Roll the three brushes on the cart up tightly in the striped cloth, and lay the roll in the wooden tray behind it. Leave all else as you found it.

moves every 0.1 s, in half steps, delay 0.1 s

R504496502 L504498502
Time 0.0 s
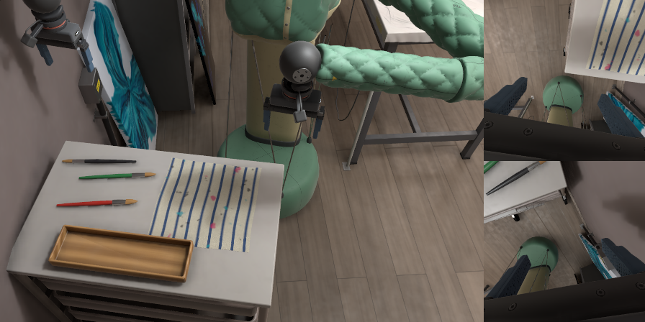C553 R382700483500600500402500522110e369569585 L529707431501600500402501522110e654669443

B501502500
B505508499
L503498501 B510517498
B515525497
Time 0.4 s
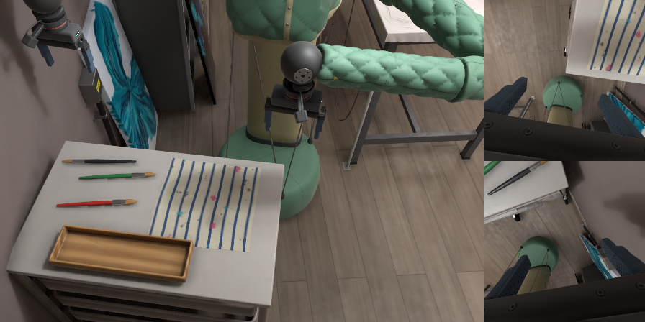C553 R384700481501600500402501522110e372569582 L531707429501600500402501522110e657669440

B519532496
B524540495
B527546495
B530550495
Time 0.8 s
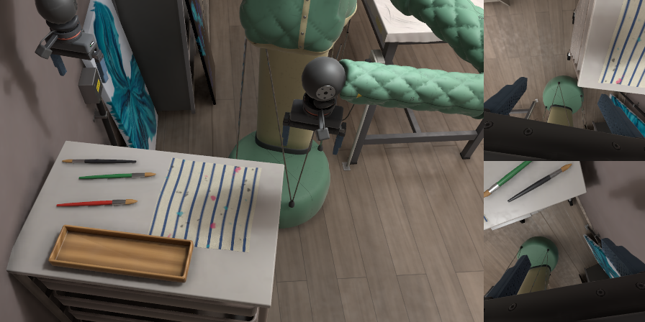C553 R398700469500600500403500523110e386569570 L544708415501600501403501523110e669669426

B533555494
B534557493
R499498503 B535559493
B535559494
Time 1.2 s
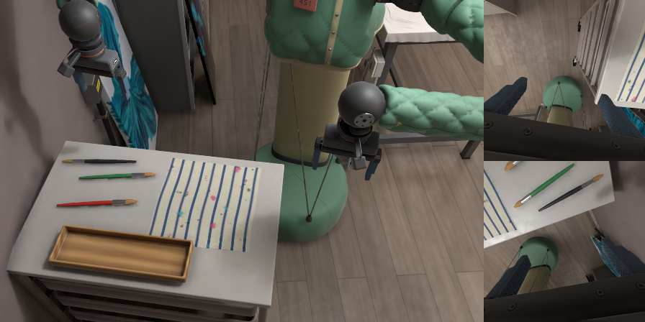C553 R415700452500600500403500525110e406569554 L561707395501600500403501525110e685669403

B535558494
B534557494
B532553494
B528548495
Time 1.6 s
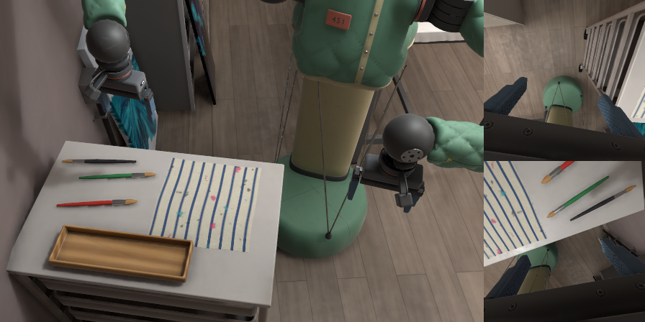C553 R434700434500600500404500527110e426570537 L578707375501600500404501527110e702669380

B525542495
B521536496
R497498507 B517529497
B513521498
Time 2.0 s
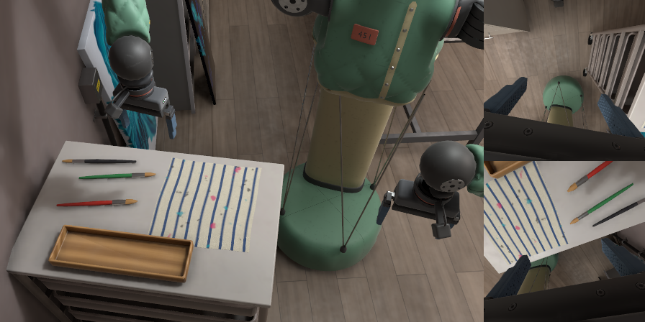C553 R446700423500600500404500528110e439569527 L589707362501600500404500528110e713669366

B508512498
hold
hold
hold
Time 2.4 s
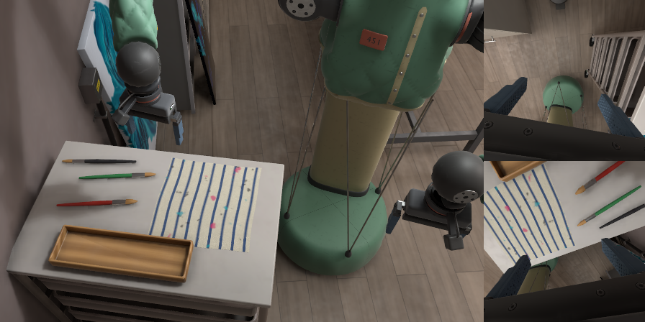C553 R447700421500600500404500528110e441570524 L591707359501600500404501528110e715669362

hold
hold
hold
hold
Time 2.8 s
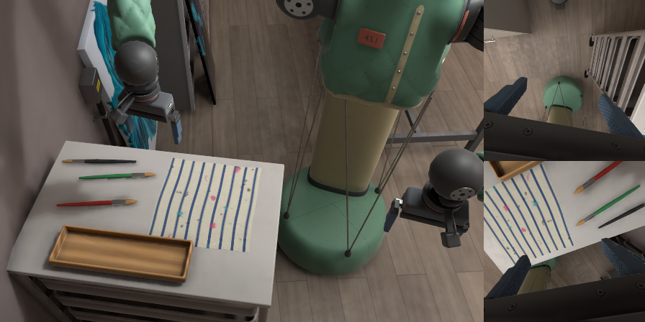C553 R447700421500600500404500529110e441570523 L590707359501600500404501528110e715669363

hold
hold
hold
R477518506502512499460e464542493
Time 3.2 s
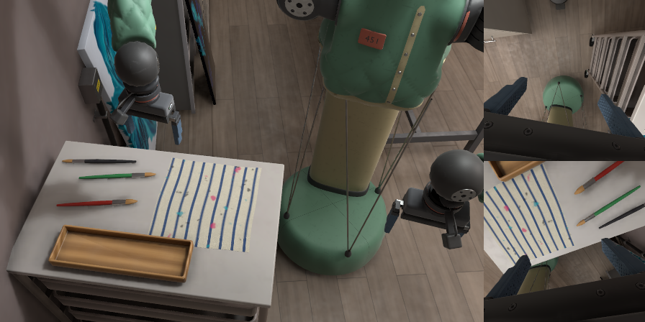C553 R447700421500600500404500528110e441570524 L590707359501600500404501528110e715669363

R450540508502526496460e447562493
R429556510505544494460
R420562511507560493460
R420568511508572490460e471540454
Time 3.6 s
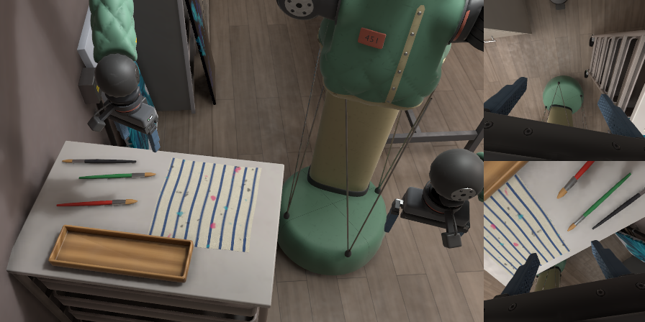C553 R433712423505600503417503556062e432580523 L590707359501600500404501528110e715669363

R421572513509580489500e470542453 L506498501
R429570513509580492500e470546453
R430574512509580492500e465554453
R440572512506568491500e468554457
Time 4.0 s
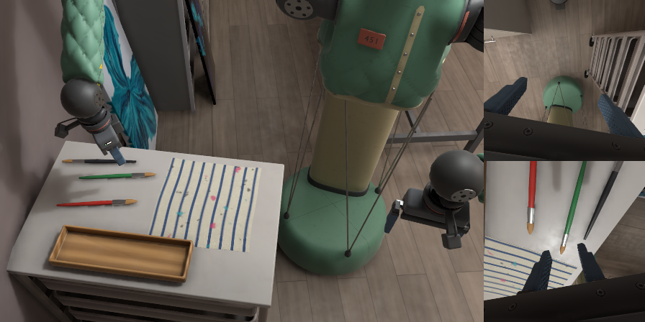C553 R416729425516599504465502594041e426589516 L590707359501600500404501528110e715669363

R452568509504556492500
R472556505505536497500
R488540504502516499500
R499520503
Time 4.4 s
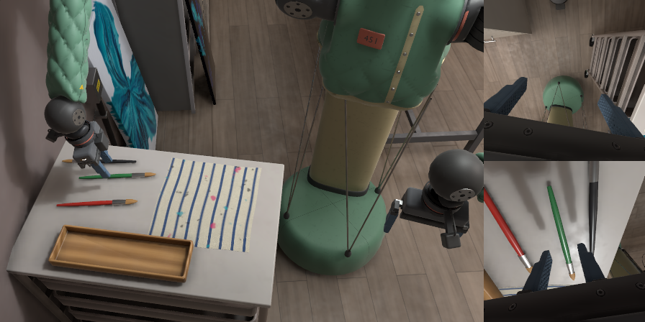C553 R408742426521598502493500600041e422597512 L590707359501600500404501528110e715669363

hold
hold
hold
hold
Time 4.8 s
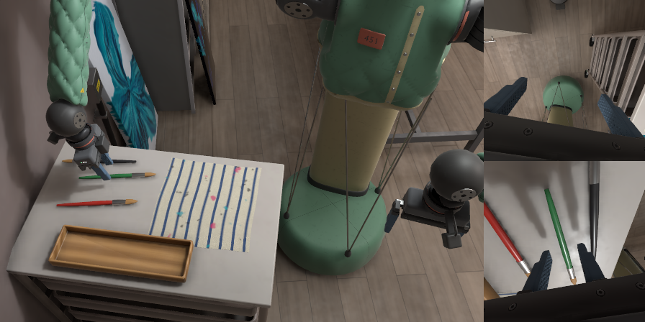C553 R408743426521598501494500600041e421598512 L591707359501600500404501528110e715669363

hold
R503494501
R504492502
hold
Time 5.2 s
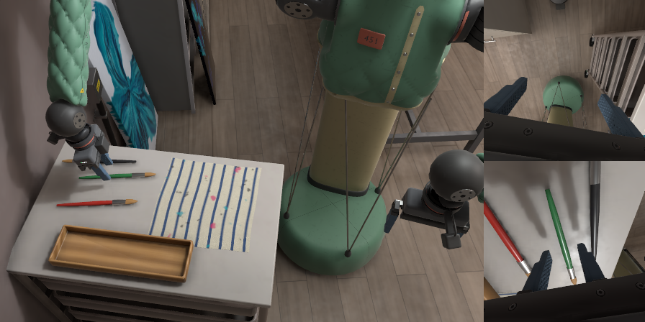C553 R408743426521598501493500600041e422597512 L590707359501600500404501528110e715669363

R504494502
hold
hold
R503504501
R506518501
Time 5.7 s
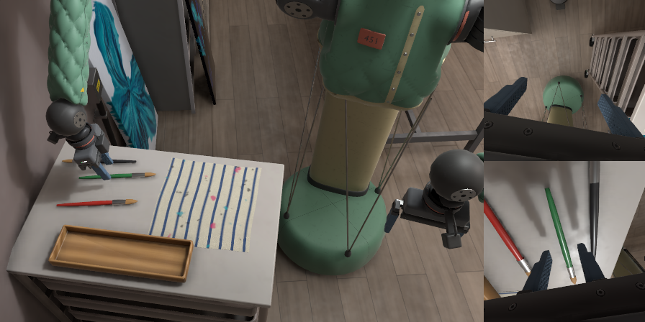C553 R408742426521598501493500600041e421598511 L590707359501600500404501528110e715669363

R506528501501502502500
R504528502
R504522502
R502518503
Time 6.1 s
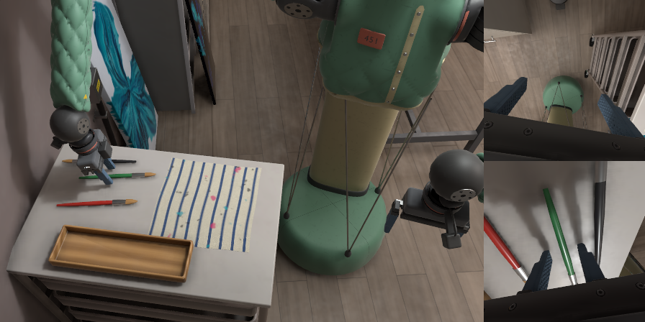C553 R409749426520598502494500600041e420601508 L590707359501600500404501528110e715669363

R502512503
R502508503
R502506503
hold
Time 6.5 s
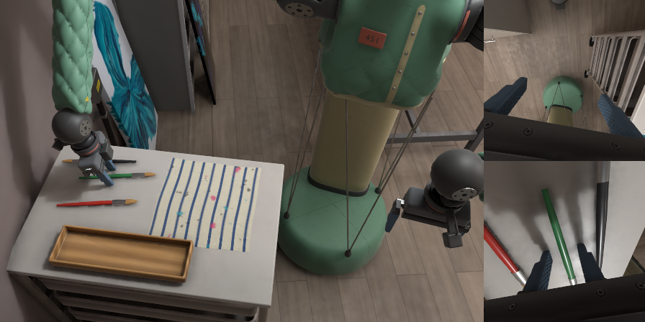C553 R409749426520598501494500600040e420601508 L591707359501600500404501528110e715669363

R502504503
hold
hold
R501498502500500500460
hold
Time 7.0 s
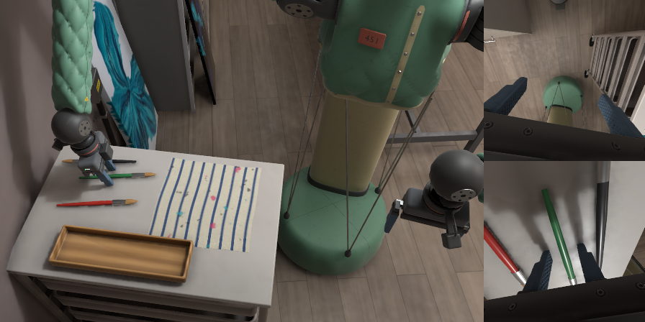C553 R409749426520598501494500600040e420602509 L590707359501600500404501528110e715669363

hold
R504496502
R509480503
R518462505
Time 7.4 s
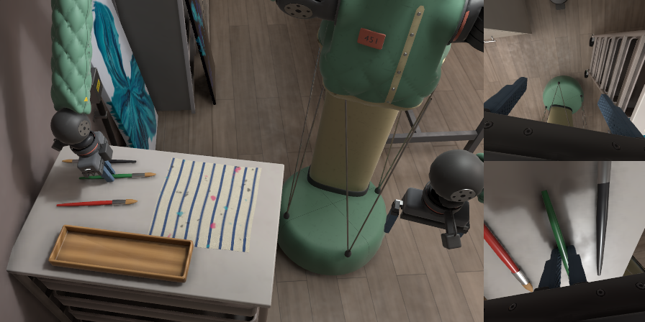C553 R409748426521598501494500600012e420601509 L590707359501600500404501528110e715669363

R538450503500502500500
R560450502500504500500e523462487
R579456501500506500500e527456476
R595464500500508500500e528456471
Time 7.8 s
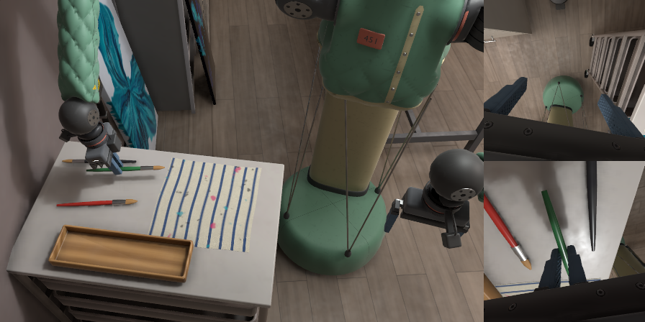C553 R420739426520598501497500600011e426590510 L591707359501600500404501528110e716669363

R603476502500508500500e528462463
R605484501500508500500e528468456
R603494502501510497500e524476454
R604500503501510497500e509496467
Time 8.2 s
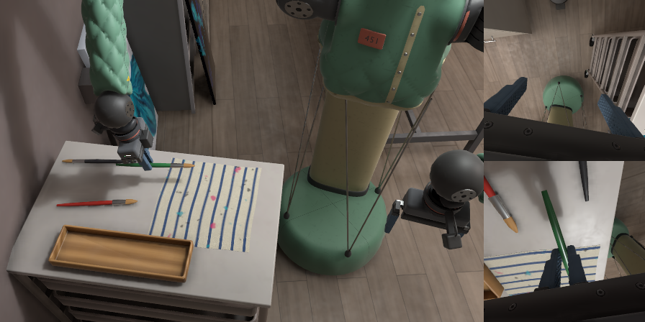C553 R443736426520598500504500600011e433580503 L590707359501600500404501528110e715669363

R603506502499510498500e492516478
R603514502499510498500e487522470
R596524502500508500500e483532461
R583530501500506500500e476546461
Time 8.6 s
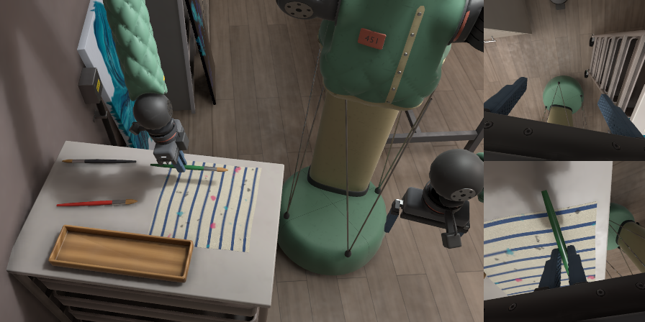C553 R464739426520598498511500599011e433582498 L590707359501600500404501528110e715669363

R564534502499506498500e473550465
R540532502e485536457
R524528503500502500500e488532462
R511522502e486534473
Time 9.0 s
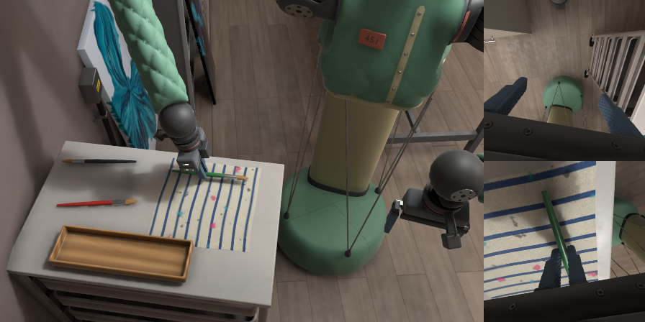C553 R474747426521598498514499599011e430588491 L590707359501600500404501528110e715669363

hold
R502500503
hold
hold
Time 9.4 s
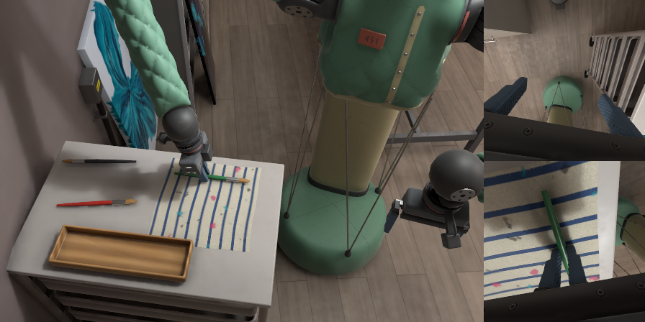C553 R474749426521598498514500599011e429590490 L590707359501600500404501528110e715669363

R503498501500500500510
R503498501500500500505
hold
hold
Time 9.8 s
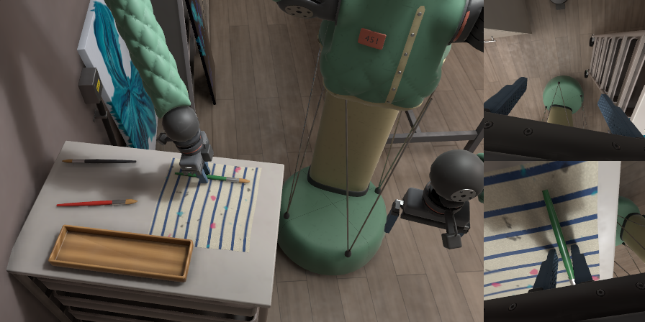C553 R474749426521598498514499599019e429590490 L590707359501600500404501528110e715669363

hold
hold
R501494502
R501482502
R498468501
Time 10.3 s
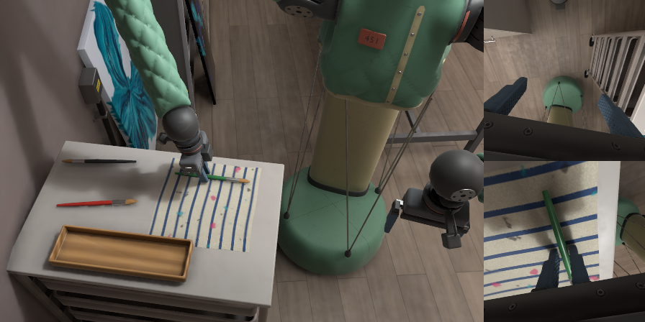C553 R474748426521598498514499599016e429590492 L590707359501600500404501528110e715669363

R479456495
R452454487498498501500
R425458479498494501500
R406468473500492500523e470542548
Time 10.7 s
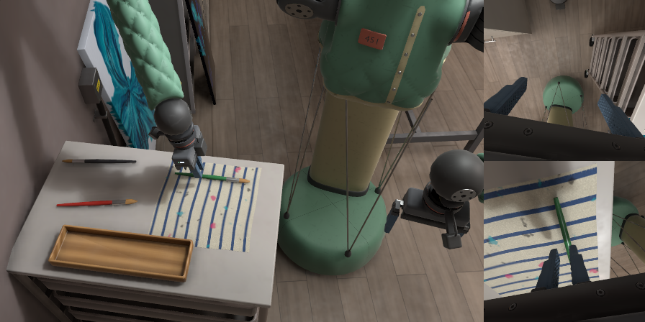C553 R467740423521598497513500599016e425592506 L591707359501600500404501528110e715669363

R396476470500492500500e471546535
R394480469500492500500e473546521
R397484471501490502500
R399486470499490503500
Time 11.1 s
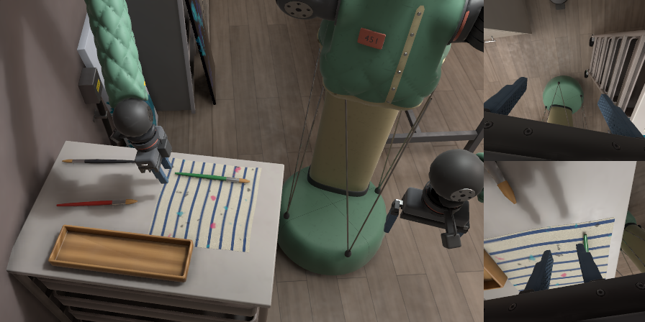C553 R444735417522598499506500600039e420600515 L590707359501600500404501528110e715669363

R399490470499490503500
R396494472498490501500
R396504472498490501500e483544468
R400510472499492503500
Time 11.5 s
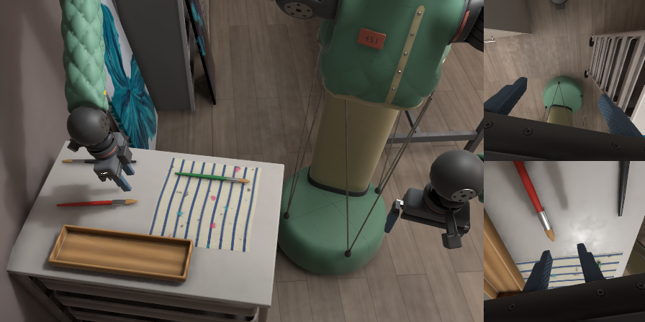C553 R421734410521598500498500600039e416610515 L590707359501600500404501528110e715669363

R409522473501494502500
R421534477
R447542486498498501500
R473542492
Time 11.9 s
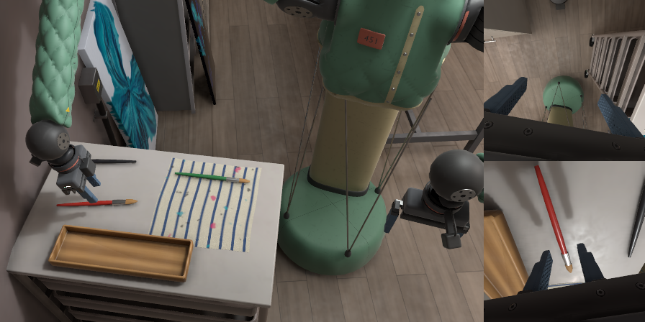C553 R401741404521598501495500600039e413618508 L590707359501600500404501528110e715669363

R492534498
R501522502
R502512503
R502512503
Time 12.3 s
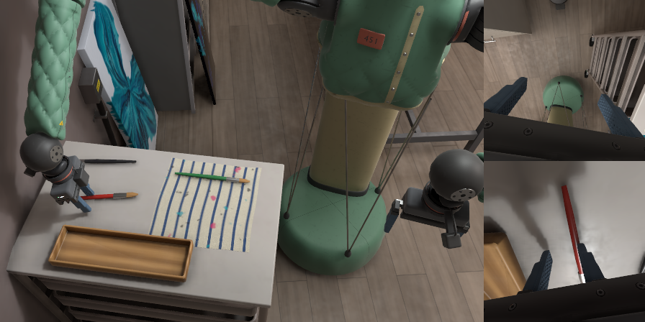C553 R399747404521598501494500600040e412620505 L591707359501600500404501528110e715669363

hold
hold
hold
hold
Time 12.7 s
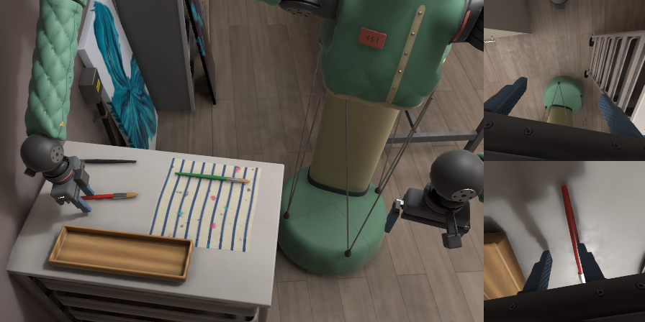C553 R399747403521598502494500600040e412620504 L590707359501600500404501528110e715669363

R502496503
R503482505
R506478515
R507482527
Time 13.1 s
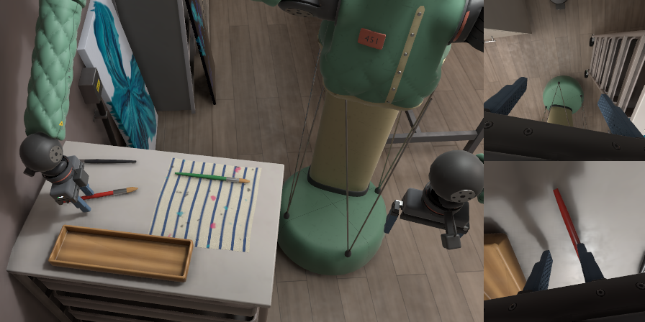C553 R399746404521598501494500600039e412620507 L590708359501600500404501528110e715669363

R508502529500498500500
R505522521
R503526508
R501522502
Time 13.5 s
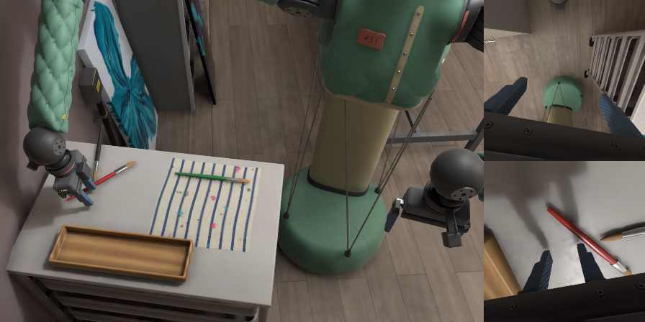C553 R400748408521598501493500600039e412621509 L591707359501600500404501528110e716669363

R501514502
R503500501
hold
hold
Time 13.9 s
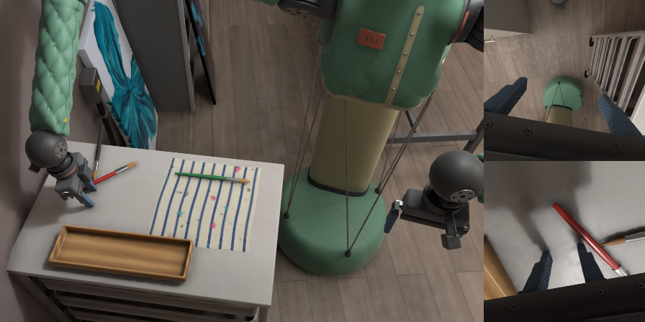C553 R399749408521598501493500600040e412621510 L590707359501600500404501528110e715669363

hold
hold
R504482499
R506466498
R505458504500502500500
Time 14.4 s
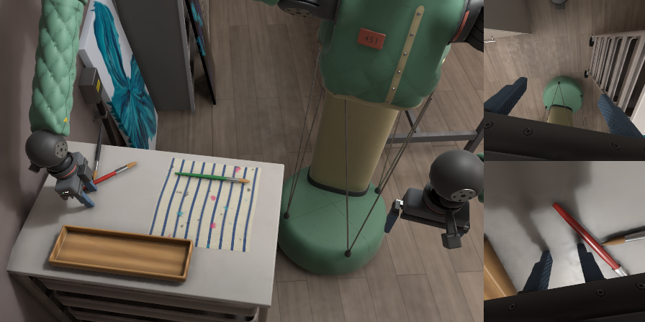C553 R400747408521598501493500600039e412620510 L590707359501600500404501528110e715669363

R503460518500508500500
R499460534500524500500
R497462548500542500500e507478541
R495470557500558500500e515458536
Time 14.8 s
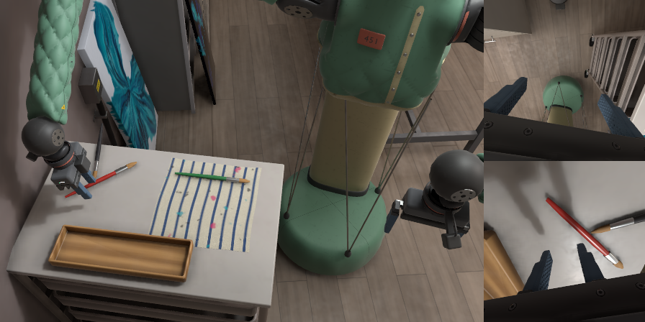C553 R399740413521598499506500600039e413616521 L590707359501600500404501528110e715669363

R496476561500568500500e520450532
R497482563500576500500e524446527
R497486563503580501500e527440515
R497490563503582501500e531436503
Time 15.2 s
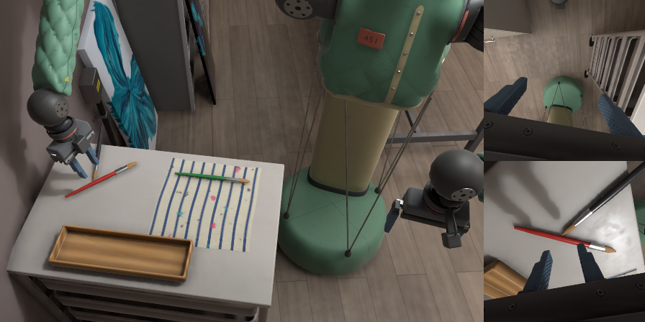C553 R398736425518598488556500583039e419602530 L591707359501600500404501528110e716669363

R495496564500582500500e534434489
R495504564500576500500e533440477
R494508562500570500500e529448468
R497512548500558500500
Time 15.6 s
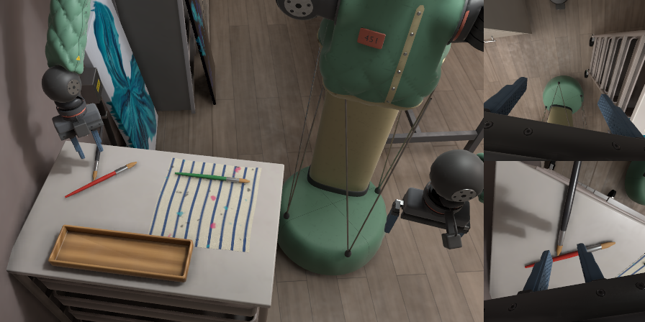C553 R397736439508598480593500537039e428587528 L590707359501600500404501528110e715669363

R498514536500546500500
R500518524502526499500
R502514513501508502500
R502508506
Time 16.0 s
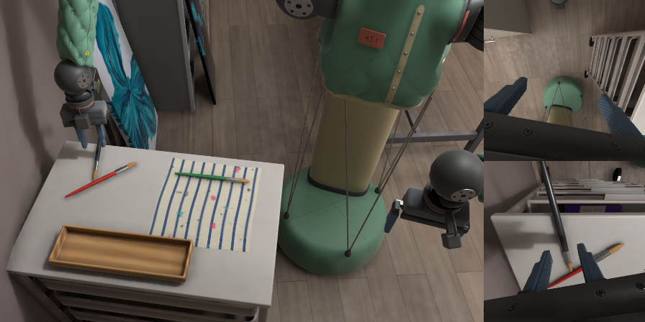C553 R396740446502598479600500510039e430584524 L590707359501600500404501528110e715669363

R502500503500500500500
hold
hold
hold
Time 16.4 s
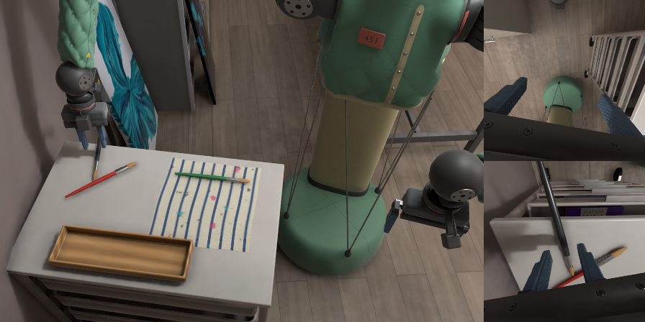C553 R396741446502598479600500509039e430584524 L590707359501600500404501528110e715669363

R503508501
R500522500
R498526501
R499522503500498500500
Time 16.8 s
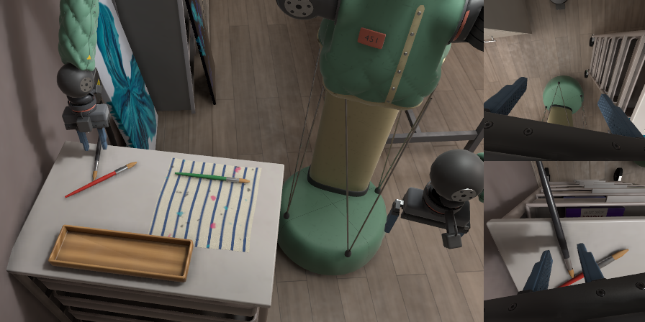C553 R395745446502598479600500509039e427587522 L590707359501600500404501528110e715669363

R502516503
R504510502
hold
R503498501
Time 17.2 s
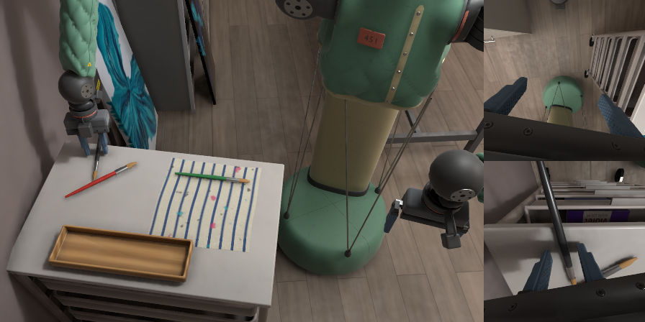C553 R395749446503598479599500510039e426589521 L590707359501600500404501528110e715669363

hold
hold
R504496502501500502460
R504496502
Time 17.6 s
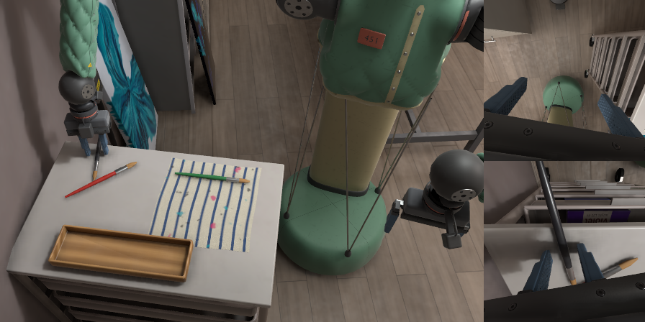C553 R395749446502598479599500510039e426589520 L590707359501600500404501528110e715669363

R503496501
hold
hold
hold
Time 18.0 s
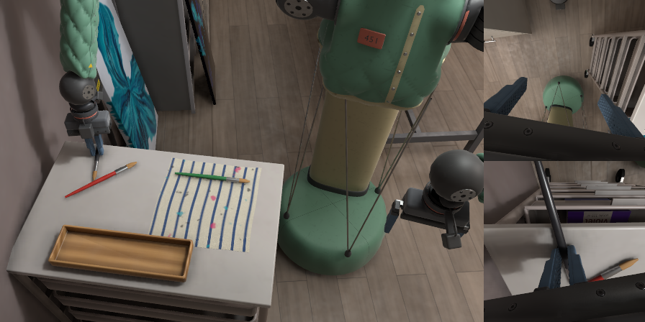C553 R395749446502598480599500510011e426588520 L590707359501600500404501528110e715669363

R504492502
R510478500
R519462496498498501500
R539454490498492501500
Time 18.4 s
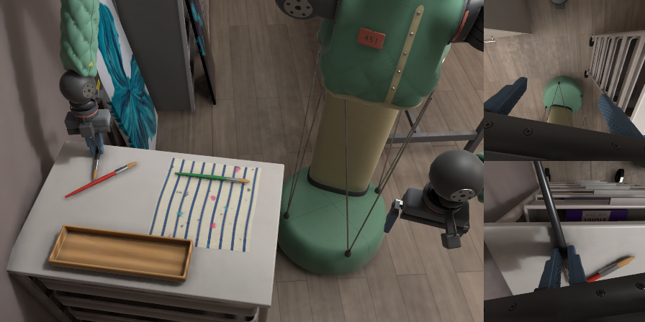C553 R397745445502598479599500511011e428585520 L590707359501600500404501528110e715669363

R561456482500486500500
R579462477502476499500
R592468471502466499500 L503498501
R597476472500458500500
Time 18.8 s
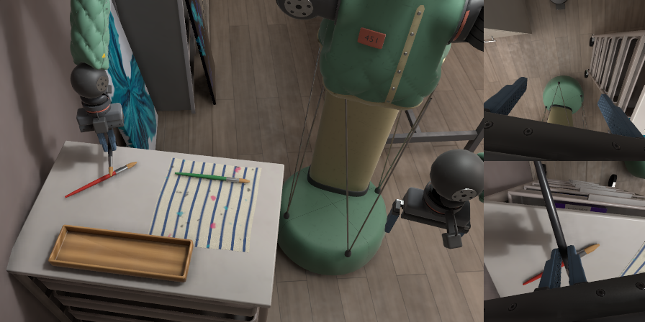C553 R413737440505598481596500528011e434578519 L591707359501600500404501528110e715669363

R597482472499454498500e501500480
R599488471499450498500e494508477
R600492470500446500500e489516474
R600494470500444500500e486520469
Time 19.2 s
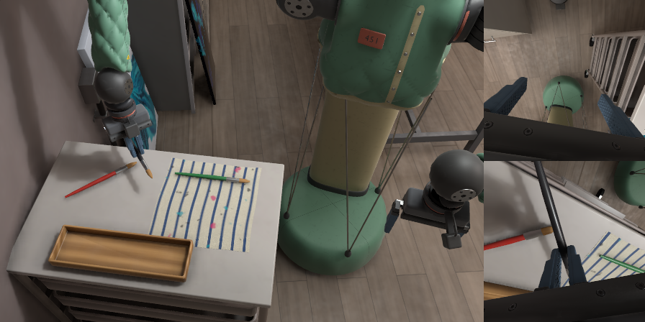C553 R433735433512598484579501561011e435577515 L590707359501600500404501528110e715669363

R600498470499444498500e484524460
R602502468499444498500e485526450
R600506470500446500500
R597510472500452500500
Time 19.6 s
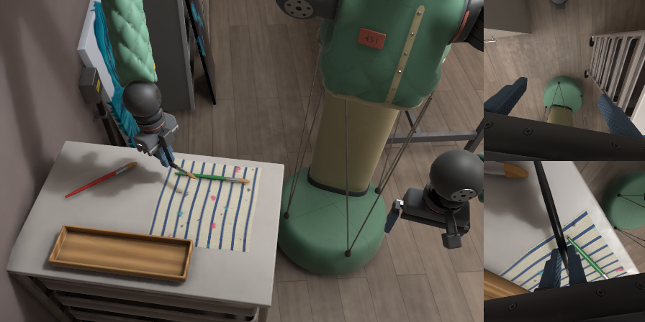C553 R455736426517598490547500588011e434579506 L590707359501600500404501528110e715669363

R597516472500456500500e481542433
R591524474499460498500e475552432
R581528476499466498500e475558435
R561530482500478500500e475558447
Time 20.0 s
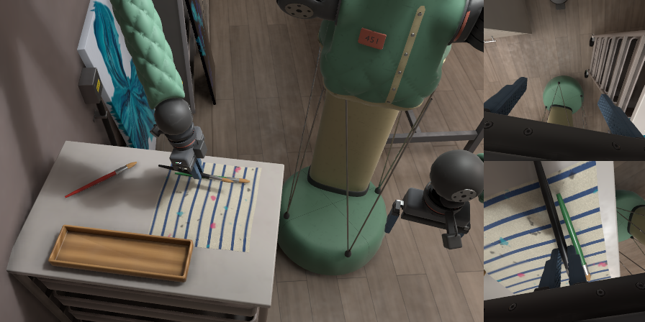C553 R474742420520598496519500598011e431587492 L590707359501600500404501528110e715669363

R542530490500490500500e485548450
R524524496499496498500e488536462
R514520500e486534473
R506510501e489526484
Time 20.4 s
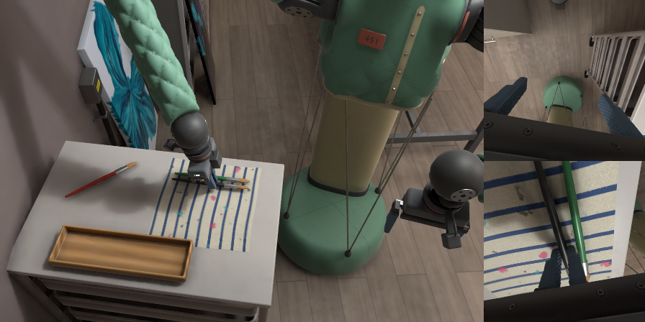C553 R480748418520598497513500599011e428593486 L590707359501600500404501528110e715669363

Re493516490
hold
hold
R503498501500500500510
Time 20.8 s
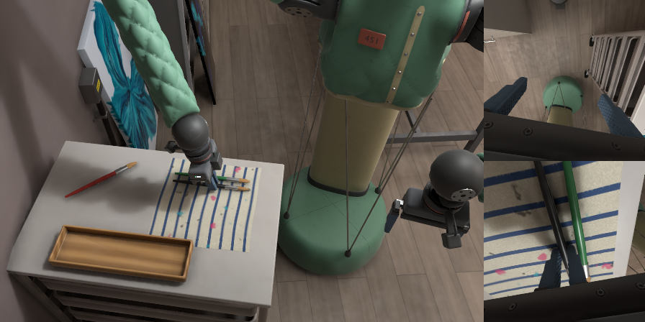C553 R480748418520598497513500599011e428594486 L590707359501600500404501528110e715669363

R503498501500500500505
hold
hold
R502494503
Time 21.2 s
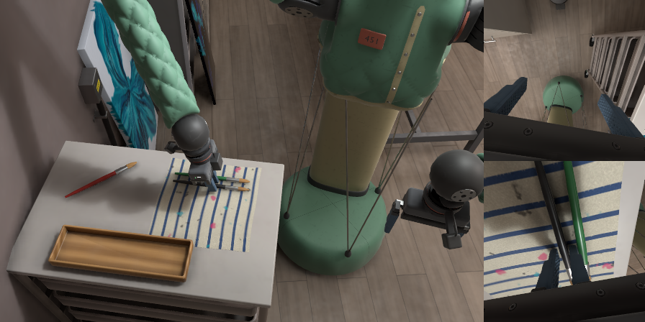C553 R480749418521598497513500599016e428594486 L590707359501600500404501528110e715669363

R502482503
R499468503
R480458502501498502500
R456456503501494502500
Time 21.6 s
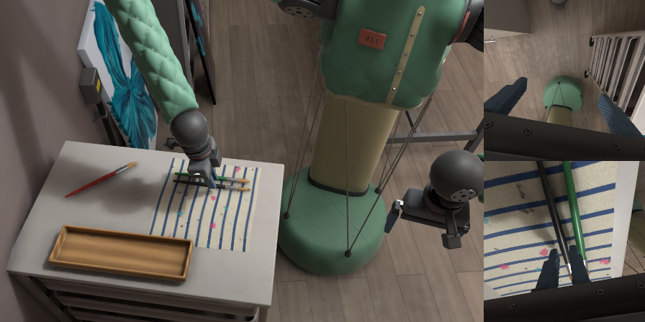C553 R478743418520598498513500599016e427593492 L590707359501600500404501528110e715669363

R430462504500486500500
R411470505500480500523
R402476507500474500500e468546563
R400478503500470500500e475544549
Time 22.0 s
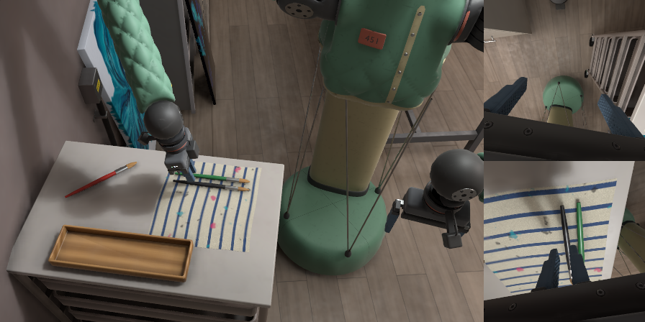C553 R460737419521598500499500600024e420600511 L590707359501600500404501528110e715669363

R403482504501468502500
R406486504501466502500
R404488505501466502500
R401492505499466503500e484538509
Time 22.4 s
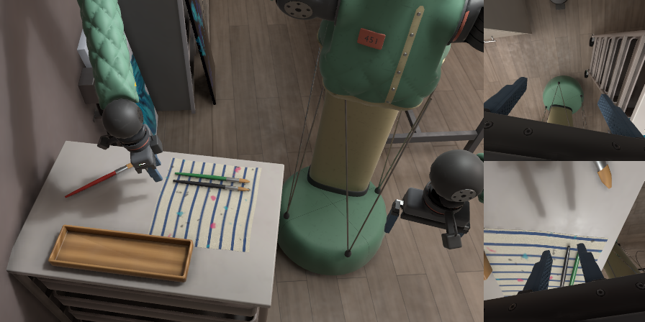C553 R439734419520598506474500597039e416610522 L591707359501600500404501528110e715669363

R401496505499466503500e487530499
R401500505501468502500e489526491
R401506505500472500500e489530484
R404512505500476500500
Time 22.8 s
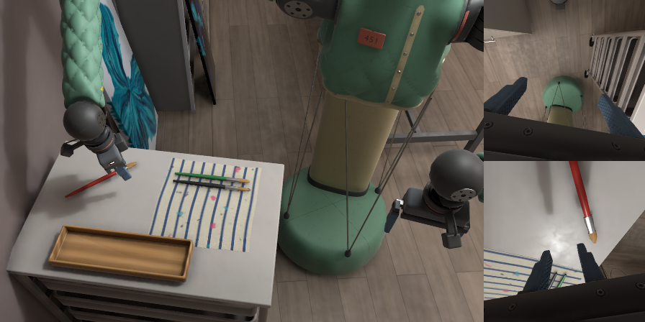C553 R417735420519598510452500588039e413616525 L590707359501600500404501528110e715669363

R412524507501484502500
R426534505499490503500
R453538503
R476538504
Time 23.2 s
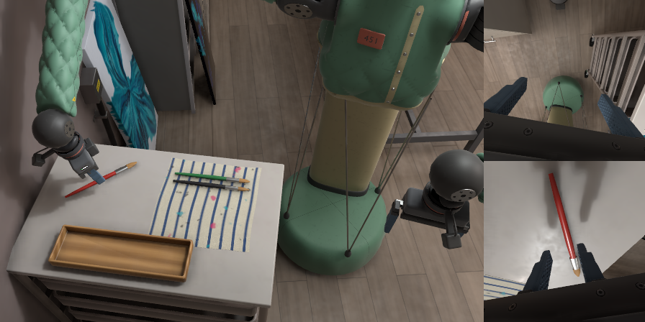C553 R401743421518598512445500583039e411623522 L590707359501600500404501528110e716669363

R494530502
R501524504
R502510503
hold
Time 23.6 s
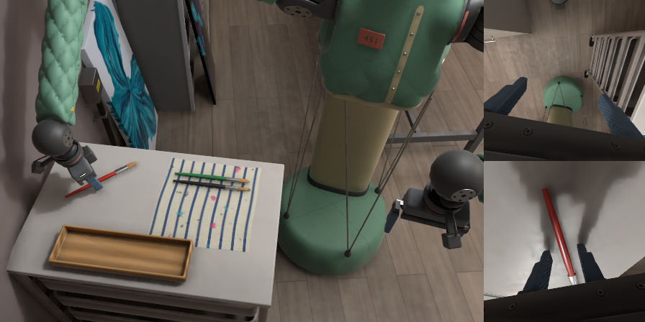C553 R400749421517598512445500583039e410625520 L590707359501600500404501528110e716669363

hold
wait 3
R502492503
hold
R505494504
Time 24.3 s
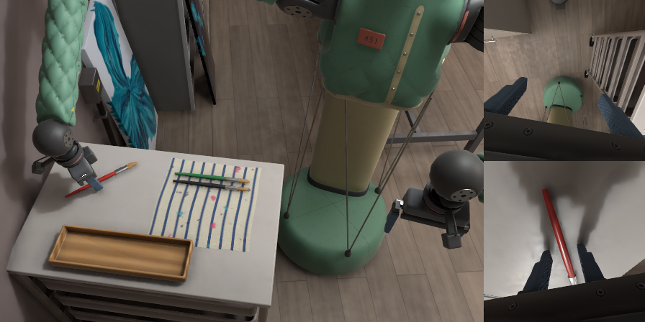C553 R399748421517598511445500583039e410625520 L590707359501600500404501528110e716669363

hold
R502496503
R502496503500500500460
hold
hold
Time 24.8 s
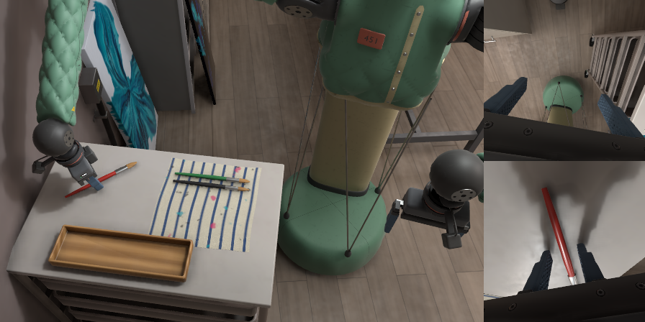C553 R400748421517598511445500583039e410625520 L590707359501600500404501528110e716669363

hold
hold
hold
R502492503 L499498506500502500500
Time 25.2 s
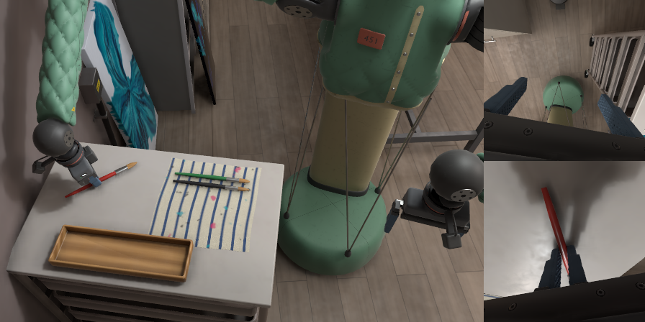C553 R400748421517598511445500583011e410625520 L590707359501600500404501528110e716669363

R507478503 L483502521498510501500
R517462503 L464506539498520504460
R537452504500506500500 L444510560498530504460
R557450505500510500500 L432512571496536505460
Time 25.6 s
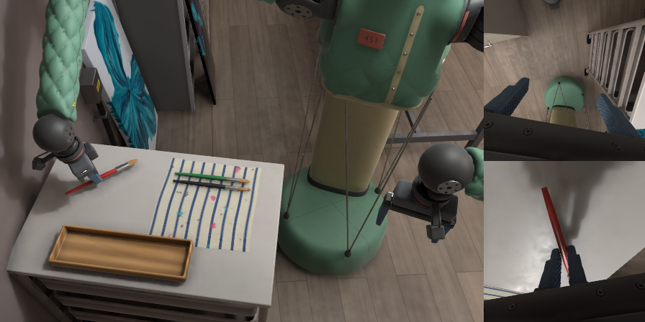C553 R403742421517598511446500584011e411623524 L583709366499600499409500541083e708671360

R576456504500516500500e510468493 L426514576496540508460
R590464504502522499500e510466490 L429516576497544507462
R600470504502528499500e511466485 L429516576496550508500
R600478504500530500500e511468485 L427516574496552508500
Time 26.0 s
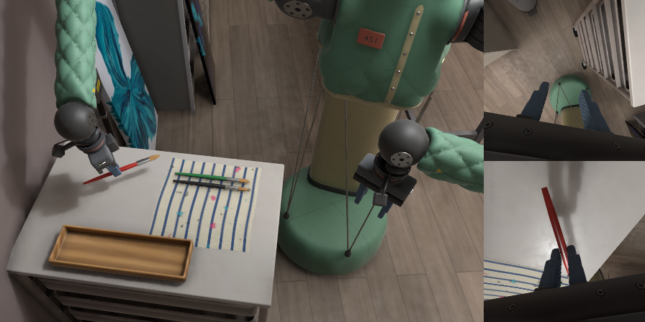C553 R421735421519598509460500592011e414615526 L567713382494600497427497569032e692675354

R603486504500532500500e511468480 L426516576496554508500
R601490506499532498500e511470473 L427516574496552508500
R601496506499534498500e512470465 L426518573497552509500
R603500504500534500500 L425520574496552508500
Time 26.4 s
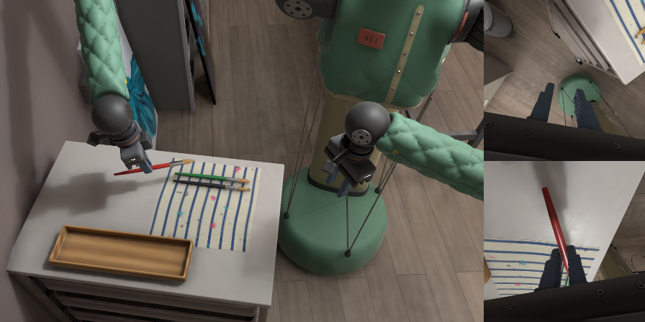C553 R443733422520598504484500599011e417606523 L550717398487599498460497592032e672678351

R604508503500532500500 L425522574496550508500e406520494
R599512502499528498500 L428522569496546508500e410518499
R592520502499524498500 L434524563496542508500e417522504
R584526503499522498500 L441524555497538507500e429524506
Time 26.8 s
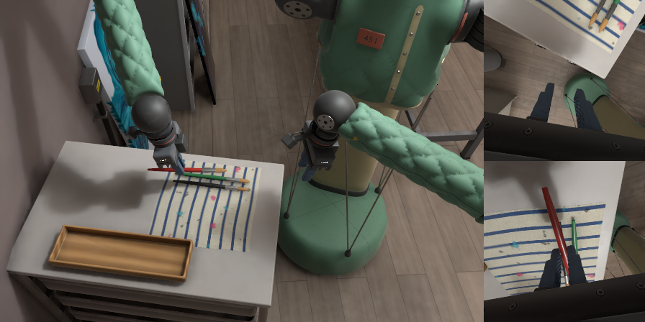C553 R464737422520598499505500600011e421598511 L534723413482598500495499600032e652682351

R563530503500516500500 L456524538497532507500e447518508
R543530502500510500500 L470522523498524504500e469520504
R524526503 L485510513499514503500e483516504
R512522504 L497502507e494506502
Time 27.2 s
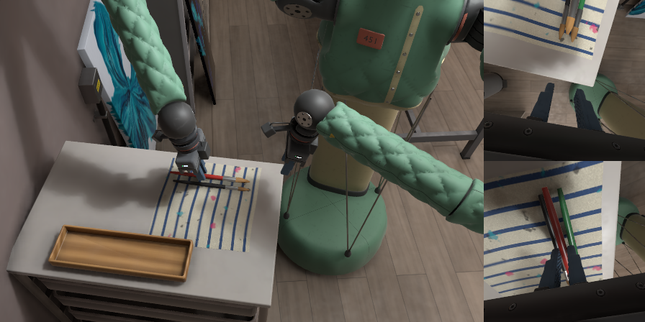C553 R473744422520598498514499599011e424595499 L526728419480598503514500599032e644685352

R504510502 Le498500501
hold
hold
hold
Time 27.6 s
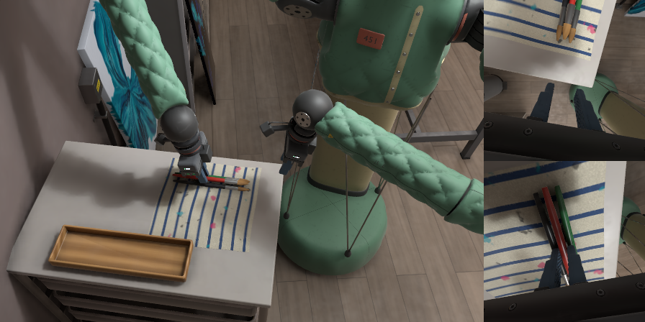C553 R474746422521598498514499599011e424596498 L526728419480598503514500599032e644684352

hold
hold
L503496501
R503498501 L506494501
hold
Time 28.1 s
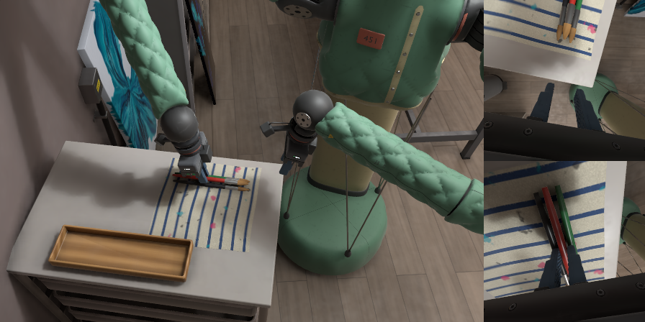C553 R474746422521598498514499599011e424596497 L526727419479598503514500599032e644684352

hold
R502498503
hold
R504496502498500501510
R503496501498500501507
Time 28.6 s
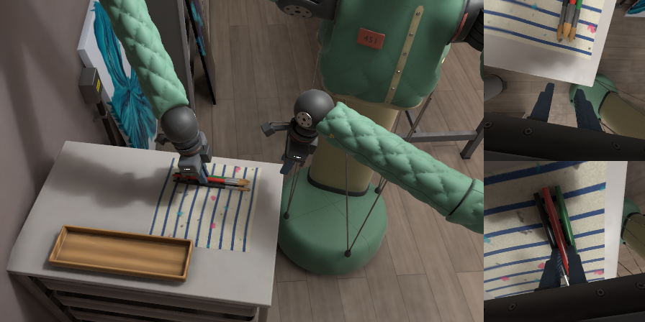C553 R474746422521598498514500599011e424596497 L526727419479598503514500599032e644684352

R503496501500500500500
hold
R502492503 L492504510
R502482503 L474514525
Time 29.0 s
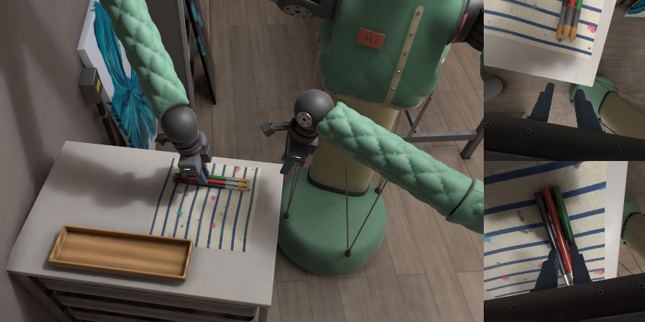C553 R474746422521598497514500599018e424596498 L526727419479598503514500599032e643685352

R495472511500500500514 L454526542
R479468526 L435538554
R460474544 L433544558
R441484565e484516593 L445542547
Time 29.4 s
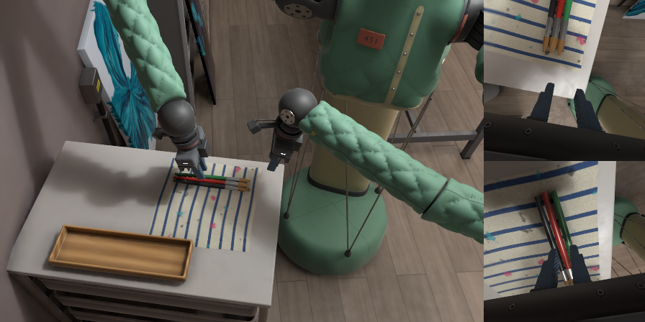C553 R470741426521598497514500599032e423596511 L514735428480598503514500599032e626690356

R437494570498500501500e489516590 L462538533
R447504561e492516566 L480532521
R461512546e492518537 L494524509
R476520529e489522512 L501510502
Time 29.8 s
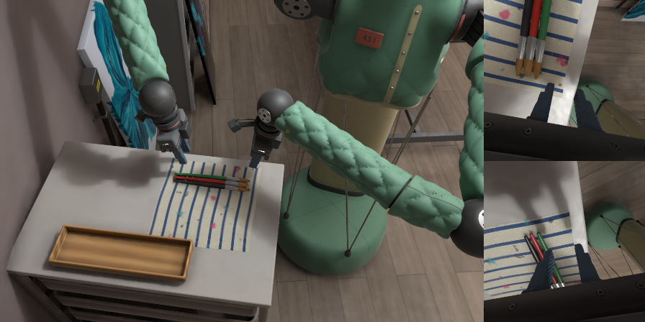C553 R458741439521598496514501599032e422596527 L507743435480598503514500599032e620695359

R486518515 L502502499
R494508509 L501498502498502501500
hold
R502496503 L502496503500500500500
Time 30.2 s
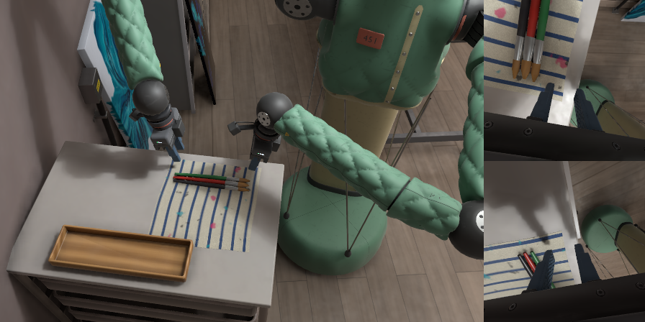C553 R454744442521598497514500599032e422598528 L507744434479598503515501599032e619695359

hold
hold
hold
R503498501
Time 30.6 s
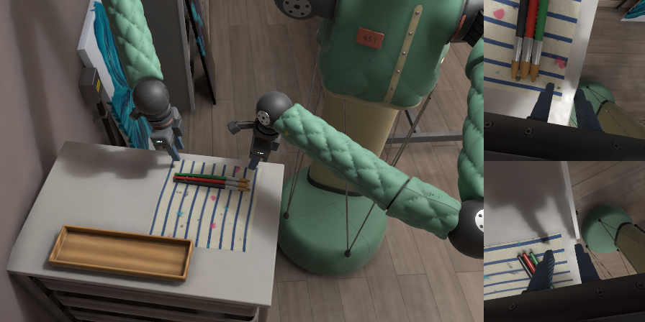C553 R454744442520598497514500599032e421598528 L507744435479598503514500599032e620695359

R503508501 L503508501
R504518499 L502520499
R504522499 L501522497
R503518501 L502516499
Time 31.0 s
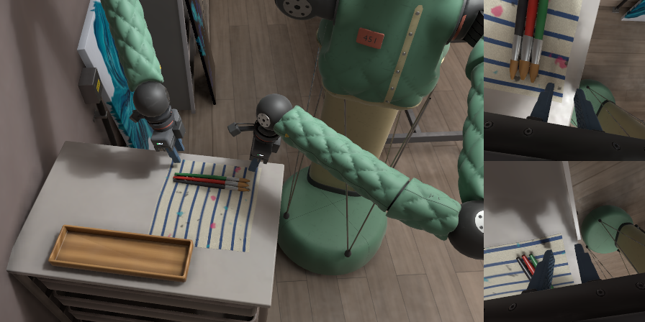C553 R455747442521598497514500599032e420600526 L507747434480598503514500599032e620697360

R503508501500502500500 L501510502
R506502501500502500468 L502504503500500500468
hold
R503500501
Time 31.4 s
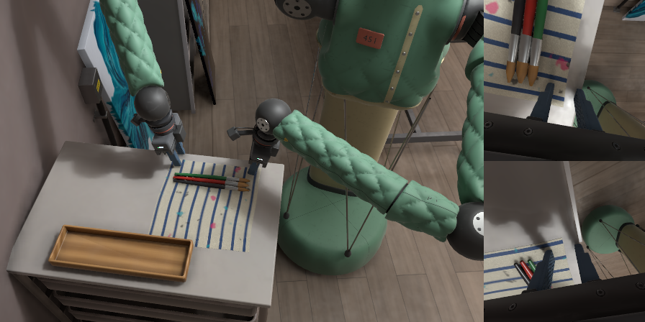C553 R455749442520598496515500599032e420601525 L506749434479598503514500599027e620698360

R501500502
hold
L501502502
hold
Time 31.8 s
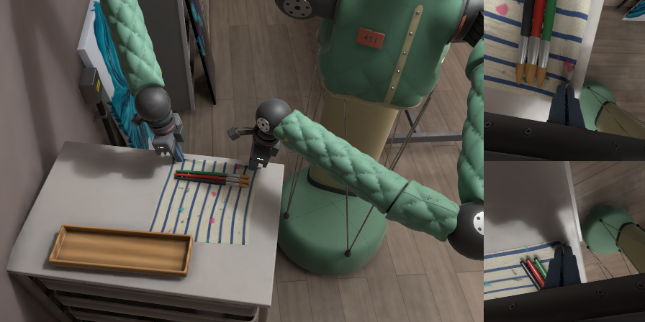C553 R455749441521598497515500599002e419601525 L506749434479598503514500599002e620698360

hold
R501490502503500501500 L503490501503500501500
R501478497507500500500 L502480496507500500500
R499468488515498497500 L501470487513500498500
R499464481522498497500 L502464479520500498500
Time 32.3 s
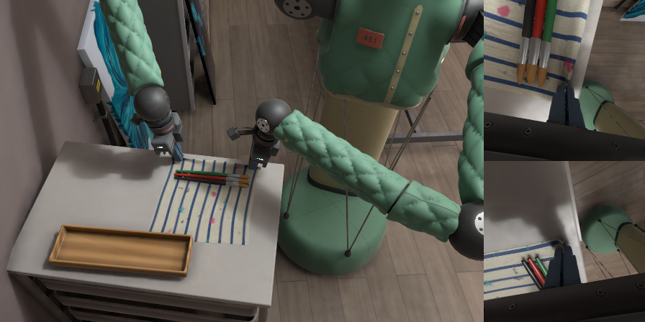C553 R454746441521598500515496599002e420601524 L506747433480598507514496599002e622698359

R500470471528500498500 L501470470529500497500
R497478461534500496500 L500478461534500496500
R495488457535500495500e499516389 L497488456535500495500
R493496459535500495500e505516380 L495496457535500495500
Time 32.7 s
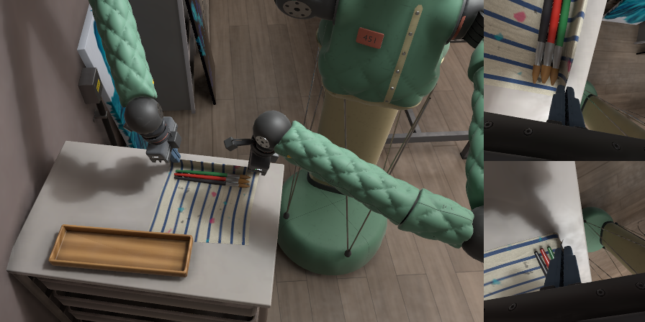C553 R454741433524595522514474596002e420602508 L505741426482594528514475596002e630703359

R495504465534500496500e509520379 L498504462533500494500
R498510472529500497500e512524387 L500510471529500497500
R501510480525498497500e513524399 L501510480527500496500
R501508487519500496500e512524419 L502510489519500496500
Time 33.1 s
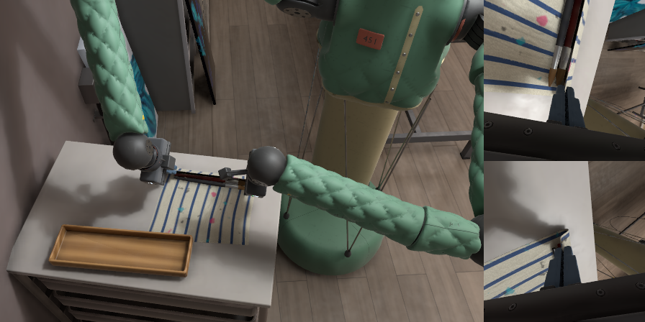C553 R452743426527586544512451587002e422604487 L504743418486585550513452587002e634711361

R501504494511500498500e506520449 L502504496511500498500
hold
hold
hold
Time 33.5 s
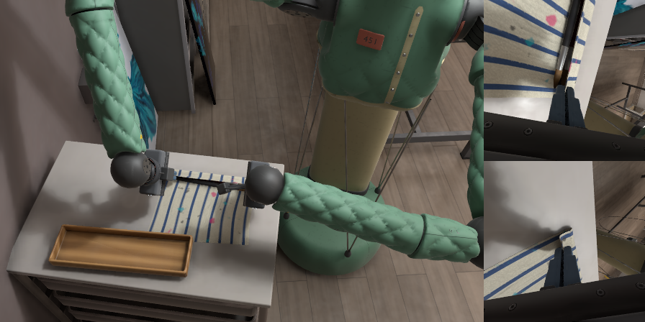C553 R452745424528582550511445583002e423605482 L504745417487582556512445583002e635713362

R501496502501500502500
R503496501501500502511 L504498499500500500511
hold
R501496502 L503496501
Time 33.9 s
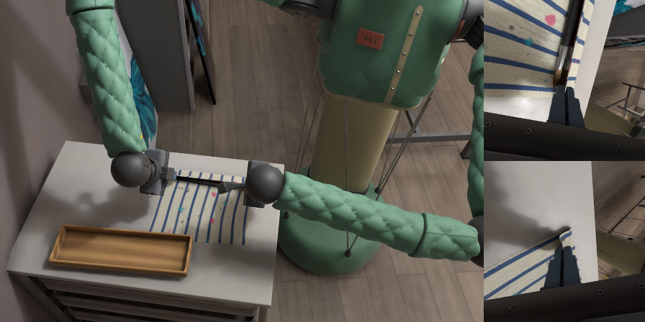C553 R452744424528582550511445583005e423605482 L504745417487582556512445583004e635714362

hold
R498490494 L503490493
R495478479 L504478478
R487470463496500501500 L502474464497500502500
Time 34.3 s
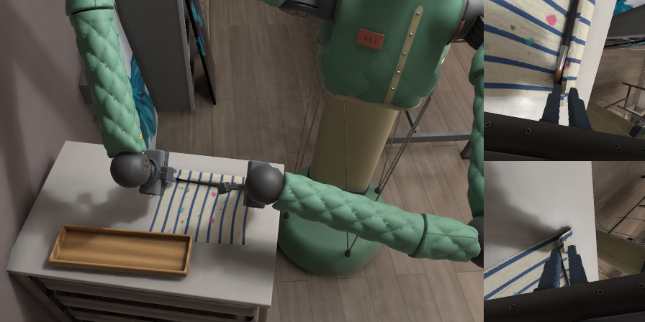C553 R452743423528582550511445583013e424605481 L504743415487582556512445583013e635712361

R474468452487498502500 L500482461491500501500
R462468441476498504500 L497486456486500500500
R454466430469498504500 L492486450481500504500
R451466422463498503523 L491486445476500504513
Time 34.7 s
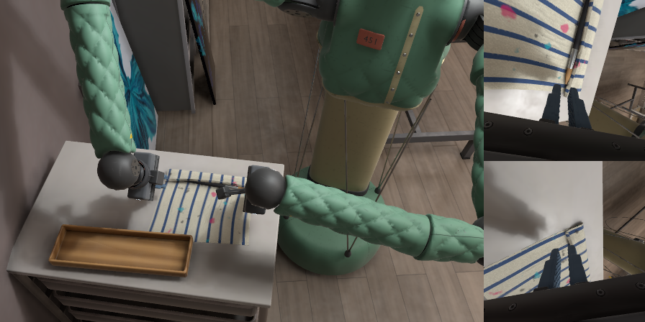C553 R445737411526588540511456589013e423604486 L503740406486586549512452587013e635706359

R454470420462496505500 L493488444475500503500e491456487
R455476417460496506500 L493488444473500504500
R454488413463496506500 L493490441472500505500
R461508422467498506500 L493494441472500505500
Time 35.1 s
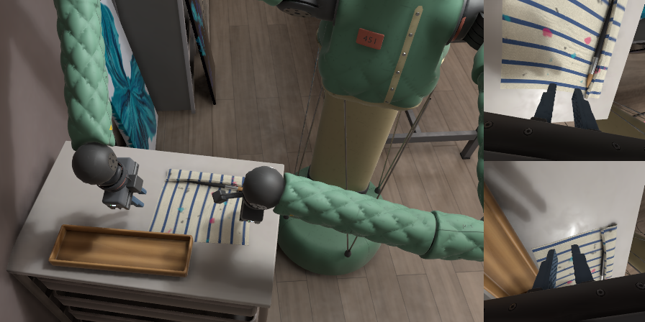C553 R434732393522596514510483598036e420607490 L501738393484593532513470594026e635697356

R474534441473498504500 L493498441473500504500
R484550463482500503500 L495502450473500504500
R494548485 L495504462476500504500
R502538499 L497508471478500503500
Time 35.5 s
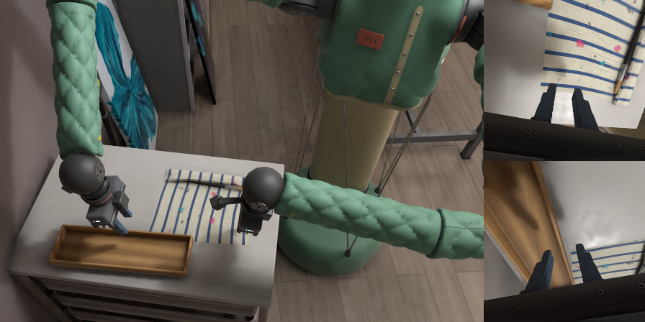C553 R428740381520598499509499600036e418613486 L499738381481597514514489598026e635691355

R504526502 L501508480482500503500
R502516503 L500504490489500502500
hold
L503498501498500501500
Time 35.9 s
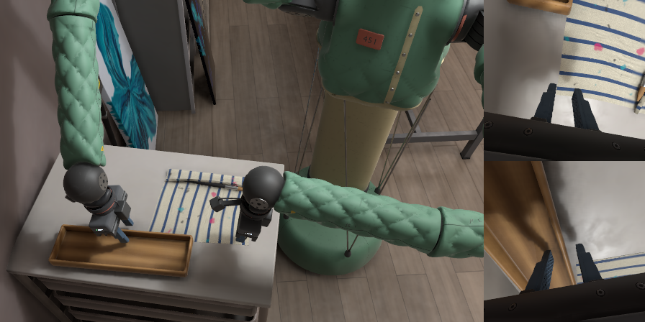C553 R428746381520598499509499600036e418615485 L499740377479598503514500599026e635690354

hold
hold
R504496502500500500464
hold
hold
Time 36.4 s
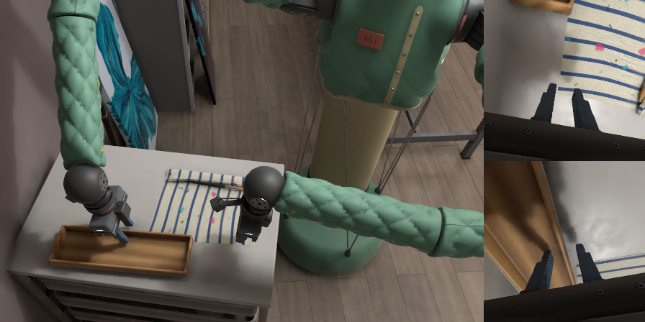C553 R428746381520598499509499600036e418615485 L499740377479598503514500599026e635690354

hold
hold
hold
R501492502
R501486502
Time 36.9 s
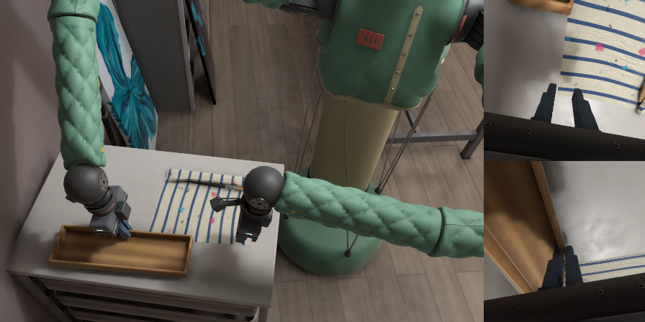C553 R428746381520598499509499600005e418615485 L499740377479598503514500599026e635690354

R502484496
R504486488498502501500
R504492481498504501500
R504496478500504500500
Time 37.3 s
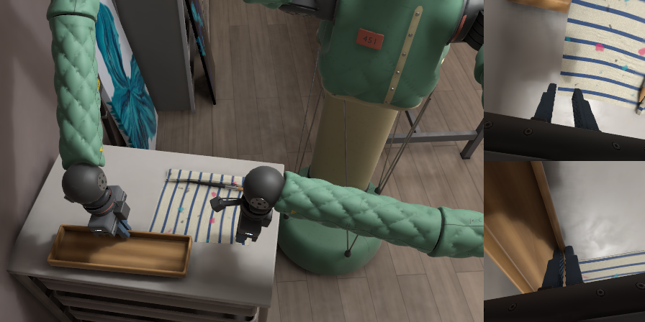C553 R428744379520598499510499599005e419615483 L499740377479598503514500599026e635690354

R505500482
R502504489497502499500
R502502499
R502498503
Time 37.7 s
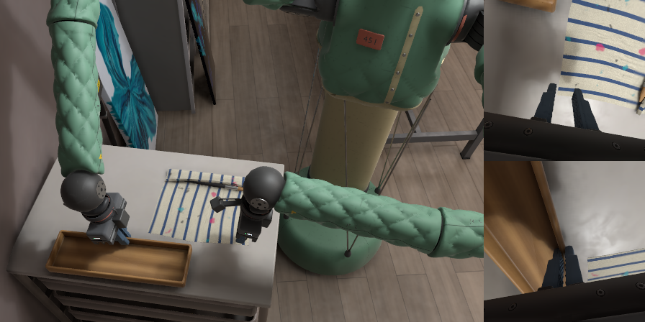C553 R428746375520598498512500599005e419616480 L499741377479598503514500599026e635690354

L502496503
hold
hold
hold
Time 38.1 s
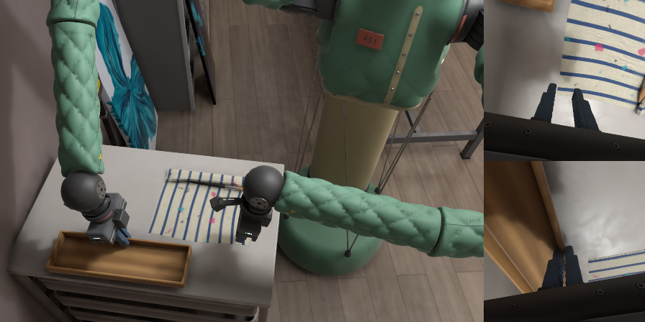C553 R428746375520598498512500599005e419616480 L499740377479598503514500599026e635690354

R501494502501500502520
hold
R502492503
hold
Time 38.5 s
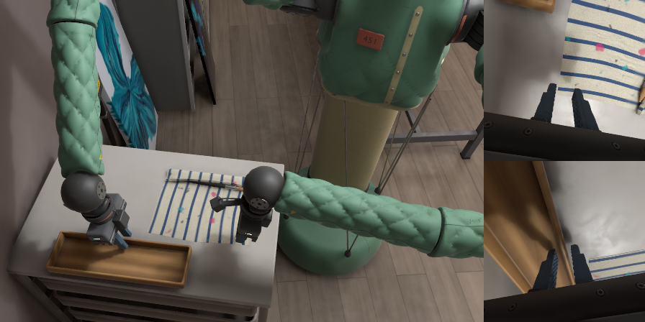C553 R428745375520598498512499599025e420615480 L499740377479598503514500599026e635690354

R501494502
R501490502
R499474503
R498460504500500500503
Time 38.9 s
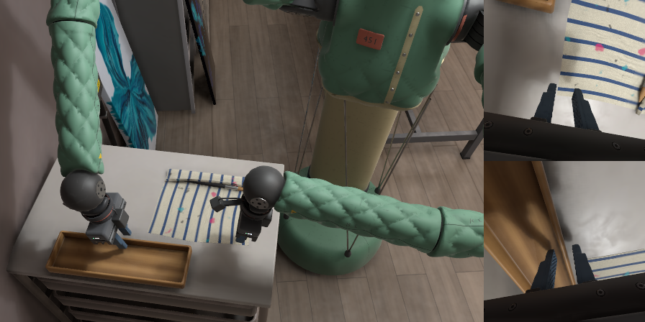C553 R428744375520598498512499599025e420614481 L499741377479598503514500599026e635690354

R510458508
R530466511
R550480516500502500500
R566494522e512486482
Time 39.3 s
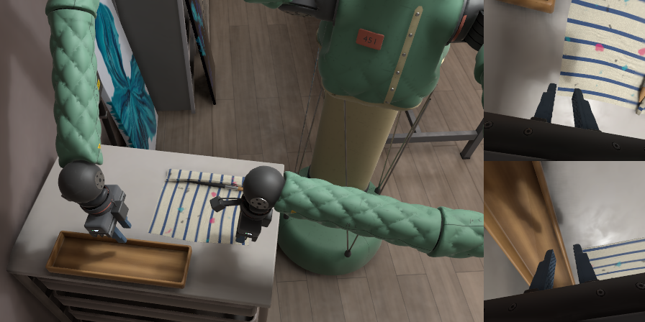C553 R431737377520598498512500599028e420610484 L499740377479598503514500599026e635690354

R566504522 Le487498502
R555510520500502500500
R540512516
R529512514
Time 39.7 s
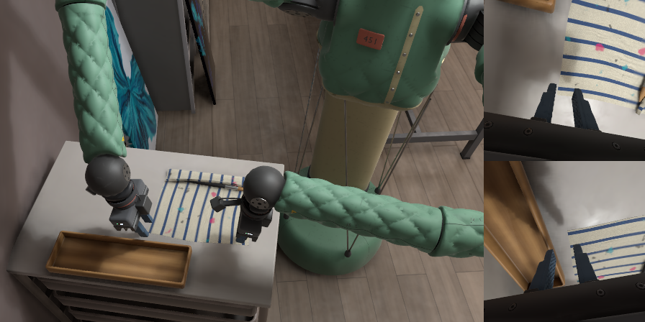C553 R444739381520598498514500599028e422606483 L499740377479598503514500599026e635689354

hold
R507498503
hold
hold
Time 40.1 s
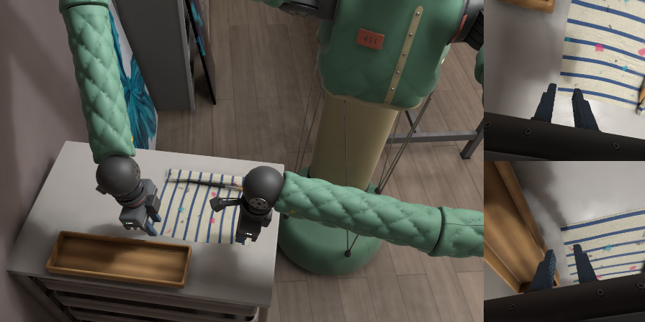C553 R446741382520598498514499599028e423606482 L499740377479598503514500599026e635689354

hold
hold
R502504503 L502506499
R502520503 L500520493
R504530502 L499530491499498498500
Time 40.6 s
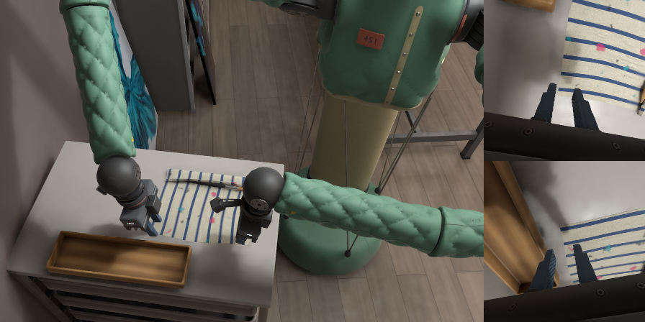C553 R446743382520598498514499599028e422607481 L498743376479598503514500599026e635690354

R503530501 L499530491
R503522501497500499500 L500524493
R504516502 L502518496
R504510502 L501512502
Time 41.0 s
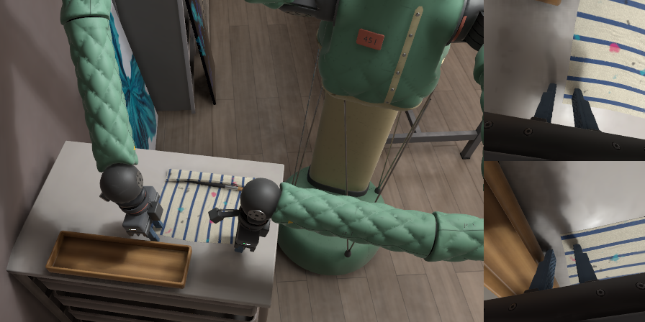C553 R446749382521598497514500599029e422610479 L498749374480598502514500599026e635693355

R504504502500500500497 L502506503
R502504503500500500471 L502506503500500500474
R501502502 L503504501
hold
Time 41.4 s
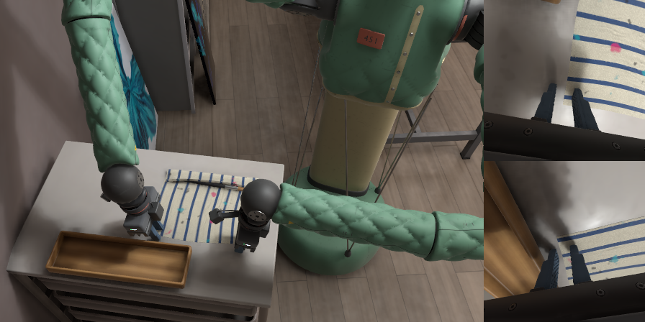C553 R447749382521598497514500599002e422611479 L498749375480598503514500599016e634694355

hold
R501500502 L503502501
hold
hold
L504502502
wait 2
R500478507 L505480507
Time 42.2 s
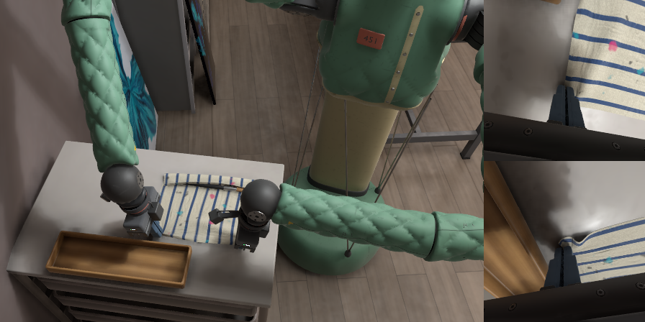C553 R447749382521598497514500599002e422611479 L498749374480598502513500599001e634694355

R500454514 L507456514
R503430529 L510430529
R507418546 L512418543
R510412561 L513414561
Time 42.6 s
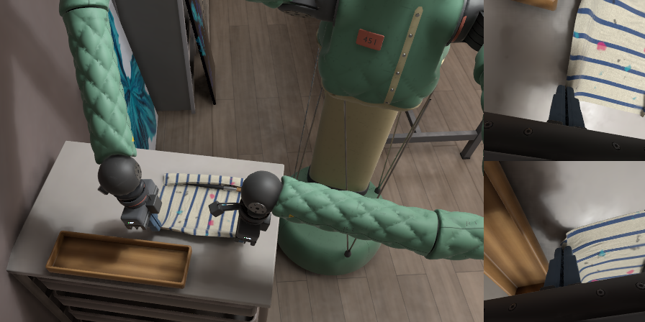C553 R446739386521598496514501599002e421605490 L498739378479598502513500599001e634689354

R511416572 L514420573e479468498
R512428581 L514430580e477470499
R513438589 L516438586e476474500
R513450589e494502589 L517450588e472480502
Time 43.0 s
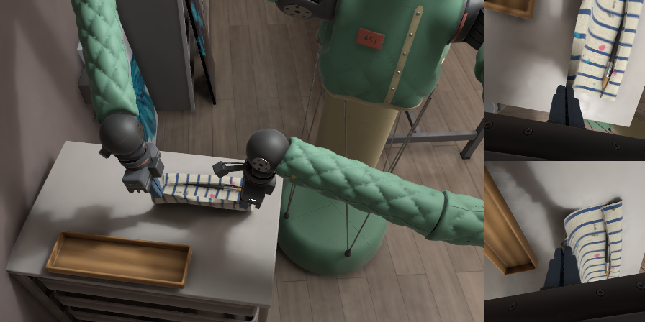C553 R449724401521598496514501599002e421599512 L501724394479598502513501599001e631681353

R513456586e494510587 L516456586e469484504
R515466592e512480570 L518466592502502499500e466492507
R514476597e526458559 L518478597e462498509
R514490602502500503500e524468563 L519494601e457506512
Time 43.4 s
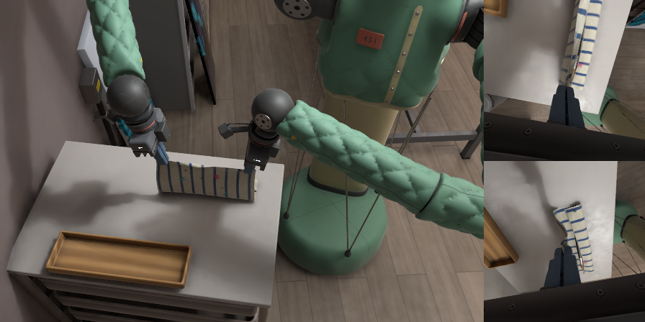C553 R452716420521598496514501599002e423594532 L503716413479598503514500599001e625678354

R515508606e517486564 L519512606e454516515
R513532600e511494548 L518534600
R511552590e504502524 L514554587
R509572576e493512505 L513574576502500499500
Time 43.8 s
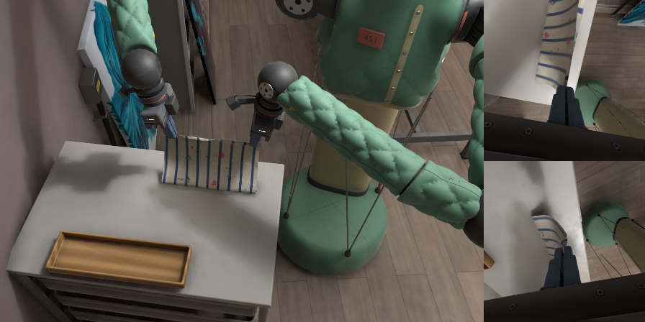C553 R455721441521598496514501599002e428591544 L507720434479598502514501599001e616683357

R508582560e483524485 L512584560
R506584544e473536472 L512588545
R505576528e470544467 L508580529
R503562518e470544470 L507564517
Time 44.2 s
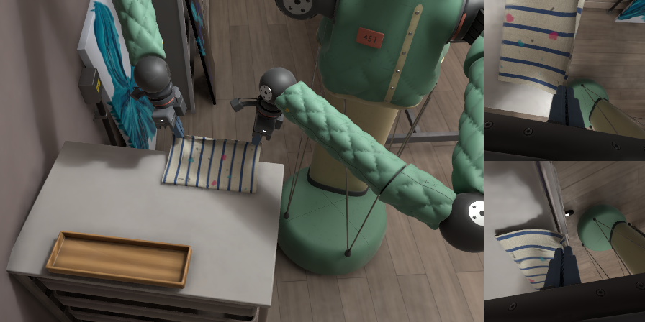C553 R456738452521598497514500599002e424596541 L508738445479598503514500599001e613694361

R502548511e473544475 L506552508
R502528506e480534485 L505530504
Re487524492 L506512501
R499498503
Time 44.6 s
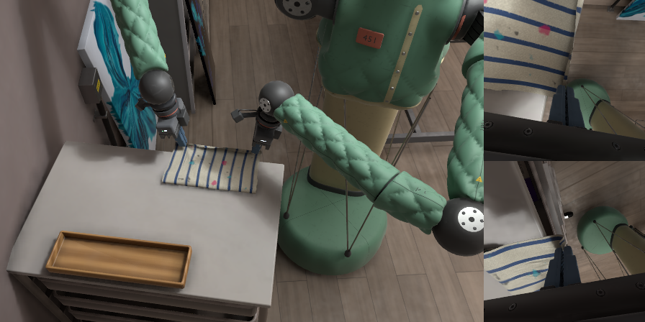C553 R456747454521598497514500599002e421600538 L508747447479598503514500599001e614698362

hold
hold
R501498502500500500500 L503498501500500500500
hold
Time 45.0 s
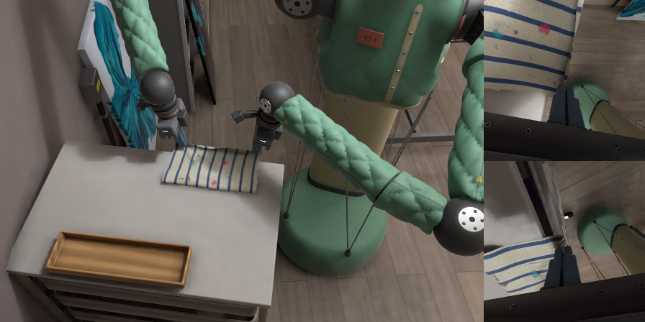C553 R456747454521598497514500599002e421600538 L509747447479598503514500599001e614698362

R501496502
L503498501
hold
R501496502501500502512 L503498501500500500513
hold
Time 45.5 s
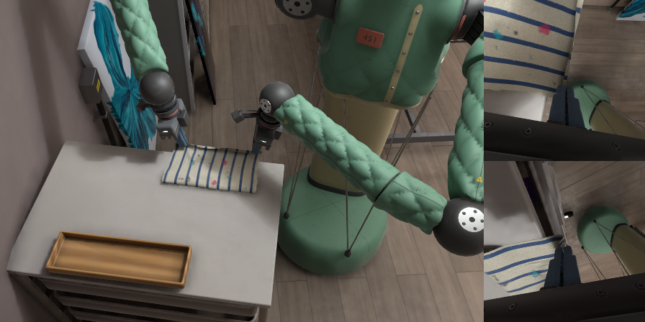C553 R457747454521598497514500599002e421601538 L508747447479598503514500599001e614698362

hold
hold
R499488503 L506490501
R497472502 L509474499499500498500
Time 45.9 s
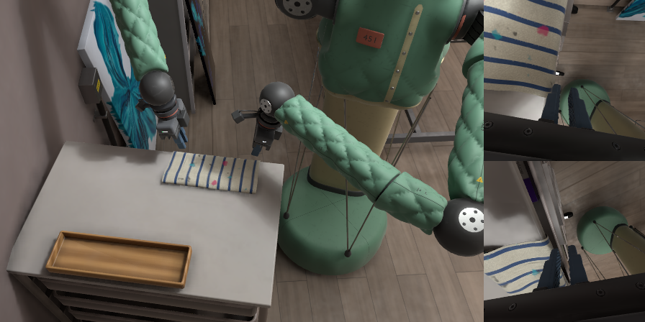C553 R456747454521598497514500599014e421600538 L509747447479598503514500599014e614698362

R498458494 L504462492
R505452479 L492454481
R516456457500500500540e493510486 L476456461500500500540
R524464430500500500540e480528460 L458464439500500500540
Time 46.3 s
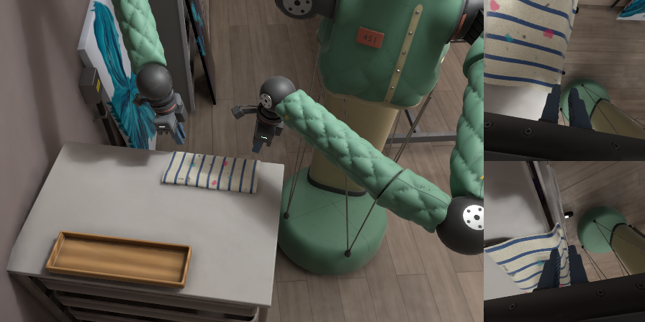C553 R456739451520598497514500599014e423596539 L508739444479598503514500599014e614693360

R530478416500498500540e463558453 L449476426500500500540
R527492416500500500540e459572448 L449490426500500500540
R525502424e467556435 L453504435
R523520438e478540423 L461520447
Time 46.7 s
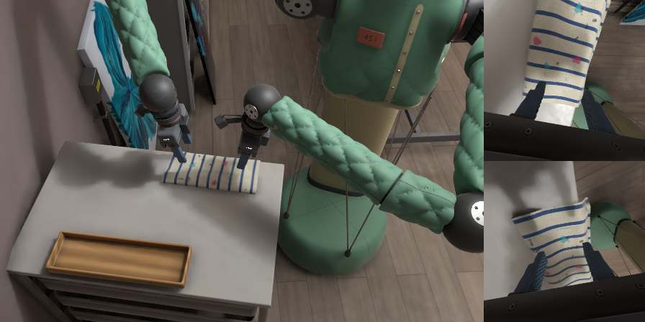C553 R461736433520598498514499599064e417606528 L497736428480598503514499599064e614689359

R522536448 L470534453
R518544466e482546435 L483546468
R510540486e483546461 L493542486
R503534498 L499536498
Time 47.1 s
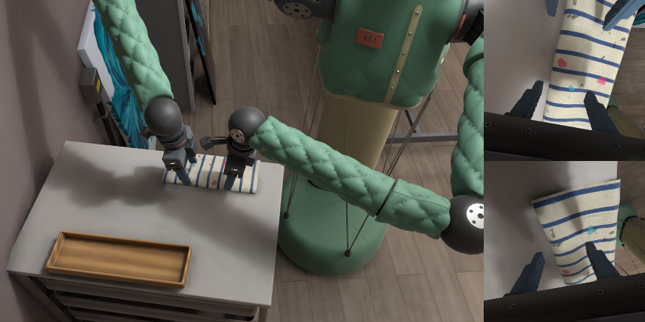C553 R465744423520598498514499599064e414612516 L490744419480598504514499599064e614693360

R501526502 L499526503
R502514503 L502514503
hold
hold
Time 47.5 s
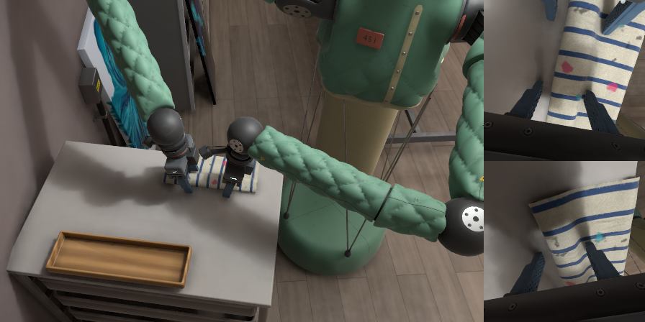C553 R465749423520598498514500599064e414614513 L490749419480598503514500599064e614696361

hold
hold
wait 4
R504500502498500501481 L503498501498500501481
R504500502498500501471 L506498501498500501471
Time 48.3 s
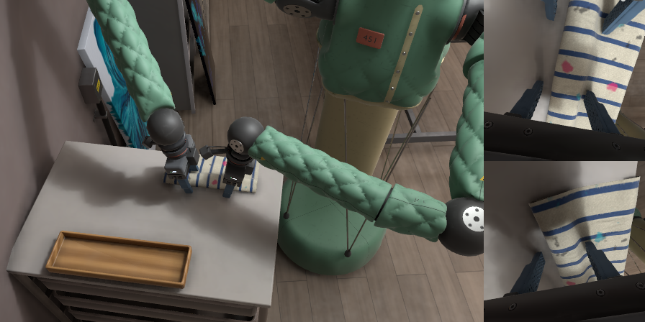C553 R465749423520598498514499599064e414614513 L490749419480598503514500599064e614696361

L503498501
R501500502500500500482 L500498500500500500477
R501500502 L501500502
R504500502500498500497
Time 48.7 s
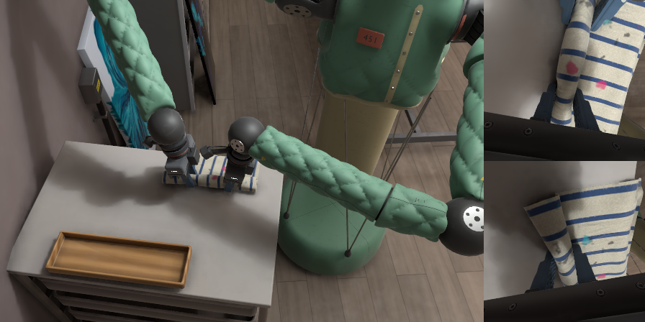C553 R465749423520598498514499599025e414614513 L490749419480598503514500599025e614696361

hold
hold
hold
hold
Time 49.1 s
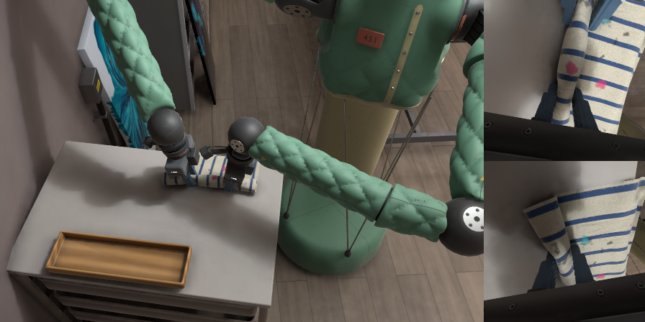C553 R465749423520598498513499599023e414614512 L490749419480598503514500599025e614696361

R504500502497500499496 L504498502500500500496
hold
hold
hold
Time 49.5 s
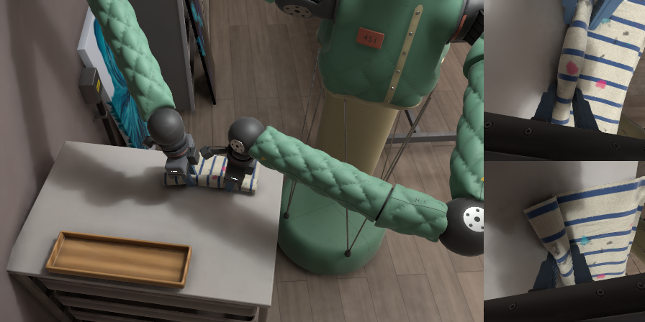C553 R465749423520598497513500599022e414614513 L490749419480598503514500599024e614696361

R504500502500502500496 L503498501498500501496
hold
R503496501500500500500 L503496501500500500496
R502482496 L501482497
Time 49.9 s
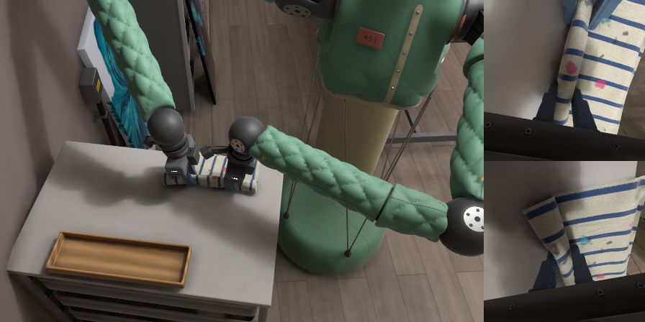C553 R465749423520598497514500599021e414614513 L490749419480598503514500599023e614696361

R502466489 L499464488498500501500
R500452476494500502500 L499452474494500502500
R499444460488500501500 L498444458489500502500
R495440440484500501500 L495440440484500501500e499446488
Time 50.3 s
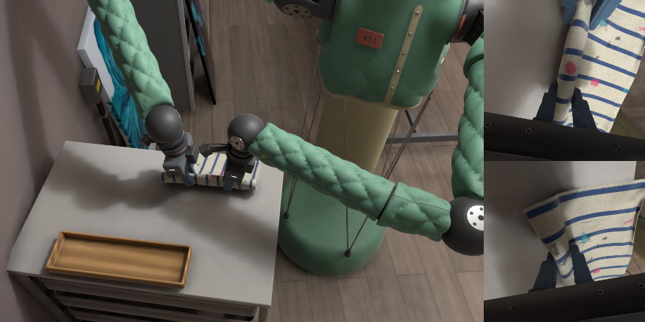C553 R464742418520598495514503599021e415612515 L490742415479598500514503599023e615689359

R492438425481500504500 L490438426480500502500e499440488
R490436415476500504500 L488438416476500504500e502438489
R490438415473500504506 L490440415475498505506
R491438416472500502506 L491436416473500504506
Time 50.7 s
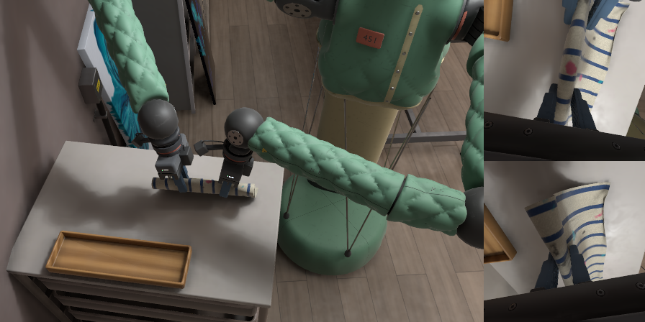C553 R462729402518596480514518597018e416609514 L487729398477596485514518597021e616675356

R491436424473500504506 L493434422473500504500
R493434434473502504506 L494434431476500504496
R497450456481502501506 L497450456482500503500
R500476483491500501506 L499476484491500501497
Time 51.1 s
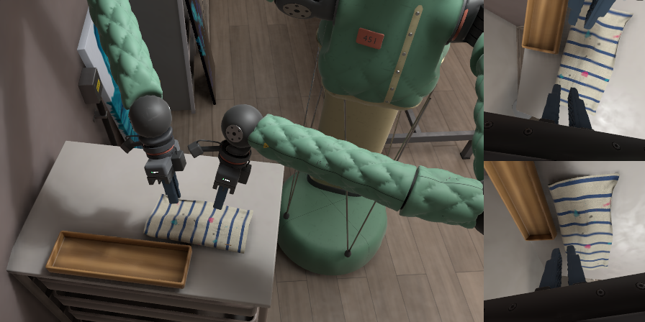C553 R460716385515591462514536592009e417607514 L485716382475592469513535593013e618664355

R502492499498500501506
R502498503500500500506 L504500502500500500497
R502498503500500500506 L504498502
R504498502500500500506 L504498502500500500497
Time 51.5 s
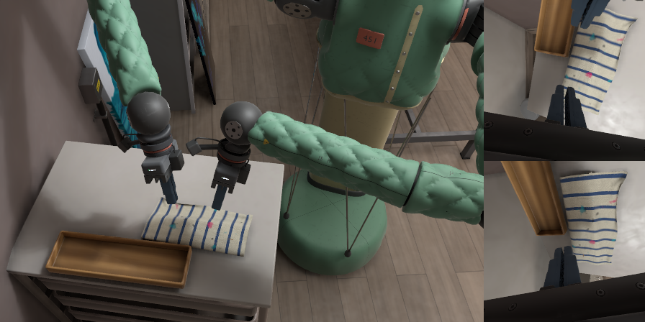C553 R459715384515591461513538592001e417607514 L485715381475591467513537592004e618664355

R505496504500500500506
R500500507503500501530 L506500505503500501530
R491516523507500500500 L519516516507500500500
R484534540513502498500 L532534529513502498500
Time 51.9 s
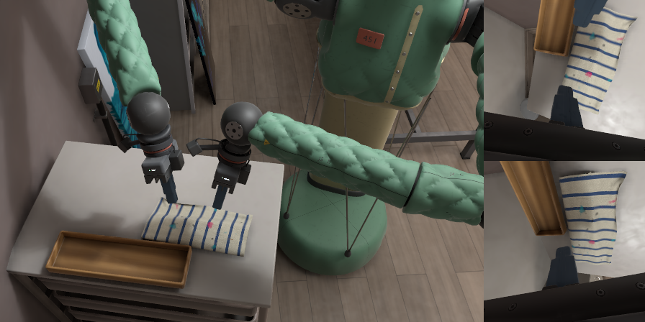C553 R459716385515591462513536592000e416608515 L486716381475591468513536592001e619666355

R477548555518502497500 L542550539518504497500
R472558561522502497500 L547560543522504497500
R473568563524504496500 L548568545524502496500
R475566556525504497500 L544566540525502495500e530564501
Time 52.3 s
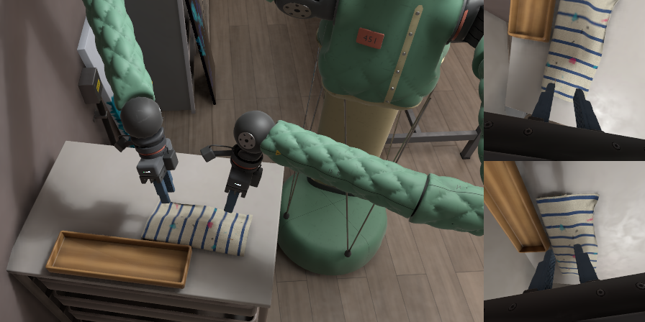C553 R453728397518595475516523596030e414614518 L494728390476595482516522596030e626678354

R484558543525502497500 L533558531524504496500e524554503
R489550530524502496500 L524550520522504497500
R494538516519502496500 L515540511519502496500
R500526510514502500500 L507528507515502497500
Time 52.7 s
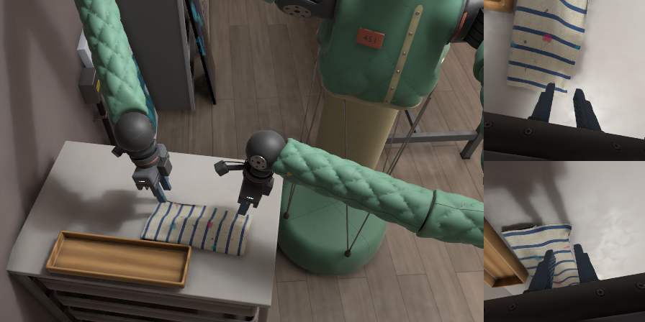C553 R449741405520598492518505598030e413616511 L501740395479598499518505598030e632688354

R502512506
L502500503
hold
hold
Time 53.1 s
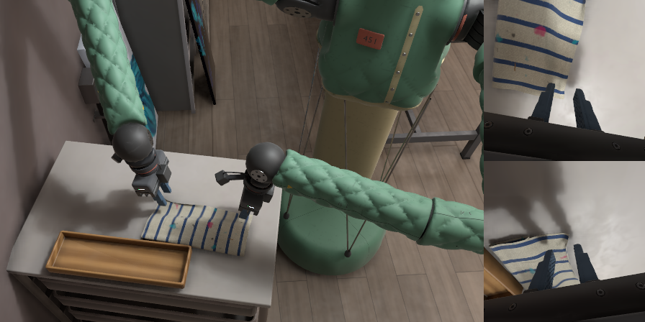C553 R449743405520598496519500598030e414615509 L501743396480598504519500598030e632690355

hold
hold
R501508502 L503508501501500502500
R501520504500498500500 L501522502
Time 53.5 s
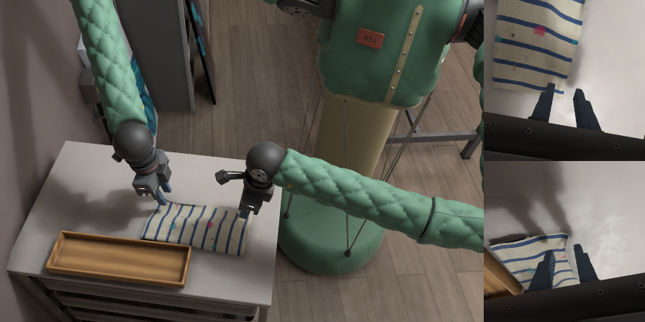C553 R449744405520598496519500598030e414615508 L501744396480598504519500598030e632691355

R503524505 L501526502
R504520502 L501520502500498500500
R504512502500500500500 L501512502
R504504502500500500470 L501506502500500500470
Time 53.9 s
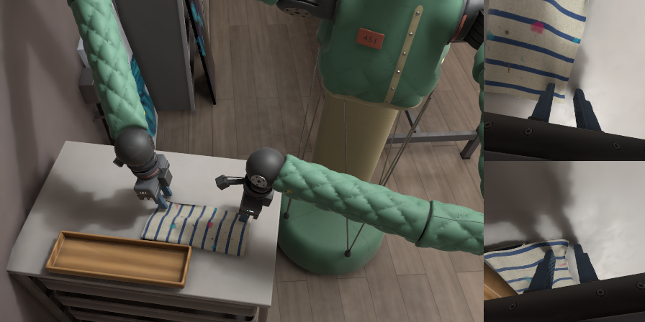C553 R449749406520598496518500598030e413617506 L501749396480598504518499598030e632694356

L502502503
R502500503
hold
hold
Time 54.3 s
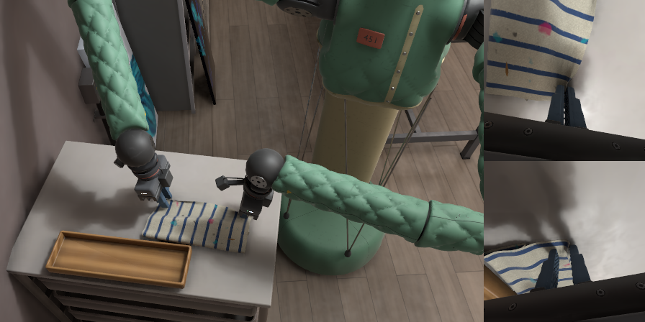C553 R449749406520598496518500598002e413617505 L501749396480598504519500598002e632694356

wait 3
R502498503 L503500501
R502496503 L503496501
R501482502 L502484499
R502466499 L502468499498500501500
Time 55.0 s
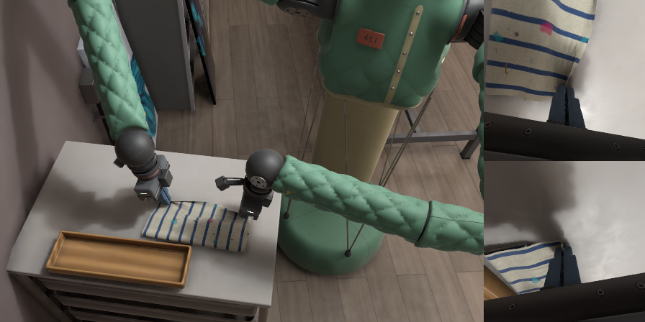C553 R449749406520598496518500598002e413617506 L500749396480598504519499598002e632693356

R501450494494500502500 L502450496492500503500
R500440490487500502500 L502438489486500505500
R499428481482500503500 L500428478481500504500
R497422471479502505500 L498422470478500503500
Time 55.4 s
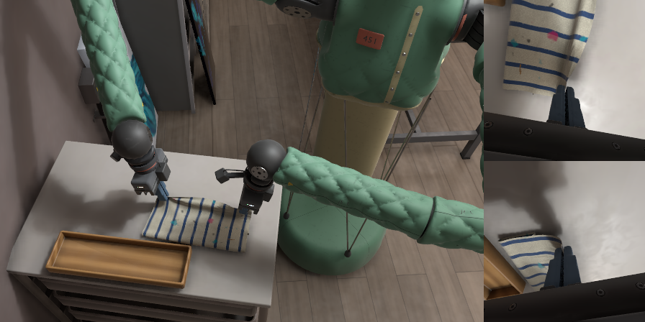C553 R449738403520598490518507598002e413615515 L500738393478597497519507598002e632685354

R493422461477502506500 L495422462476500504500e490438492
R492424457475500505500 L495426457476500504500e493436493
R494436460476500504500 L494436460476500504500
R495446465478500503500 L495444465476500504500
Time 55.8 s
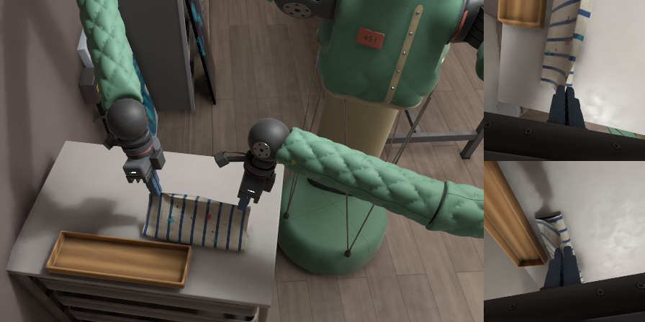C553 R447722395516595473518524595002e414614522 L499722385475595481518524595002e631671352

R496458473481500504500 L499458474481500504500
R497468482485500503500 L499470481485498503500
R502482492491500501500 L500484490491498501500
L503492498
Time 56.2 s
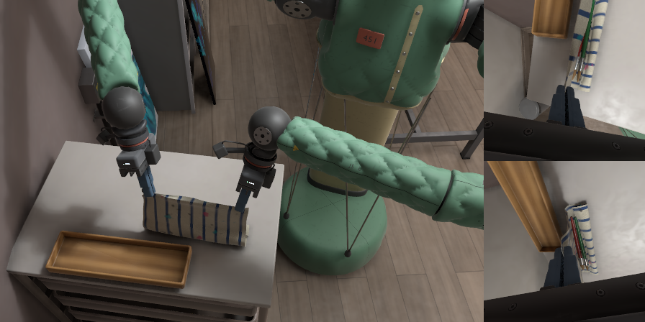C553 R446715389514591462518536592002e414615525 L498715379473591468517537591002e631665352

hold
hold
R502496503
hold
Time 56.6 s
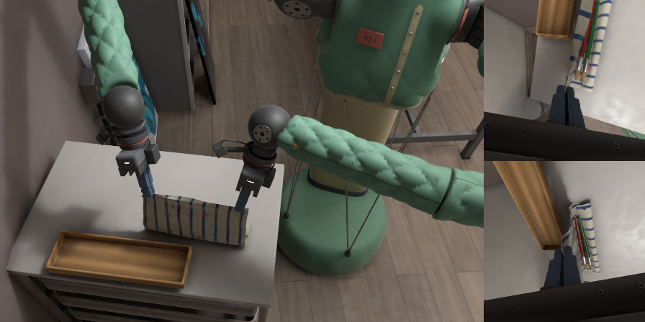C553 R446715389514591461518537591002e413615525 L498715379473591468517537591002e631665352

R502496506 L502496503
R502496506
hold
hold
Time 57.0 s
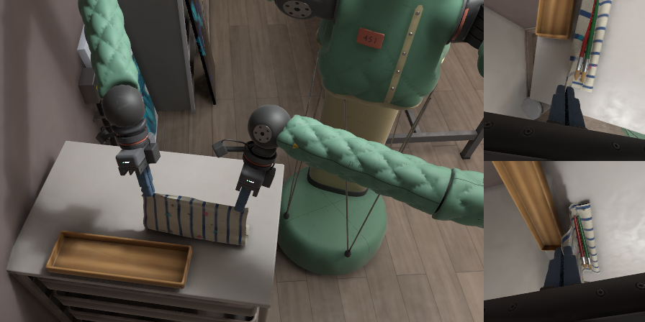C553 R446715389514591461518537591002e413615526 L498714379473591468517537591002e631665352

hold
hold
R507496524506500501500 L507498524504500499500
R513500547512500499500 L511502548511500498500
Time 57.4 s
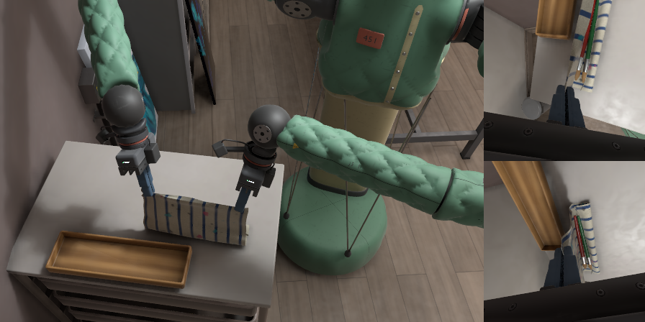C553 R446715390514591461518536592002e413615527 L498714379473591468517537591002e631666352

R518510568516500499500 L516512569517502496500
R518524580520500498500 L517524578521502495500e485540506
R517542581524500496500 L518544580524500496500e486552507
R515558575525500495500 L517560574525500497500e491562508
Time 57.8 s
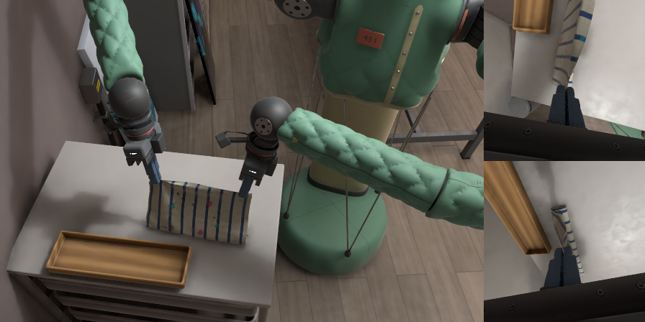C553 R449719404516595473518524595002e413618533 L500719394475595481518524595002e629673353

R513574561527500496500 L515576560525500497500
R511582548525500497500 L512582545524500496500
R508578533520500498500 L509578530521500495500
R506568523515500497500 L505570521515500497500
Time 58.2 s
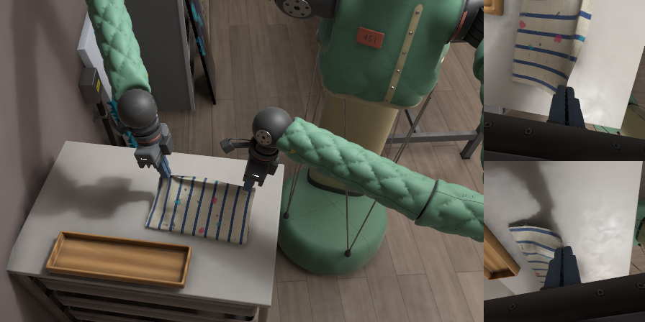C553 R451736416519598491519506598002e412619526 L503736406478598498519506598002e630688355

R504552512 L505554514509500499500
R501536509503500501500 L503538508
R502516506 L502518503
hold
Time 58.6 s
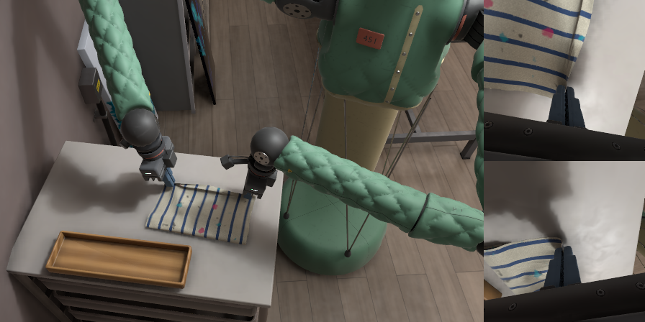C553 R451747418520598496519500598002e411621521 L503747408479598504519500598002e630695356

R503496501
hold
hold
hold
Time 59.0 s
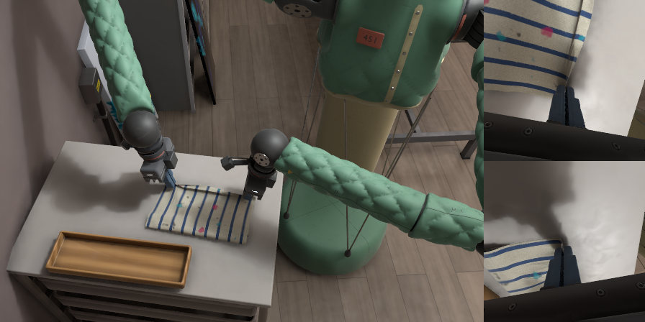C553 R451747418520598496519500598002e411620520 L503747408479598503519501598002e630695356

hold
R501496502 L503496501
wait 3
R504496502500500500512 L501498502500500500512
hold
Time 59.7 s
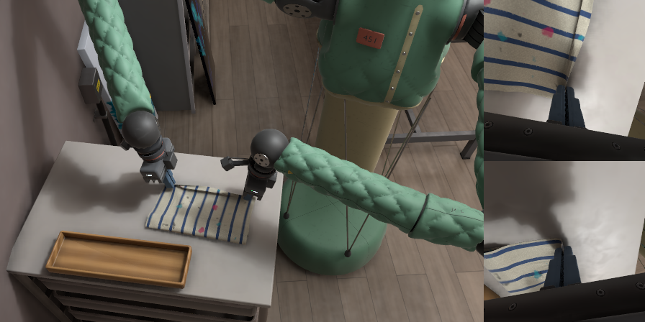C553 R451747418520598496519500598002e411621520 L503747408479598503519501598002e630695356

hold
hold
hold
hold
R499486503 L506488501
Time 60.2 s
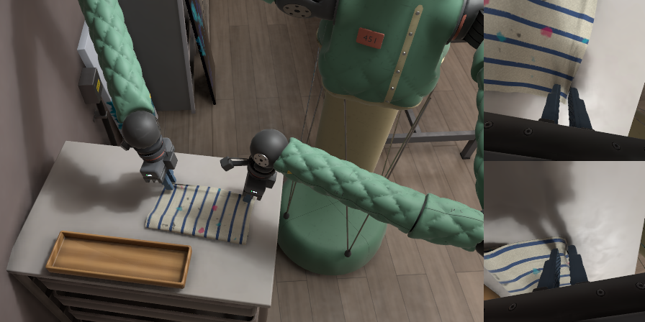C553 R451747418520598496519500598014e411621520 L503747408479598503519501598014e630695356

R495470503 L509472499
R499458496 L503458493
R506452481 L490454485
R514456457500500500540 L473456465500500500540e477472499
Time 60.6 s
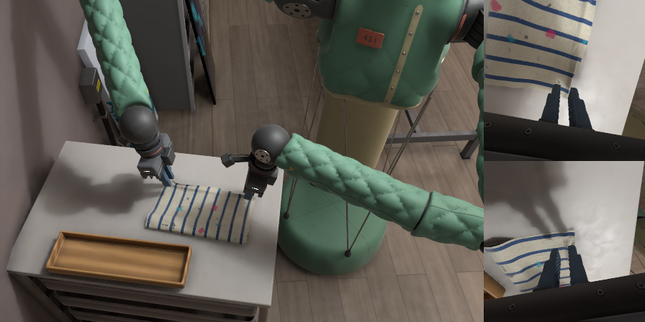C553 R451739416520598496519500598014e412618522 L502740406479598503519501598014e630691355

R523464431500500500540 L455464441502500499540e465474502
R529478412500500500540 L443478428502500499540e460484506
R530496409500500500540 L442496426500500500526e458496510
R528514417499500498524 L445514434e457506512
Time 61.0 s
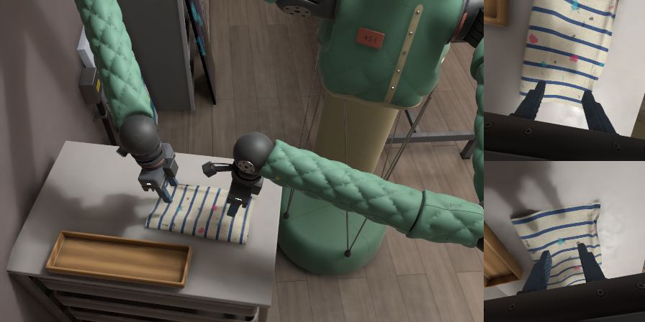C553 R456736398520598497519500598055e416611502 L491736392480598504519499598065e624686356

R523534438 L459536451
R514544464 L473546472
R507540485 L489542488
R505534497 L499536498
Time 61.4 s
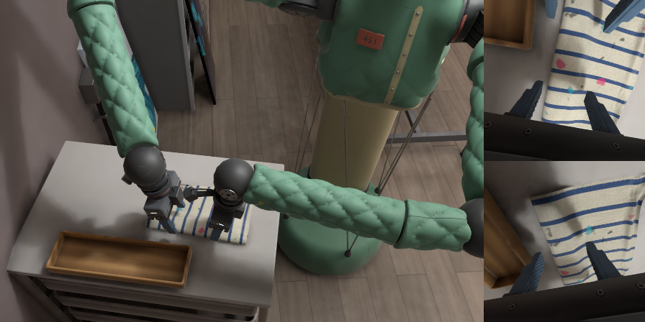C553 R459745388521598497519499598065e418613487 L484745383480598504519500598065e619690358

R503526501 L502526503
R503516501 L503516501
hold
R501498502
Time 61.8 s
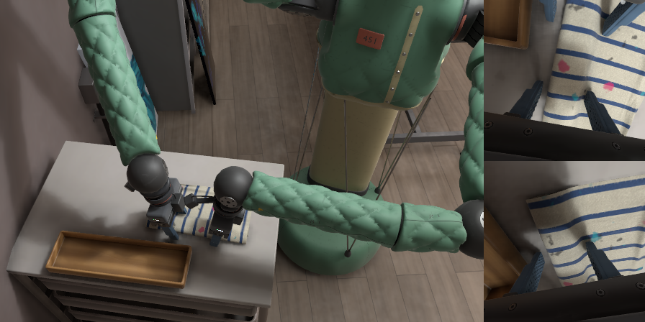C553 R459749388521598496519500598065e418614485 L484749383480598504519500598065e620693359

L501498502500498500500
hold
hold
hold
R504498502498500501480 L504498502500500500480
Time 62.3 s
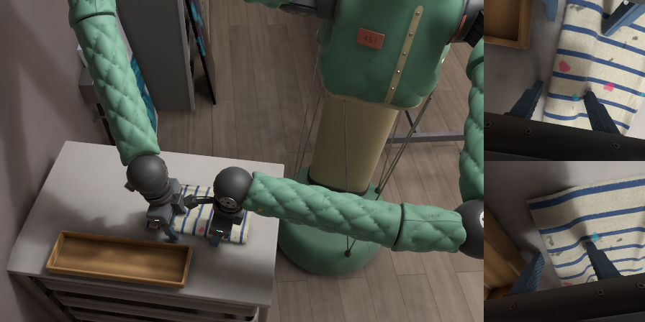C553 R459749388521598496519500598065e418615485 L484749383480598504518500598065e619693359

R506496501498500501470 L506498501500500500470
R504498502 L504498502
R501498502500500500472 L501498502498500501490
L501498502498500501490
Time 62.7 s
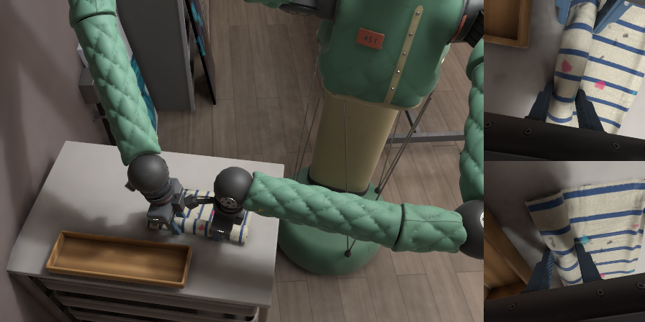C553 R459749388521598496519500598025e418614485 L484749384480598504518500598034e619693359

R503498501 L503498501
hold
hold
hold
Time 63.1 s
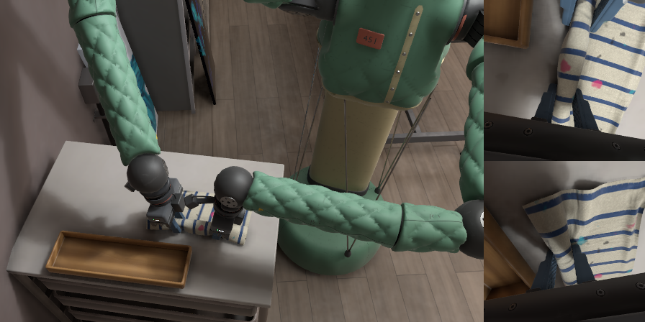C553 R459749388521598496519500598025e418614485 L484749383480598504518500598025e620693359

R504496502500500500496 L503498501500500500496
hold
L504498502500500500496
R501498502498500501496
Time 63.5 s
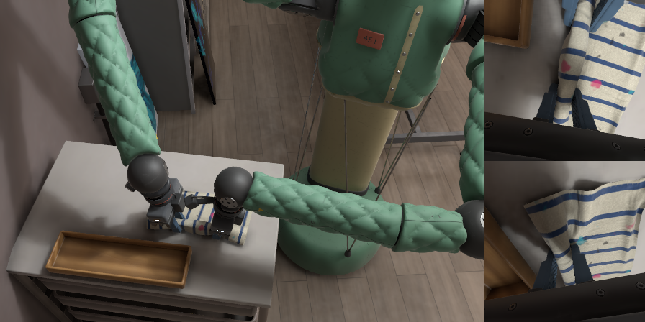C553 R459749388521598496519500598022e418614485 L484749383480598504518500598022e620693358

L502498503500500500496
R502498503500500500496
hold
R503498501500500500496 L503500501
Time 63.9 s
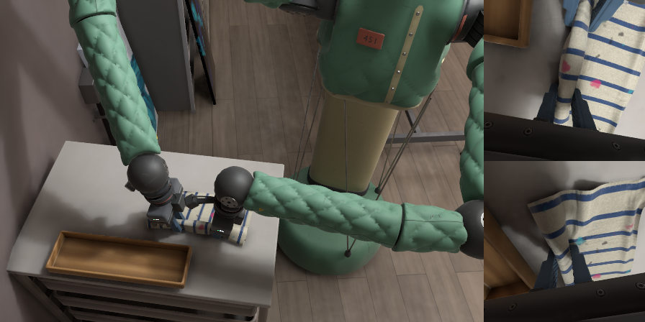C553 R459749388521598496519500598020e418615485 L484749383480598504518500598022e620693359

hold
hold
hold
L502500503
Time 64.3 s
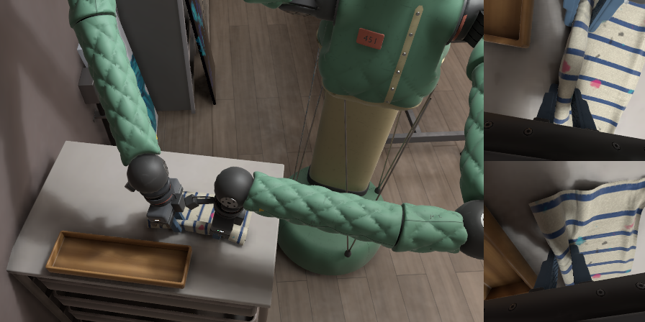C553 R459749388521598496518500598020e418615485 L484749383480598504518500598022e620693358

R502498503
hold
hold
hold
hold
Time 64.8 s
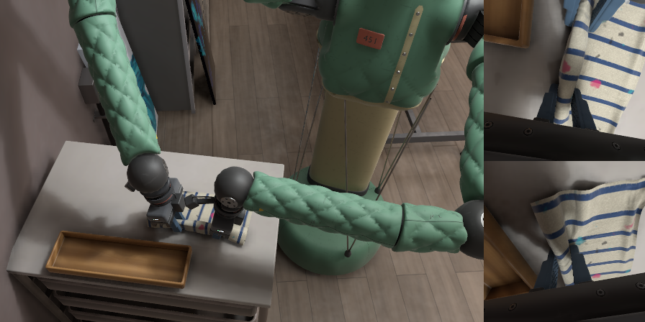C553 R459749388521598496519500598020e418615485 L484749383480598504518500598022e620693358

hold
R501498502501500502506
hold
hold
hold
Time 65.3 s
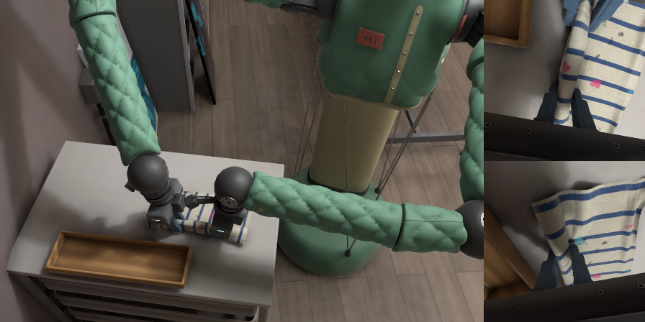C553 R459749388521598496518500598020e418614484 L484749383480598504518500598022e620693358

hold
hold
R502494503 L502496503
R502490503 L502492503
R504484502 L502486503500502500506
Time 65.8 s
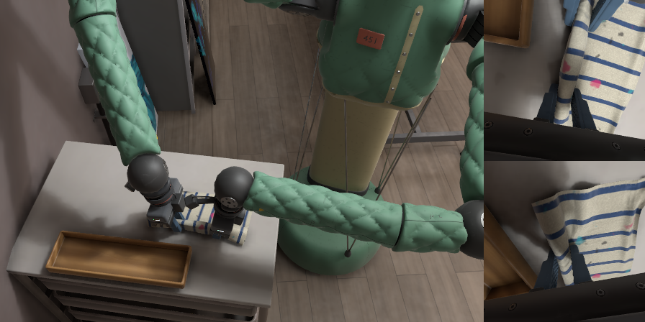C553 R459748388520598496518500598019e418614485 L484749383480598504518500598021e620693358

R503480501500500500506 L503480501500500500506
R503474501500500500506 L503474501500500500506
R503468501498500501506 L503468501498500501506e490484500
R503460498494500502506 L503460498494500502506e489476498
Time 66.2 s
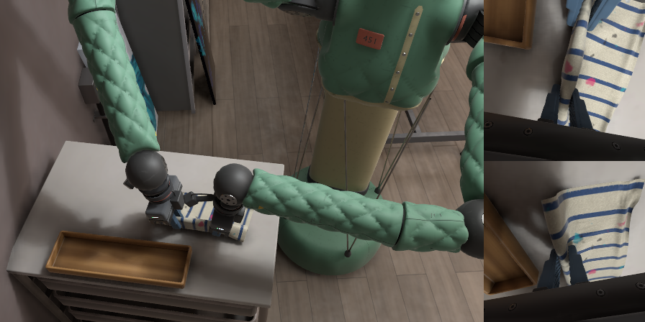C553 R459744388521598496518500598014e418612487 L484745383480598504518500598015e620690358

R502450492488498501500 L503450493489500502500e488468496
R501438484481498504506 L499438488482498503506
R499424477475498505500 L499424481475498505500
R500416471472498505500 L499416477470498506500
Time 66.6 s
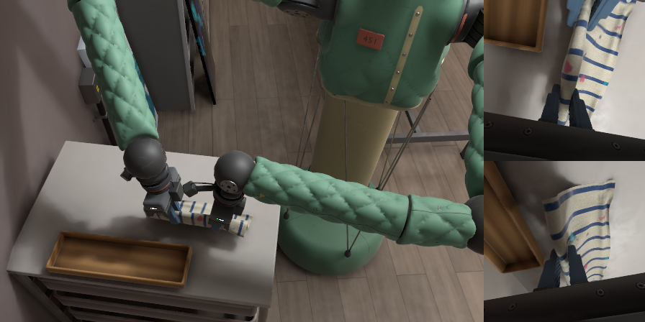C553 R459733385519597486517511598013e418609497 L483734380478597493517511598015e619679356

R500416468470498506500 L499414474469498504500
R500420471470498506500 L500420476471498503500e483432500
R500428476471498503500 L500426478472498505500
R500444483475498503500 L500444486476498504500
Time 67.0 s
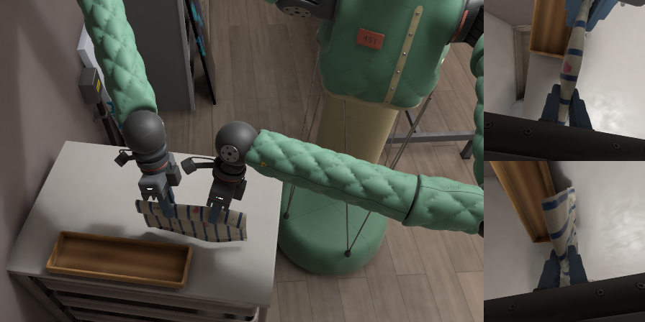C553 R458716378516592465514533593013e417606507 L483716375475592471514533593014e618664355

R502458492481498504500 L500458493481500504500
R504482512489500502500 L504482512488500501500
R507506532 L508504533496500501500
R511524551 L509524552
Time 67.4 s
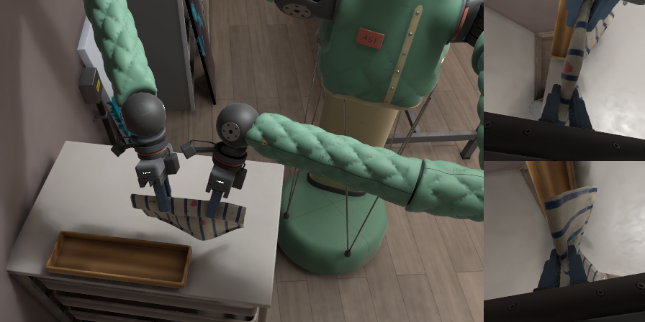C553 R458710379514588455512543589013e416608515 L483710375474588461513544589014e617661355

R510532561 L512536563503500501500
R511544565509500499500 L511544565509500499500e485540506
R512552567520500498500 L511552565519502496500e487550506
R513560564529502497500 L513560564531502496500e495566506
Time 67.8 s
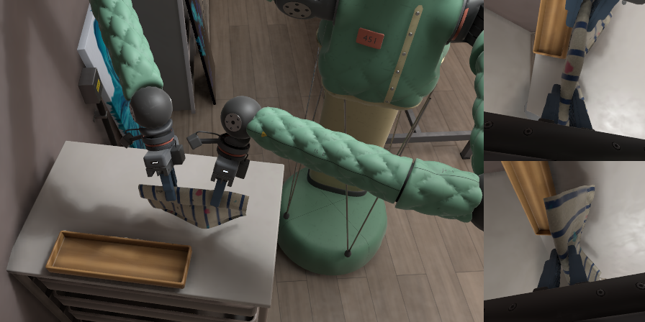C553 R460719391515590459512540591013e414612521 L484719388474590464513540591014e615668356

R512562560537502497500 L512562560537500494500
R511564558543500495500 L513562557540500494500
R509566559546500493500 L512564560544500494500
R509564562546500493500 L510564561545500495500
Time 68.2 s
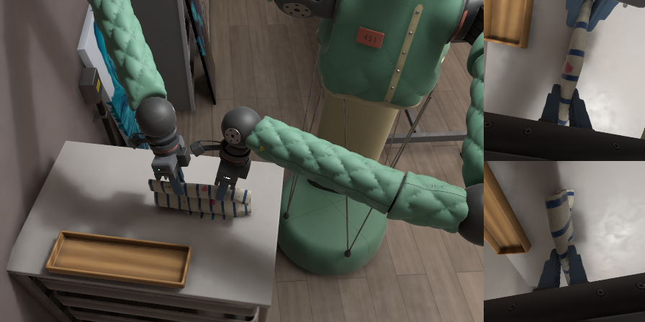C553 R462733404518597484513513598013e415611512 L487733400478597490514513598014e616685358

R509560562545500495500 L510560561544502494500
R509546555543502495500 L510546554541502493500
R509532545540502494500 L509532545540500494500
R508518536534500496500 L509518535532500497500
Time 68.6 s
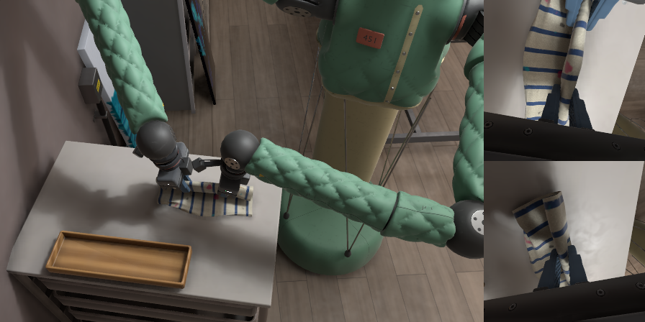C553 R463745416523596515514481597013e416611499 L488745412482596521514481597014e618702362

R507512527527500496500 L509510528525500497500e499538513
R505504514515500497500 L506502515513502498500
R502498506
L502500503502500499500
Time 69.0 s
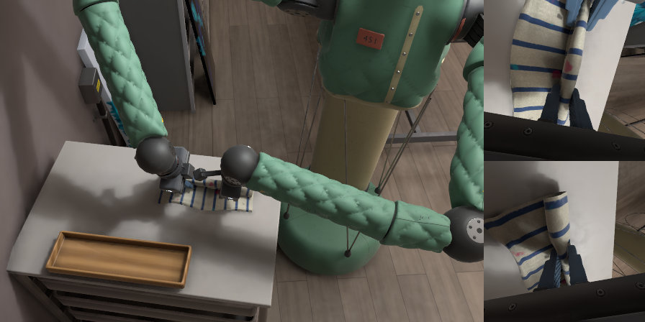C553 R464747420525592530513466593013e417612493 L489747417484592536514466593015e619706363

hold
hold
hold
R503496501499500503532 L503498501498500501530
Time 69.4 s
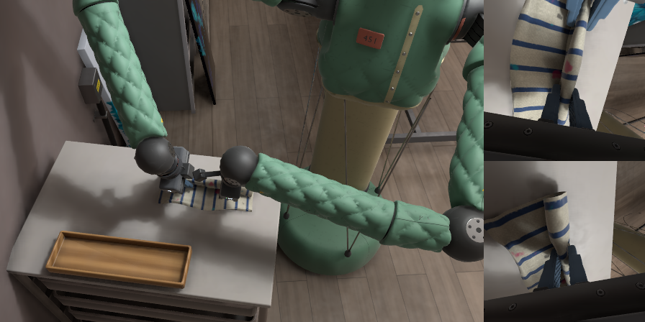C553 R464747420525592531512466593013e417612493 L489747417484592537513465593015e619707363

hold
R501494502 L503496501
R501496502500502500500
R500498500 L503500498
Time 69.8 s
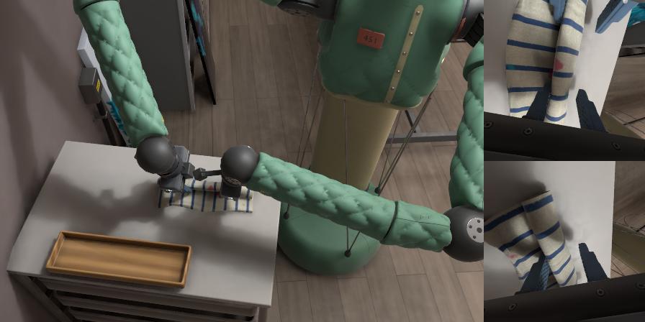C553 R464746420524592530513466593045e417611493 L489746417484592536513466593044e619706363

R499494498 L503496498
R497480495 L507480493
R493464490 L510464486
R487456485493500500500 L515456480491500501500
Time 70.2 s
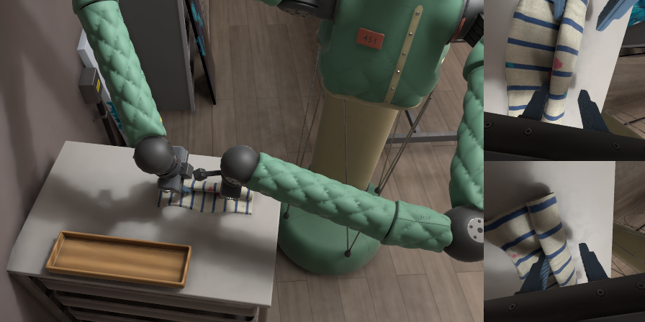C553 R463744419525592530513466593045e418610495 L489744415484592536513466593045e620705362

R478462479485498503500 L522462475484500501500
R461476464478498503500 L532476458478498503500
R446492450473498504487 L542494442473498504487
R450510452472498505500 L539510444471498503500
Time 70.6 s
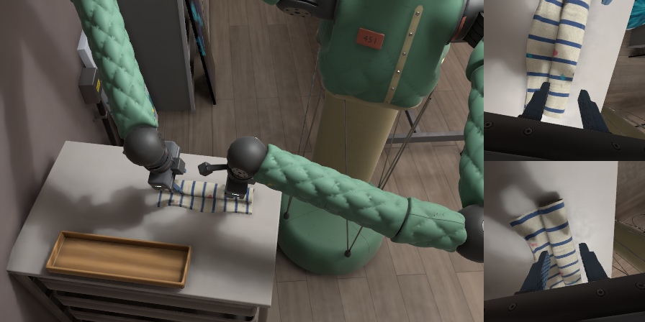C553 R456738412523595519513478597045e416612502 L495738408482595524513478597045e626697358

R462518463472498505500 L531518457472498502500
R478524482476498504500 L517522476477498501500
R490522492481498504500 L509520489481498504500e499490498
R499512498 L506512498
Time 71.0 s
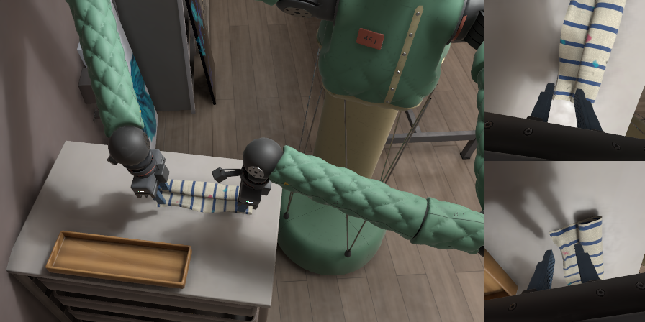C553 R448743405520598501512497599032e413617508 L500743399480598505512497599032e630693356

R503500501496500501500 L506502501496500501500
hold
hold
R501498502501500502496 L500498500500500500496
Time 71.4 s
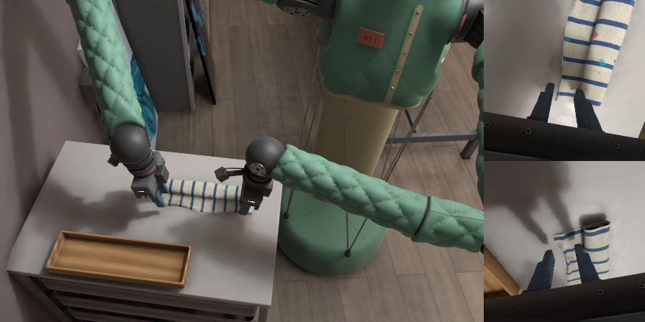C553 R448744405520598497511500599032e413617508 L500744399479598502512501599032e631693356

R501508494500502500500 L500508493
R502518489500504500500 L501518487502502499500
R503520491500504500500 L501522487
R505516497 L501518494501502502500
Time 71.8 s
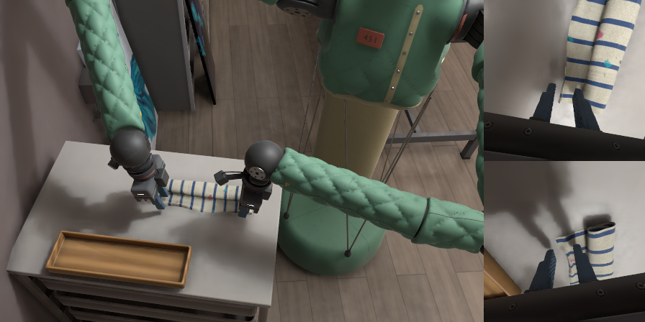C553 R448747403520598498513500599028e413618504 L500747397480598503513500599028e631694356

R504510502500502500500 L503512501
R504504502500502500472 L502504503500502500472
R502502503
R501500502 L502500499
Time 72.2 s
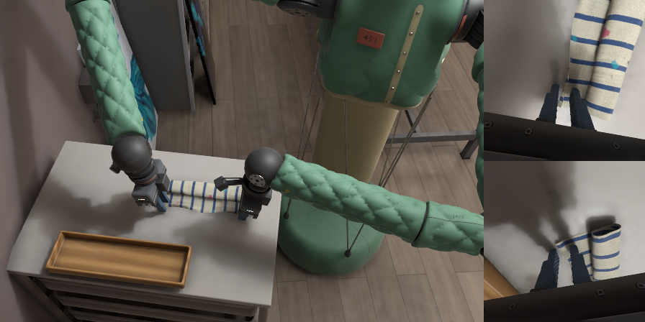C553 R448749403520598498514500599002e413618502 L500749397479598503514499599002e631695356

hold
L502502499
hold
hold
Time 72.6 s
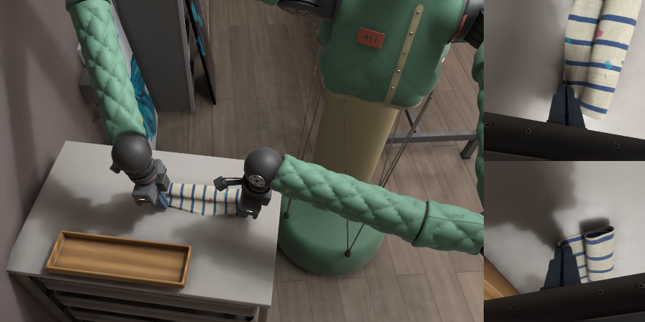C553 R448749402520598498514500599002e413618502 L500749396480598503514499599002e631695356

R502484506496500501500 L503486505494500502500
R502470511488500501500 L504472509489500502500
R503464522480500502500 L504464519481500504500
R506468533473500504500 L506468530473500504500
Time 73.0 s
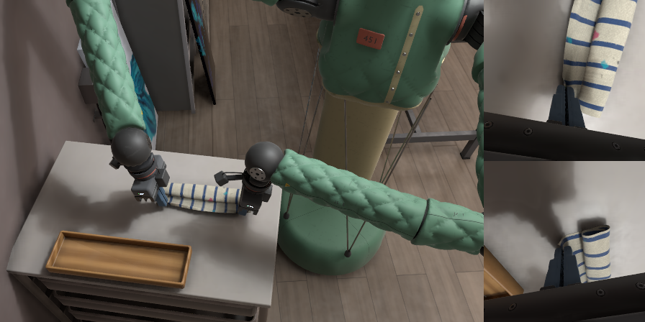C553 R448745404520598490514508599002e412619513 L500745398478597496514507599002e630692356

R506470537470500506500e483558606 L508472533469500504500
R506480533472500505500e484578603 L507480527471500503500
R507494524473500504500e492566576 L505492521475500503500
R505500518476500504500e500526549 L504500517475498503500
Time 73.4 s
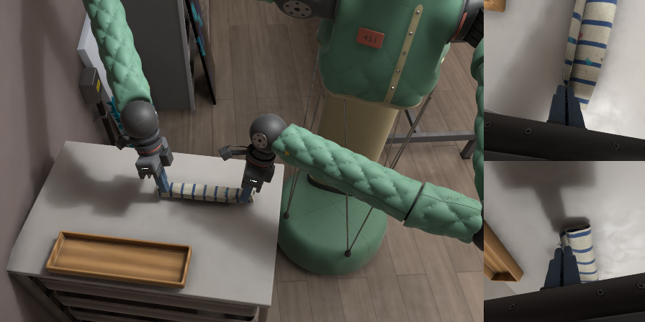C553 R449741411517594469514529595002e409633537 L500741404475594475513528595002e624685356

R506500515478500503500e507494527 L507504514476498504500
R507500517478500503500e508474519 L506500515476500504500
R506504520473500504500e508480522 L507504517473500504500
R504510519467500506500e503506532 L505510518468500503500
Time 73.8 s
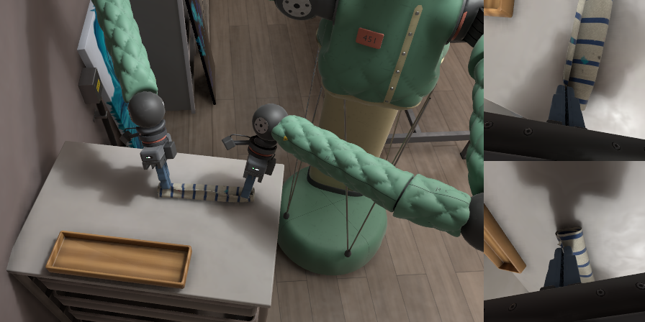C553 R450743414514587453513546588002e412626543 L501743406473587458512546588002e618682357

R503512515470500506500e499524527 L501512516471500503500
Re496524512 L500504507484500501500
R504498502496500501500
hold
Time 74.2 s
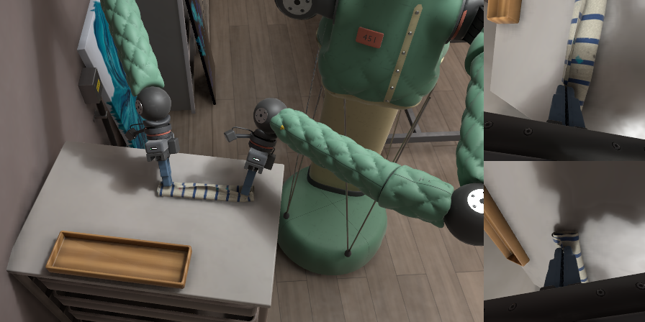C553 R449744416513580441512558581002e412628547 L501744409472580447511558581002e613680358

hold
hold
hold
R501498504 L502498506
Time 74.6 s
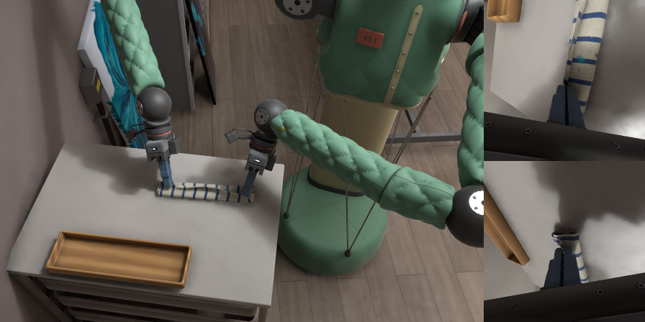C553 R450744415513580441512557581002e412628547 L501744408472580447511557581002e613680358

L503498505
hold
hold
R504496502500500500512 L503498501500500500512
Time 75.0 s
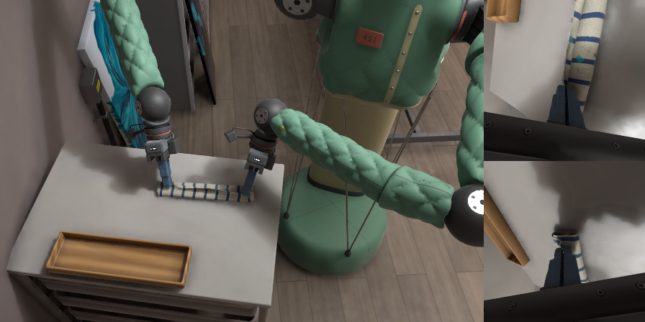C553 R450745416513580441512557581002e412628547 L501745409472580447511557581002e613681358

hold
hold
hold
L502494503
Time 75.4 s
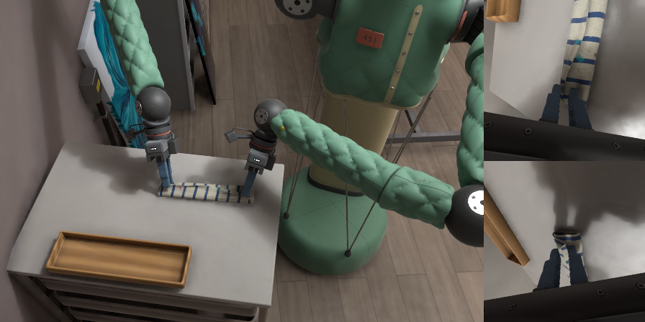C553 R450744415513580441512557581014e412628547 L501745409472580447511557581014e613681358

R501484512 L507484510
R500470522501500502500 L511472516501500502500
R509458516513498501500e513440476 L503460515513500501500e502490499
R519456504527498496540e508450455 L490454510525498497540
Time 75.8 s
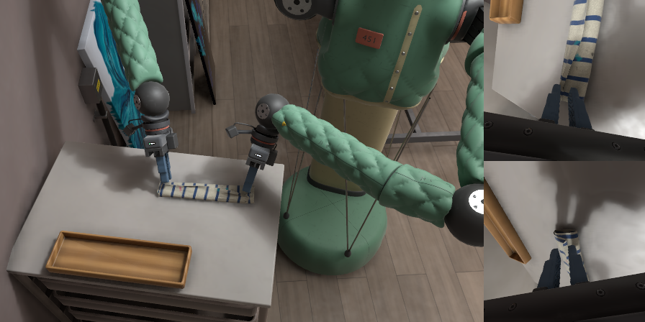C553 R449739418513582444511554583014e415619546 L502740411472582450511554583014e613679358

R532468493531498496540e494490456 L475466503531498496540
R540486492531496496540e482532459 L465486502531498496540
R541496493529498497540e478542454 L459494504529498497540
R540498494529498497525e484524438 L459496507528498498536
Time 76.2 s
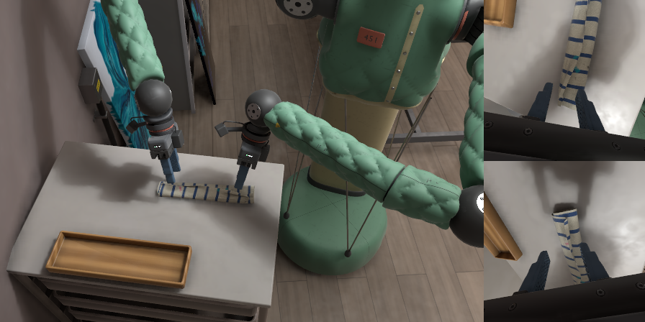C553 R457736416516592465511533594066e414618537 L495736411475592470511533594055e613682358

R532506497528498498500e495492416 L470506506528498498500
R525520497528498498500e505466395 L483522504529498500500
R522530497528498495500e514456379 L489532502530498498500
R518534497527498496500e514472386 L491534501528498498500
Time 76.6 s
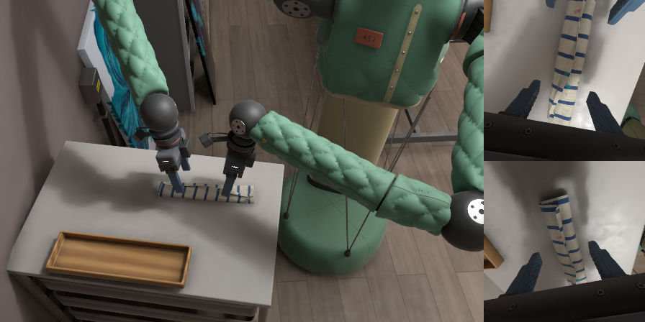C553 R462740415519597486510512599072e415610517 L489740412478597490510512599073e614691360

R512534499522498497500e502508418 L494536502522498497500
R504534502515498497500e494528446 L495534503514500500500
R499526506e495524465 L498526504507500500500
R501516504501500502500e496516473 L502516506
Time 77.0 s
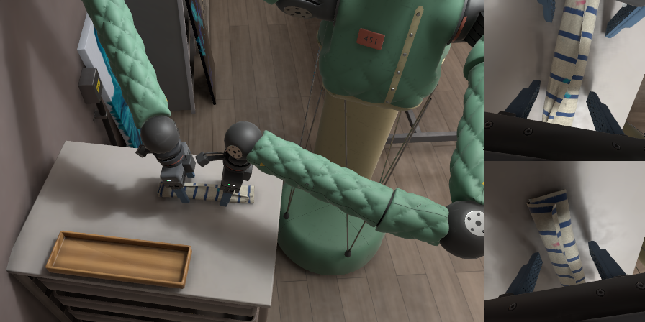C553 R463748414521598498509500600072e415611506 L488748412479598502509500600073e615699362

Re496514481 L505508504
hold
hold
R503498501
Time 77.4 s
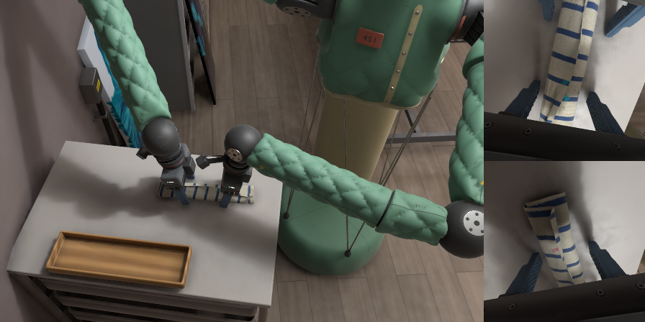C553 R463749415520598498509500600072e415612504 L488749412479598502509500600073e616700362

R501498502
hold
L499496503
R502496503
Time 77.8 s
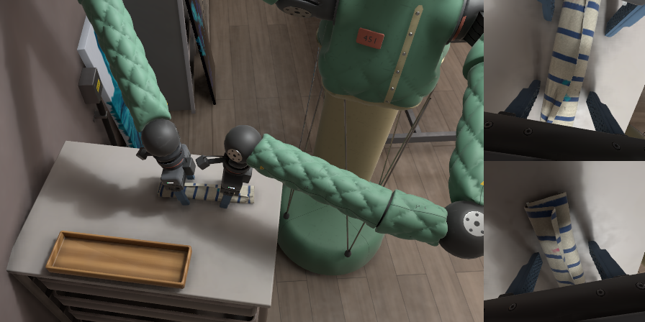C553 R463749415520598498509500600072e415612505 L488749412479598502509500600073e615700362

hold
L503496501
hold
R501498502500500500473 L503498501500500500473
hold
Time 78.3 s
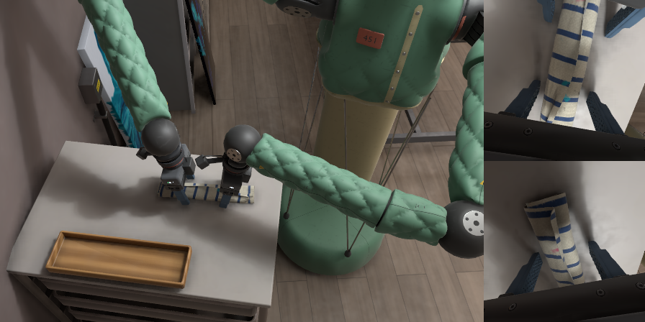C553 R463749415520598498509500600072e415612505 L488749412479598502509500600073e615700362

R504496502500500500462 L504496502500500500463
hold
R504498502500500500486 L501496502498500501484
L501498502
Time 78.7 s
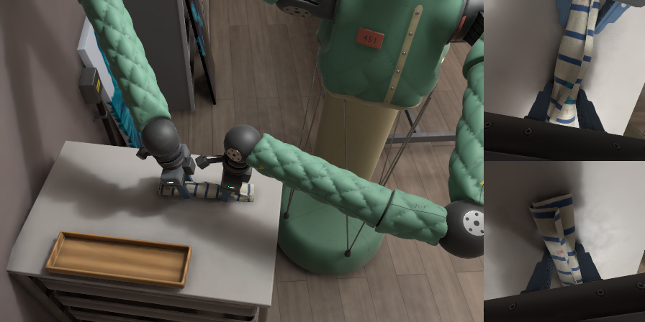C553 R463749415521598498509500600025e415612505 L488749412479598502509500600026e615699362

L504498502500500500500
hold
hold
hold
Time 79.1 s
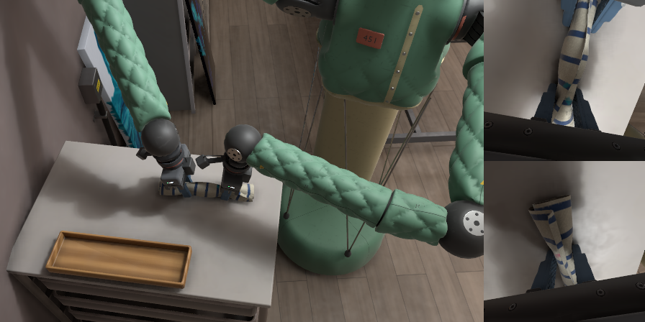C553 R463749415521598498509500600025e415612505 L488749412479598502509500600026e615700362

hold
L503498501
L504498499
hold
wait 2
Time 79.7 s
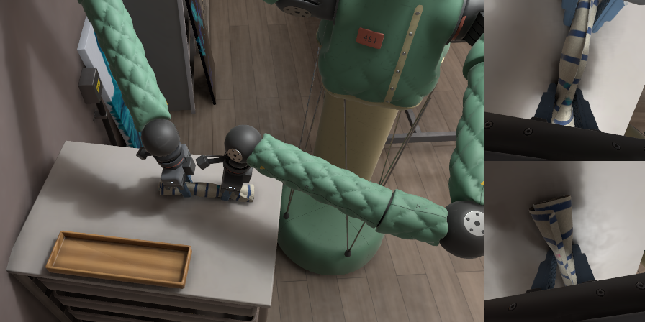C553 R463749415521598498509500600025e415612505 L488749412479598502509500600026e616700362

R504496502500500500496 L504498502500500500496
hold
L503498501500500500496
R503498501498500501496
hold
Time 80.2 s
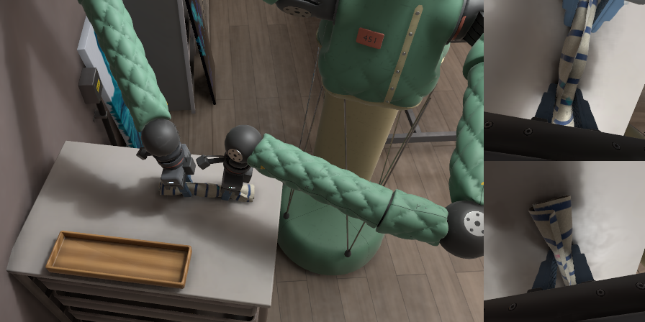C553 R463749415521598498509500600023e415612505 L488749412479598502509500600025e616700362

hold
hold
R501494502 L501496502
R501490502 L502492503
R504486502 L504486502
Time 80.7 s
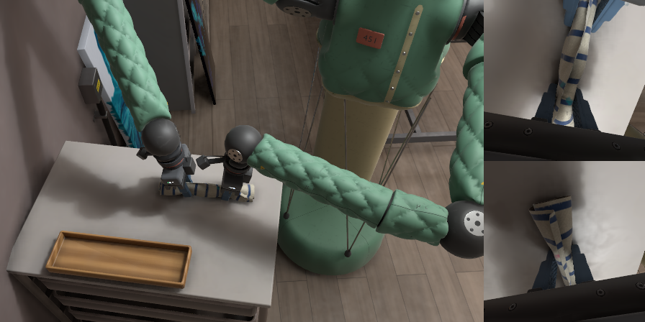C553 R463749415521598498509500600023e415612505 L488749412479598502509500600025e616699362

R504480502500500500506 L504480502
R501474502500500500506 L500474500500500500496
R499468498500500500506 L499468498
R492460491498500501506 L492460491497500499496
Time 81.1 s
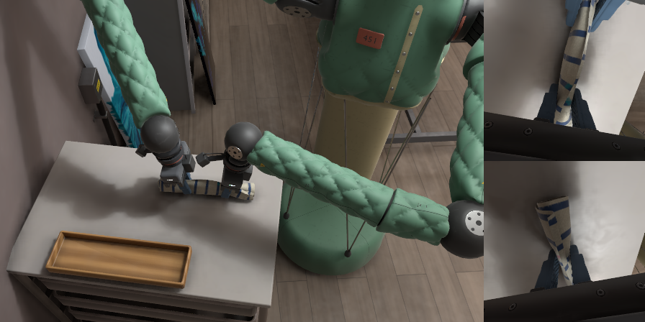C553 R463745415521598498509501600016e415611508 L488745412479598502509500600021e615697361

R484454480496500501506 L484456480494500502496
R468454464488500501506 L467454462487500502500
R453456445482500503506 L453456445482500503496
R442462433478500503506 L440460434478502503500
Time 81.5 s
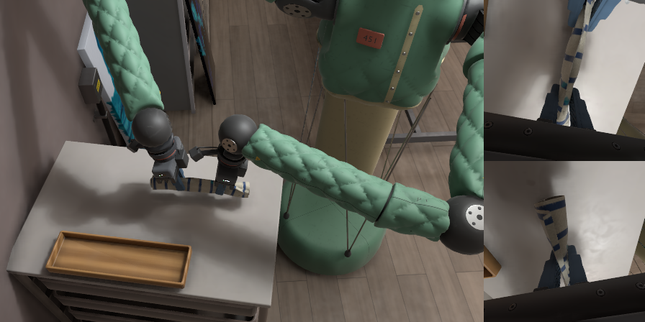C553 R457736408520598492509506599013e415611514 L482736406478598496509507599016e610689361

R434468426473502504500 L433468425473502504496
R433476425471502503500 L432478423471500503500e443450515
R433482420466500504500 L431482421469500504500
R435488423466502504500 L432488423466502504500
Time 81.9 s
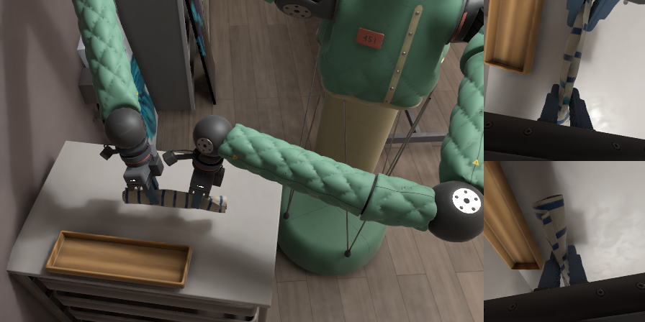C553 R442730391518595473509526596012e412618517 L467731389477594477510526596016e599678363

R435492423466502504500 L434492422466502504500
R433496420466500504500 L431498421467502506500
R435502421468502503500 L432502423467502506500e435486535
R439508426469502504500 L437508427469500504500e434488538
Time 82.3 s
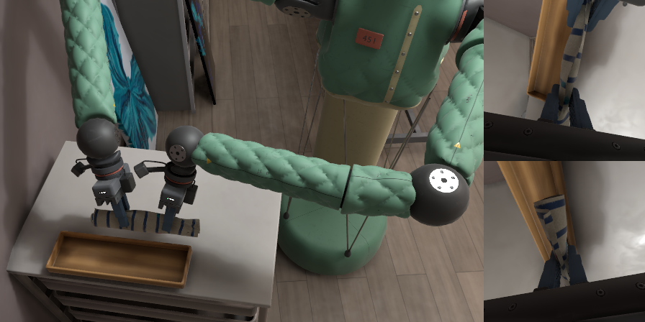C553 R427730374516586451509548587012e410625514 L452730371474586456510548587016e588673368

R445510434472502505500 L443512432473500504500
R459514448475502503500 L456516447476502504500
R474516462480500502500 L471518464481502504500
R489512481487500502500 L488514482487502502500
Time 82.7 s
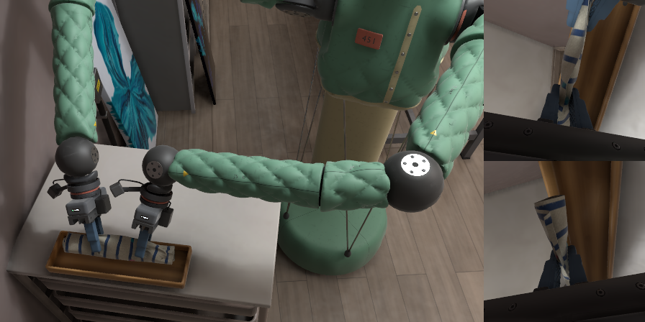C553 R415734361514575436509564577012e409633509 L440734358472575440509564576016e580672374

L498504497
R506496501
hold
hold
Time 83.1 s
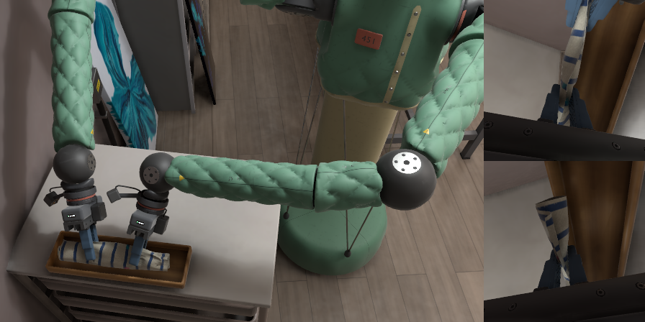C553 R414735359513573433509567574012e409634509 L439735356471573437509567574016e579673374

hold
R504496502
hold
hold
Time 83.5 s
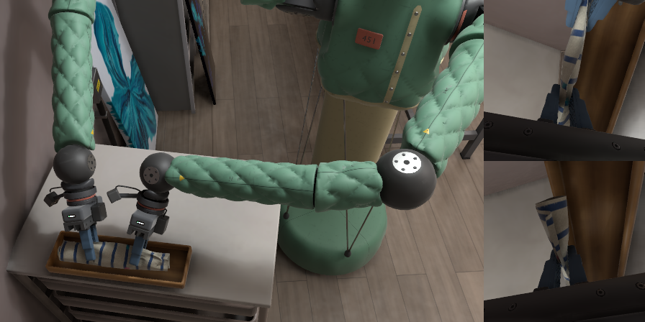C553 R414735359513573433509567574012e409634508 L439735356472573437509567574016e579673374

R507496503 L504498502
R507508503 L504508502
R506520501 L501522502
R504526502506500501500 L501528504507500500500
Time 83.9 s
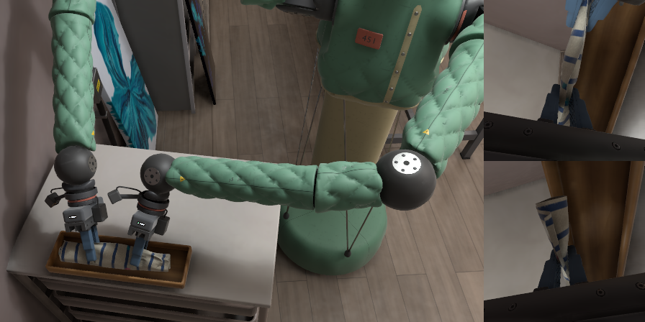C553 R414738359513573433509567574012e408634507 L439738356472573437509567574016e579674375

R506526505514500500500 L502528506516500499500
R508522512529500497500 L504524509529500497500e487532514
R509518516538502495500 L504520517538500495500e489534515
R508510519538500495500 L504510519539500497500e487534516
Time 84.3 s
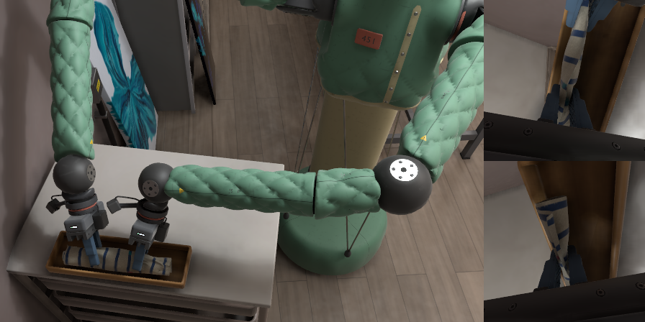C553 R414744361515584448510551585012e410631499 L439744358474584453510551585016e580679375

R509504520535500495500 L504506519535500498500
R507498514522500497500 L503500515520502498500
hold
L501498504502500499500
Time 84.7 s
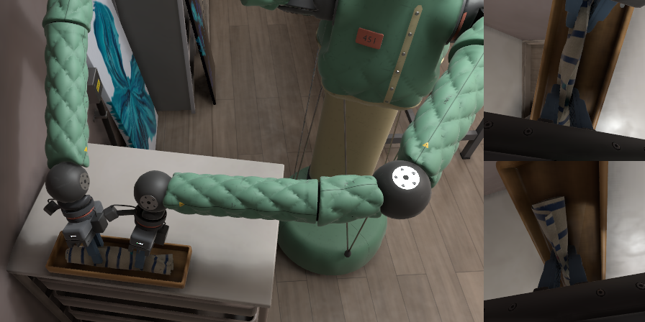C553 R415745363516591462511536593012e412628494 L439745360475591467511536593016e580683375

L501498504
hold
hold
hold
hold
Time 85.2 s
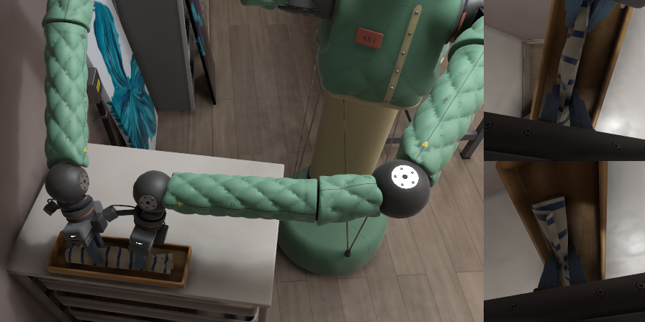C553 R415745363517591462511536593012e412628493 L439745360475591468511536593016e580683375

hold
R503496505500502500520 L501496504500500500518
R503494505
R503494505500500500500 L502494503
R502492503
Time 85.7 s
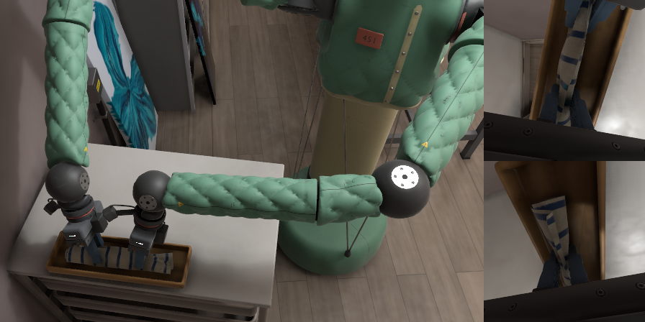C553 R415745363516591462511536592032e412628494 L439745361476591468511536593034e580683375

R502492503 L504492502500500500497
R503488505 L505490504
R501476512 L508476509
R495458518503500501500 L512458514501500502500
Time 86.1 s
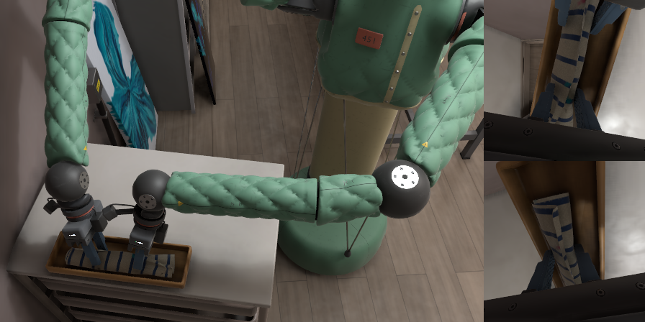C553 R415744364517591462511536593032e412627496 L439744361476592468511535593031e581682375

R494438519512500499500 L516438516512500499500
R491424523523500499500 L520426518522500497500
R481418535532500497500 L535420527532500497503e509484492
R466418550538500495500 L551420538538502495500e520492486
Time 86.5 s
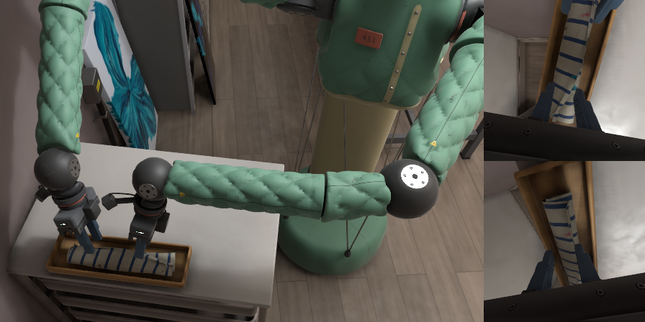C553 R412731368517595473512525596032e413621498 L443731365476595478511525596031e585677371

R463436555538500495500 L553434541535502495500e519504489
R466454550531500496500 L547454540531500496500
R480474531518500497500 L530478526518500497500
R493490515507500500500
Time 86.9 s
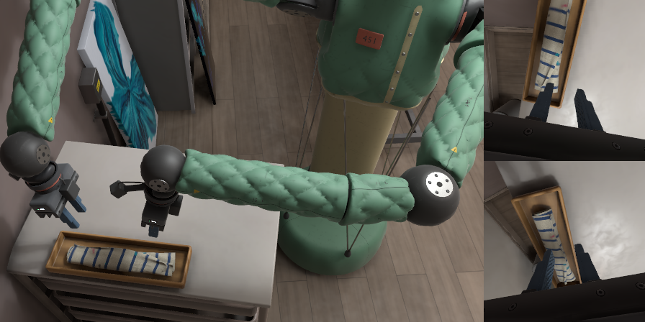C553 R405719378521598496512502599032e415616498 L453719372479598502512501599034e591678367

L502496503
hold
L504496502
R504494502
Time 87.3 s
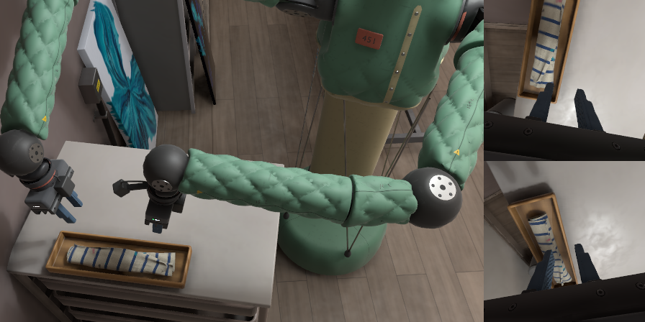C553 R404719379521598497512500599032e415616497 L453719373479598503512500599034e591678367

R506494501
R506494501 L504496502
hold
R504494502
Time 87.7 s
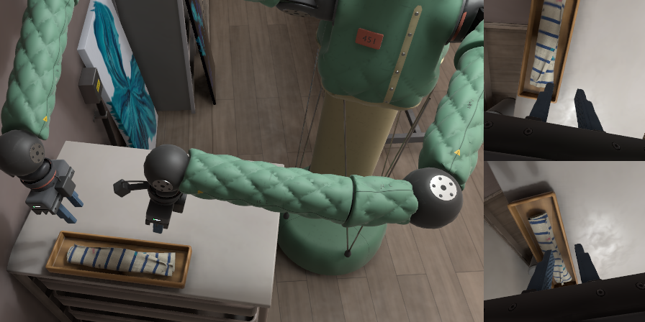C553 R404719379520598497512500599032e415616497 L453719373479598503512500599034e592678367

hold
hold
hold
hold
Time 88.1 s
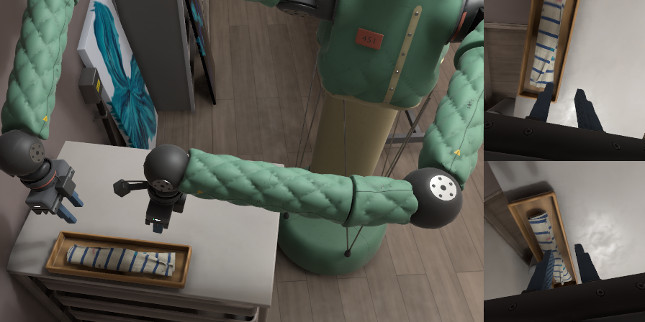C553 R405719379520598497512500599032e415616497 L453719373479598503512500599034e592678367

R502496503
hold
hold
hold
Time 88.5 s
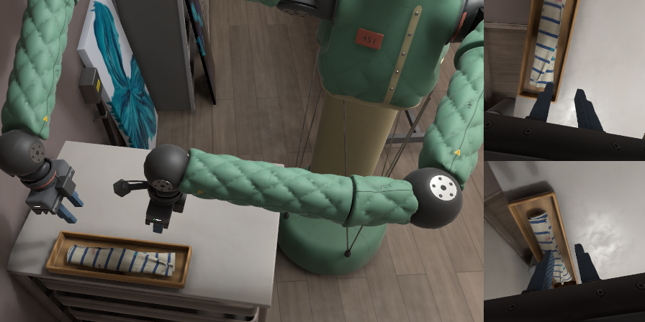C553 R404719379520598497512500599032e415616497 L453719373479598503512500599034e592678367

done
